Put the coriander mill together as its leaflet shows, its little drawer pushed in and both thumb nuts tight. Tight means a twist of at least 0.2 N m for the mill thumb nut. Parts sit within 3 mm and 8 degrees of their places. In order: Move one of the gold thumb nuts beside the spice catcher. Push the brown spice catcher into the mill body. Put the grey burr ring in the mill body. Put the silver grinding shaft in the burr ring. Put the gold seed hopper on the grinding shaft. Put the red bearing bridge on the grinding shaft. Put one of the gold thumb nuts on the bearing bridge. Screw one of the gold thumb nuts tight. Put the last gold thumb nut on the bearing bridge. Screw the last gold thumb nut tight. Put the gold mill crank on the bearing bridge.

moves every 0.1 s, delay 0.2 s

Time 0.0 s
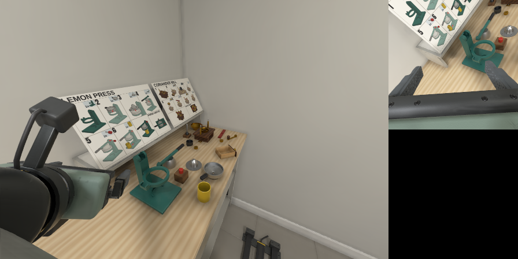C526 R454543303473550582595528514110e556524230 E529526

hold
R500498500
R500494500e500494500
R500489500e500487500
R500483500e500482500
R500478500e500480500
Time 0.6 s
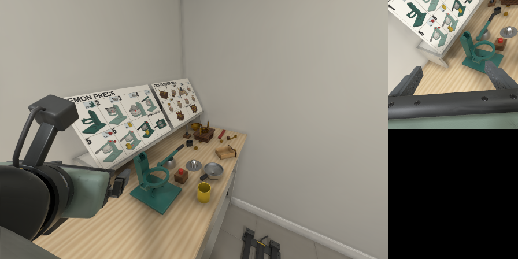C526 R454543303473550582595528514110e556525230 E529526

R500474500e499479500
R500476500e499479500
R500479500e500480500
R500480500e500480500
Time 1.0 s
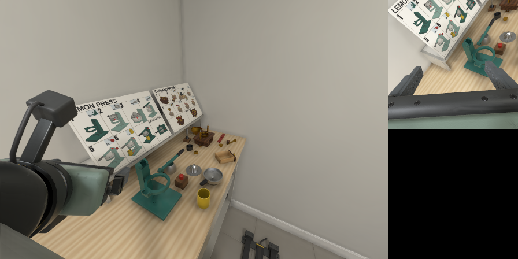C526 R454542303473550582595528514110e556525230 E529526

R500480500e500480500
R500481500e500480500
R500481500e500480500
R500480500e500480500
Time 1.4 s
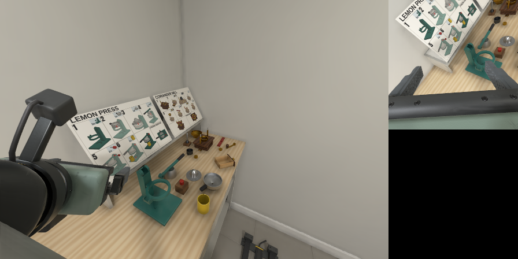C526 R454542303473551582595528514110e556525230 E529526

R500479500e500480500
R500480500e500480500
R500481500e500480500
R500481500e500480500
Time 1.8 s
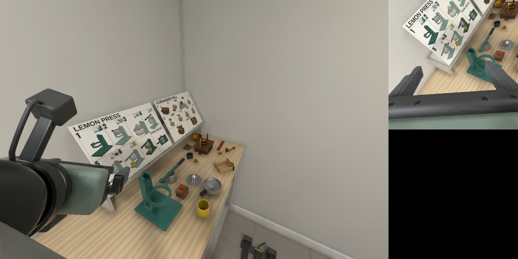C526 R454541303473550582595528514110e556525230 E529526

R500480500e500480500
R500480500e500480500
R500481500e500480500
R500484500e500480500
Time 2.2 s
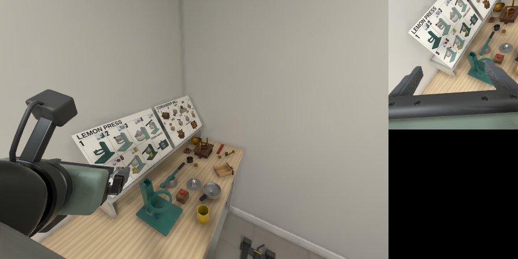C526 R454542303473550582595528514110e556525230 E529526

R500490500e501483500
R500496500
hold
R500499500
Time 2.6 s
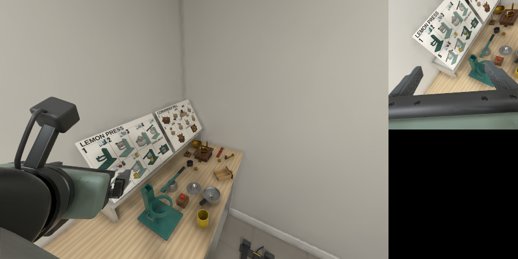C526 R454544303473550582595528514110e556525230 E529526

hold
hold
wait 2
Re501500505
hold
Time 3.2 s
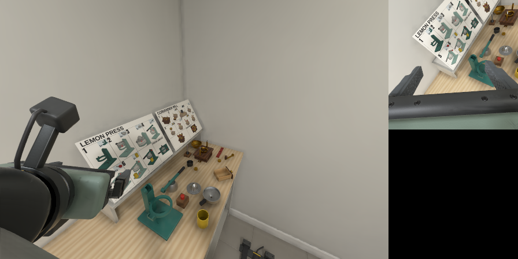C526 R454543303473550582595528514110e556524230 E529526

Re502500507
hold
Re501500507
hold
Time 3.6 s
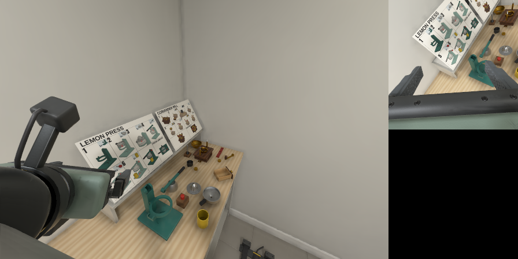C526 R454543303473550582595528514110e557524232 E529526

hold
hold
hold
hold
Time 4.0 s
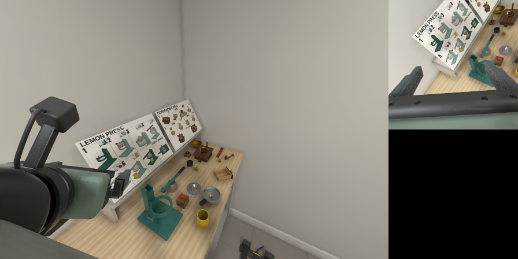C526 R454543303473551582595528514110e557524234 E529526

B503500503
B509500510
B517500517
B524500524
B530499531
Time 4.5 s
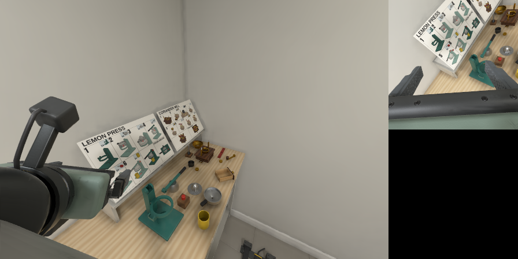C526 R454543303473550582595528514110e557524233 E529526

B537498537
B543497543
B549494548
B554492553
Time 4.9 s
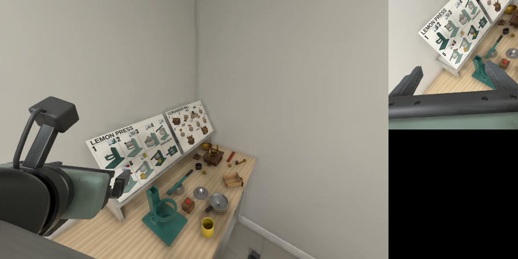C526 R454543303473550582595528514110e556524232 E529526

B558490556
B561486559
B563482562
B564478564
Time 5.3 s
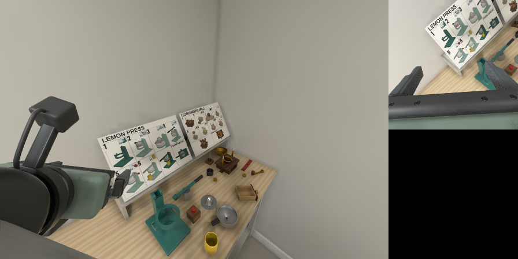C526 R454543303474551582595528513110e555524231 E529526

B565475565
B564472565
B561469564
B557468563
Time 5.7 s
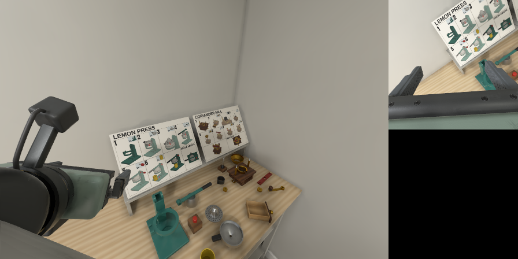C526 R454543303474550582595528513110e554524232 E529526

B552466560
B547465557
B543467553
B538469548
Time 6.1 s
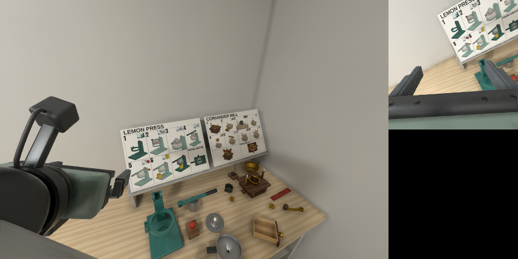C526 R454543303474550582595528513110e554524233 E529526

B532470543
B526473537
B520478531
B515483524
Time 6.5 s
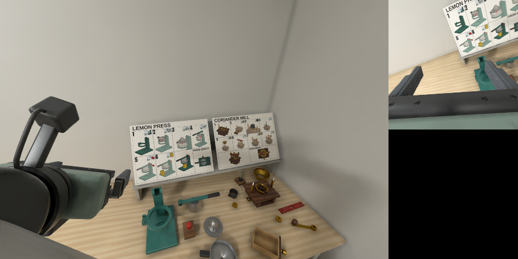C526 R454543303473550582595528514110e555524234 E529526

R499500499 B511488517
B506492510
hold
hold
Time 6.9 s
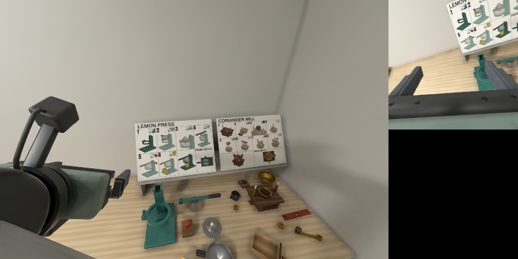C526 R454543303473550582595528514110e556524234 E529526

hold
hold
hold
E488504
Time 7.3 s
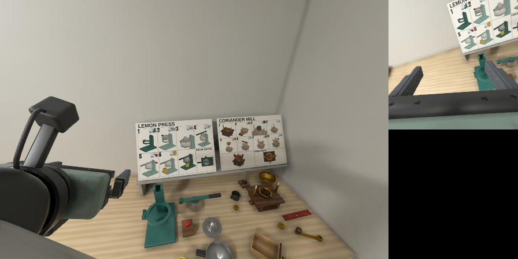C526 R454543303473550582595528514110e557524234 E529526

E462513
E430524
E408532
E404534
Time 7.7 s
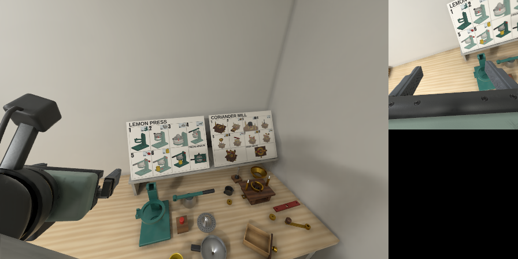C527 R447543298466550579593528522110e556523239 E524528

E422528
E453517
hold
hold
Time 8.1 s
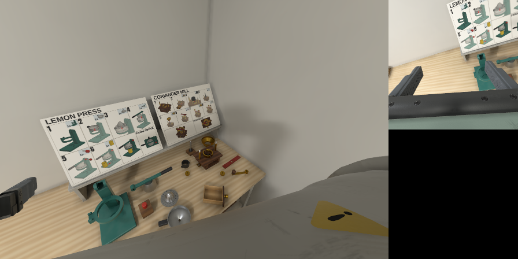C535 R425540274439550561578528556110e548521260 E502535

hold
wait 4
R500501500
R500502501499501500500
R500503503498502500500
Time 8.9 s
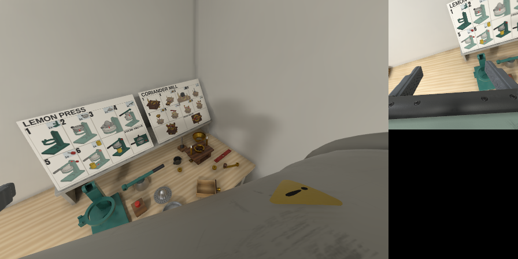C536 R423540270436550558576528559110e547520262 E499536

R500505505498502500500
R500507506497503500500
R500509507496504501500
R500510508495505501500
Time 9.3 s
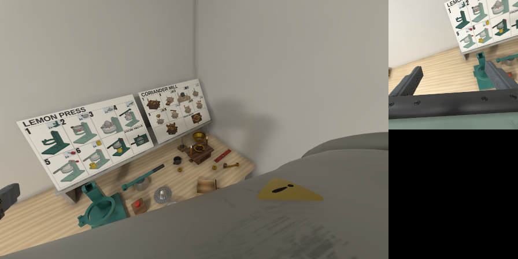C536 R423541272437552558577529557110e547520262 E499536

R501512509494506500500e498500494
R501514510493507500500
R502515512493508501500
R503516514492509501500
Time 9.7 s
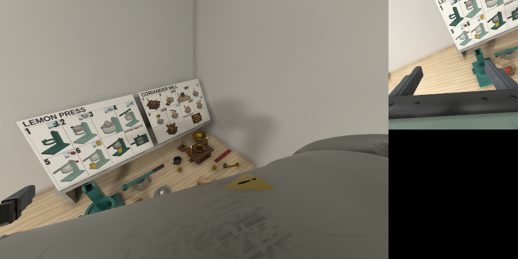C536 R424545275441556559581534548110e546520260 E499536

R503518515491510501500e496499495
R503520515491511502500e496499494
R504521517490512502500e495500496
R504522518489512502500e494500497
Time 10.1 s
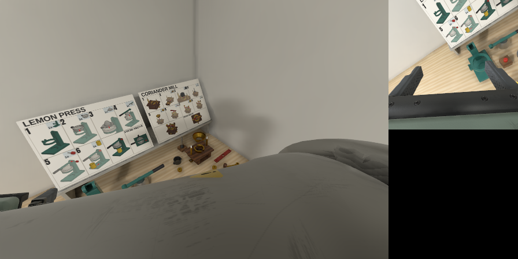C536 R424553281449562559586540532110e544520259 E499536

R505523519489514502500e493500497
R507524519489515502500e493500498
R508525521488516503500e493500499
R509526522487518504500e492500499
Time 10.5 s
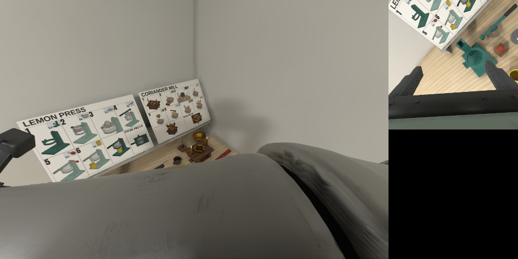C536 R426562288456569558588546511110e542520257 E499536

R510527522487519504500
R512527522487519504500
R513527522487521504500
R514528523487522504500
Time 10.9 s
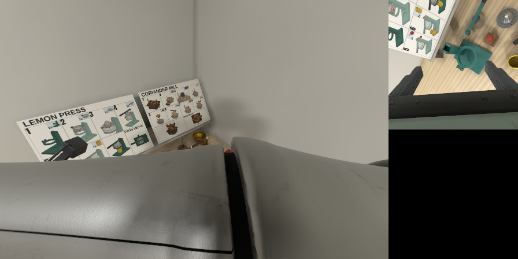C536 R430575299469579553583550474110e538520257 E499536

R515528523486523505500
R517527522486525506500
R517527522486526506500
R518527522486526506500
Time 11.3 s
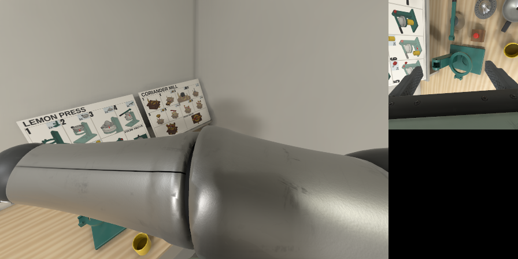C536 R437587309480587544564546439110e535520259 E499536

R519526521486527506500
R520525520486528506500
R521524520486530506500e496501512
R521523519486530507500e499501515
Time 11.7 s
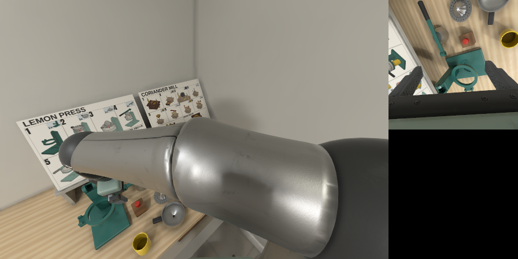C536 R445599318487594531528534410110e531520262 E499536

R526526522484537508500
R530529526481543509500
R530527525482543509500
R525519519486535508500e506502515
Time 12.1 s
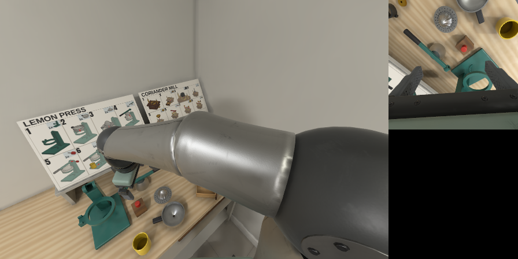C536 R452608325488598519490518402110e530521267 E499536

R522515515487533507500e508502515
R524515518486534508500e509502515
R523514517487533508500e510502514
R522512516487533507500e511502513
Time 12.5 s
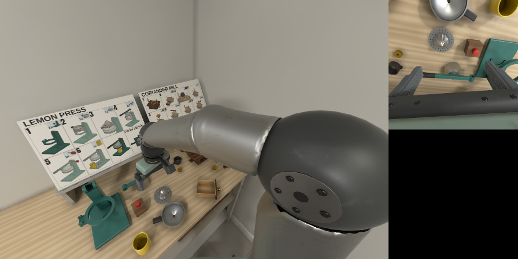C536 R464618335482598503435490425110e532522274 E499536

R523510516487533507500e512502512
R522508516487533507500e513502511
R522507515487532508500e514502510
R523507515487531508500e515502508
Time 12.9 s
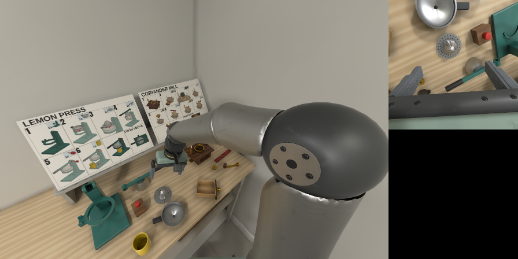C536 R474623342470595495409470470110e536523280 E499536

R523505515487531508500e516502507
R523503515488530508500e517502505
R523502515488530508500e518502504
R524502514488529508500e518502503
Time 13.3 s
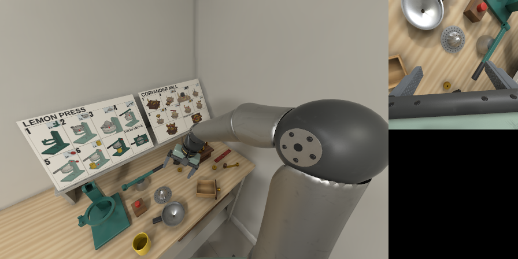C536 R484626349455589495412458524110e543524284 E499536

R524501513489528508500e518502501
R523500513489527508500e518502500
R523499513489526509500e517503499
R524499512489525509500e517503498
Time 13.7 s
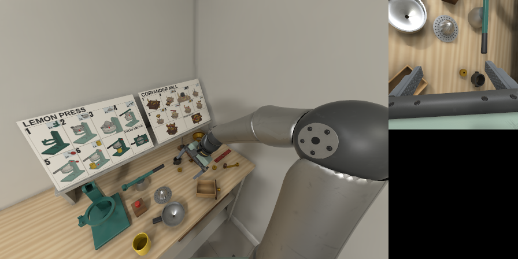C536 R495627355444583502439457566110e551525285 E499536

R524498511490523508500e516502496
R523498510491522508500e516502496
R523498509491521509500e515502495
R523497509492520509500e514502494
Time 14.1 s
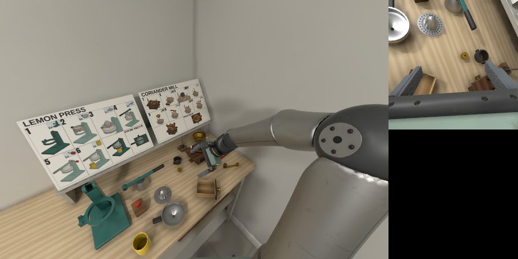C536 R505626361436576512475465590110e559526284 E499536

R521497508492519508500e513502494
R520498507493518507500e512501494
R519498506494516507500e511501493
R519497505494515507500e510502493
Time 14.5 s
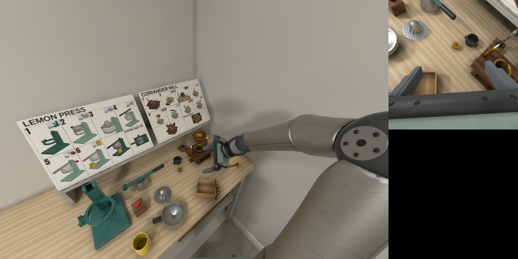C536 R515625364432569524509476597110e565526281 E499536

R517497504494514507500e509501493
R516498504495512506500e508501494
R514498504496510505500e507501495
R513498503497509505500e506501495
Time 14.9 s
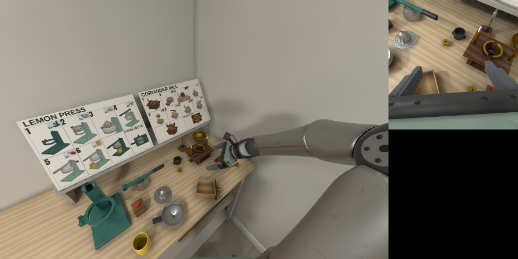C536 R524624367432565534534488593110e569527278 E499536

R511498502497508504500e505501495
R509499502497507503500
R507499501498505503500
R505499501499504502500
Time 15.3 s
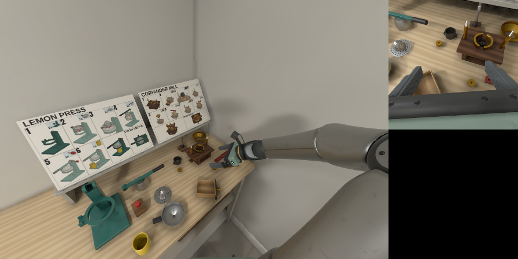C536 R529623368432562540548496588110e572527276 E499536

R503500501
R501500500500501501500
hold
hold
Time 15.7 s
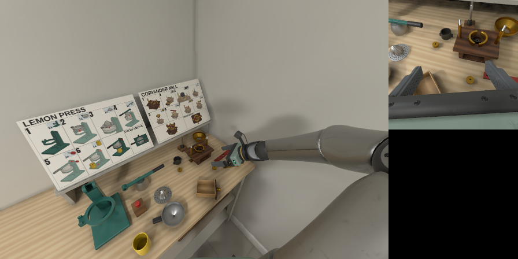C536 R532622369433561543554499584110e573527275 E499536

hold
hold
R505510504499496499460
R510521509499491498460
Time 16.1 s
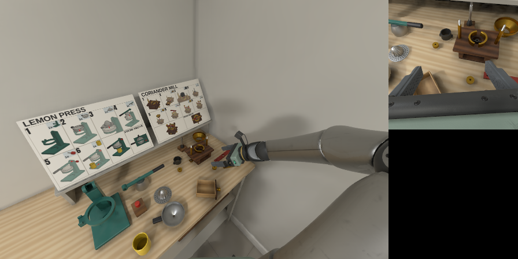C536 R532622369433560543554500584110e573527275 E499536

R515529514498488497460
R516534514498486496484
R515538515498486496500
R513538515499486496500
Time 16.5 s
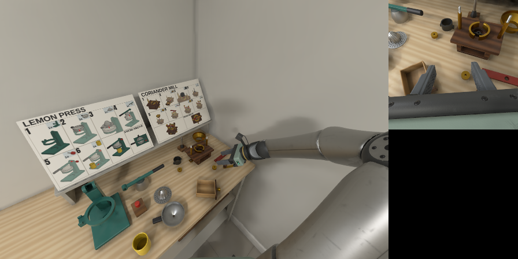C536 R537632373429563532541500591054e583534284 E499536

R507535513499488496500e514528533
R501532511499491497500e509525528
R495525508500495498500e504518521
R491519506500498498500e501512515
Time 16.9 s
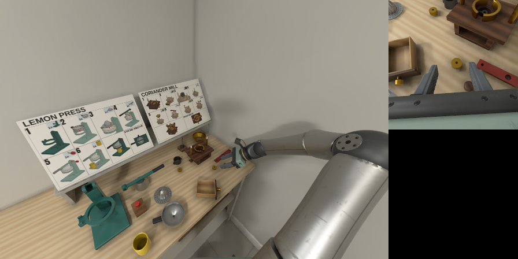C536 R541649379428567516522500598054e592548301 E499536

R493510502500499499500
hold
hold
hold
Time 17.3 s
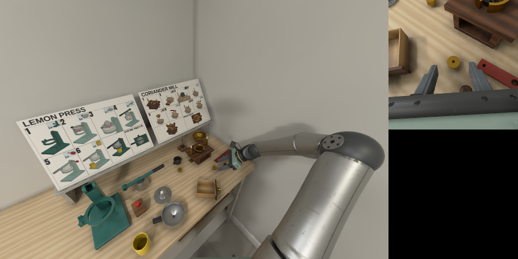C536 R538656381428568513518500598054e593554308 E499536

R494505502
R489510503
R487511503
R489510502
R491508501
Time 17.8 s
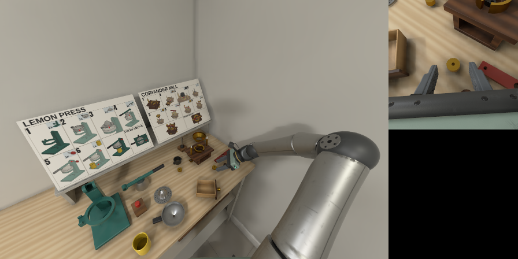C536 R536658382428568513518500598054e593555310 E499536

R493507501
hold
R499501501
hold
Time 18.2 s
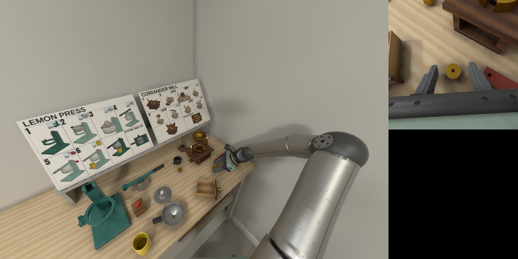C536 R532662382428568513518500598054e592558313 E499536

R500500500
R500500500501500500460
R500500500501500500460
R500500500500500500460
R500500500500500500475
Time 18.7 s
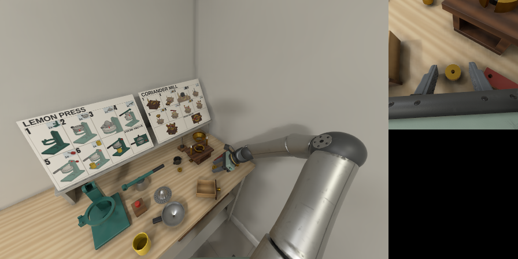C536 R531662383428568514518500598052e593558313 E499536

R500498500
R500491500
R498483498
R488483492
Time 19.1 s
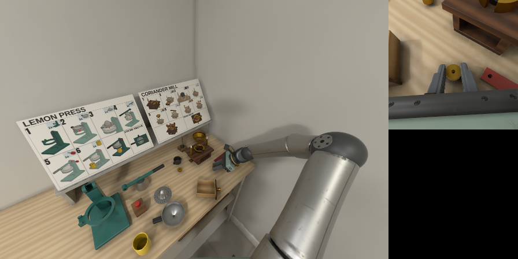C536 R531662383428568514518499598025e593558313 E499536

R478487486
R472493482
R470499480
R473505482
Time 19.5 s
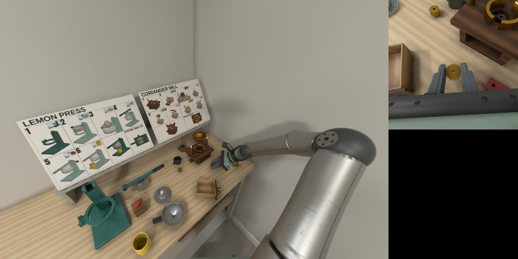C536 R526655379428568514518499598025e589552309 E499536

R478508486
R484511490
R490513493
R495512497
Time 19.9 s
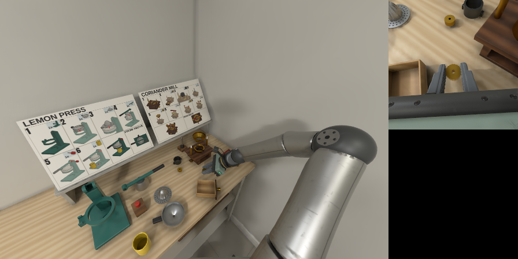C536 R514656372428568514518499598025e587551309 E499536

R498509499
R500505500
hold
hold
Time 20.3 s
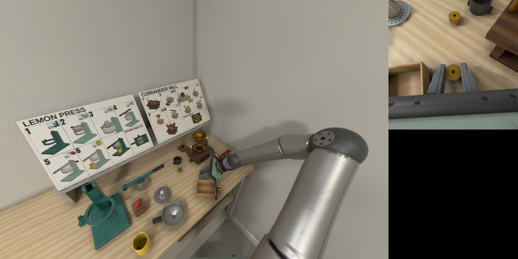C536 R511662370428568514518499598025e589554312 E499536

R500501500500500500511
hold
R500500500
hold
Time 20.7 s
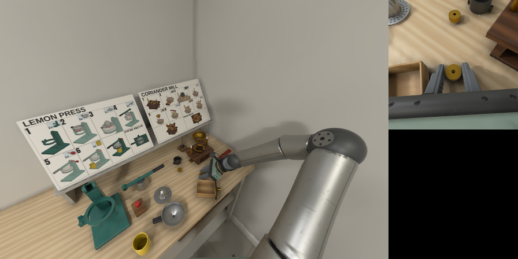C536 R511662370428568514518499598036e589555313 E499536

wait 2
R509491498
R519482496e502486481
R525477490e502481474
R529476486499499500500e499478470
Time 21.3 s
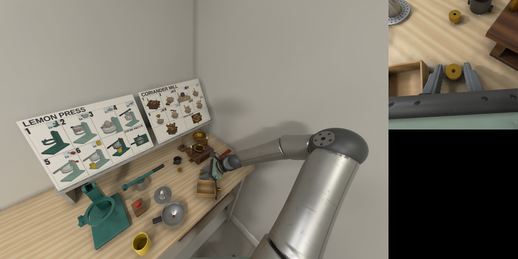C536 R513660369428568514518499598036e589553311 E499536

R532479478499497499500e498479468
R534486472500496499510
R534493471500495499500
R534499472499495499500
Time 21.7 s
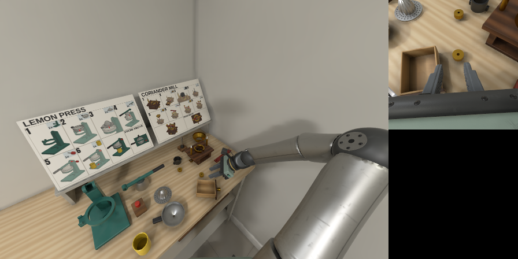C536 R526651363429569512517500599036e589544298 E499536

R530501475499496499500
R524502478500497499500
R512507483500498499500
R502512490499498500500
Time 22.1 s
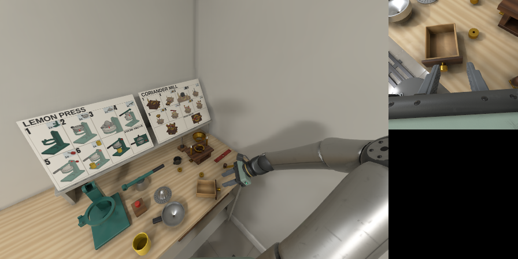C536 R541649351429570508510500599046e590540287 E499536

R498509496
hold
R500500499500500499500
R500500500
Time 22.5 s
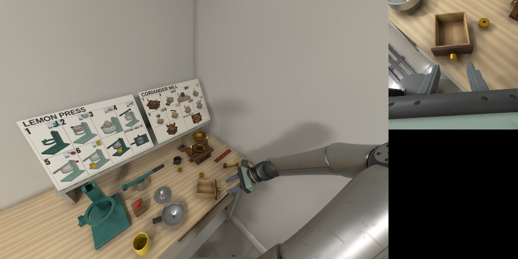C536 R543652346429570505508500600046e592541286 E499536

R498501500
R492508501
R486515502
R484517502
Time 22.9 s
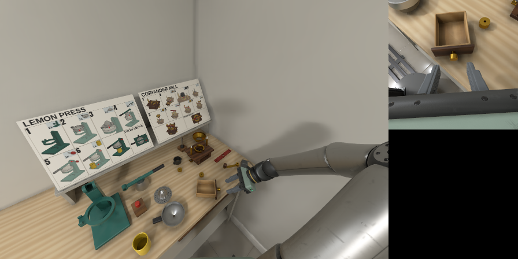C536 R543653345430571505508500600046e592540286 E499536

R485516502
R487513502
R490509501
R495504500
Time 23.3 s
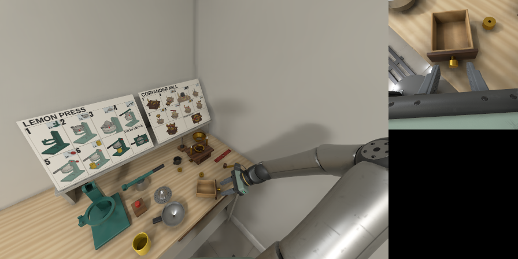C536 R536660346430571505508500600046e595545292 E499536

hold
R500500500
hold
R500500500500500500460
R500500500500500500460
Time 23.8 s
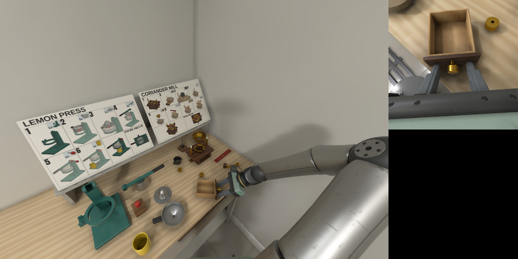C536 R534662347430571505508500600046e595547295 E499536

R500500500500500500472
hold
R500498500
R500489500e498494492
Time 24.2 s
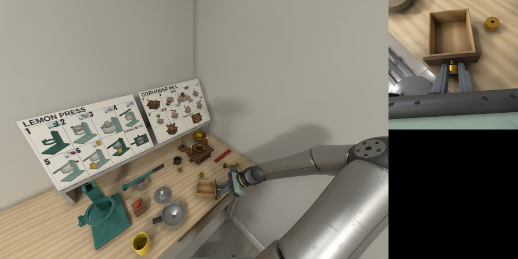C536 R534662346430571505508500600016e595547295 E499536

R500480502500501500500e491486487
R501475507500507499500e484480483
R501474513500514498500
R502480516500517498500
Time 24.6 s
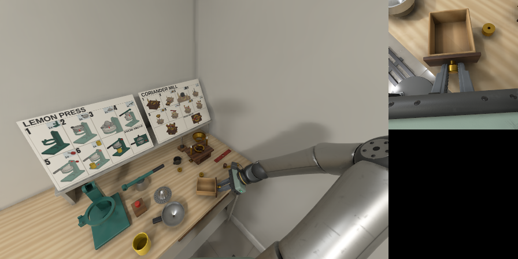C536 R534656347430571507510500599016e593544292 E499536

R502487517499517498500
R502493517499517498500
R502496516499517497500
R503499517499518497500
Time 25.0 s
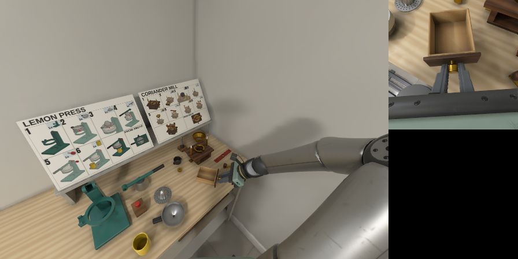C536 R535648354437574523535500594016e585535285 E499536

R503501516499518498500
R503503516499517498500
R503505516499517497500
R503509516498517498500
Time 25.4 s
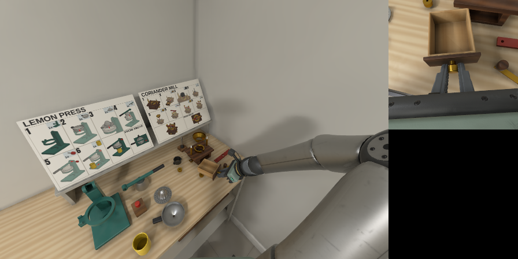C536 R536648362448577537559500581016e581533284 E499536

R503512515498517498500
R503513515498516498500
R503513511498514498500
R502508506499508499500
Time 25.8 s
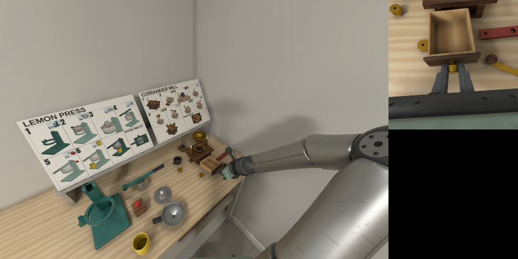C536 R537653369462580547578500563016e582535288 E499536

hold
hold
hold
R498500502
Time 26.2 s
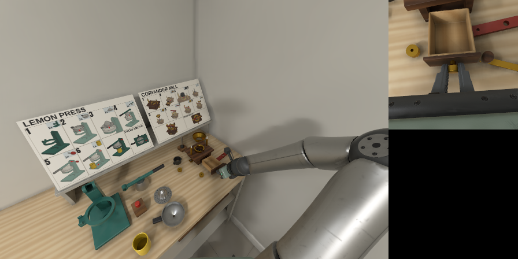C536 R538656371468581549584500554016e587540292 E499536

R497500503
R497500504500501500500
R497499504
R497498503
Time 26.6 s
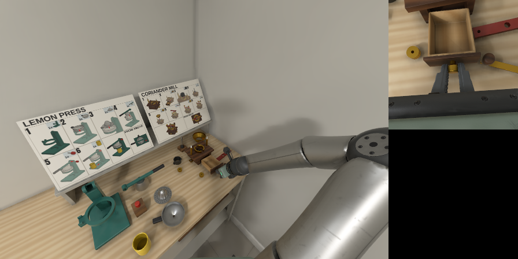C536 R537656372468581549584500554016e587540292 E499536

R498496502
R498497502
R497499502
R497500500
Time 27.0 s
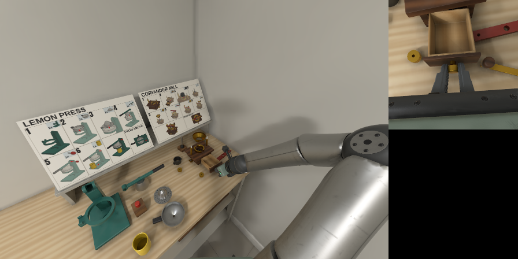C536 R536655373469581549584500554016e585539293 E499536

R496500499501500501500
R497502500502499502500
R499503502503497502500
R499504503504497502500
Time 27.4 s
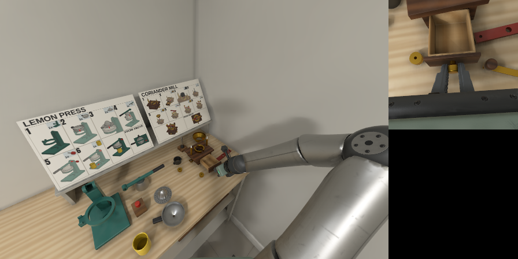C536 R534655373469581550585500553016e586540294 E499536

R498504504503497502500
R499503504503497502500
R499503504503498502500
R500503504503497502500
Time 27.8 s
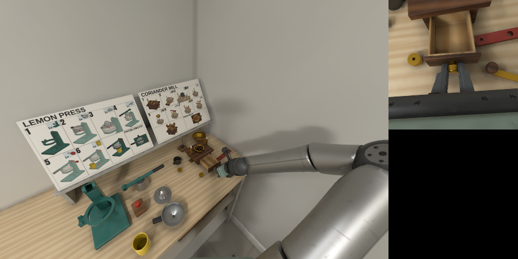C536 R534656375464577552582500557016e597548294 E499536

R500503505502497502500
R500503504502498502500
R500502504
R500501503501499500500
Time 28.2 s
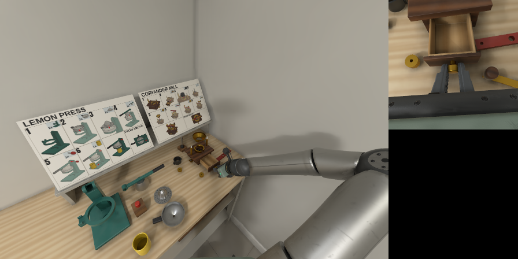C536 R534658377460574554580500560016e604555295 E499536

hold
hold
hold
R497502506500499501500
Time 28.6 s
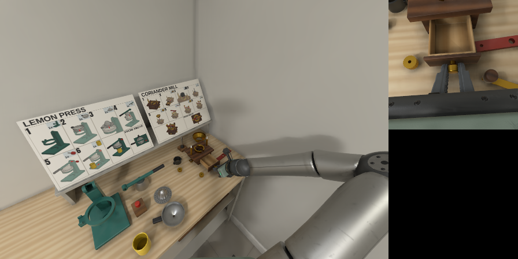C536 R534658378459573555580500561016e606558295 E499536

R493503512501498501500
R488503517502498501500
R485502520
R483501522
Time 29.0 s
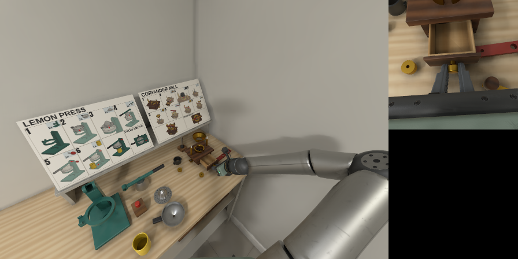C536 R532659381457572555578500562016e606559298 E499536

R483501521500500500500
R487500517
R490500513
R493500509
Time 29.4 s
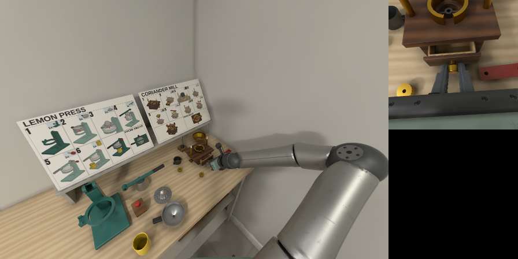C536 R525660391456571555578500563016e602562307 E499536

R495500506
hold
R499500500
hold
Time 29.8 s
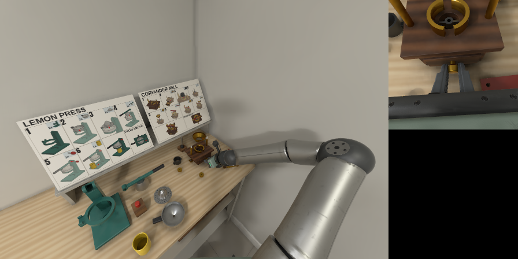C536 R522660394456571555578500563016e598562312 E499536

hold
R500500500501500500520
hold
hold
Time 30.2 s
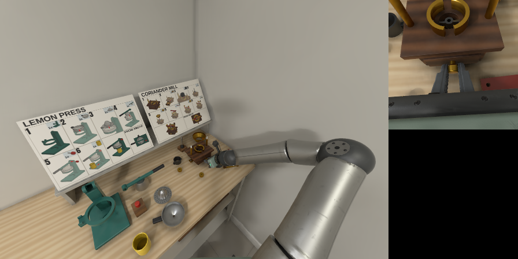C536 R522660394456571555578500563016e598562311 E499536

hold
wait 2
R506490493
R510481486499501500500
R501476485499505500500
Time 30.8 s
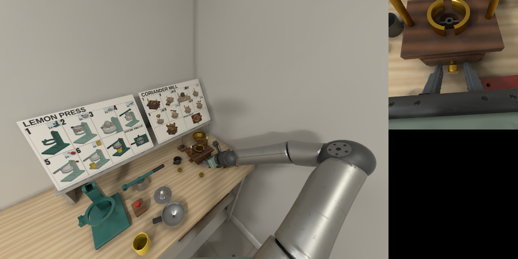C536 R522660394456571555578499563036e599563311 E499536

R489475489499511500500
R478479494499515500500
R471485498499516499540
R469491500498517499540
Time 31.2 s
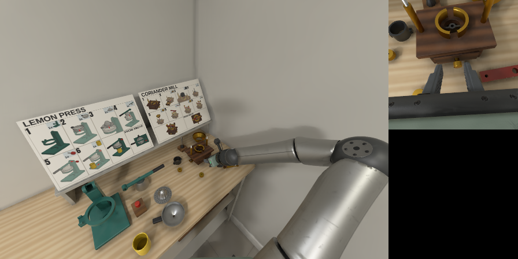C536 R522650388461572558583500555036e597554303 E499536

R469493499498517499537
R469496499499517499500
R468498499499517499500
R468499499498518500500
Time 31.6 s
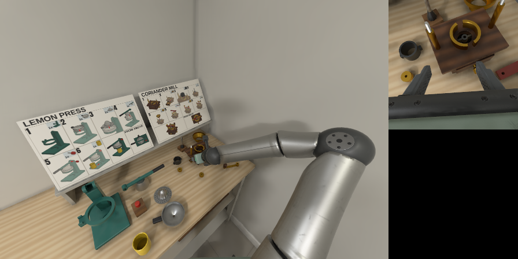C536 R509645388478573564595500532078e587552312 E499536

R469500499498518500500
R469501498499517500500
R469501498499517500500
R469500498498517500500e458510520
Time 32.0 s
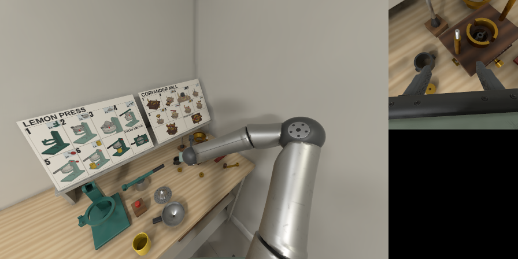C536 R495644387496575566600500505078e570552323 E499536

R469501498498517500500e459513519
R473506501498516500500e460516518
R477512506499514500500e465519517
R488516510499509500500
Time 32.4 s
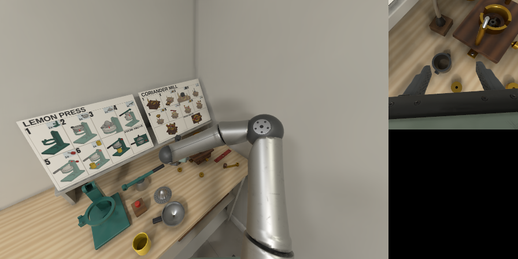C536 R481644386513577563598500479078e551556332 E499536

R497517512500504500500
R502510508
R500504503500500500500
R500500500
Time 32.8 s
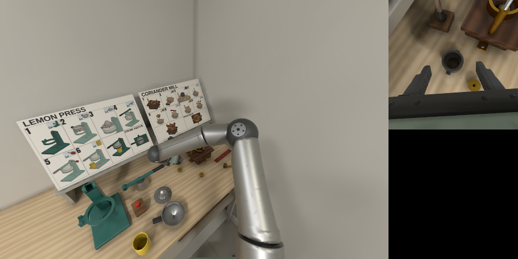C536 R475651390523578559593500464078e540564338 E499536

hold
hold
hold
R502506505
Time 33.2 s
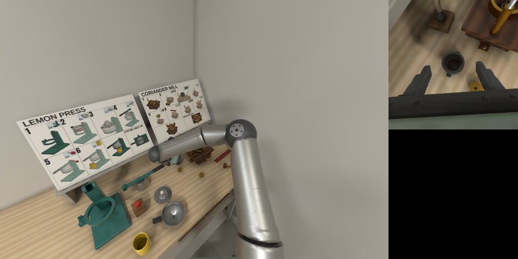C536 R475651391523578559593500464078e540564338 E499536

R503512509
R503514510
R503512509
R503510508
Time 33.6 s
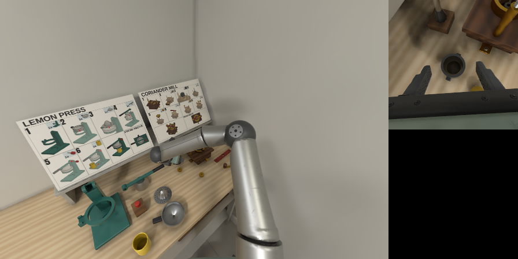C536 R476655393523578559593500464078e540566339 E499536

R503507506
R502504503
hold
hold
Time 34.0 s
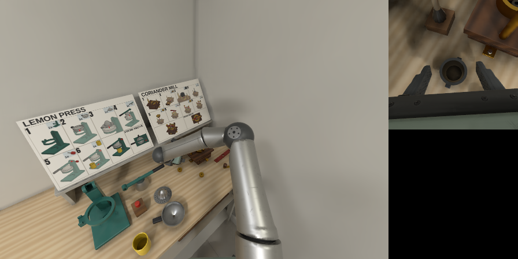C536 R477659396523578559593500464078e540569341 E499536

hold
R500499500500500500460
R500499500500500500460
R500500500500500500460
R500500500500500500490
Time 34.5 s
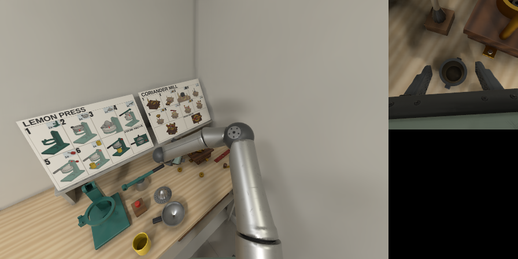C536 R477659396523578559593500464061e540569341 E499536

R500494500500500500490
R500483500500500500490e505493496
R502470501500497500500
R505459503500493500500
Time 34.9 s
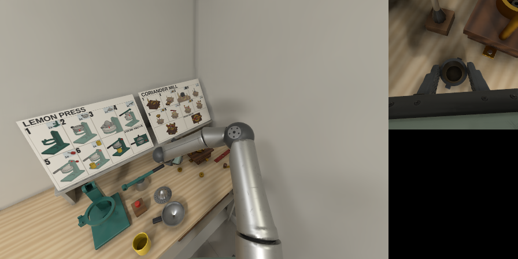C536 R477658396523578559593500465047e541569341 E499536

R508453504500490500500
R510449505500487500500e530474477
R513448506500483500500e536477476
R515449507500480500500e539479474
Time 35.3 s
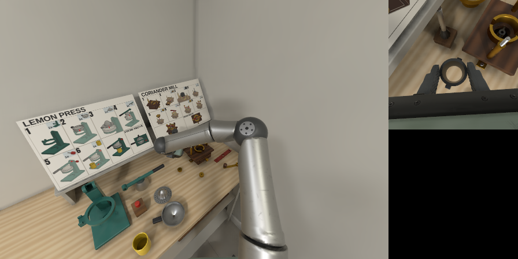C536 R479641398517578561596500474047e548559334 E499536

R517456508500476500500e544487475
R521467509500471500500e550501480
R523480510500469500500e554515487
R523492510500468501500
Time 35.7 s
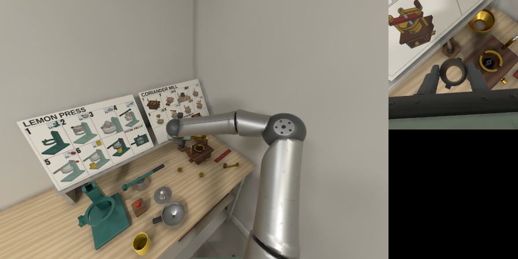C536 R486620401498578563600500504047e565551324 E499536

R523504510501468501500
R525515509501468500500
R523525507500470500500
R521533507500472500500
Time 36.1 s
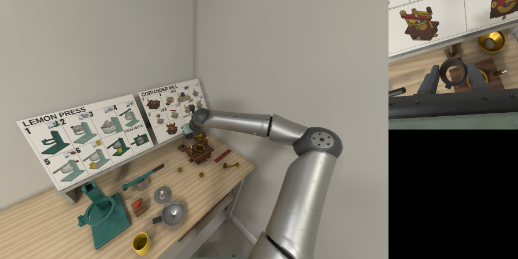C536 R496615405468578554586500551047e588562320 E499536

R519535505500476500500
R515533504500481500500e514548508
R511527502501485500500
R508522502500489499500
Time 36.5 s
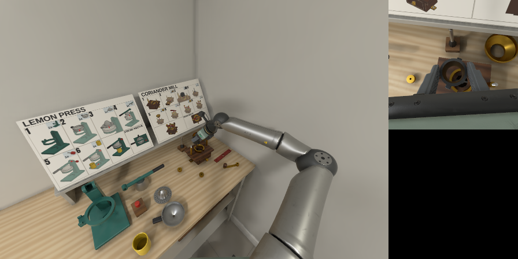C536 R506628407448578536558500582047e602587324 E499536

R506515501500494499500
R502506500500497500500
hold
hold
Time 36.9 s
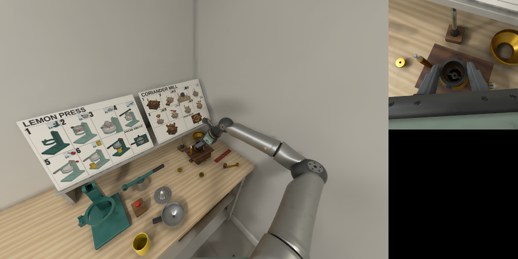C536 R509638408443578527543500590047e604599326 E499536

R500500500
R500501500
R499503500
R499504500
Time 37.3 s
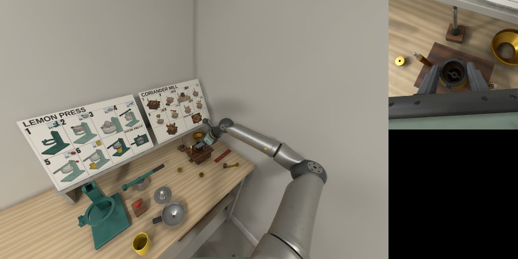C536 R510639408443578526542500591047e604600327 E499536

R500505500
R500505500
R500505500
R500505499
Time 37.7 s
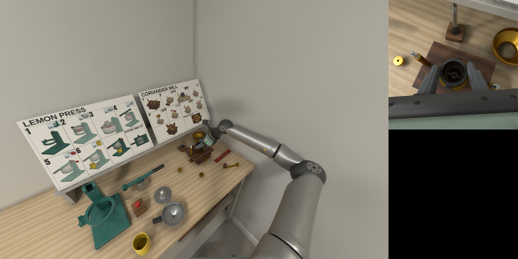C536 R509641409443578526542500591047e604601327 E499536

R500506499
R500506500
R500505500
R500503500
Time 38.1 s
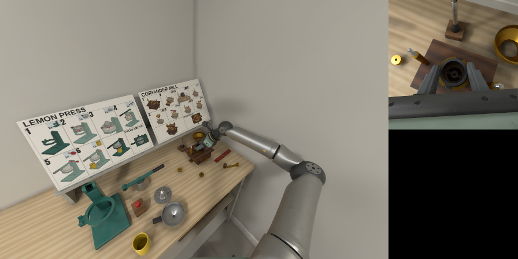C536 R509644408443578526542500591047e605602327 E499536

hold
R500500500
hold
hold
R500500500500500500514
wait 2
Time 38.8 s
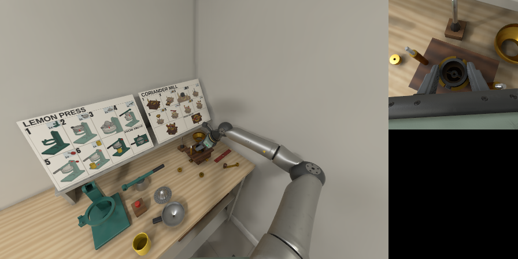C536 R509645408443578526542500591047e605602327 E499536

hold
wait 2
R508490497
R512480495
R502475499500504500500
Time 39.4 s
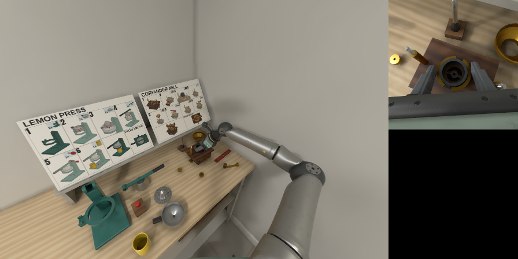C536 R509645408443578526542500591061e605602327 E499536

R486476506500508501500
R471482513501511501500e481481512
R463491517501513501474
R463497517501512501500
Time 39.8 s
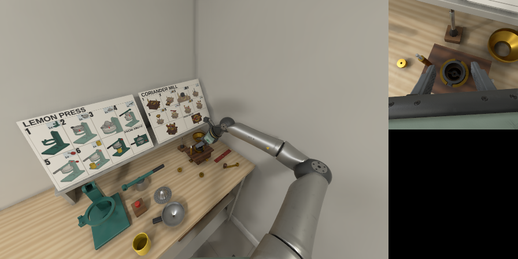C536 R511636408444577529546500589061e605595325 E499536

R469499514501510501500
R476504513501507501500
R481507511501505501500
R491505506
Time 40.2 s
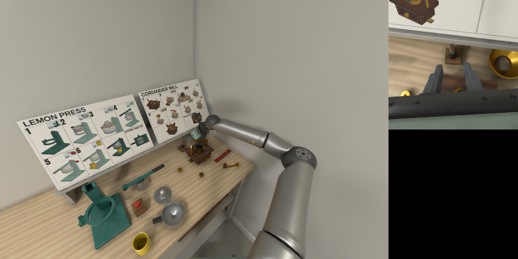C536 R496632415449576539561500579035e592588333 E499536

R498502501
hold
R500500500
R499501501
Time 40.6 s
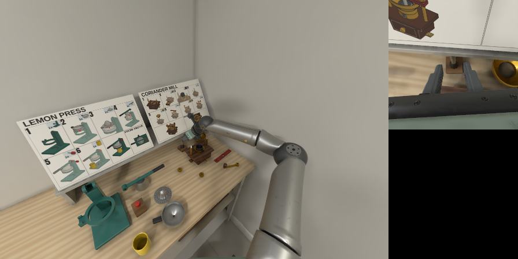C536 R489634418450575543566500575035e588587335 E499536

R493509505
R487518510
R485522512
R487521512
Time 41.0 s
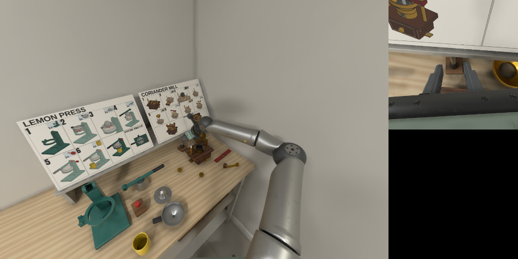C536 R488636419450575543566500575035e587588336 E499536

R489516509
R492512507
R497506504
hold
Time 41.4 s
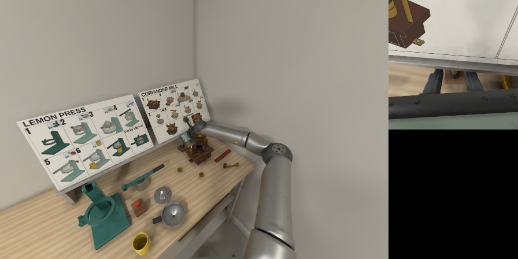C536 R482645424450575543565500576035e581593341 E499536

hold
R500500500
R500500500500500500464
hold
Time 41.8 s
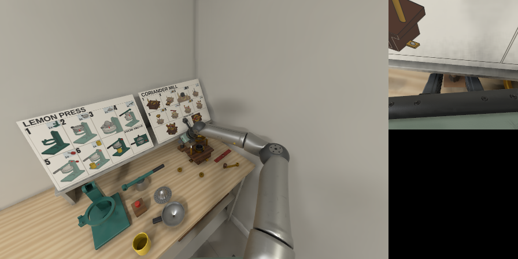C536 R481646425450575543566500576035e579594342 E499536

hold
hold
R500500499
R504500495
R507500491
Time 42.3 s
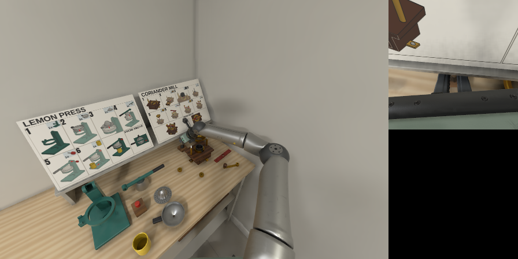C536 R481646425450575543565500576011e579594342 E499536

R509500489
R508498490e511499494
R505489494
R503478498
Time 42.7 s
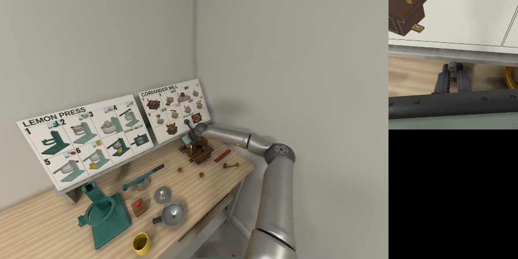C536 R484646421450575544566500575011e583592340 E499536

R509468496500501500500
R518464492500503500500
R527464487500504500500
R534469484500506500500
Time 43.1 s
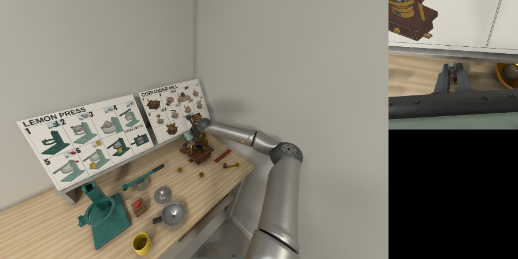C536 R488635419451575544567500575011e586588337 E499536

R538480483500506500500e527486473
R536493483499506500500
R528506487499505500500
R518513492
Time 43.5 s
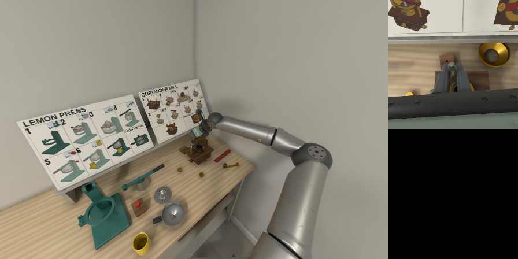C536 R503624412455575548573500568011e596579326 E499536

R509518497500501500500
R503517499
R500510499
hold
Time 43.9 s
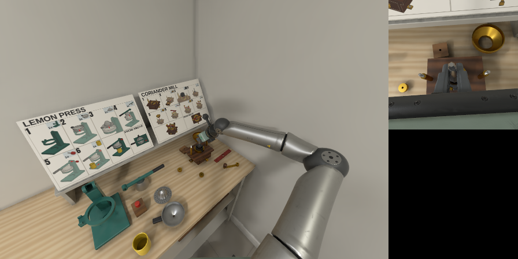C536 R510630409457575550575500566011e602579320 E499536

R500500500
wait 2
R500501500
R500503500
R500504499
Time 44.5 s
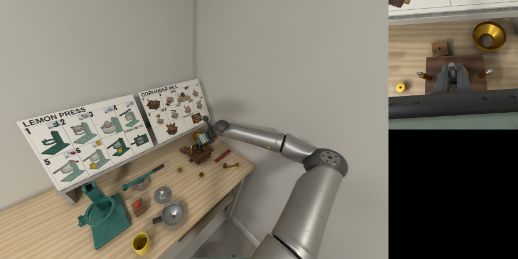C536 R510632409457575549575500566011e603579320 E499536

R500504499
R501505500
R501505500
R500504500
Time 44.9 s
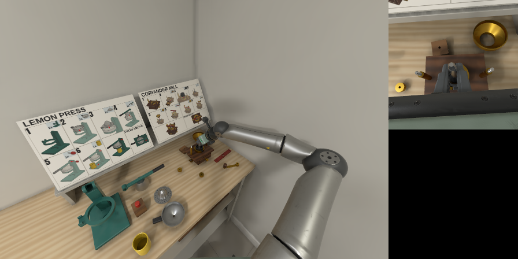C536 R510634409457575550575500566011e603580320 E499536

R500504500
R500504500
R500503500
hold
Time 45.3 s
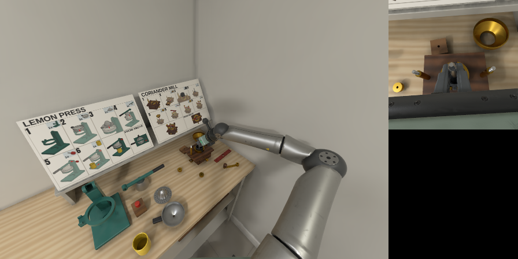C536 R510636409457575549575500566011e603581321 E499536

hold
hold
R500500500500500500529
hold
hold
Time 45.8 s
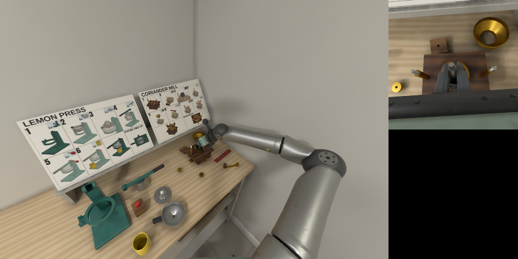C536 R510637409457575550575500566011e603581321 E499536

hold
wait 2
R506489493e507498492
R512477486
R512464488
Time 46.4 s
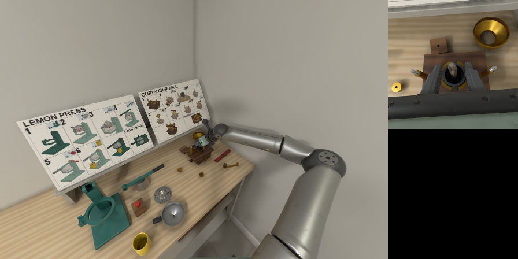C536 R510637409457575550575500566040e603581321 E499536

R508456498
R504460517500500500500
R502470535500501500540
R500488547500501500540e480512528
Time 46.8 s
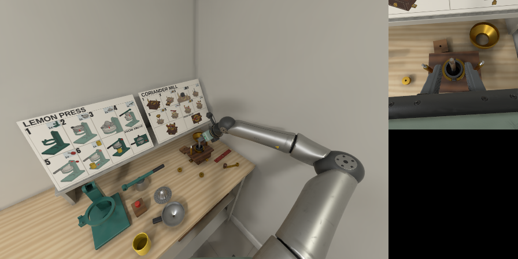C536 R514622405457575550576500566040e606576314 E499536

R501505551501501501540e479521532
R501523548501501501530e481524529
R500534542501502500500e483526525
R501540535
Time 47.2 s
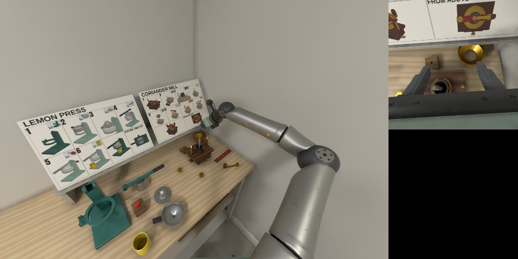C536 R515615424457575550576500565094e598580325 E499536

R500544530
R499542524
R497538519
R496531514
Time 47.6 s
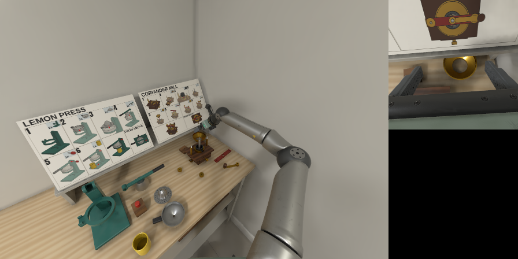C536 R515632440458575551577500564110e591592335 E499536

R495525510
R497514505
R499505501
hold
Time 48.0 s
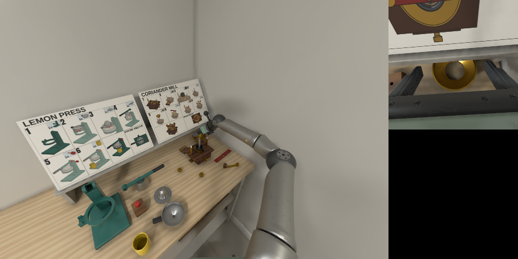C536 R514645446458575551577500564110e586600340 E499536

hold
R498507503
R496514505
R496516506
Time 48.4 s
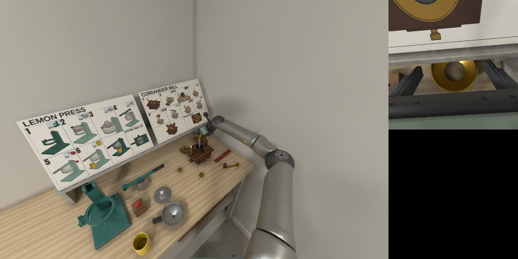C536 R513648447458574552577500563110e586601340 E499536

R497514505
R497512503
R497509503
hold
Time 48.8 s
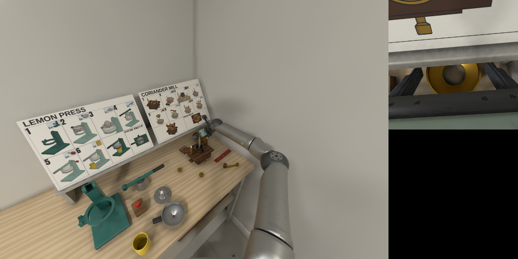C536 R511654450458575551577500564110e584604342 E499536

hold
hold
R500500500500501500460
R500501500500501500460
R500500500500500500460
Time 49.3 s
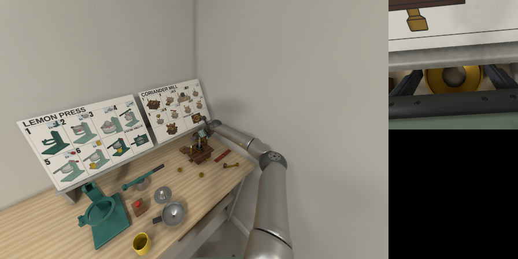C536 R511656450458575552577500563110e583606343 E499536

R500500500500500500490
R500498499500500500490
R501489499500500500490
R503477498
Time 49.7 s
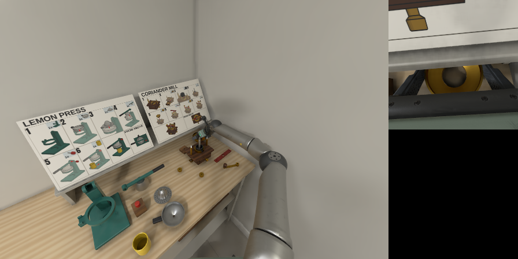C536 R511656450458575552578500563099e583605343 E499536

R513470490500504500500
R525469482500508500500e525475481
R533469476500509501500e531472474
R536470473500510501500e530467470
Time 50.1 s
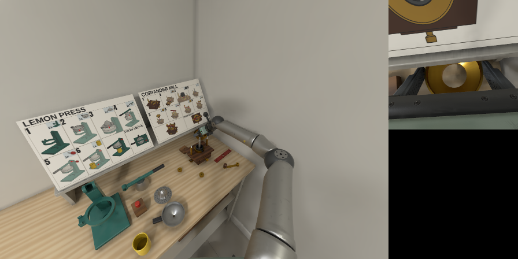C536 R515646447461575554581499559099e585600340 E499536

R537470471500511500500e528467467
R536469471500511500500e524469466
R532467471500511500500
R526465469500511500500
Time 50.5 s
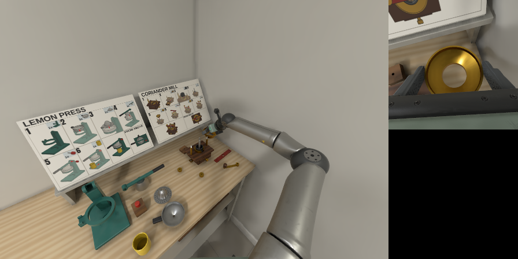C536 R531633435470574560589500545099e599586327 E499536

R514460469499511500500
R502458469499511500500
R489457471500511500500e489462477
R480458473500509500500
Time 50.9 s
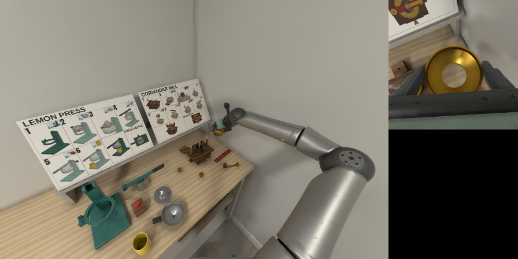C536 R540616421480574564596500529099e604570312 E499536

R473460476500508500500
R469463478500510500500
R466475482500513500500
R466490487500516500500
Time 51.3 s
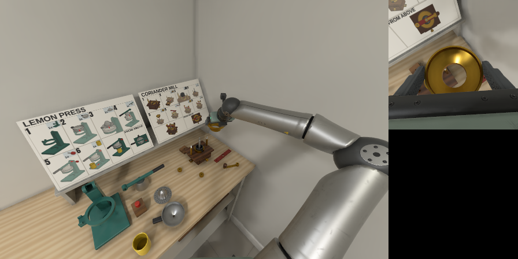C536 R531599410490574566599500515099e597554303 E499536

R472509496500517500500
R479525503500518500500e464494521
R484538508500517500500e469504529
R486545508500516500500e472510532
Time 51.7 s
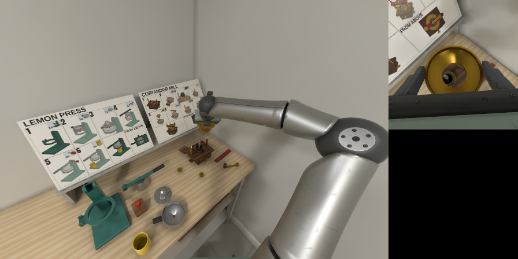C536 R518598406507574567599500490099e580541303 E499536

R490546506500513500500e479514530
R493545504500509500500e486517526
R496540502500505500500
R497533501500502500500
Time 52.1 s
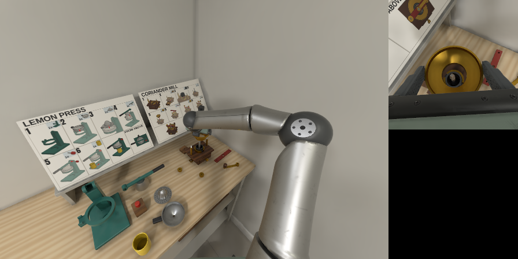C536 R513618409522574563595500468099e568545316 E499536

R499526500500501500500
R500521500
R499511500
hold
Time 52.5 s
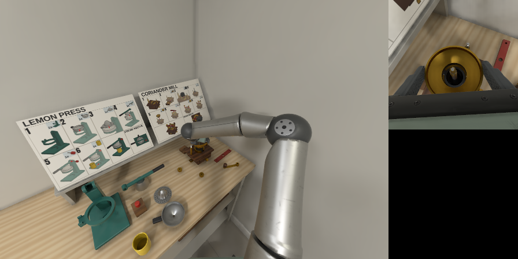C536 R512631409524574563593500464099e565551324 E499536

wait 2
R500501500
R501503500
R501505500
R500505500
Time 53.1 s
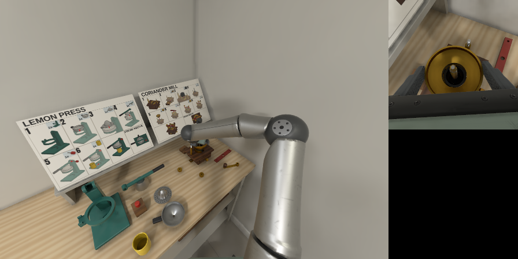C536 R511633409524574563594500465099e565552325 E499536

R499504500
R500504500
R500504500
R500504500
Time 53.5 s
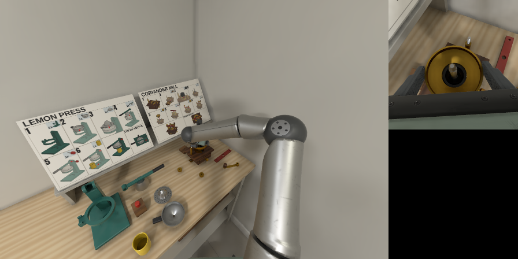C536 R511636410524574563593500465099e565553326 E499536

R500503500
hold
R500500499
hold
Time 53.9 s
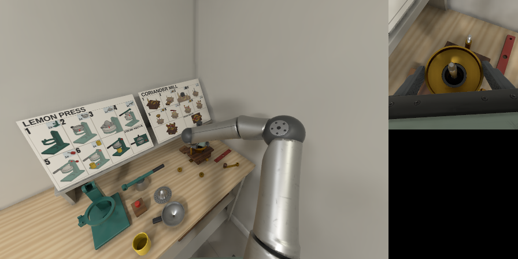C536 R512637410524574563594500465099e564554327 E499536

R500500500
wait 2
R500500500500500501510
R500500500500500501508
R500500500500500500500
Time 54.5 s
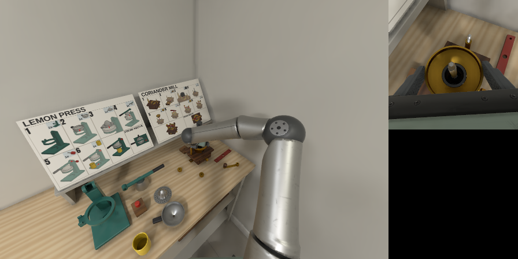C536 R512637410524574563594500465099e564554327 E499536

hold
hold
hold
R496490492e501495496
R495481482
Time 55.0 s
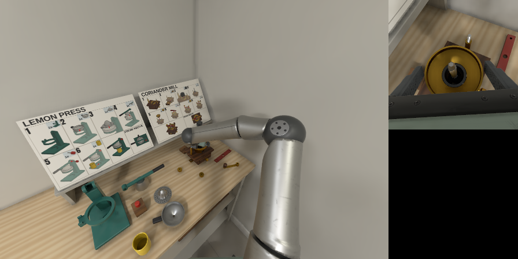C536 R512637410524574563594500465107e565554327 E499536

R504481472500501500500
R517486467499502500500
R531492469498505501500e517481469
R541498475496509502460e520487472
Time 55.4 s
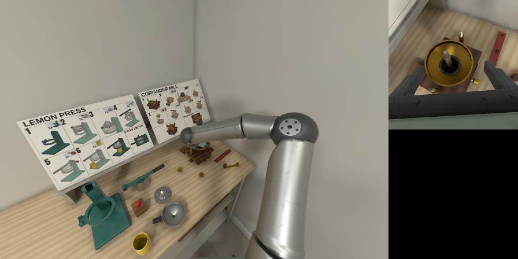C536 R512631400524574562593500464107e566549321 E499536

R545502486494513502460e518493481
R543505495494515503460e515500491
R538512505494516504473e513509504
R532519512494517504500e510517516
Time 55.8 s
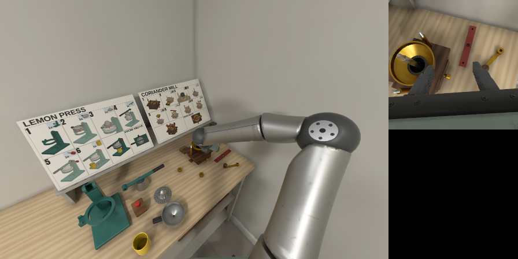C536 R530630391531579554587500450067e573542309 E499536

R523529519495515504500e506524526
R516535522496512503500e503529531
R513535521497509502500e502529528
R510531518498506502500e502525522
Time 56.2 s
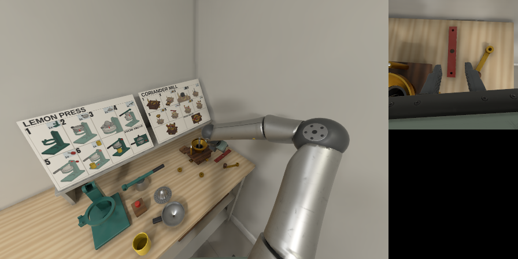C536 R542638396536584540574501433040e578549315 E499536

R509526513499504501500e503519515
R508521509
R505512505
hold
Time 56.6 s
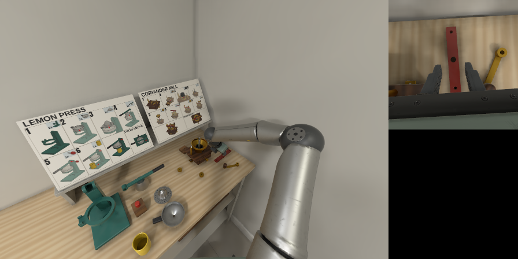C536 R547653404538587533566499425040e579560325 E499536

R500500500
hold
R501501500
R503506502
R506512505
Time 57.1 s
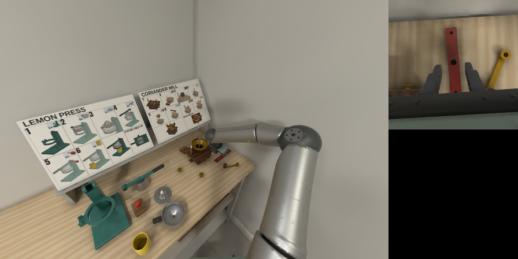C536 R548655405538586533566500425040e579562327 E499536

R506514506
R506513505
R505511504
R503508503
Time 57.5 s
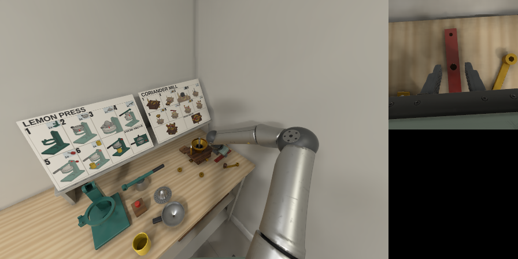C536 R550660407538586533566499425040e580565328 E499536

R502504501
R501502500
hold
hold
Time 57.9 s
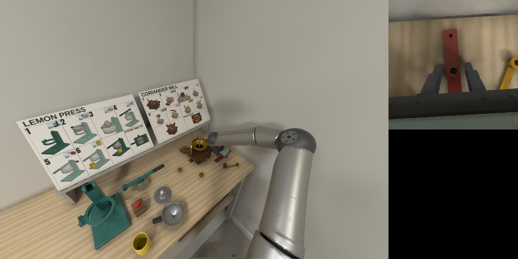C536 R552663408538586533566500425040e580567330 E499536

R500500500500500500460
hold
hold
hold
R500498500
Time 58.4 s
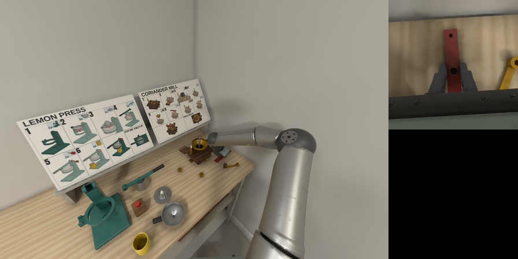C536 R552663408538586533566500425023e580567330 E499536

R500490500
R499480500e501492494
R494470500e499488492
R489463501
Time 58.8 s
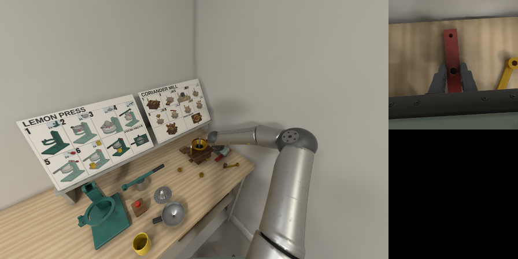C536 R552660408538586533566500425023e580566329 E499536

R483458500500501500500
R480457500
R477456500500501500500
R475458500e486488496
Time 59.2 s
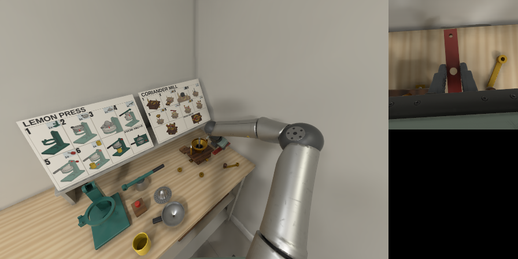C536 R546643408538586533566500425023e578559325 E499536

R471463500500501500500
R466469501
R463479501500501500500
R464490500
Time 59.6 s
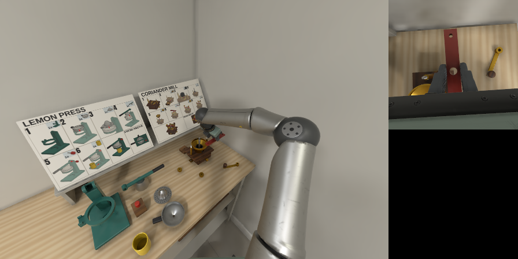C536 R534626408538587532565500424023e571553323 E499536

R467498500500501500500
R470500500e482507511
R477500500e486507510
R483500500500501500500
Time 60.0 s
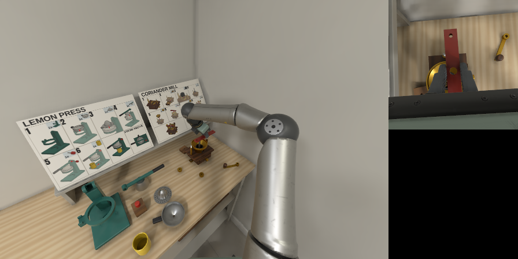C536 R518622408538587532564500423023e560553327 E499536

R490500500
hold
hold
hold
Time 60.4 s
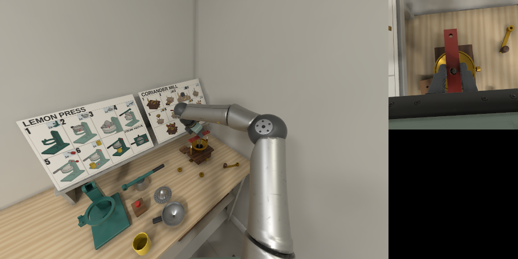C536 R512622408539587531563500422023e555555330 E499536

hold
R500501500
R500503500
R500505500
R500506500
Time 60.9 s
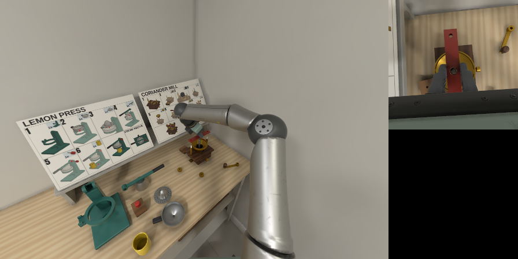C536 R512622409539587531563500422023e555555330 E499536

R500505500
R500505500
R500505500
R499505500
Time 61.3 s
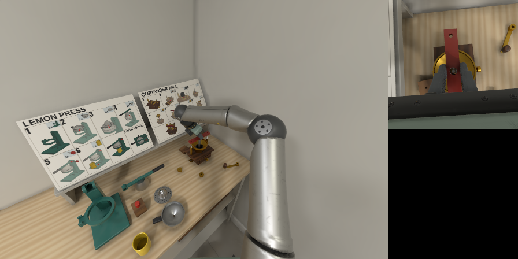C536 R512624408539587531563500422023e555556331 E499536

R499505500
R500506500
R501506500
R500505500
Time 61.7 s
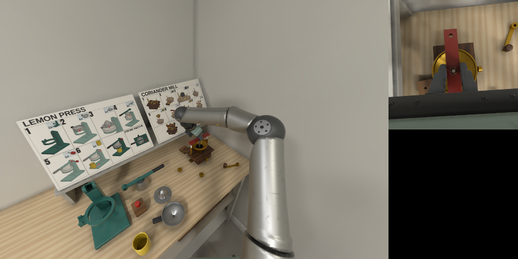C536 R512627409539587531563500422023e555557331 E499536

R500505500
R500505500
R500505500
R500505500
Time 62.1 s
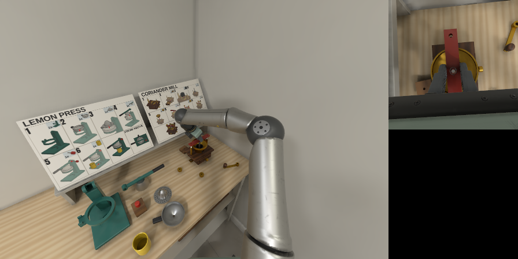C536 R512629409539587531563500422023e555557332 E499536

R500505500
R500505500
R500505500
R500505500
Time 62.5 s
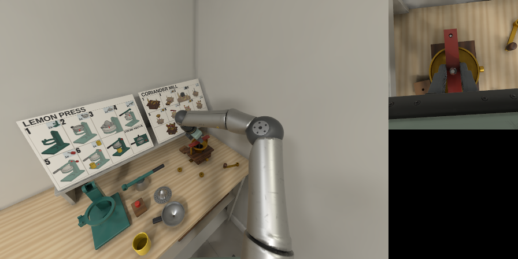C536 R512632409539587531563500422023e555558333 E499536

R500505500
R500505500
R500504499
R500501499
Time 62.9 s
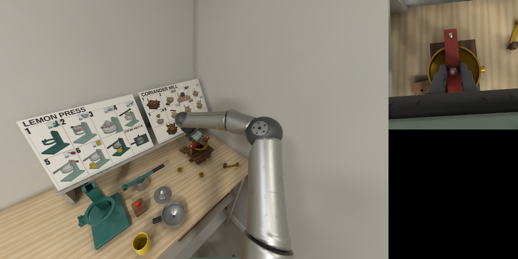C536 R512634409539587531563500422023e555559333 E499536

hold
R500500500500500500500
hold
hold
R500500501500500500517
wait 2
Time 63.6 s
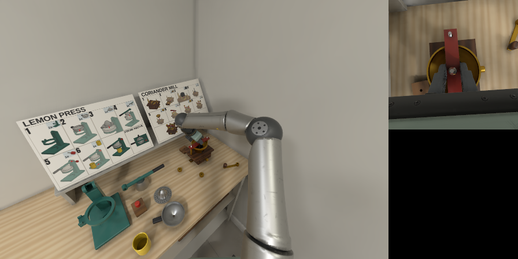C536 R512635408539586532563500422023e555559333 E499536

hold
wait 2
R494488495
R488476490500498500500e498490493
R485476488499489501500
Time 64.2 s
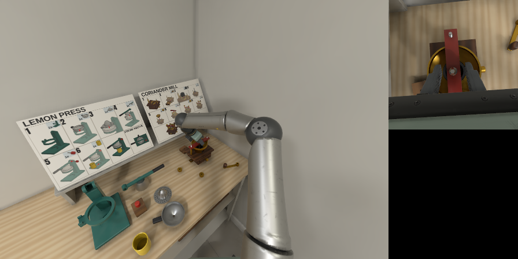C536 R512635409539586532563500422040e555559333 E499536

R485485489497480503500
R486492490495474504500
R486498491495471504514
R487501491495469503500e525505496
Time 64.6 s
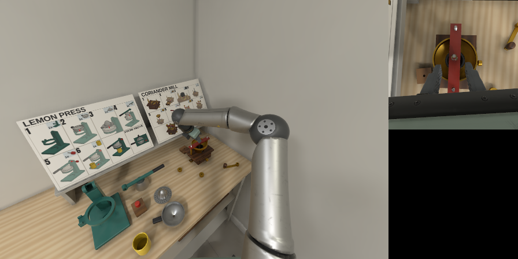C536 R506626404532588536575500434040e557554329 E499536

R487501490494469502500e524509499
R488501489494469502500e521511501
R487501488493469501500e519513503
R488501489493469500500e515515506
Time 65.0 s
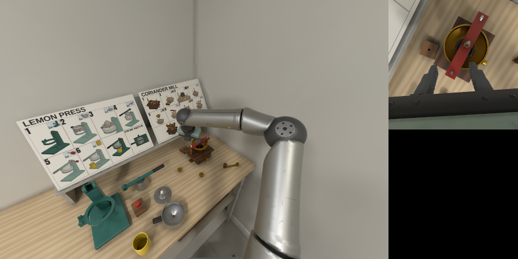C536 R500625400510592538597500475054e567555327 E499536

R488503489494469499500e513517508
R489504488494469499500
R489505488494469498500
R490507488494469497500
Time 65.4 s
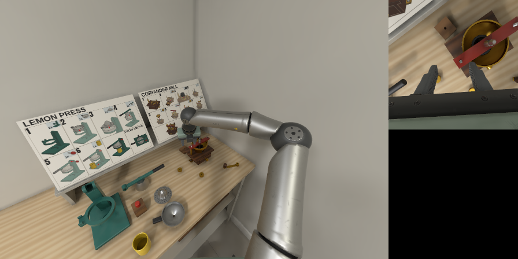C536 R494626394494595529597499523054e574562329 E499536

R490508488495469497500
R490510488495469496500e496519513
R490512487495469495500e493520514
R491515488496470495500
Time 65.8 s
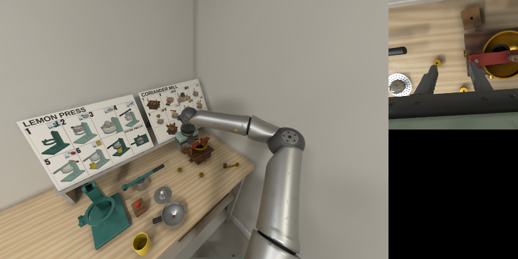C536 R490629389487598516576500565054e576570334 E499536

R492517489497470495500
R492520489498469494500
R491523489499469494500
R492527489499471494500e488517511
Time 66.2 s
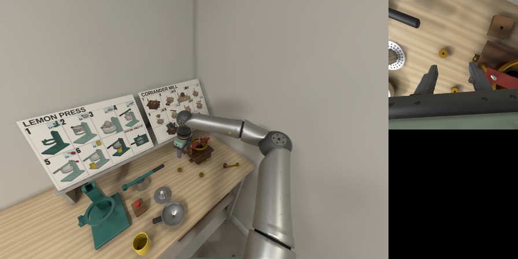C536 R486635384490599504537500593054e572577339 E499536

R494530491500474494500e489519511
R496529494500482496500
R498525497500491498500
R499515499500496500500
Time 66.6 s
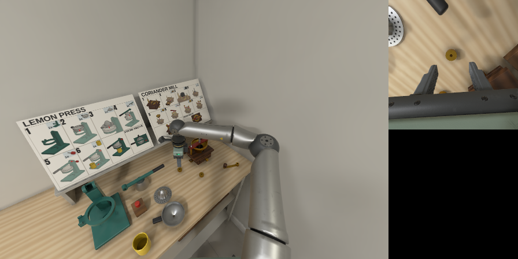C536 R482647379499600500493500600054e567584344 E499536

hold
R500500500
hold
hold
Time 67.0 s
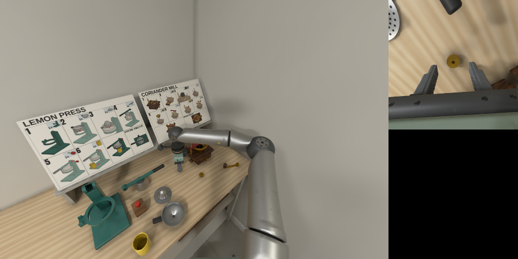C536 R482654378500600500484500599054e566588345 E499536

hold
R500508500
R500515500
R500517500
R500515500
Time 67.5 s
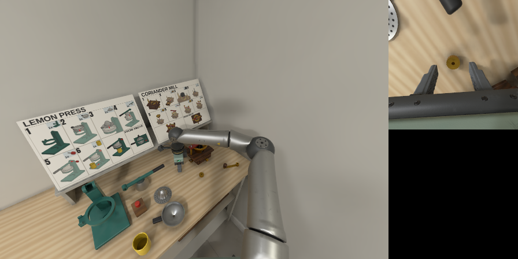C536 R482657378500600500484500599054e566588346 E499536

R500512500
R500509500
R501505500
hold
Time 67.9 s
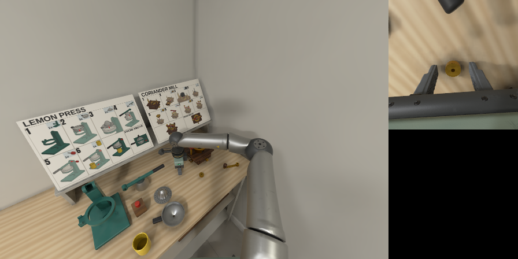C536 R482663378500600500484500599054e566591347 E499536

R500500500
hold
R500500500500500500460
R500500500500500500460
R500500500500500500460
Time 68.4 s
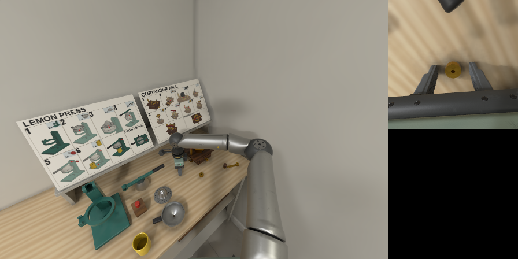C536 R482664378500600500484500599054e566592347 E499536

hold
R500498500
R500488500500499500500
R501477501500496500500e502492497
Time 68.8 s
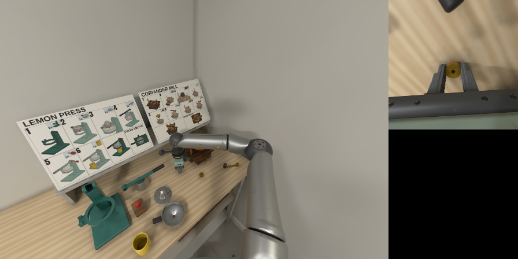C536 R482664378500600500484500599025e566592347 E499536

R503470503500486500500e503492497
R505467507500475500500e503493497
R507467508500470500500
R508469508500469499500
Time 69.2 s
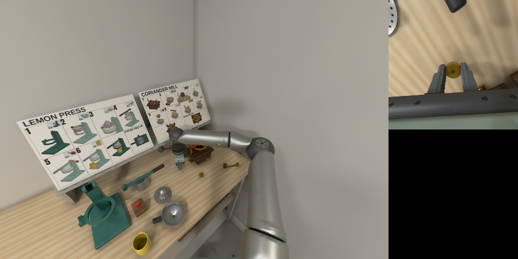C536 R482655379500600500474500597025e566589346 E499536

R508470510500468499500
R508472510500468500500
R509475510500468500500e502499499
R510478511500468500500e502502500
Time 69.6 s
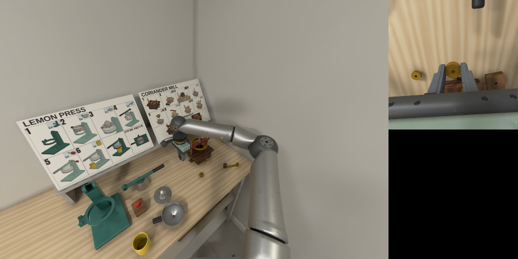C536 R486641383500600500432500573025e567585344 E499536

R511484513500468500500e502502500
R512488514500468500500e501503501
R514493517500469500500e502505501
R516497519500471499500e502506501
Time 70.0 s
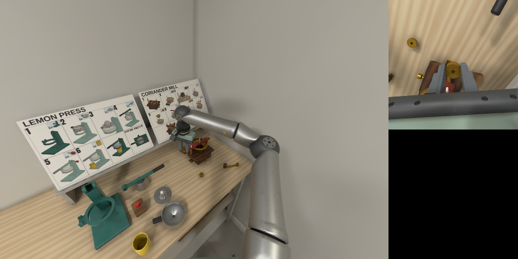C536 R490631388500600500405500532025e568585344 E499536

R516499518501478499500
R512500515501486500500
R507500508500493500500
hold
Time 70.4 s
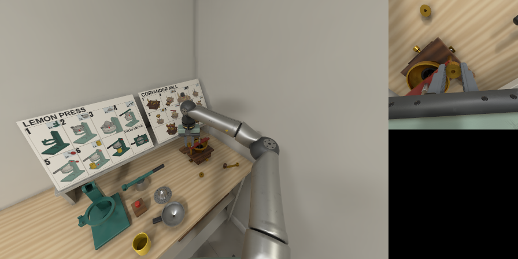C536 R497629396500600500400500491025e569588344 E499536

R500500500
hold
hold
R500502500
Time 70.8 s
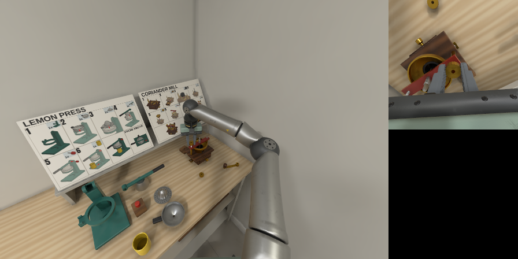C536 R499629398500600500401500484025e569588344 E499536

R500504500
R500504500
R500504500
R500504500
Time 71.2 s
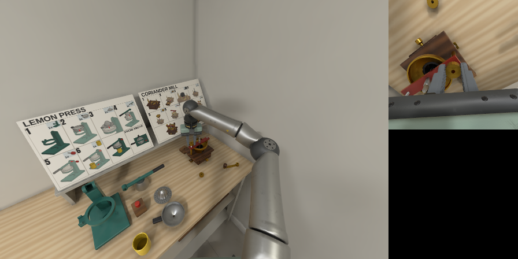C536 R499630398500600500401500484025e570588344 E499536

R500504500
R500504500
R500503500
hold
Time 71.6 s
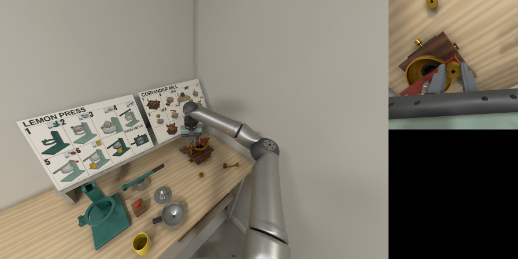C536 R499632398500600500401500484025e570589345 E499536

R501501500
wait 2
R501501500500522500500
R501501500500544500500e501495498
R501501500500551500500
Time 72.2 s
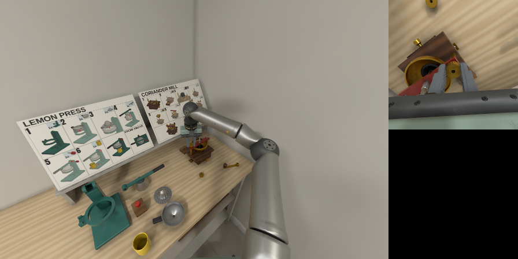C536 R499632398500600500401500489024e570590345 E499536

R501501500500552500500
R501501500500552500500e500492497
R501501500500552500500
R501501500500552500500
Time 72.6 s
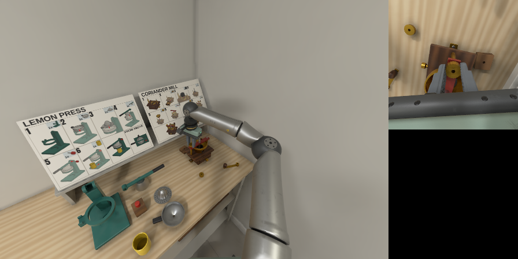C536 R499632398500600500422500562024e570586344 E499536

R501501500500552500500e500491497
R500501500500553500500
R500501500500552500500
R500501500500551500500e499490496
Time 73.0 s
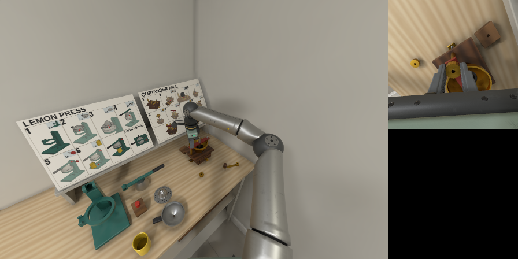C536 R499632398500600500490500599024e570582342 E499536

R500501500500552500500
R500501500500552500500
R500501500500551500500e496489496
R500501500500551500500
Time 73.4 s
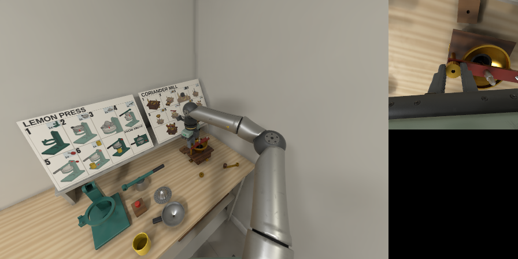C536 R498632398500600500565500576024e569577340 E499536

R500501500500552500500
R500501500500552500500e496489495
R500501500500552500500
R500501500500551500500
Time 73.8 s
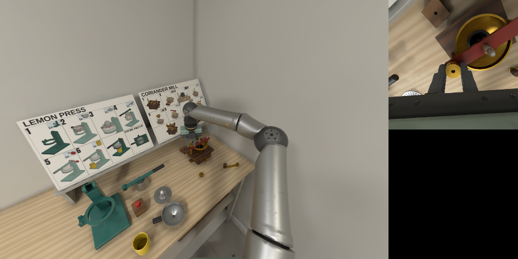C536 R499632398500600500600500507024e567571338 E499536

R500501500500551500500
R500502500500552500500
R500502500500552500500e494489495
R500502500500551500500
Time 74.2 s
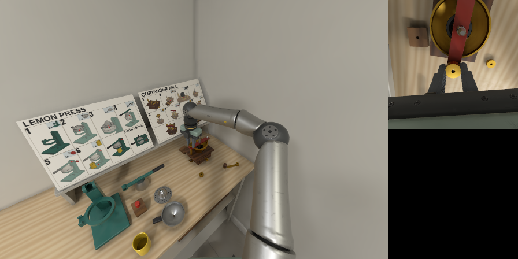C536 R498632398500600500575500434024e564565336 E499536

R501502500500551500500
R501502500500551500500
R501502500500551500500e491490494
R501502500500545500500
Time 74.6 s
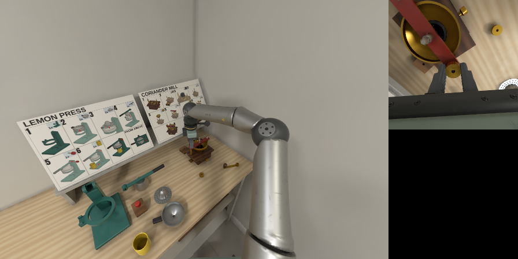C536 R498633398500600500505500400024e560560333 E499536

R501502500500538500500
R501502500500532500512e486487492
R501502500500519500500
hold
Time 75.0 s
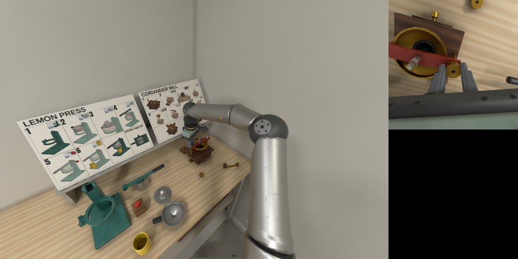C536 R498632398500600500443500418026e556555330 E499536

hold
R499499500500495500500
R499499500500476500500
R500499500500457500500
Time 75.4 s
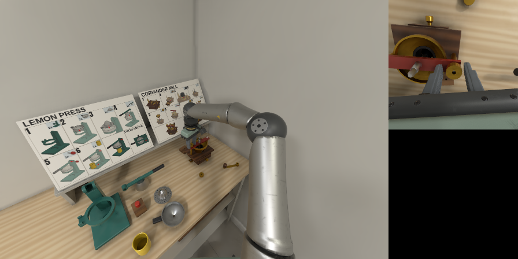C536 R499633398500600500435500424036e553553329 E499536

R501500500500450500500
R500500500500449500500
R500500500500449500500
R500500500500449500500
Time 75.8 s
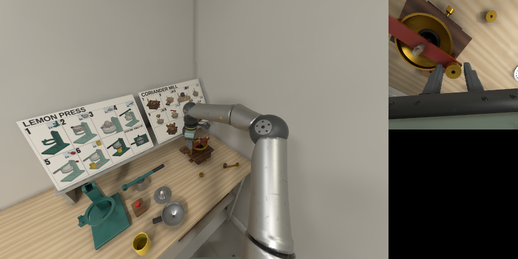C536 R499632398500600500493500400036e556555330 E499536

R500500500500449500500
R499500500500449500500e511514507
R500500500500449500500
R501501500500449500500
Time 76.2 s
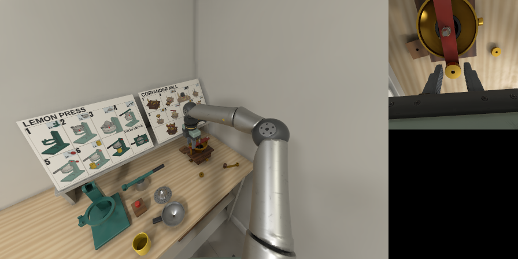C536 R499632398500600500566500425036e560560333 E499536

R499501500500449500500
R500500500500449500500e508515506
R500500500500449500500
R500500500500449500500
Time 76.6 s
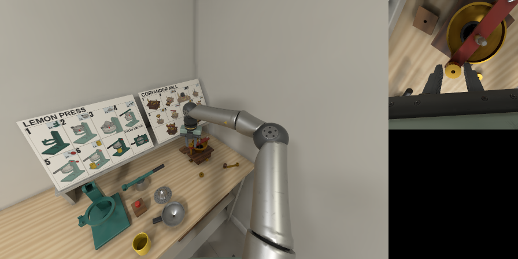C536 R498633398500600500600500495036e564566336 E499536

R499500500500449500500
R500500500500449500500
R501500500500449500500e506515506
R500500500500449500500
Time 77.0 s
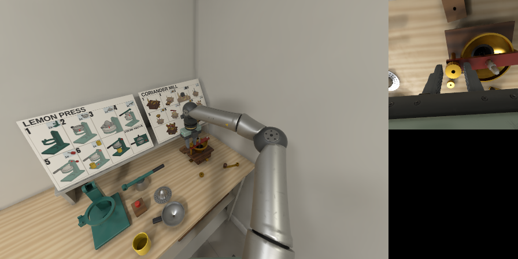C536 R499632398500600500574500567036e567572338 E499536

R500501500500449500500
R500500500500449500500
R500500500500449500500
R500500500500449500500e502514505
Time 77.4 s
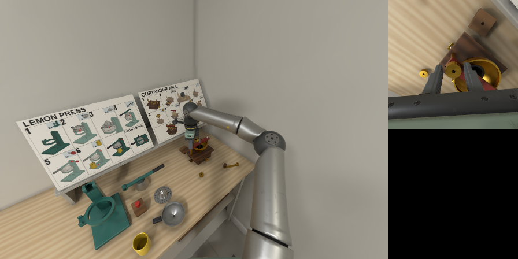C536 R499632398500600500504500600036e569578341 E499536

R500501500499449500500
R500501501500449500500
R500500500500449500500
R500500499500449500500e501510504
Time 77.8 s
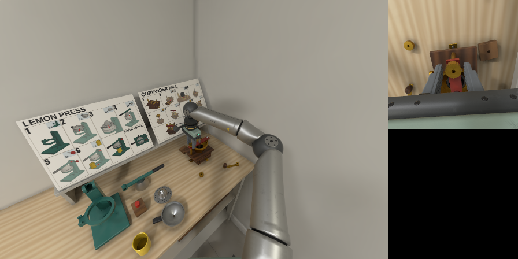C536 R499632398500600500432500573036e570583342 E499536

R500500500500449500500
R500500500500449500500
R500500500500449499500e499510503
R500500500500454500500
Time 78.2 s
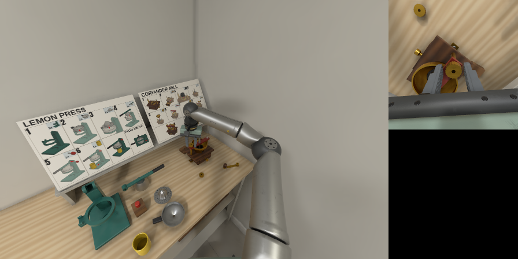C536 R499633398500600500400500503036e570587344 E499536

R500500500500473500500
hold
hold
R500500500500500500500
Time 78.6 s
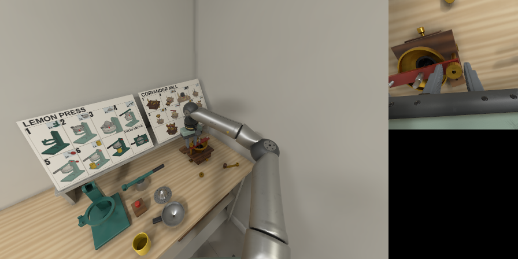C536 R499632398500600500413500451036e570590345 E499536

hold
hold
R500500500500500500464
hold
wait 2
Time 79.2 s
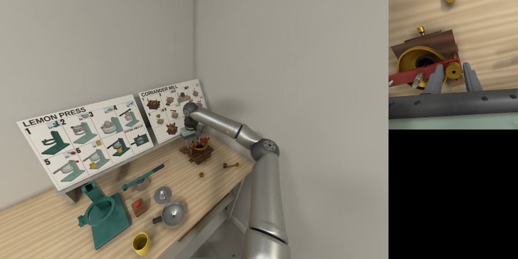C536 R499632398500600500413500451026e570590345 E499536

R500500500500505500500
R500500500500525500500
R500500500500543500500
R500500500500550500500e500494498
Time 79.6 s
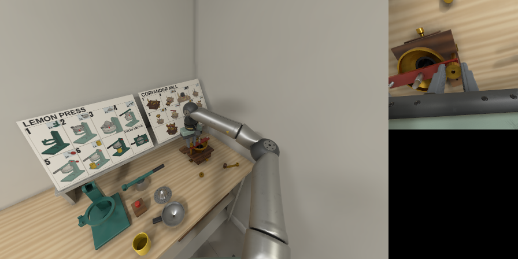C536 R498632398500600500409500459026e570590345 E499536

R500500500500551500500
R500500500500551500500
R501500500500551500500e499492498
R501501500500551500500
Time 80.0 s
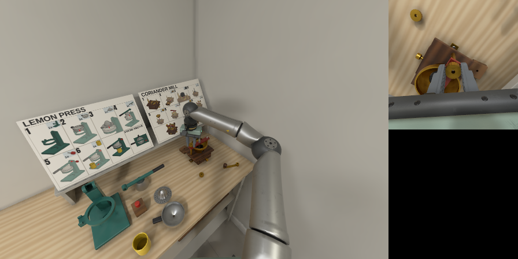C536 R498632398500600500406500533026e570586344 E499536

R501501500500551500500
R501501500500551500500
R501501500500551500500e498491497
R501501500500551500500
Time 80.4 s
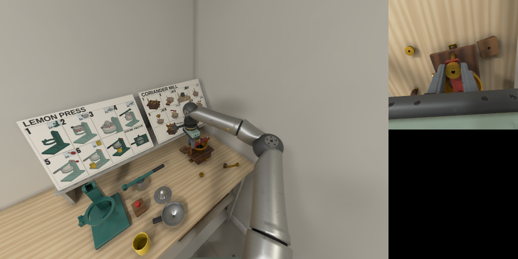C536 R498632398500600500457500590026e570582342 E499536

R501501500500551500500
R501501500500552500500
R501501500500552500500e498490496
R501501500500551500500
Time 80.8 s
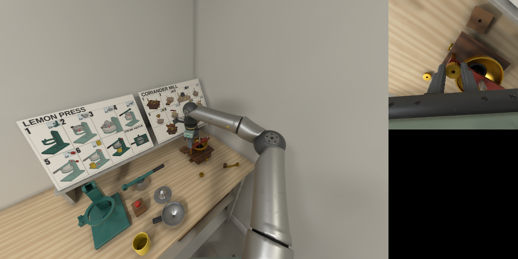C536 R498632398500600500534500594026e569577340 E499536

R501501500500551500500
R501501500500551500500
R501501500500551500500e495489496
R501501499500551500500
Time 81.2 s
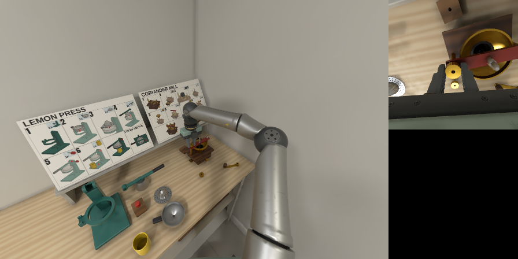C536 R498632398500600500586500550026e567572338 E499536

R500501499500551500500
R500501499499551500500
R500501500499551500500
R500501500500551500500e493489494
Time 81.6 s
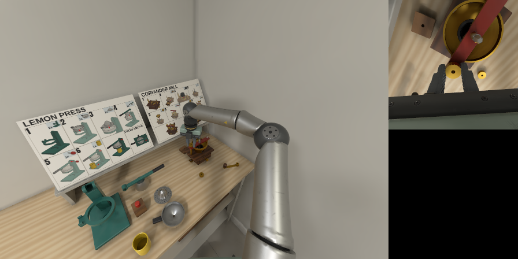C536 R498633398500600500593500465026e564566336 E499536

R500501500500551500500
R500501500500551500500
R500501500500551500500
R500501500500551500500
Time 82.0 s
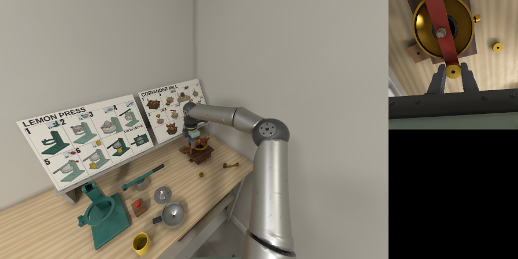C536 R499633398500600500541500409026e560560333 E499536

R500501500500551500500e491490495
R500501500500551500500
R500501500500546500510
R500501500500527500500
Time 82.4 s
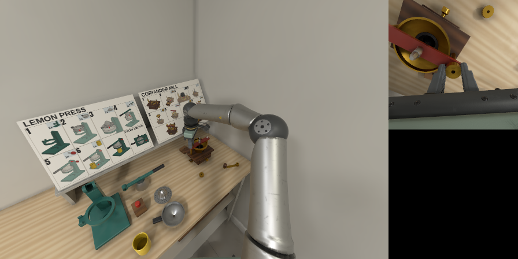C536 R499633398500600500464500407026e556555330 E499536

hold
R500499500500501500500
R500499500500495500500
R500500500500476500500
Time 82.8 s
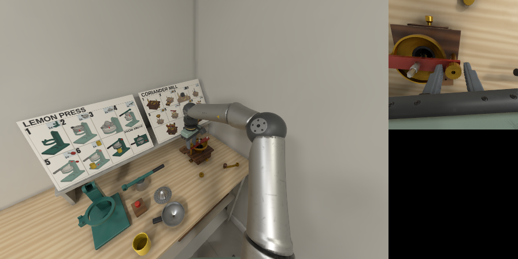C536 R499633398500600500435500424036e553553328 E499536

R500500500500457500500
R500500500500450500500
R500500501500449500500
R500500500500449500500
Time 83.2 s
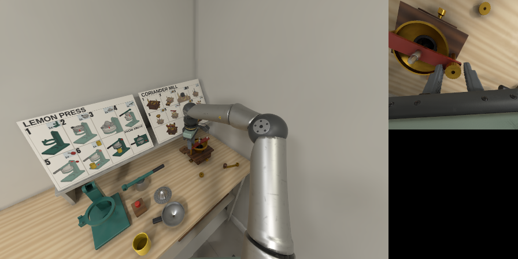C536 R498633397500600500474500403036e555554330 E499536

R500500500500449500500e512514507
R500501500500449500500
R500501500500449500500
R500500500500449500500
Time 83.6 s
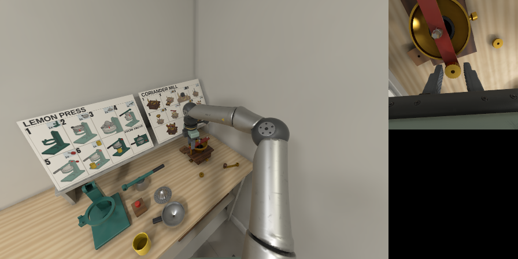C536 R499633398500600500550500414036e560559333 E499536

R500500500500449500500
R500500500500449500500e509515507
R500500500500449500500
R500500500500449500500
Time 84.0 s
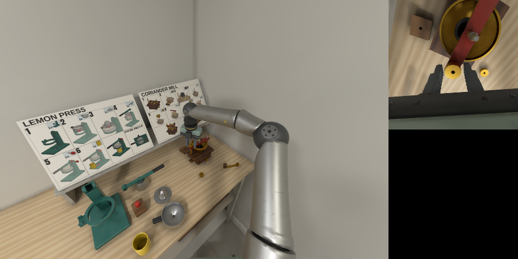C536 R499633398500600500597500475036e563565335 E499536

R500500500500449500500
R500500500500449500500
R500501500500449501500e506515506
R500500500500449500500
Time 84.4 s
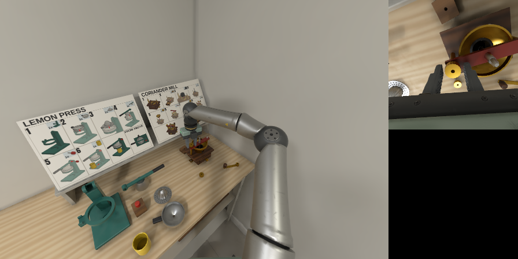C536 R499633398500600500586500552036e566571338 E499536

R500500500500449500500
R499500500500449500500e503513505
R500500500500449500500
R501501500500449500500
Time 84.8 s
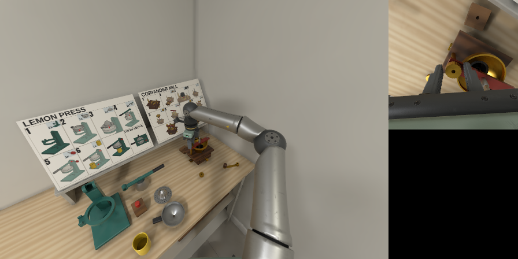C536 R499633398500600500523500597036e568576340 E499536

R500500500500449500500
R500500500500449500500e502513505
R500500500500449500500
R500501500500449500500
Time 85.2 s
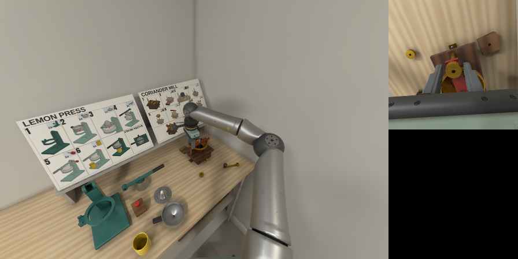C536 R499632398500600500447500585036e570581342 E499536

R500500500500449500500
R500500500500449499500e499511504
R500500500500449499500
R499501500500449500500
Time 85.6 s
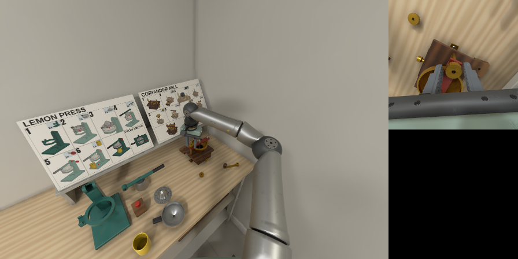C536 R499633398500600500403500522036e570586343 E499536

R500500500500454500500
R500500500500473500500
hold
R500500500500499500500
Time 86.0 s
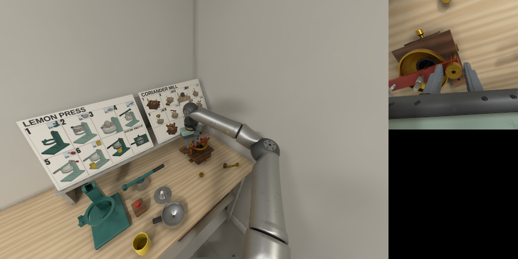C536 R499633398500600500411500454036e570589344 E499536

hold
hold
R500500500500500500464
hold
hold
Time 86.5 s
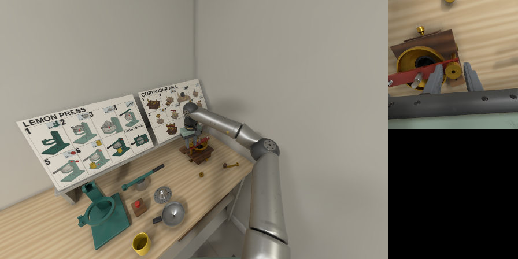C536 R498633398500600500413500451036e570590345 E499536

hold
R501500500500505500500
R501500500500524500500e500500500
R500500500500543500500
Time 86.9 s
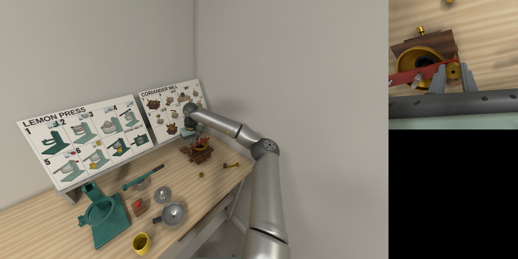C536 R498633398500600500412500452024e570590345 E499536

R500500500500551500500
R500500500500551500500
R501500500500551500500e500493498
R501500500500551500500
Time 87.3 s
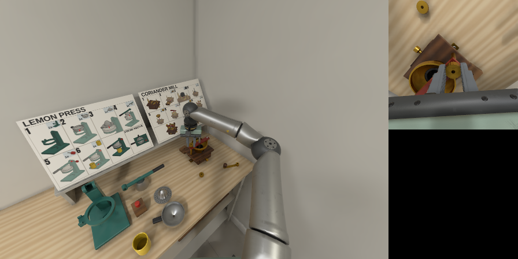C536 R498633398500600500401500514024e570587344 E499536

R500500500500551500500
R500500500500551500500
R500500500500551500500e499492497
R500500500500551500500
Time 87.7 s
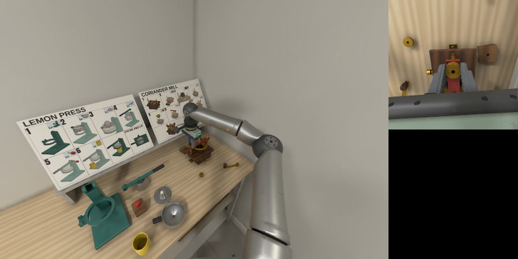C536 R498633398500600500440500580024e570583343 E499536

R500500500500551500500
R500500500500552500500
R500500500500552500500e498490496
R500500500500551500500
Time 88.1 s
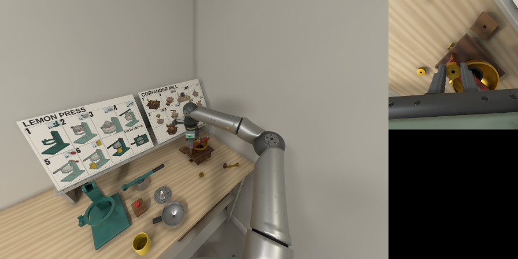C536 R498633398500600500515500599024e569579341 E499536

R500500500500551500500
R500500500500551500500
R500501500500551500500e496489495
R500501500500551500500
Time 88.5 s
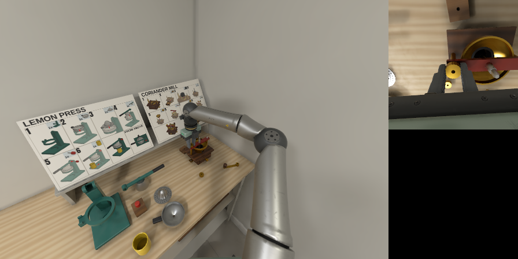C536 R498633398500600500581500559024e567573339 E499536

R500501500500551500500
R500501500500551500500
R500501500500551500500e494489495
R500501500500551500500
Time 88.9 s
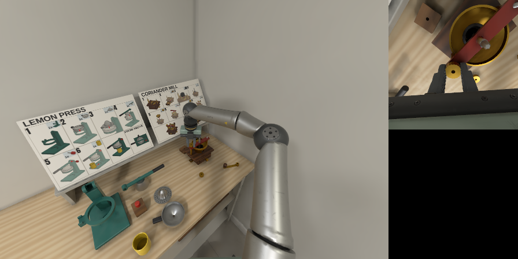C536 R498633398500600500599500484024e565567337 E499536

R500501500500551500500
R500501500500551500500
R501501500500551500500
R501501500500551500500e492490494
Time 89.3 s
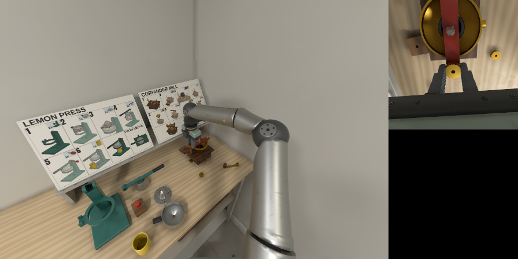C536 R498633398500600500558500418024e561562334 E499536

R500501500500551500500
R500501500500551500500
R500501500500551500500
R501501500500546500512
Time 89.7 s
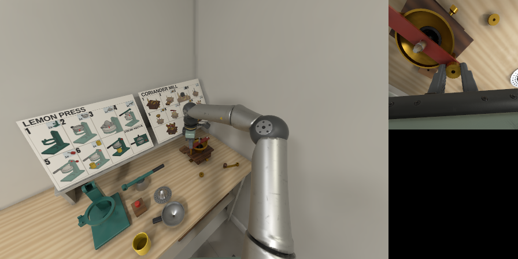C536 R498633398500600500482500402024e557556331 E499536

R501501500500527500500
hold
R500499500
R499499500500495500500
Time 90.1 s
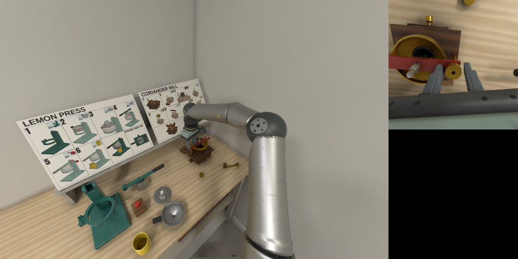C536 R499633398500600500435500424036e553552328 E499536

R500499500500476500500
R500500500500457500500
R500500500500450500500
R500500500500449500500e512512508
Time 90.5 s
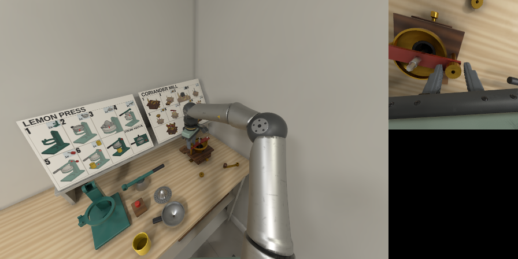C536 R499633398500600500456500410036e553553329 E499536

R500500500500449500500
R500500500500449500500
R500500500500449500500
R500500500500449500500e510515508
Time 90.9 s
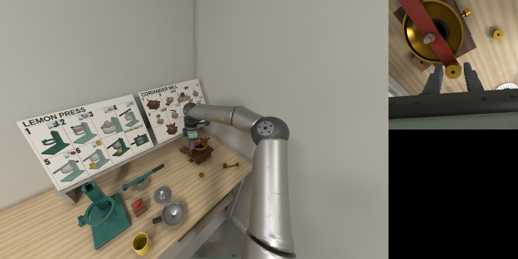C536 R499633398500600500533500405036e559558332 E499536

R500501500500449500500
R500501500500449500500
R499500500501449500500
R500500500501449500500
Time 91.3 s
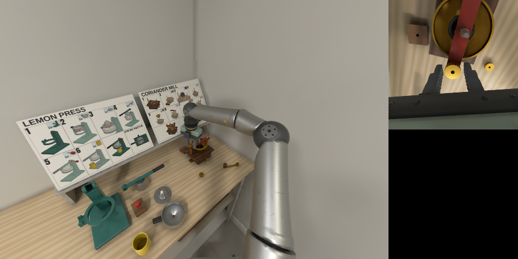C536 R499633398500600500590500457036e563564335 E499536

R500500500500449500500e508515507
R500500500500449500500
R500501501500449500500
R500500500500449500500
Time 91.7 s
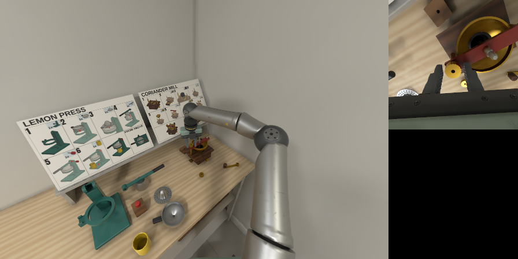C536 R498633398500600500594500534036e566570337 E499536

R500500500500449500500e505514505
R500500500500449500500
R500501500500449500500
R500500500500449500500
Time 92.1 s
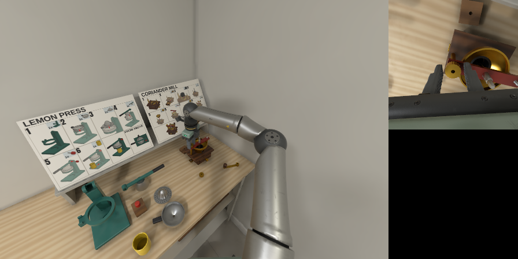C536 R499633398500600500542500591036e568575340 E499536

R501500500500449499500e502513505
R500500500500449500500
R500501500500449500500
R500500500500449500500
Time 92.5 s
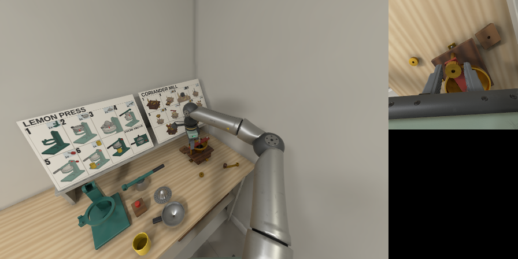C536 R499633398500600500465500594036e570580342 E499536

R499500500500449500500e500511504
R500500500500449500500
R500500500500449500500
R500500500500449499500e500510503
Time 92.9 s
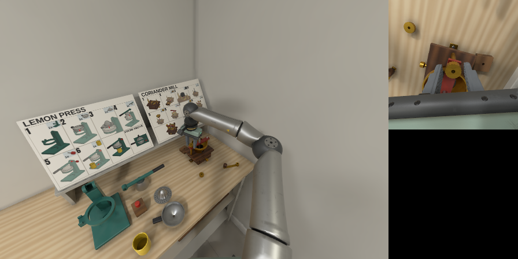C536 R499633398500600500409500541036e570585343 E499536

R500500500500449499500
R500500500500454500500
R500500499500473500500
R500501500
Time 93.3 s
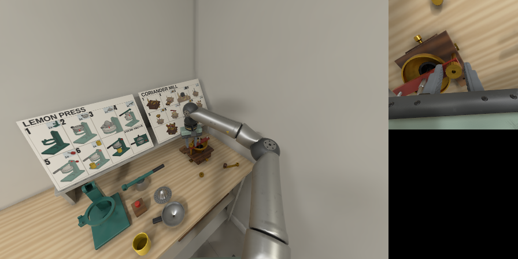C536 R499633398500600500406500465036e570589344 E499536

R500500500500499500500
R500500500
hold
R500500500500500500464
R500500500
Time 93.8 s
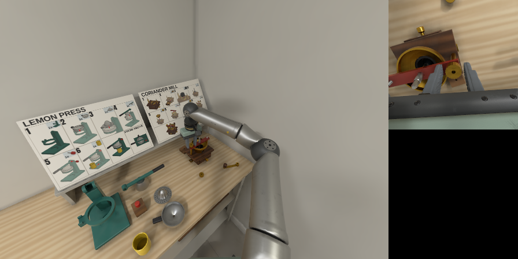C536 R499633398500600500413500451036e570590345 E499536

hold
hold
R500500500500506500500
R500500500500525500500e500499500
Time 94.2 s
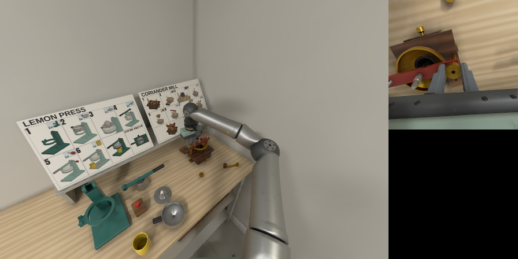C536 R499633398500600500413500451025e570590345 E499536

R500500500500543500500
R500500500500549500500
R500500500500550500500
R501500500500551500500e499493498
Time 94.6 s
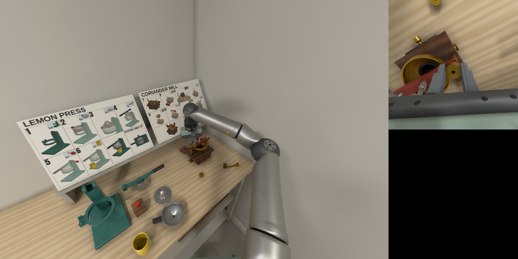C536 R498633398500600500401500485025e570589344 E499536

R501500500500552500500
R501500500500551500500
R501500500500551500500
R501500500500551500500e499492497
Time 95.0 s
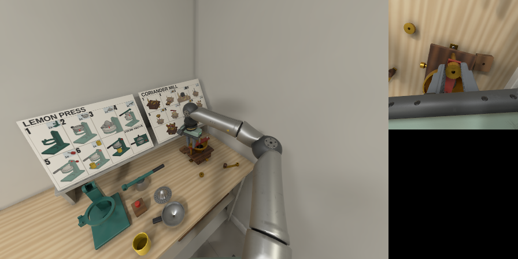C536 R498633398500600500419500559025e570585343 E499536

R501500500500551500500
R501500500500551500500
R501500500500552500500
R501500500500552500500e498490496
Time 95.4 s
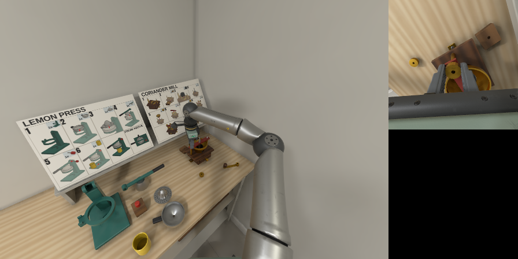C536 R498633398500600500485500599025e569580341 E499536

R501500500500551500500
R501500500500551500500
R501500500500551500500
R501500500500551500500
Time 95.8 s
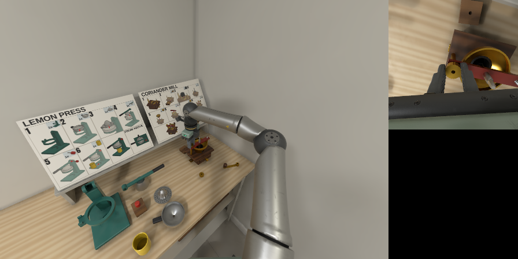C536 R498633398500600500560500580025e568575340 E499536

R501500500500551500500e495489496
R500501500500551500500
R500501500500551500500
R500501500500551500500
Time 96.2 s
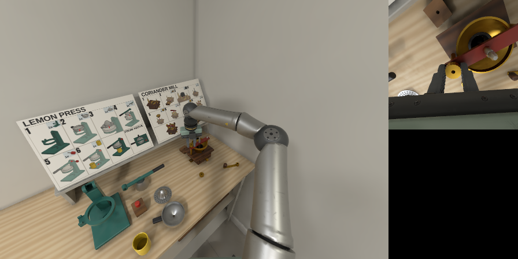C536 R499633398500600500599500513025e566569337 E499536

R500501500500551500500
R500501500500551500500e493489495
R500501500500551500500
R500501500500551500500
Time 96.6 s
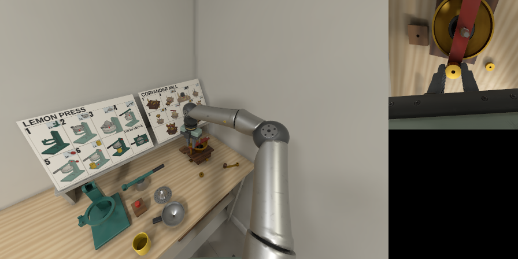C536 R498633398500600500579500439025e562563334 E499536

R500501500500552500500
R500501500500551500500
R500501500500551500500e491491494
R500501500500551500500
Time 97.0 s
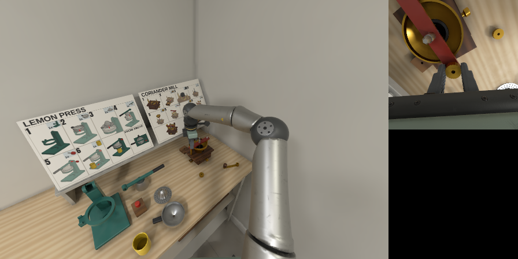C536 R499633398500600500522500402025e558557332 E499536

R500501500500546500510
R500501500500527500500
hold
hold
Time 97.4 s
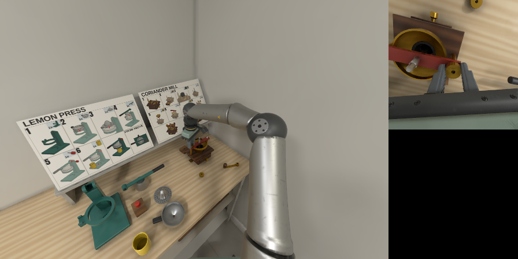C536 R499633398500600500440500420025e553553329 E499536

R500499500500495500500
R500499500500476500500
R500500500500457500500
R500500500500449500500
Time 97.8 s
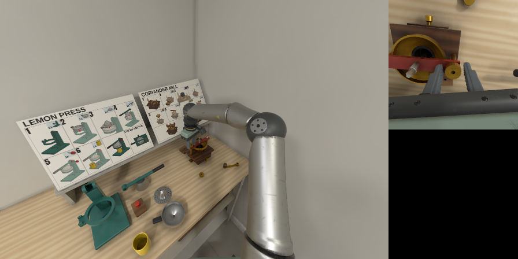C536 R499633398500600500437500423035e553553329 E499536

R500500500500448500500
R500500500500448500500
R500500500500449500500e512513507
R500500500500449500500
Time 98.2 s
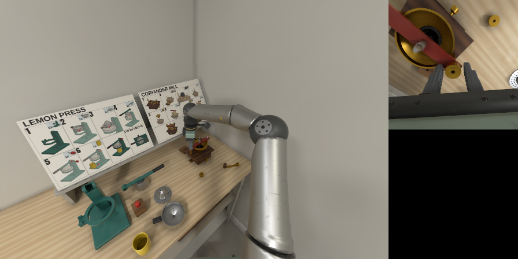C536 R499633398500600500504500400035e557557331 E499536

R500500500500449500500
R500500500500448500500
R500501500500448500500e510515507
R500501500500449500500
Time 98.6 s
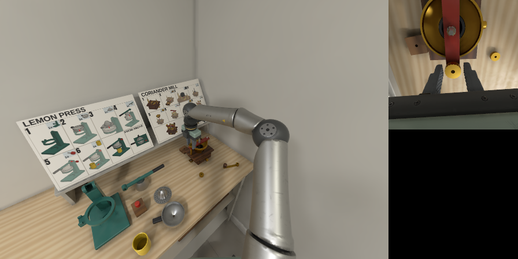C536 R499633398500600500574500433035e562562334 E499536

R500500500500449500500
R500500500500448500500
R500500500500449500500
R500500500500449500500e506515506
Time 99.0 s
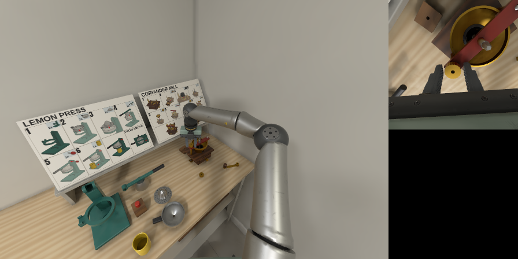C536 R499633398500600500600500507035e565568337 E499536

R500500500500449500500
R500501500500448500500
R500500500500448500500
R500500500500449500500e504514505
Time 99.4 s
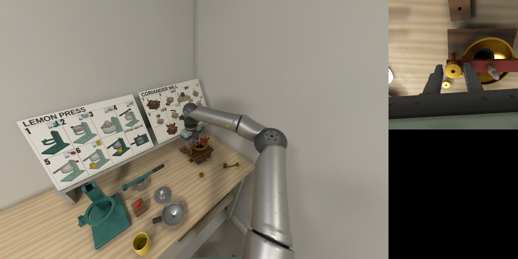C536 R499633398500600500565500576035e568574339 E499536

R500500500500449500500
R500501500500449500500
R500500500500448500500
R500500500499448500500e501513505
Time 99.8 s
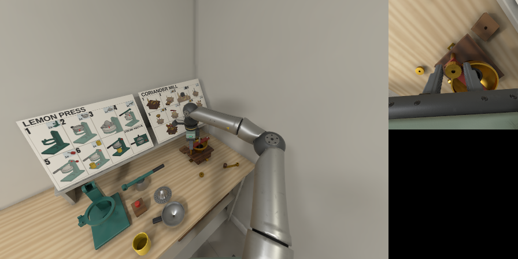C536 R499633398500600500491500600035e569579341 E499536

R500500500500449500500
R500501500500449500500
R500500500500449499500
R499500500500448500500e499511504
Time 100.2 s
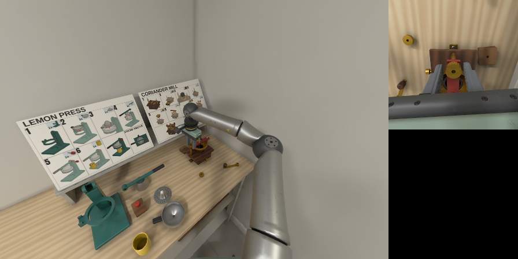C536 R499633398500600500422500563035e570584343 E499536

R500500500500453500500
R501500500500473500500
hold
R500500500500499500500
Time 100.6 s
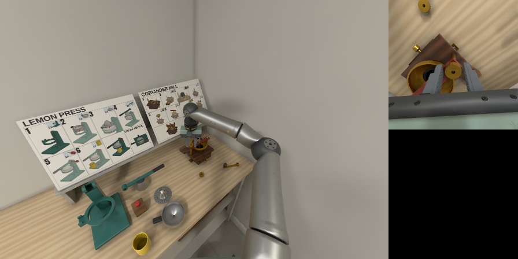C536 R499633398500600500400500491035e570588344 E499536

hold
hold
R500500500500500500464
hold
hold
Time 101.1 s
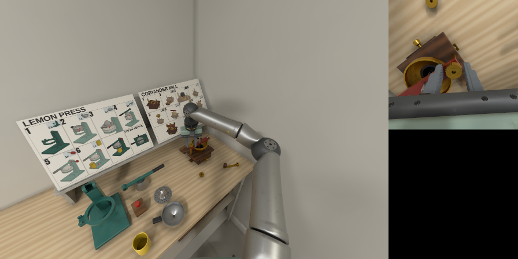C536 R499633398500600500401500484035e570588344 E499536

hold
R500500500500506500500
R500500500500525500500
R500500500500543500500e499494499
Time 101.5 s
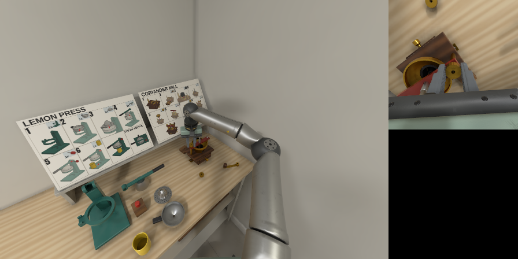C536 R499633398500600500401500485025e570588344 E499536

R501500500500550500500
R501500500500551500500
R501500500500552500500e499490497
R501500500500552500500
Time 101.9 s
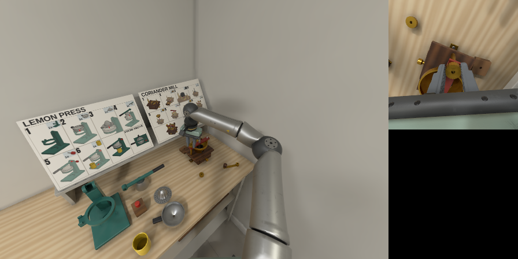C536 R498633398500600500412500547025e570586343 E499536

R501500500500551500500
R501500500500551500500e498491497
R501500500500552500500
R501500500499552500500
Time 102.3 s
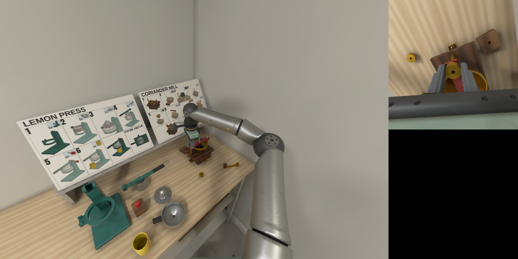C536 R498633398500600500472500596025e570581342 E499536

R501500500499552500500
R501500500500552500500e497489496
R501500500500552500500
R500500500500548500500
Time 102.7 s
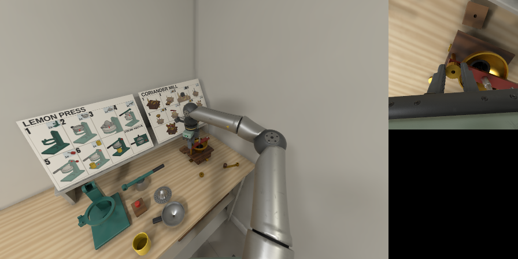C536 R499633398500600500550500587026e568576340 E499536

R500500501500536500500
R500500501500524500500
R500500500500499500500
hold
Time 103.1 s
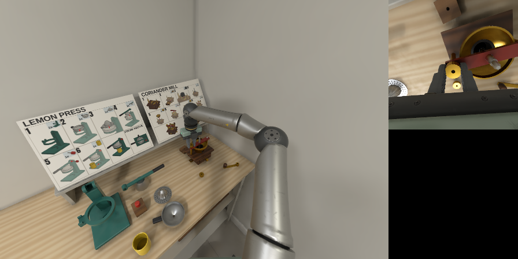C536 R499633398500600500590500543024e567571338 E499536

hold
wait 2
R501500499500498500512
hold
hold
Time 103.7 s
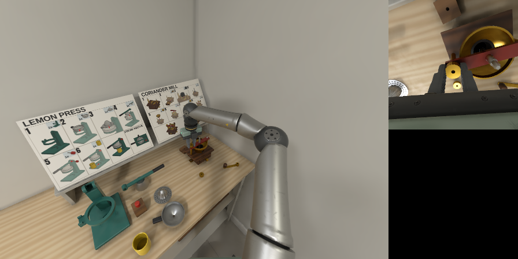C536 R499633398500600500589500545024e567571338 E499536

hold
hold
hold
R499488500
R500476499500499500500
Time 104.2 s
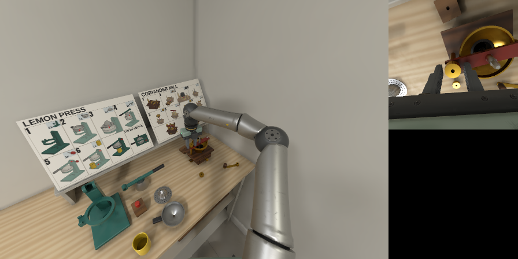C536 R499633397500600500588500547036e567571338 E499536

R504479493500491500500
R508490487500482500500
R511503482500476500500
R512513479500473500518e524508495
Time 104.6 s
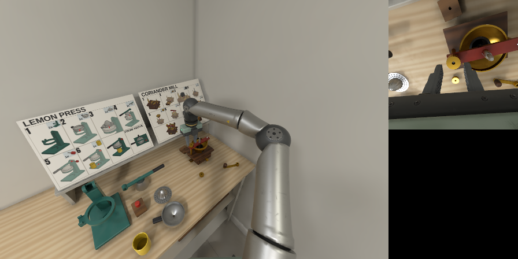C536 R499626396500600500585500552036e567568336 E499536

R512518479500472500500e524511496
R512518478500471500500e523511495
R512518477500471500500e523511494
R513519478499472500500e522512495
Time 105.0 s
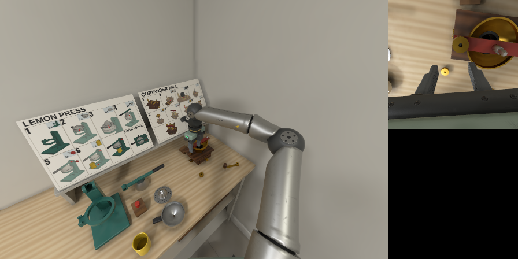C536 R504630387500600500558500581054e577570333 E499536

R512521478499472500500e521514495
R512524478500472500500e520515495
R511525481500475500500e518516496
R509526484500479500500e514516498
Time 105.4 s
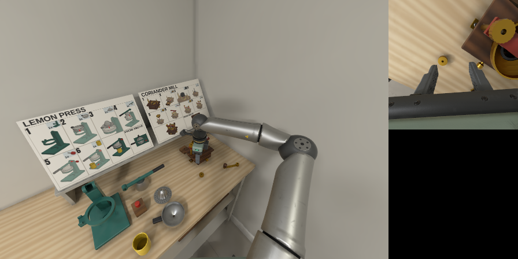C536 R510639377500600500517500599054e587575330 E499536

R506526489500486500500e509515500
R503522494500493500500e504512502
R501513498499497500500
hold
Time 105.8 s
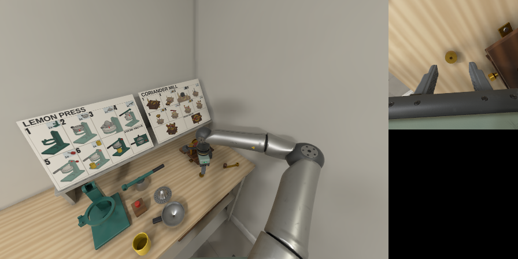C536 R514651370500600500485499599054e594582329 E499536

hold
R500500500
hold
R500504500
R499511500501501500500
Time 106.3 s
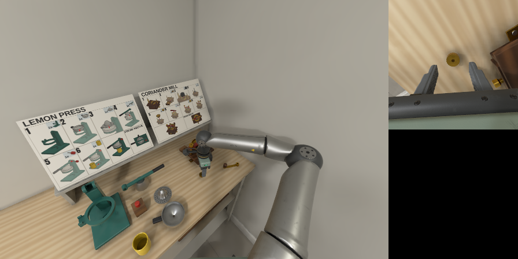C536 R514654370500600500482500598054e595584330 E499536

R498516500
R499517499
R499514500
R500511500
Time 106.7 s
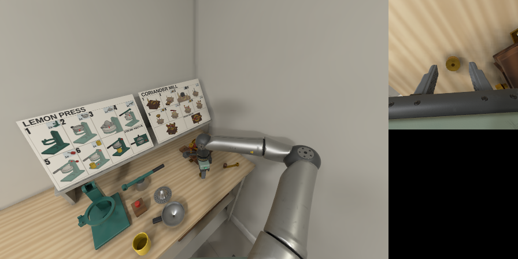C536 R514659370500600500483500599054e594585330 E499536

R499507500
hold
R500501500
hold
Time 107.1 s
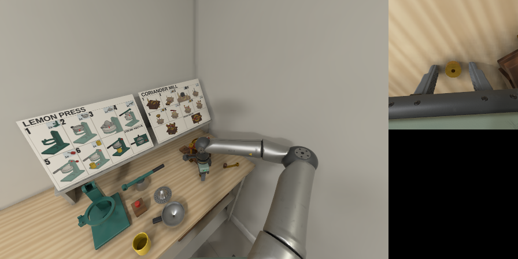C536 R513663369500600500483500599054e594588331 E499536

hold
R500500500500501500460
R500500500500501500460
R500500500500500500461
hold
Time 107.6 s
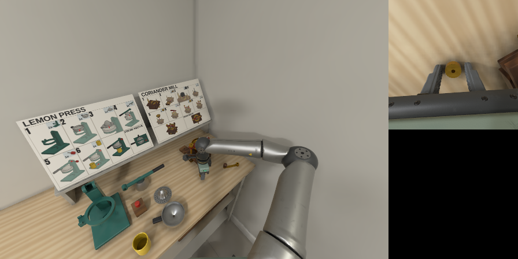C536 R513663369500600500484500599026e594588331 E499536

R500493500e501499499
R501482500500499500500e501495497
R505474503500495500500e503491494
R513470507500489500500e506490491
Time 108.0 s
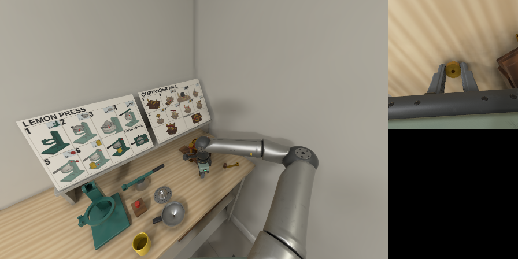C536 R514661369500600500484499599025e594587331 E499536

R518469511500485500500e509493490
R520472512500482500500
R519476514500481499500
R517479517500482499500
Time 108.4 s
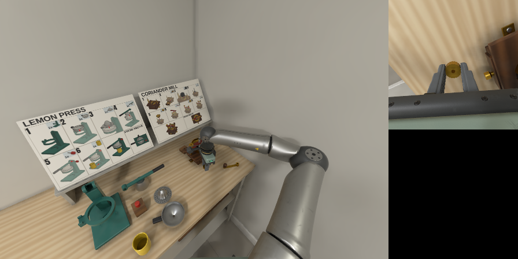C536 R519648373499600501466499594025e597584328 E499536

R514481520499482500500
R512483522500482500500
R510486525500482500500
R508488527500482500500e492507510
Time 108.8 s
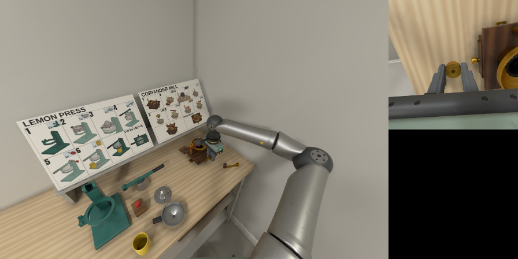C536 R527639381499600500440500580025e599583326 E499536

R506490529500481499500e489506511
R505490531501481499500e485504513
R500490535501482500500e479505517
R496491539500484500500
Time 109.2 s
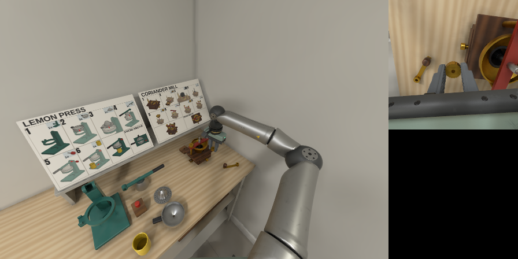C536 R530633393500600500420500560025e595585330 E499536

R491493538501487499500
R488494534501490499500
R488496527501493500500
R489498521501496500500
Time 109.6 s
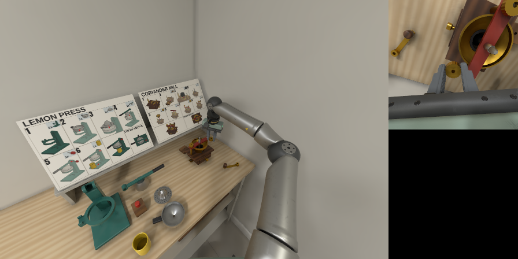C536 R528630410500600500408500540025e583587338 E499536

R492499514
hold
hold
R500499500
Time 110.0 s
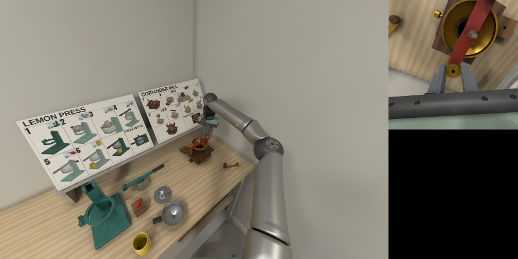C536 R524629418500600500406500535025e572587343 E499536

hold
hold
hold
R500501500
R500502500
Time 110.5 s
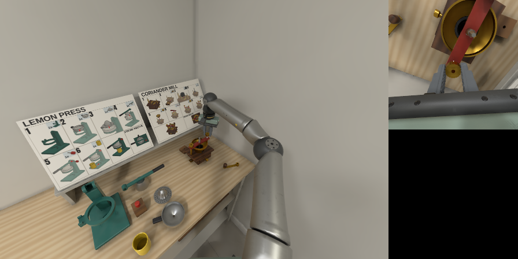C536 R524628418500600500407500536025e572587343 E499536

R500504500
R500505500
R500504500
R500503500
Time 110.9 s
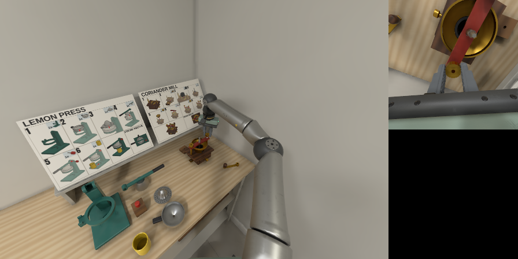C536 R523630418500600500407500535025e572587343 E499536

R500504500
R501504500
R501503500
hold
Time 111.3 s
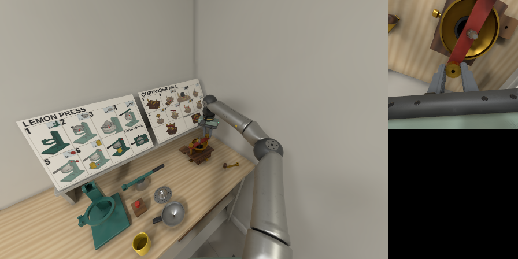C536 R523631418500600500407500535025e572588343 E499536

hold
R501501500499521500500
R501501500499543500500e500500499
R501501500500550500500
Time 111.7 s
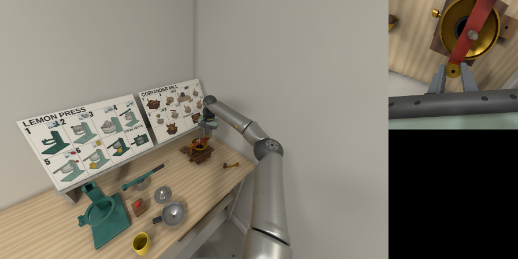C536 R523632418500600500406500535025e573589343 E499536

R501501500500551500500
R501501500500551500500
R501501500500551500500
R501501500500551500500
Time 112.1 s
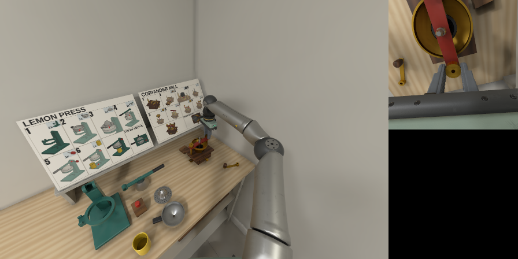C536 R523632418500600500461500592025e572587343 E499536

R501501500500551500500e500497499
R501501500500550500500
R501501500500550500500
R500501500499551500500
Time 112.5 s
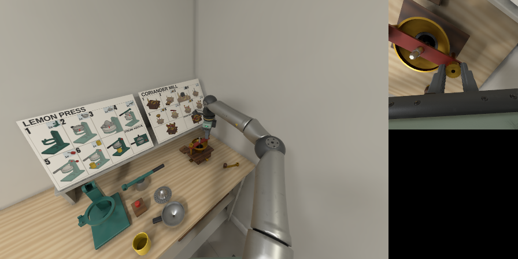C536 R523632418499600500537500593025e572584342 E499536

R500501500499551499500
R500501500500550499500
R500501500500550500500e499495499
R500501500500551500500
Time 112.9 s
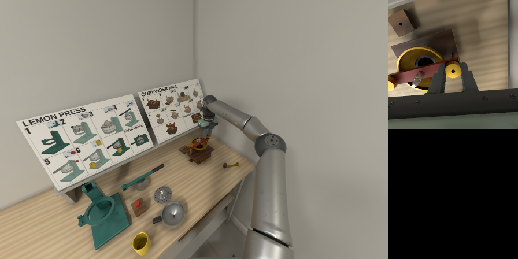C536 R523632418500600500592500540025e571581341 E499536

R500501501500551500500
R500501501500550500500
R501501501500550500500
R501501501500550500500e498495498
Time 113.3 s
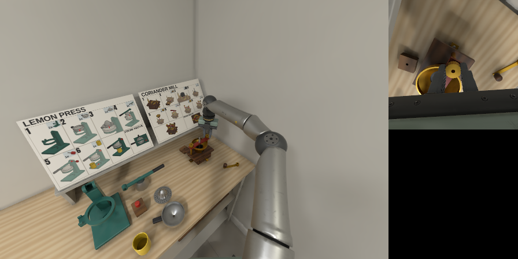C536 R523632418500600500593500464024e570578341 E499536

R501501501500550500500
R501501501500551500500
R501501501500551500500
R501501501500550500500
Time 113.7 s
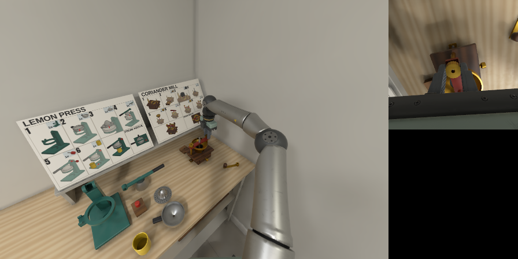C536 R523632418500600500541500409024e569575340 E499536

R501501501499550500500
R501501501500550500500e496495499
R501501500500547500512
R501501500500529500500
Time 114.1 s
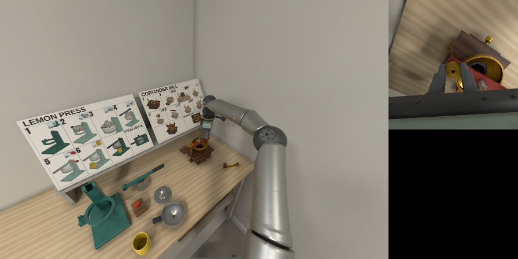C536 R523632418500600500466500406024e566571338 E499536

R501501500500510500500
R500500500
R500500500500496500500
R499499500500477500500
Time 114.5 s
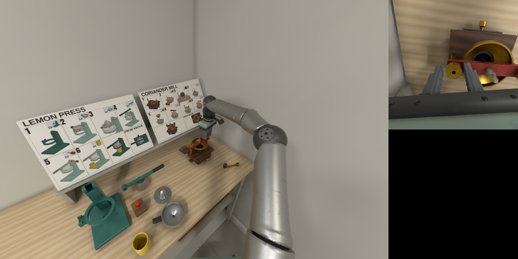C536 R524632418500600500434500424036e565569338 E499536

R500499500500457500500
R501500500500448500500
R500500500500447500500
R500500500500447500500e506510504
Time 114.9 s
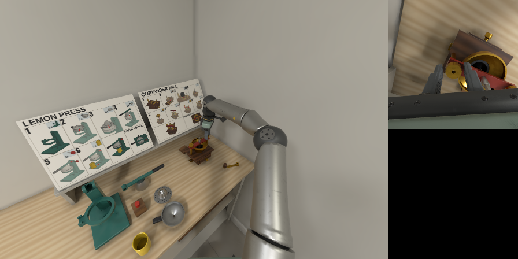C536 R523632418500600500474500403036e566571338 E499536

R500500500500446500500
R500500500501447500500
R500500500501447500500
R500500500500447500500
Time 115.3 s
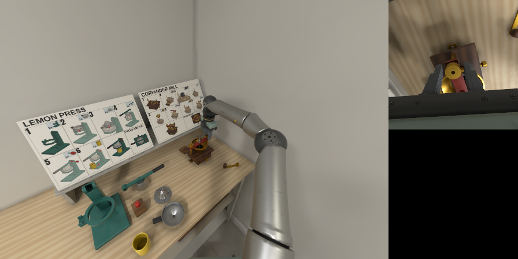C536 R523633418500600500553500415036e568575339 E499536

R500500500500447500500e503511504
R499500500500447500500
R500501500500447500500
R500500500500447500500
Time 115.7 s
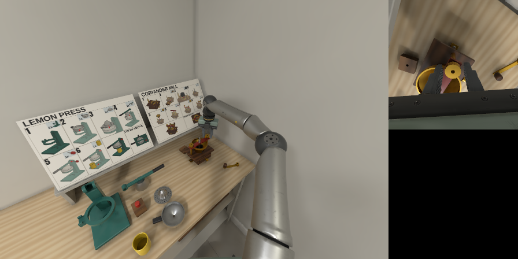C536 R523632418500600500598500481036e570578340 E499536

R500500500500447500500
R500500500500447500500
R500500500500446500500e503510503
R500500500500447500500
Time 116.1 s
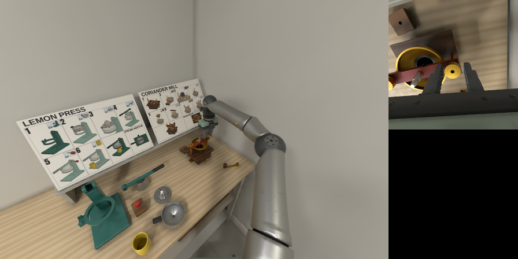C536 R523632418500600500581500559036e571581341 E499536

R500501500500447500500
R500500500500447500500
R500500500500447501500
R500500500500447501500
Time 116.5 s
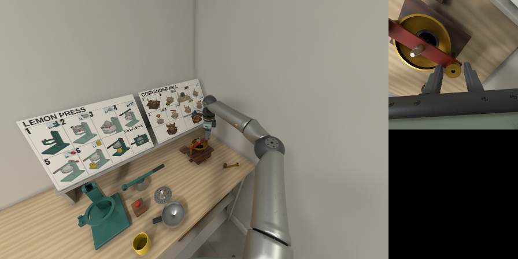C536 R524632418500600500511500599036e572585343 E499536

R500500500500447500500e501508502
R500500500500447500500
R500501500500447500500
R500500500501447500500
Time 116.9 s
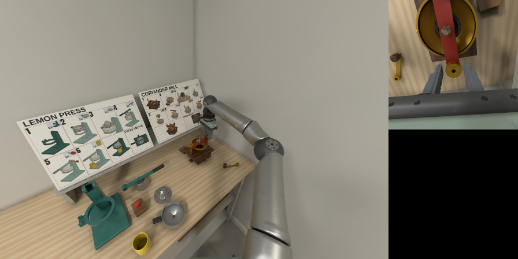C536 R523632418500600500443500582036e573588343 E499536

R500500500500447500500
R500500500500447500500e500507502
R500500500500450500500
R500500500500469500500
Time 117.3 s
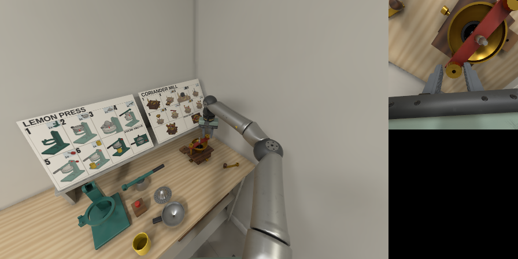C536 R524632418500600500400500504036e573589344 E499536

hold
R500500500
hold
R500500500500500500464
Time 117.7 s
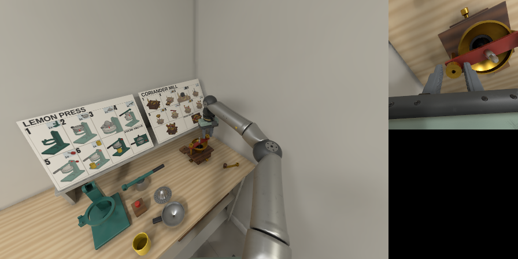C536 R523632418499600500406499467036e573591344 E499536

hold
hold
hold
R501500500500504499500
R501500500500523499500
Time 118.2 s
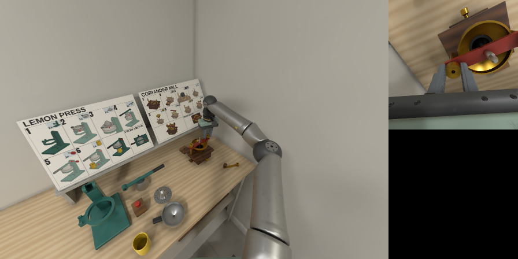C536 R523632418499600500406499467025e573591344 E499536

R501500500500543500500
R501500500500551500500e501499499
R501500500500553500500
R501500500500554500500
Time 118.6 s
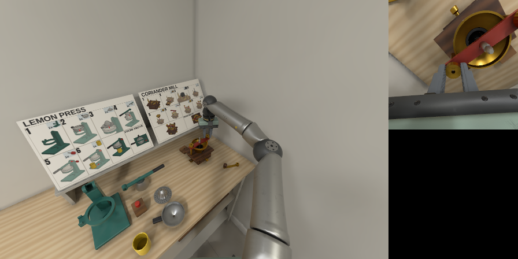C536 R523632418500600500400500501025e573590344 E499536

R501500500500554500500
R501500500500554500500
R501500500500554500500
R501500500500553500500e499496500
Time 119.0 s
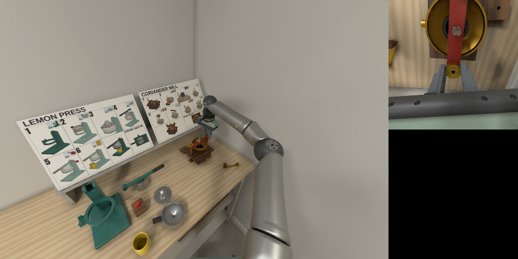C536 R523632418499600500432500574025e573588343 E499536

R501500500499553500500
R501500500499553500500
R501500500500553500500
R501500500500553499500
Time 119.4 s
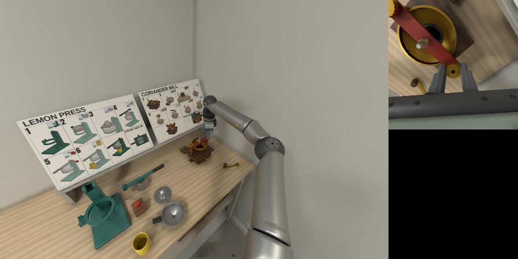C536 R523632418499600500508500600024e572586343 E499536

R501500500499554500500e497495500
R501500500499554500500
R501500500499553500500
R501500500500553500500
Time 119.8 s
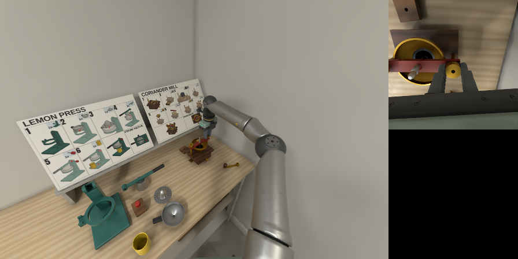C536 R523632418500600500579500562024e572583342 E499536

R501500500500553500500e497494499
R501500500499553500500
R501500500499554500500
R501500500500553500500
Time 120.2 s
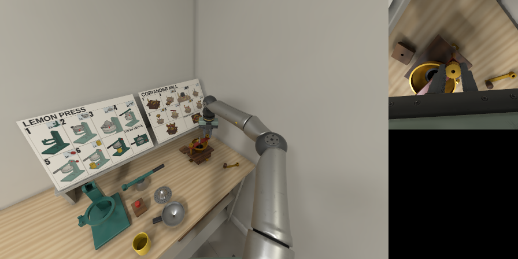C536 R523632418500600500599500485024e571579341 E499536

R501500500500553500500
R501500500500553500500e497494499
R501500500500553500500
R501500500500554500500
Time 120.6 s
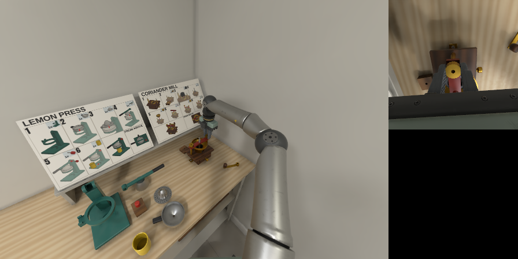C536 R523632418500600500556500417024e569575339 E499536

R501500500499554500500
R501500500499553500500
R501500500500549500512
R501500500500530500500
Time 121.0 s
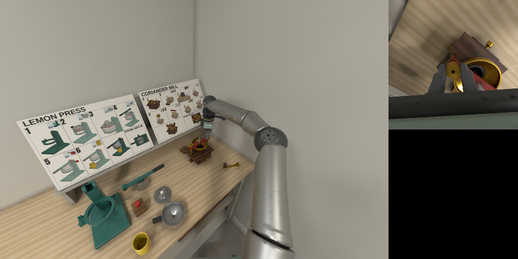C536 R523632418500600500477500403024e567572338 E499536

R501500500499510500500
hold
R499501500500496500500
R499500500500477500500e505506502
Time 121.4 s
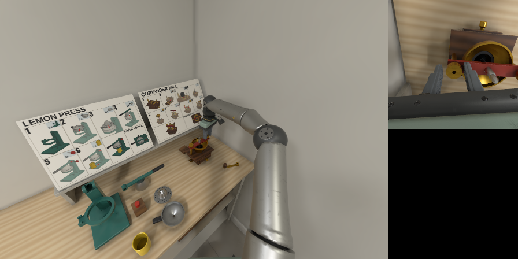C536 R524632418500600500435500424036e565569337 E499536

R500500500500457500500
R501500500500448500500
R500500500500447500500
R500500500500447500500
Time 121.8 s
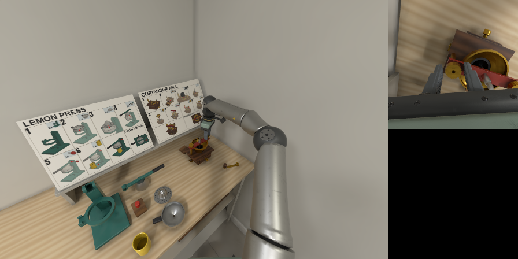C536 R523633418500600500464500407036e566572338 E499536

R500500500501447500500e506510503
R500500500501447500500
R500500500500447500500
R500500500500447500500
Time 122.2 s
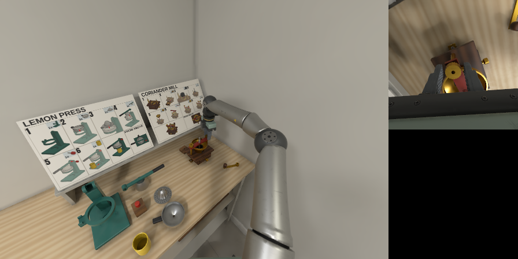C536 R523632418500600500544500410036e569575340 E499536

R500501500500447500500
R500501500500446500500
R499500500500446500500e504510503
R500500500500447500500
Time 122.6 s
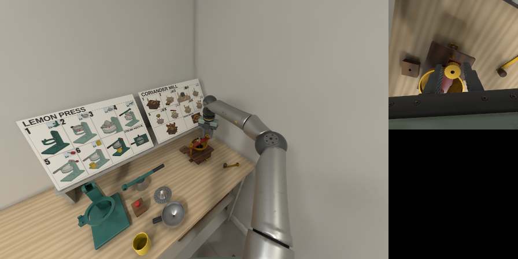C536 R524632418500600500596500471036e570578341 E499536

R500500500500447500500
R500500500500447500500
R500500500500447500500
R500500500500447500500e503509501
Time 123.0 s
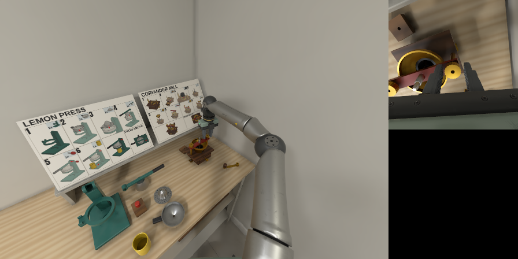C536 R523633418500600500586500551036e571582342 E499536

R500500500500447500500
R500500500500447500500
R500500500500447500500
R500500500500447500500
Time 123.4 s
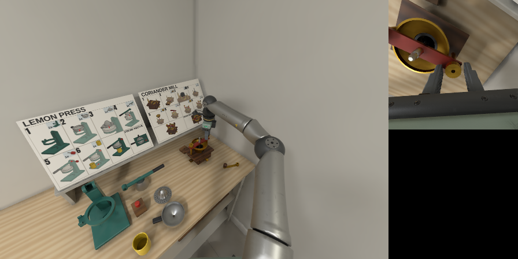C536 R523632418500600500531500595036e572585343 E499536

R500500500500447500500e501508502
R500500500500447500500
R500501500500447500500
R500500500500447500500
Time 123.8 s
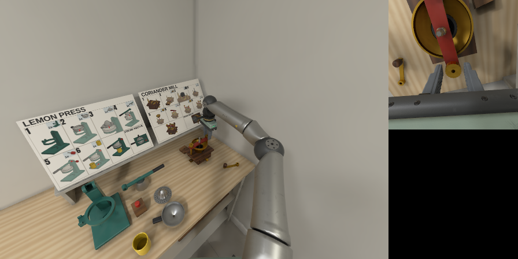C536 R523632418500600500443500582036e573588343 E499536

R500500500500447500500
R500500500500447500500
R500500500500450500500e500507502
R500500500500469500500
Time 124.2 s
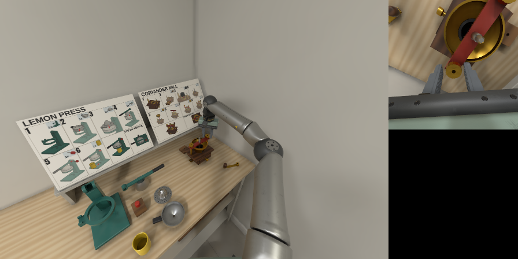C536 R523632418500600500401500514036e573589344 E499536

hold
hold
hold
R500500500500500500464
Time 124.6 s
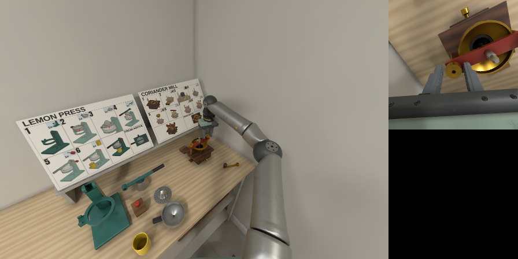C536 R523632418499600500406499467036e573591344 E499536

R500500500
hold
hold
hold
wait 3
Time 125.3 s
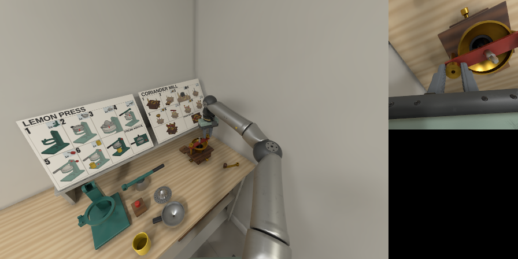C536 R523632418499600500406499467025e573591344 E499536

R501500500500504500500
R501500500500523499500
R501500500500543499500
R501500500500552500500
R501500500500554500500e500497500
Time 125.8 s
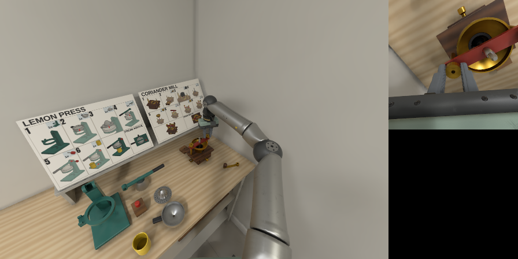C536 R523632418500600500402500481025e573591344 E499536

R501500501500554500500
R501500500500554500500
R501500500500554500500
R501500500500554500500
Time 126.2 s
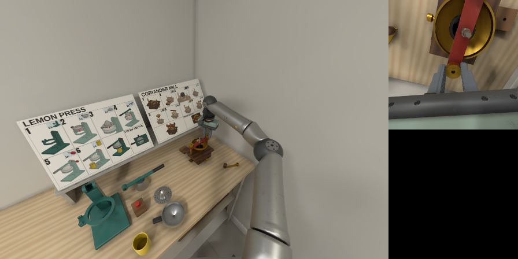C536 R523633418500600500419500558025e573589344 E499536

R501500500500553500500e500497499
R500500500500553500500
R500500500500554500500
R500501500500554500500
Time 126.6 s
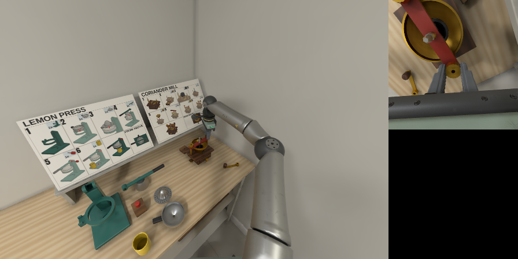C536 R523633418500600500487500599024e573587343 E499536

R500501500500553500500
R500501500499553500500e498496499
R501501500499553500500
R501501501500553500500
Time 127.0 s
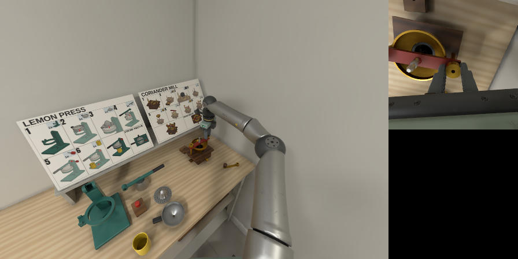C536 R523633418500600500564500577024e572583342 E499536

R501501501500553500500
R501501501500554500500
R501501501500554500500e498495498
R501501501500553500500
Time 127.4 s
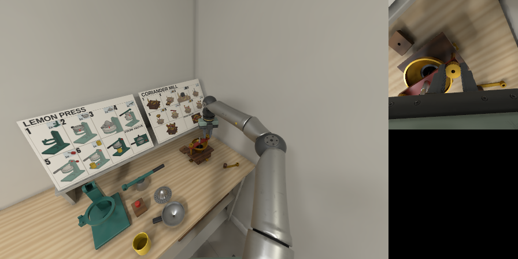C536 R523633418500600500600500505024e571580341 E499536

R501501501500553500500
R501501501500553500500
R501501501500553500500
R501501500500554500500e498494498
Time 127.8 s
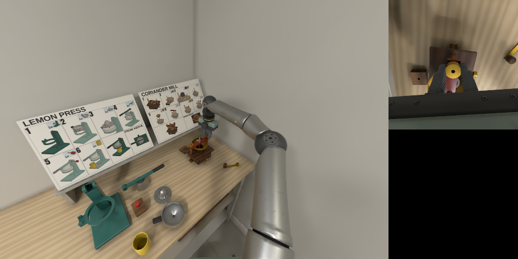C536 R523633418500600500572500430024e569577340 E499536

R501501500500554500500
R501501500500553500500
R501501500500553500500
R501501500500549500512
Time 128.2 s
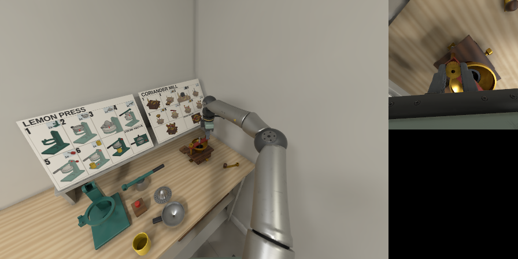C536 R523633418500600500497500400024e568573339 E499536

R501501500500530500500
R501500500500510500500
hold
R500500500500496500500
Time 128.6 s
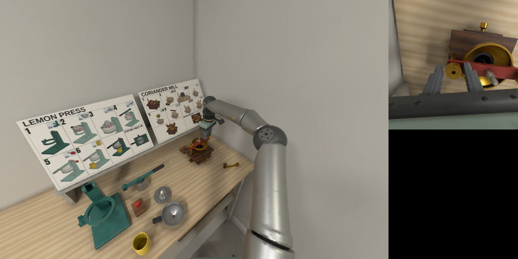C536 R523633418500600500436500423036e565570338 E499536

R500500500500477500500
R500500500500457500500e506510503
R500500500500449500500
R500500500500447500500
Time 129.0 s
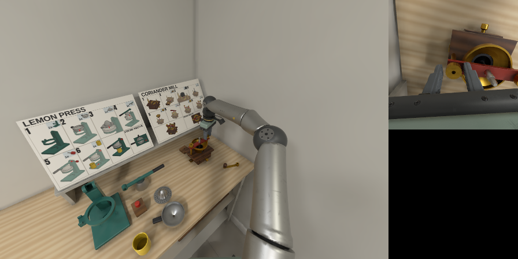C536 R524633418500600500447500415036e566570338 E499536

R499499500500447500500
R500500500500447500500
R500501500500447500500e506510503
R500500500500447500500
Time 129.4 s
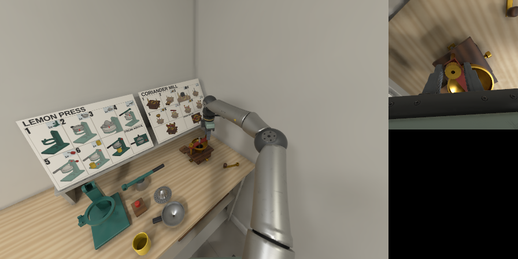C536 R523632418500600500525500403036e568574339 E499536

R500501501500447500500
R500500500501447500500
R500500500500447501500
R500500500500447500500e503510503
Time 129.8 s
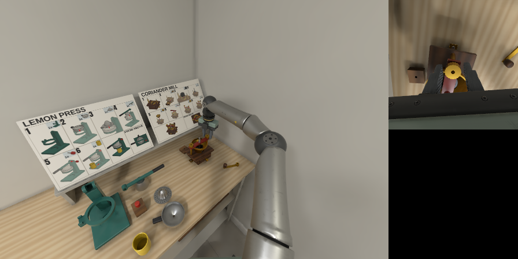C536 R523633418500600500588500452036e570578341 E499536

R499500500500447500500
R500500500500447500500
R500500500500446500500
R500501500500446500500
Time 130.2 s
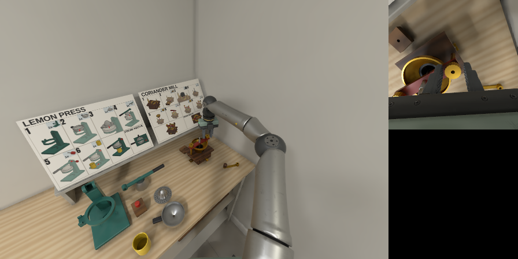C536 R523633418500600500595500532036e571582342 E499536

R500501500500447500500e503509502
R500500500500447500500
R500500500500447500500
R500500500500447500500
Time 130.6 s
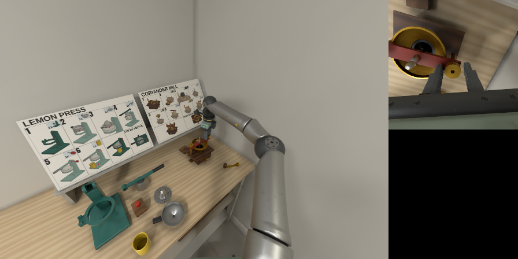C536 R523633418500600500541500591036e572585342 E499536

R500500500500447500500
R500500500500447500500e501508502
R500500500500447500500
R500500500500447500500
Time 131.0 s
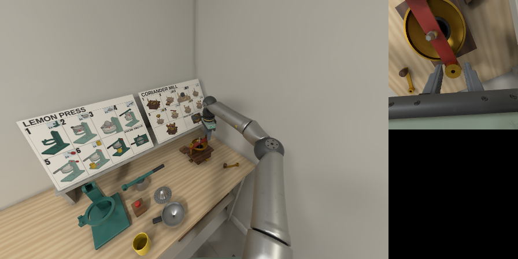C536 R523633418500600500461500592036e573587343 E499536

R500500500500447500500
R500500500500447500500
R500500500500447500500e500507502
R500500500500450500500
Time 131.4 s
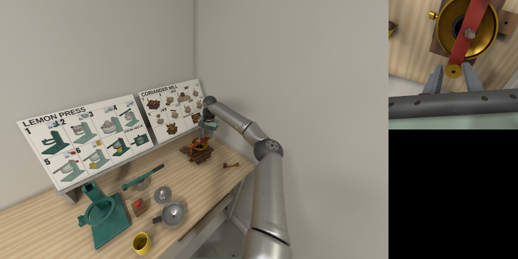C536 R523633418500600500406500534036e573590344 E499536

R500501500500470500500
R500500500500490500500
hold
R500500500
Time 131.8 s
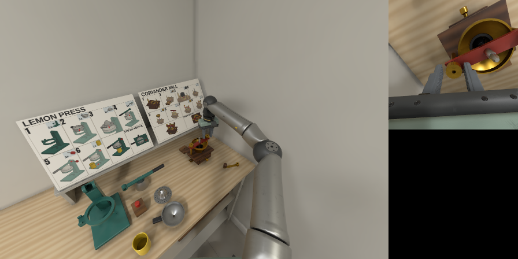C536 R523633418500600500405500468036e573592344 E499536

R500500500500501500464
R500500500
hold
hold
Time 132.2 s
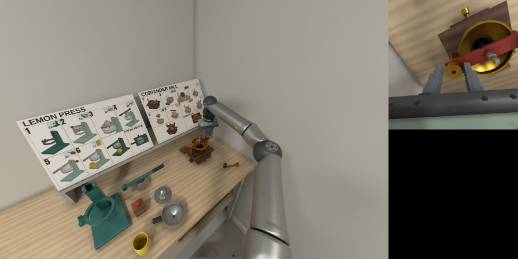C536 R523633418499600500406499467026e573592344 E499536

R501500500500503499500
R501500500500522499500
R501500500500543500500
R501500501500552500500
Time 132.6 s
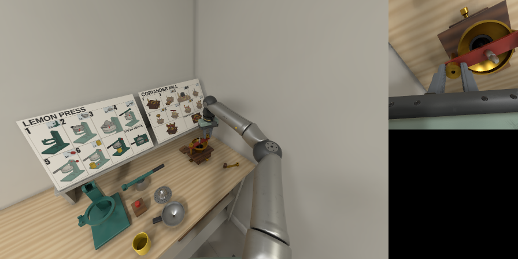C536 R523633418500600500405500469025e573591344 E499536

R501500501500554500500e500497499
R501500501500554500500
R501500501500554500500
R501500500500554500500e500496499
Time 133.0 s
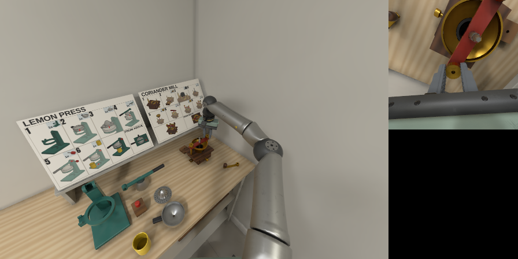C536 R523633418500600500408500540024e573590344 E499536

R501500500500554500500
R501500500500554500500
R501500500500554500500
R501500500500554500500e500496499
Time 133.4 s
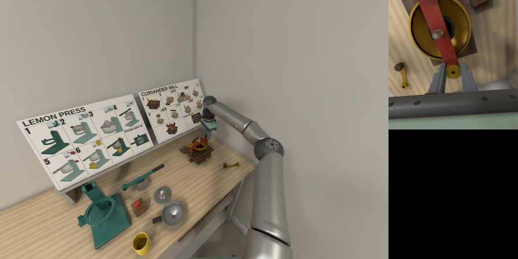C536 R523633418500600500467500594024e573587343 E499536

R501500500500554500500
R501500500500554500500
R501500500500554500500
R501500500499554500500
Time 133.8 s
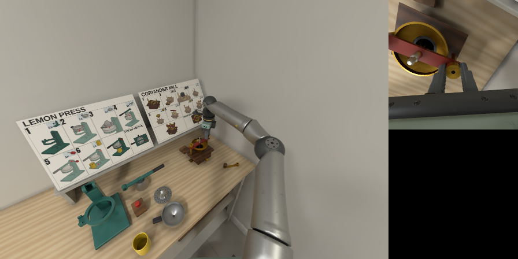C536 R523633418500600500547500588024e572585342 E499536

R501500500499554500500e498495499
R501500500500553500500
R501500500500553500500
R501500500500553500500
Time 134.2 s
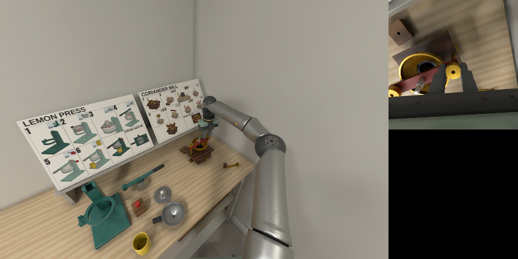C536 R523633418500600500597500525024e572582342 E499536

R501500500499553500500
R501500500499554500500e497495498
R501500500500554500500
R501500500500553500500
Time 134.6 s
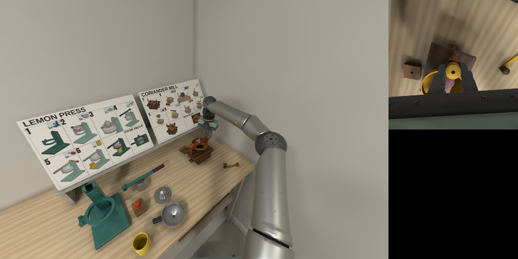C536 R523633418500600500585500447024e570578340 E499536

R500500500500553500500
R500500500500554500500
R500500500500554500500e496493498
R500500500500553500500
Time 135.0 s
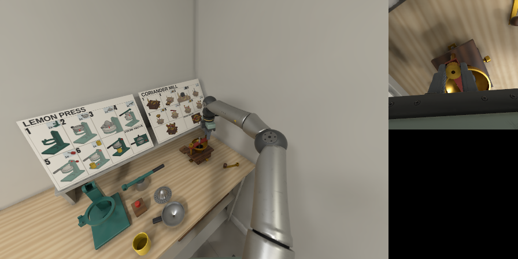C536 R523633418500600500528500404024e568575339 E499536

R501500500500549500512
R501500500500530500500
R500500500500510500500
R499500500
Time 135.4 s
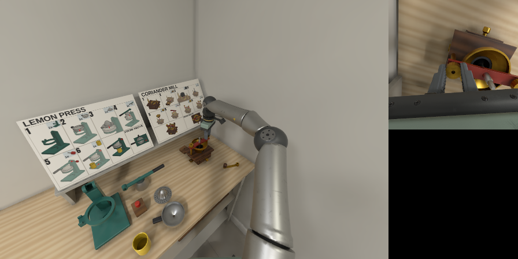C536 R523633418500600500442500419029e566571338 E499536

R500500500500496500500
R500500500500477500500
R500499500500457500500
R500500500500448500500
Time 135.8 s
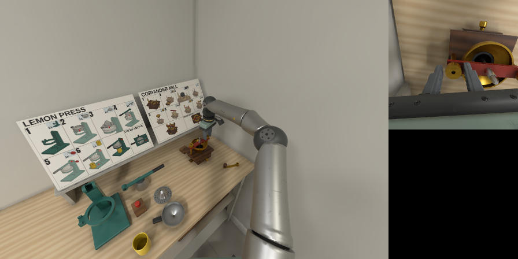C536 R523633418500600500436500423036e566570338 E499536

R500500500500447500500e506512504
R500500500500447500500
R500500500500447500500
R500500500500447500500
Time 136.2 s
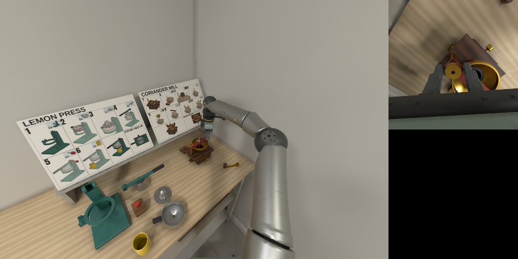C536 R523633418500600500505500400036e568574339 E499536

R500501500500447500500
R501500501501447500500
R500500500501447500500e505510503
R500501500500447500500
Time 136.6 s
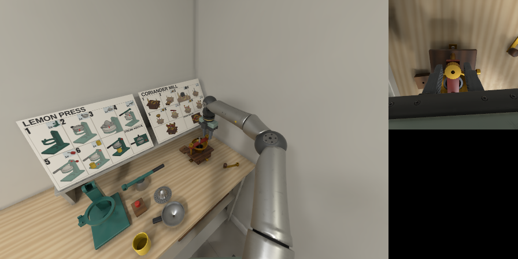C536 R523633418500600500576500435036e570578340 E499536

R500500500500447500500
R500500500500447500500
R499500500500447500500
R499500500500447500500
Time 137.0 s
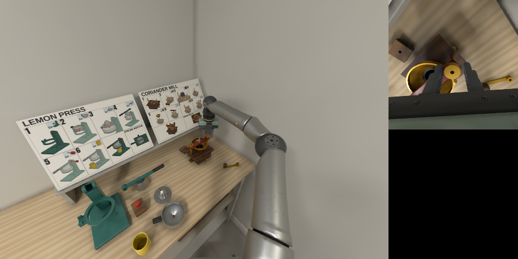C536 R524633418500600500599500512036e571581341 E499536

R500500500500446500500e502509503
R501500500500447500500
R500500500500447500500
R500500500500447500500
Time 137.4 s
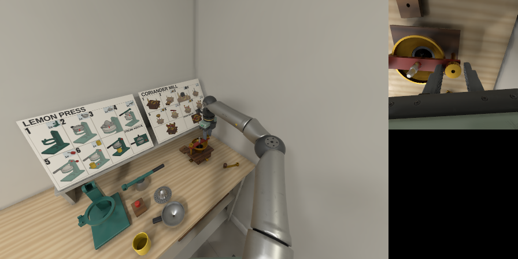C536 R523633418500600500558500581036e572585342 E499536

R500501500500447500500
R500500500500447500500e502508501
R500499500500447500500
R500501500500447500500
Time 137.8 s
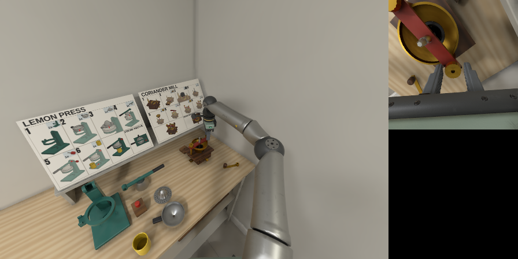C536 R524633418500600500480500598036e573587343 E499536

R500500500500447500500
R500500500500447500500
R500500500500447500500e500506502
R500500500500447500500
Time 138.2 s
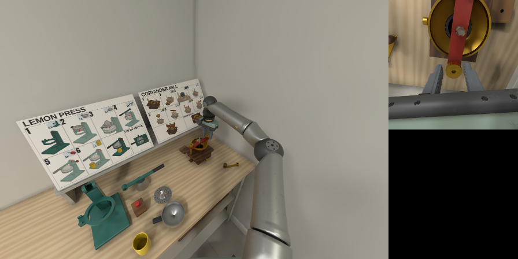C536 R524633418500600500415500553036e573589343 E499536

R500500500500450500500
R500500500500470500500
R500500500500490500500
hold
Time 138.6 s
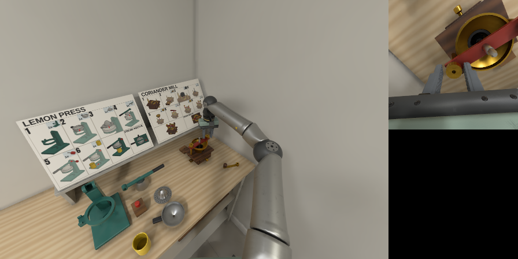C536 R524633418500600500401500484036e573591344 E499536

hold
R500500500500500500464
hold
hold
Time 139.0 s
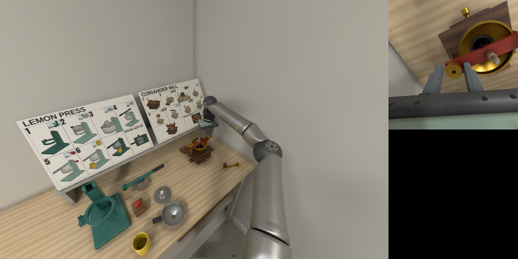C536 R523633418500600500406500467036e573591344 E499536

hold
R501500500500504499500
R501500500500523499500e500501500
R501500500500544500500
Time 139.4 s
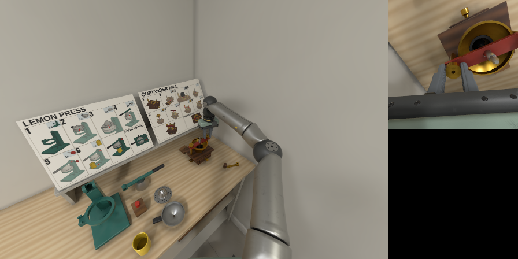C536 R523633418499600500406499467025e573591344 E499536

R501500500500552500500
R501500500500553500500
R501500500500554500500
R501500500500554500500e501498499
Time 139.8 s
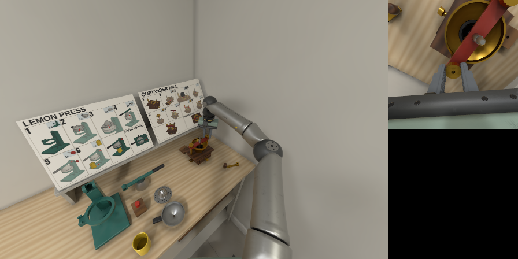C536 R523633418500600500405500531025e573591344 E499536

R501500500500553500500
R501500500500554500500
R501500500500554500500
R501500500500553500500
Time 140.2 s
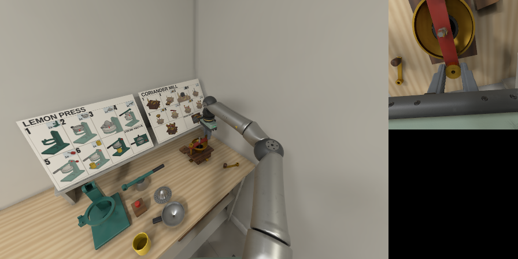C536 R523633418500600500448500586025e573589343 E499536

R501500500500553500500e500497499
R501500500499554500500
R501500500499554500500
R501500500500553500500
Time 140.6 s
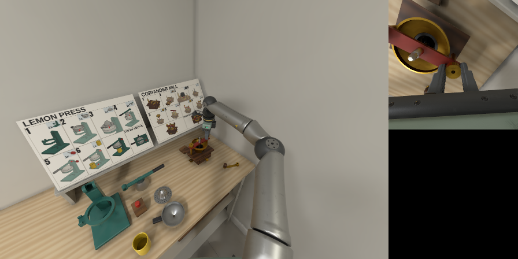C536 R523633418500600500538500593025e573586343 E499536

R501500500500553500500
R501500500500554500500
R501500500499554500500e497494499
R501500500499553500500
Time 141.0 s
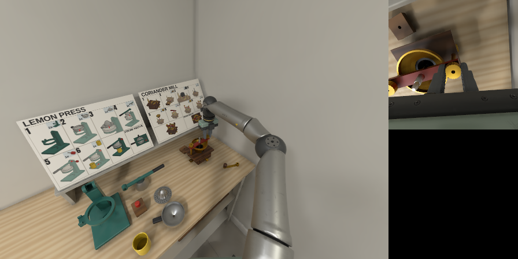C536 R523633418499600500589500545025e572583342 E499536

R501500500500553500500
R501500500500553500500
R501500500499553500500e497494499
R501500500499554500500
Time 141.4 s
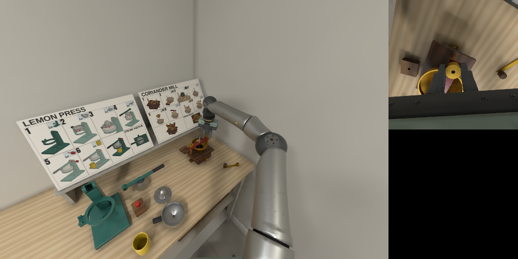C536 R523633418499600500589501455024e571579341 E499536

R501500500500554500500
R501500500500554499500
R500501500499555500500
R500500500500493500500
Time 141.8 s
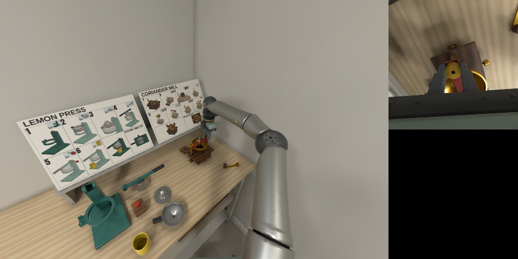C536 R523633418500600500530501404024e570576340 E499536

hold
hold
hold
hold
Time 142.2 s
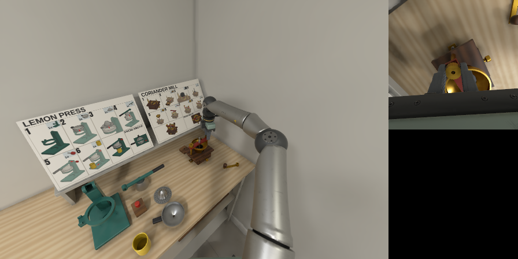C536 R523633418500600500526500404024e569575339 E499536

R500500500500500500512
hold
hold
hold
R500487500
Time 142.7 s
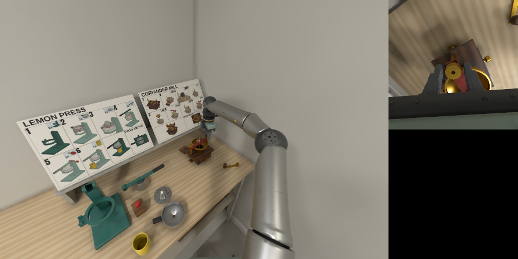C536 R523634418500600500526500404036e569575339 E499536

R501476499500501500500
R508479494501504496500
R516491490502507492500
R521503486502509489500e510488489
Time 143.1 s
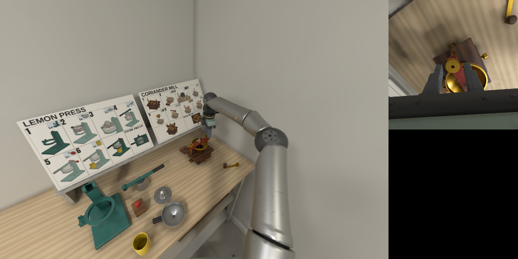C536 R524627417501600501525500403036e568573339 E499536

R524513483502510488514
R525518483501510487500
R525517482501511487500
R525517482500511487500
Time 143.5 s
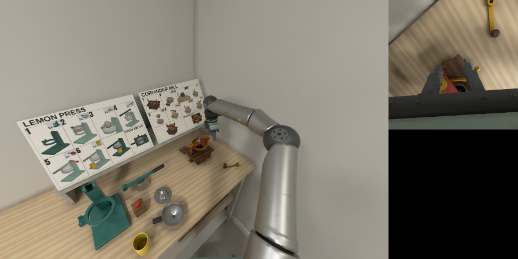C536 R534630411518598503511501401050e571567334 E499536

R525517482499510487500
R524518482499510487500
R525517481499511487500
R526518481498511487500
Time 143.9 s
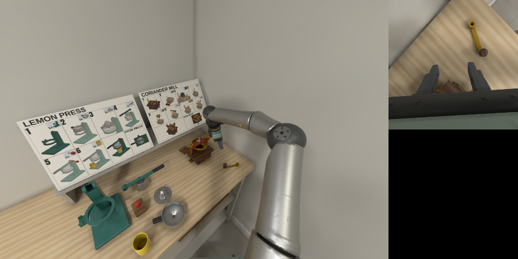C536 R545638403537593498495500400050e572563331 E499536

R526521481497510487500e501506504
R526522482497509489500e504509504
R524520485498507492500
R519518489499505494500
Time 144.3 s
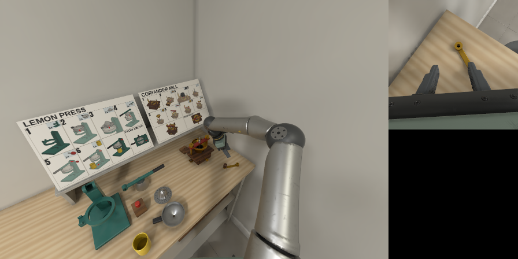C536 R557647394554584488479500402050e572564331 E499536

R515516492499503497500
R508510496499501499500
R503503499
hold
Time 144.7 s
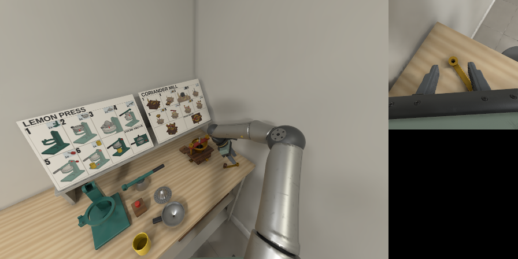C536 R565654390559579483472500404050e574566332 E499536

hold
R504506499
R509513498
R511515497500501500500
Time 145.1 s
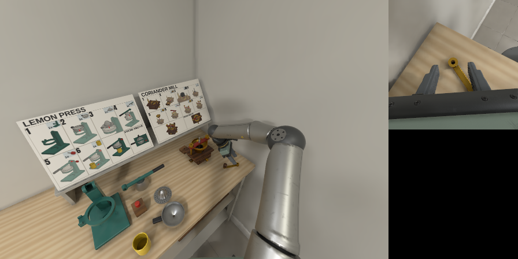C536 R565654390559579483472500404050e574566332 E499536

R510513497
R508510497
R506508498
R503504500
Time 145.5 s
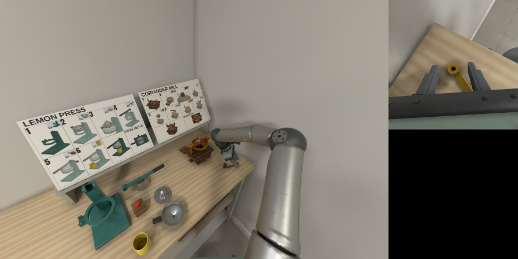C536 R570660388559579482471500404050e576569333 E499536

R501501500
hold
hold
R500500500500500500460
R500500500500500500460
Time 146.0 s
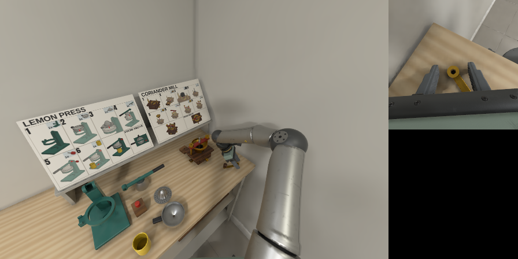C536 R571662388559579482471500404050e577569333 E499536

R500500500500500500460
R500500500500500500481
R500498500
R500488501500499500500e502495496
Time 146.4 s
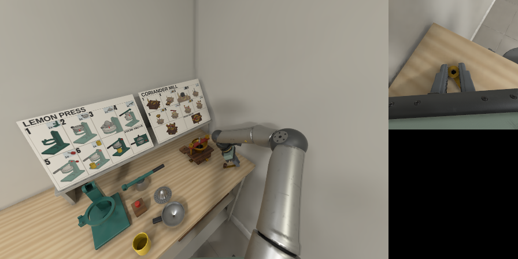C536 R571662388559579482471500404018e577569333 E499536

R498477502500496500500e501488492
R493469504500486500500e498479487
R488465508500476500500e497473482
R485465510500471500500e498472479
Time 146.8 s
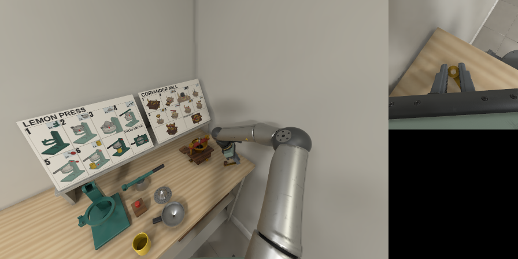C536 R570655389560579486477500403018e578567331 E499536

R484467511500469500500e499474477
R483468511500468500500e501475475
R482468510500468500500e503477474
R482469510500468500500e505479473
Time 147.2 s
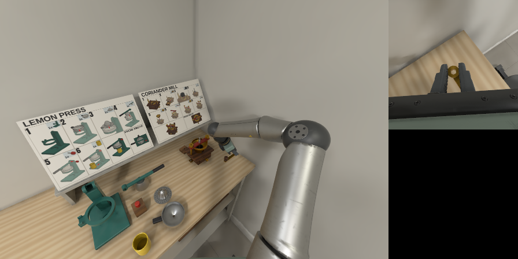C536 R563640393560579514522500403018e577555322 E499536

R481471510500468500500e507482473
R481474510500469501500e510487474
R481477510500469501500e513491476
R480480509500468500500e516496479
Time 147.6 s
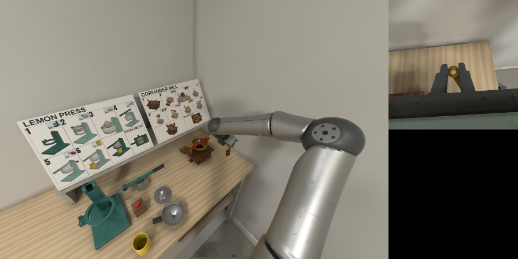C536 R556628397549579538561499421018e579545310 E499536

R479484508501468500500e520501483
R479487508500468501500
R480489508500468500500
R479491507500468500500
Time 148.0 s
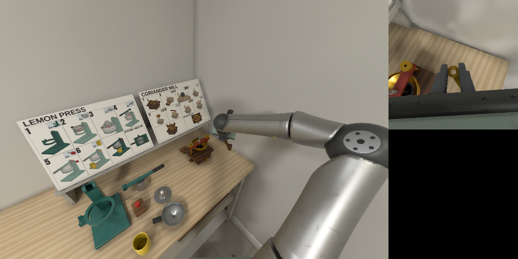C536 R546618402522579558594500465018e585543301 E499536

R479493506500468501500e530526503
R480495506500468501500e531533508
R480496505500468500500e528538513
R479498504500468500500
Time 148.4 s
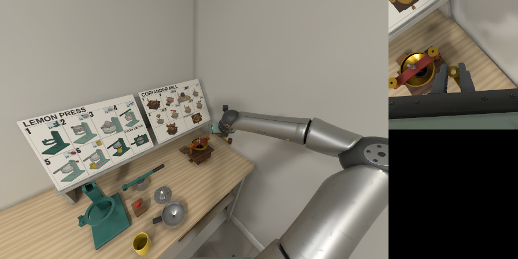C536 R538615404495579561600500508018e597551300 E499536

R479499504500468500500
R479500503500468500500
R479501502500467500500
R481502502500468500500
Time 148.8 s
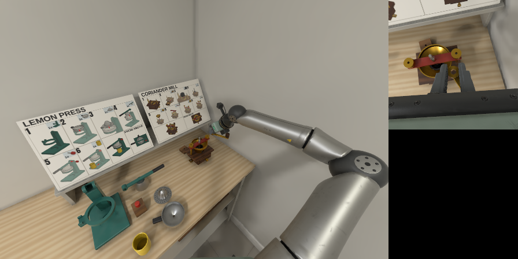C536 R527613406464579550581500559018e607568307 E499536

R481503502500468500500
R481504501500468500500
R482506501500468500500
R483507501501469500500
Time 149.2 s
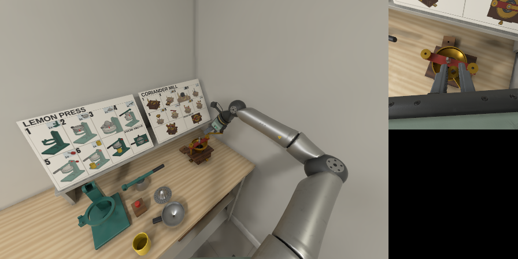C536 R518614407444579526542500591018e606586320 E499536

R484510501501470500500
R487512501500475499500
R490513500500481499500
R495509499500490500500
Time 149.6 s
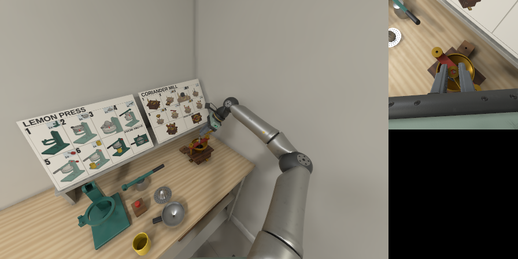C536 R511618407438578498497500600018e595596333 E499536

R499503500500497500500
hold
hold
hold
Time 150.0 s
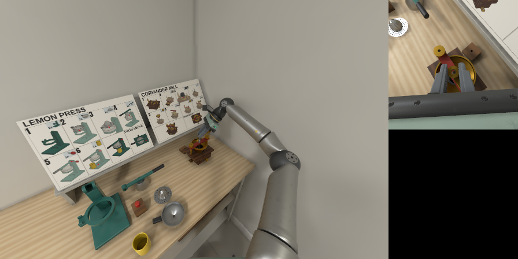C536 R509621407439579490484500599018e589599338 E499536

hold
R500501501
R500503501
R500504500500501500500
R500505500
R500505500
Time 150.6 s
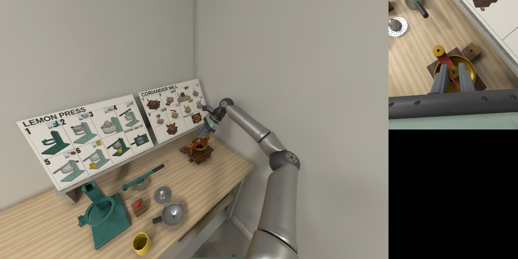C536 R509622408439579490484500599018e589599338 E499536

R500505500
R500505500
R500505500
R500505500
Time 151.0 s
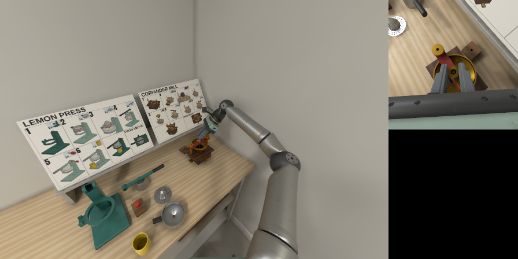C536 R509624407439579490485500599018e590600338 E499536

R500505500
hold
hold
hold
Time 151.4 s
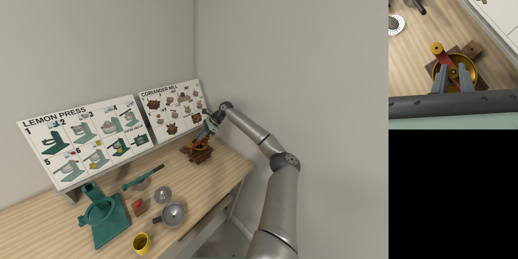C536 R509626408439579490485500599018e590601338 E499536

hold
R500500500500500500520
hold
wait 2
R504495501
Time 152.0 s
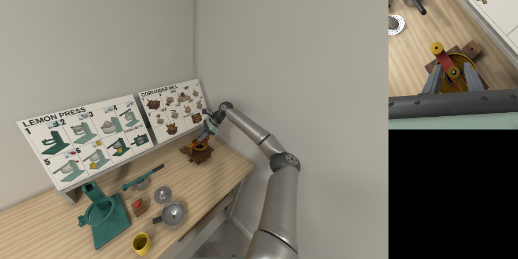C536 R509626407439579490485500599038e590601338 E499536

R511487502
R517478501
R522473498e505490495
R525471495500500500540
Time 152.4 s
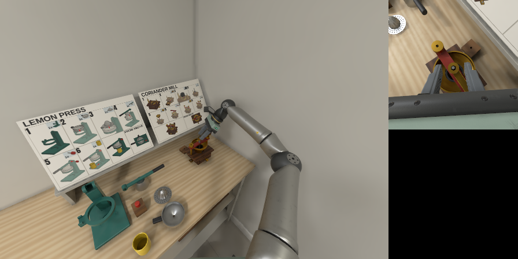C536 R512622408439579490485500599038e591600337 E499536

R525473493500500500540
R522475491500500500540
R519478491500500500532
R517482493
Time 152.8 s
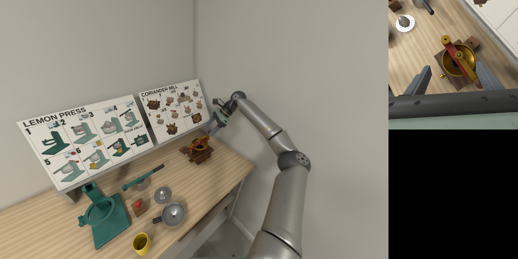C536 R523610406439579491485500599078e594595334 E499536

R514486494
R509490496
R504495498
hold
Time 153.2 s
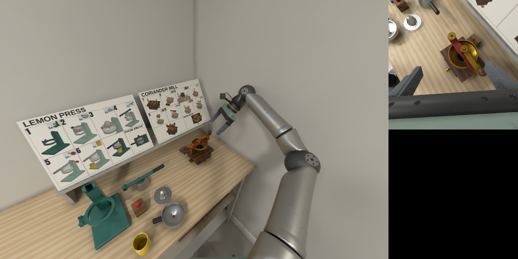C536 R530602402439579491485500599110e597591330 E499536

hold
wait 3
R499500501
hold
hold
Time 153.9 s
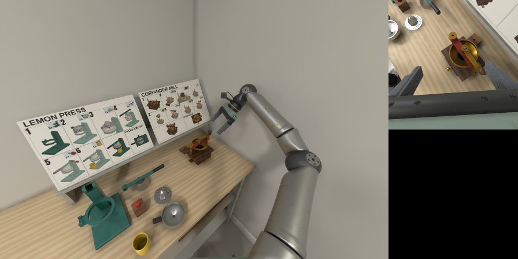C536 R531602402439579491485500599110e597590330 E499536

hold
hold
hold
hold
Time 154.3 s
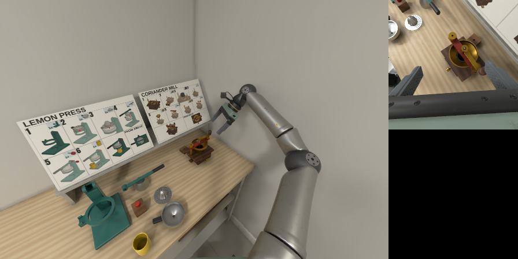C536 R530602402439579491485500599110e597590330 E499536

hold
hold
hold
hold
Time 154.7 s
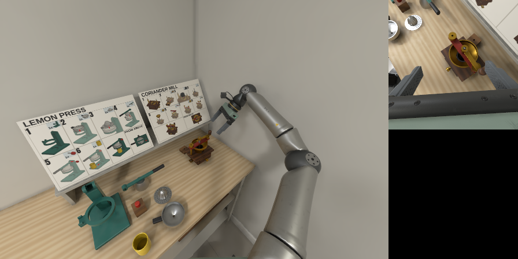C536 R530602402439579491485500599110e597590330 E499536

done
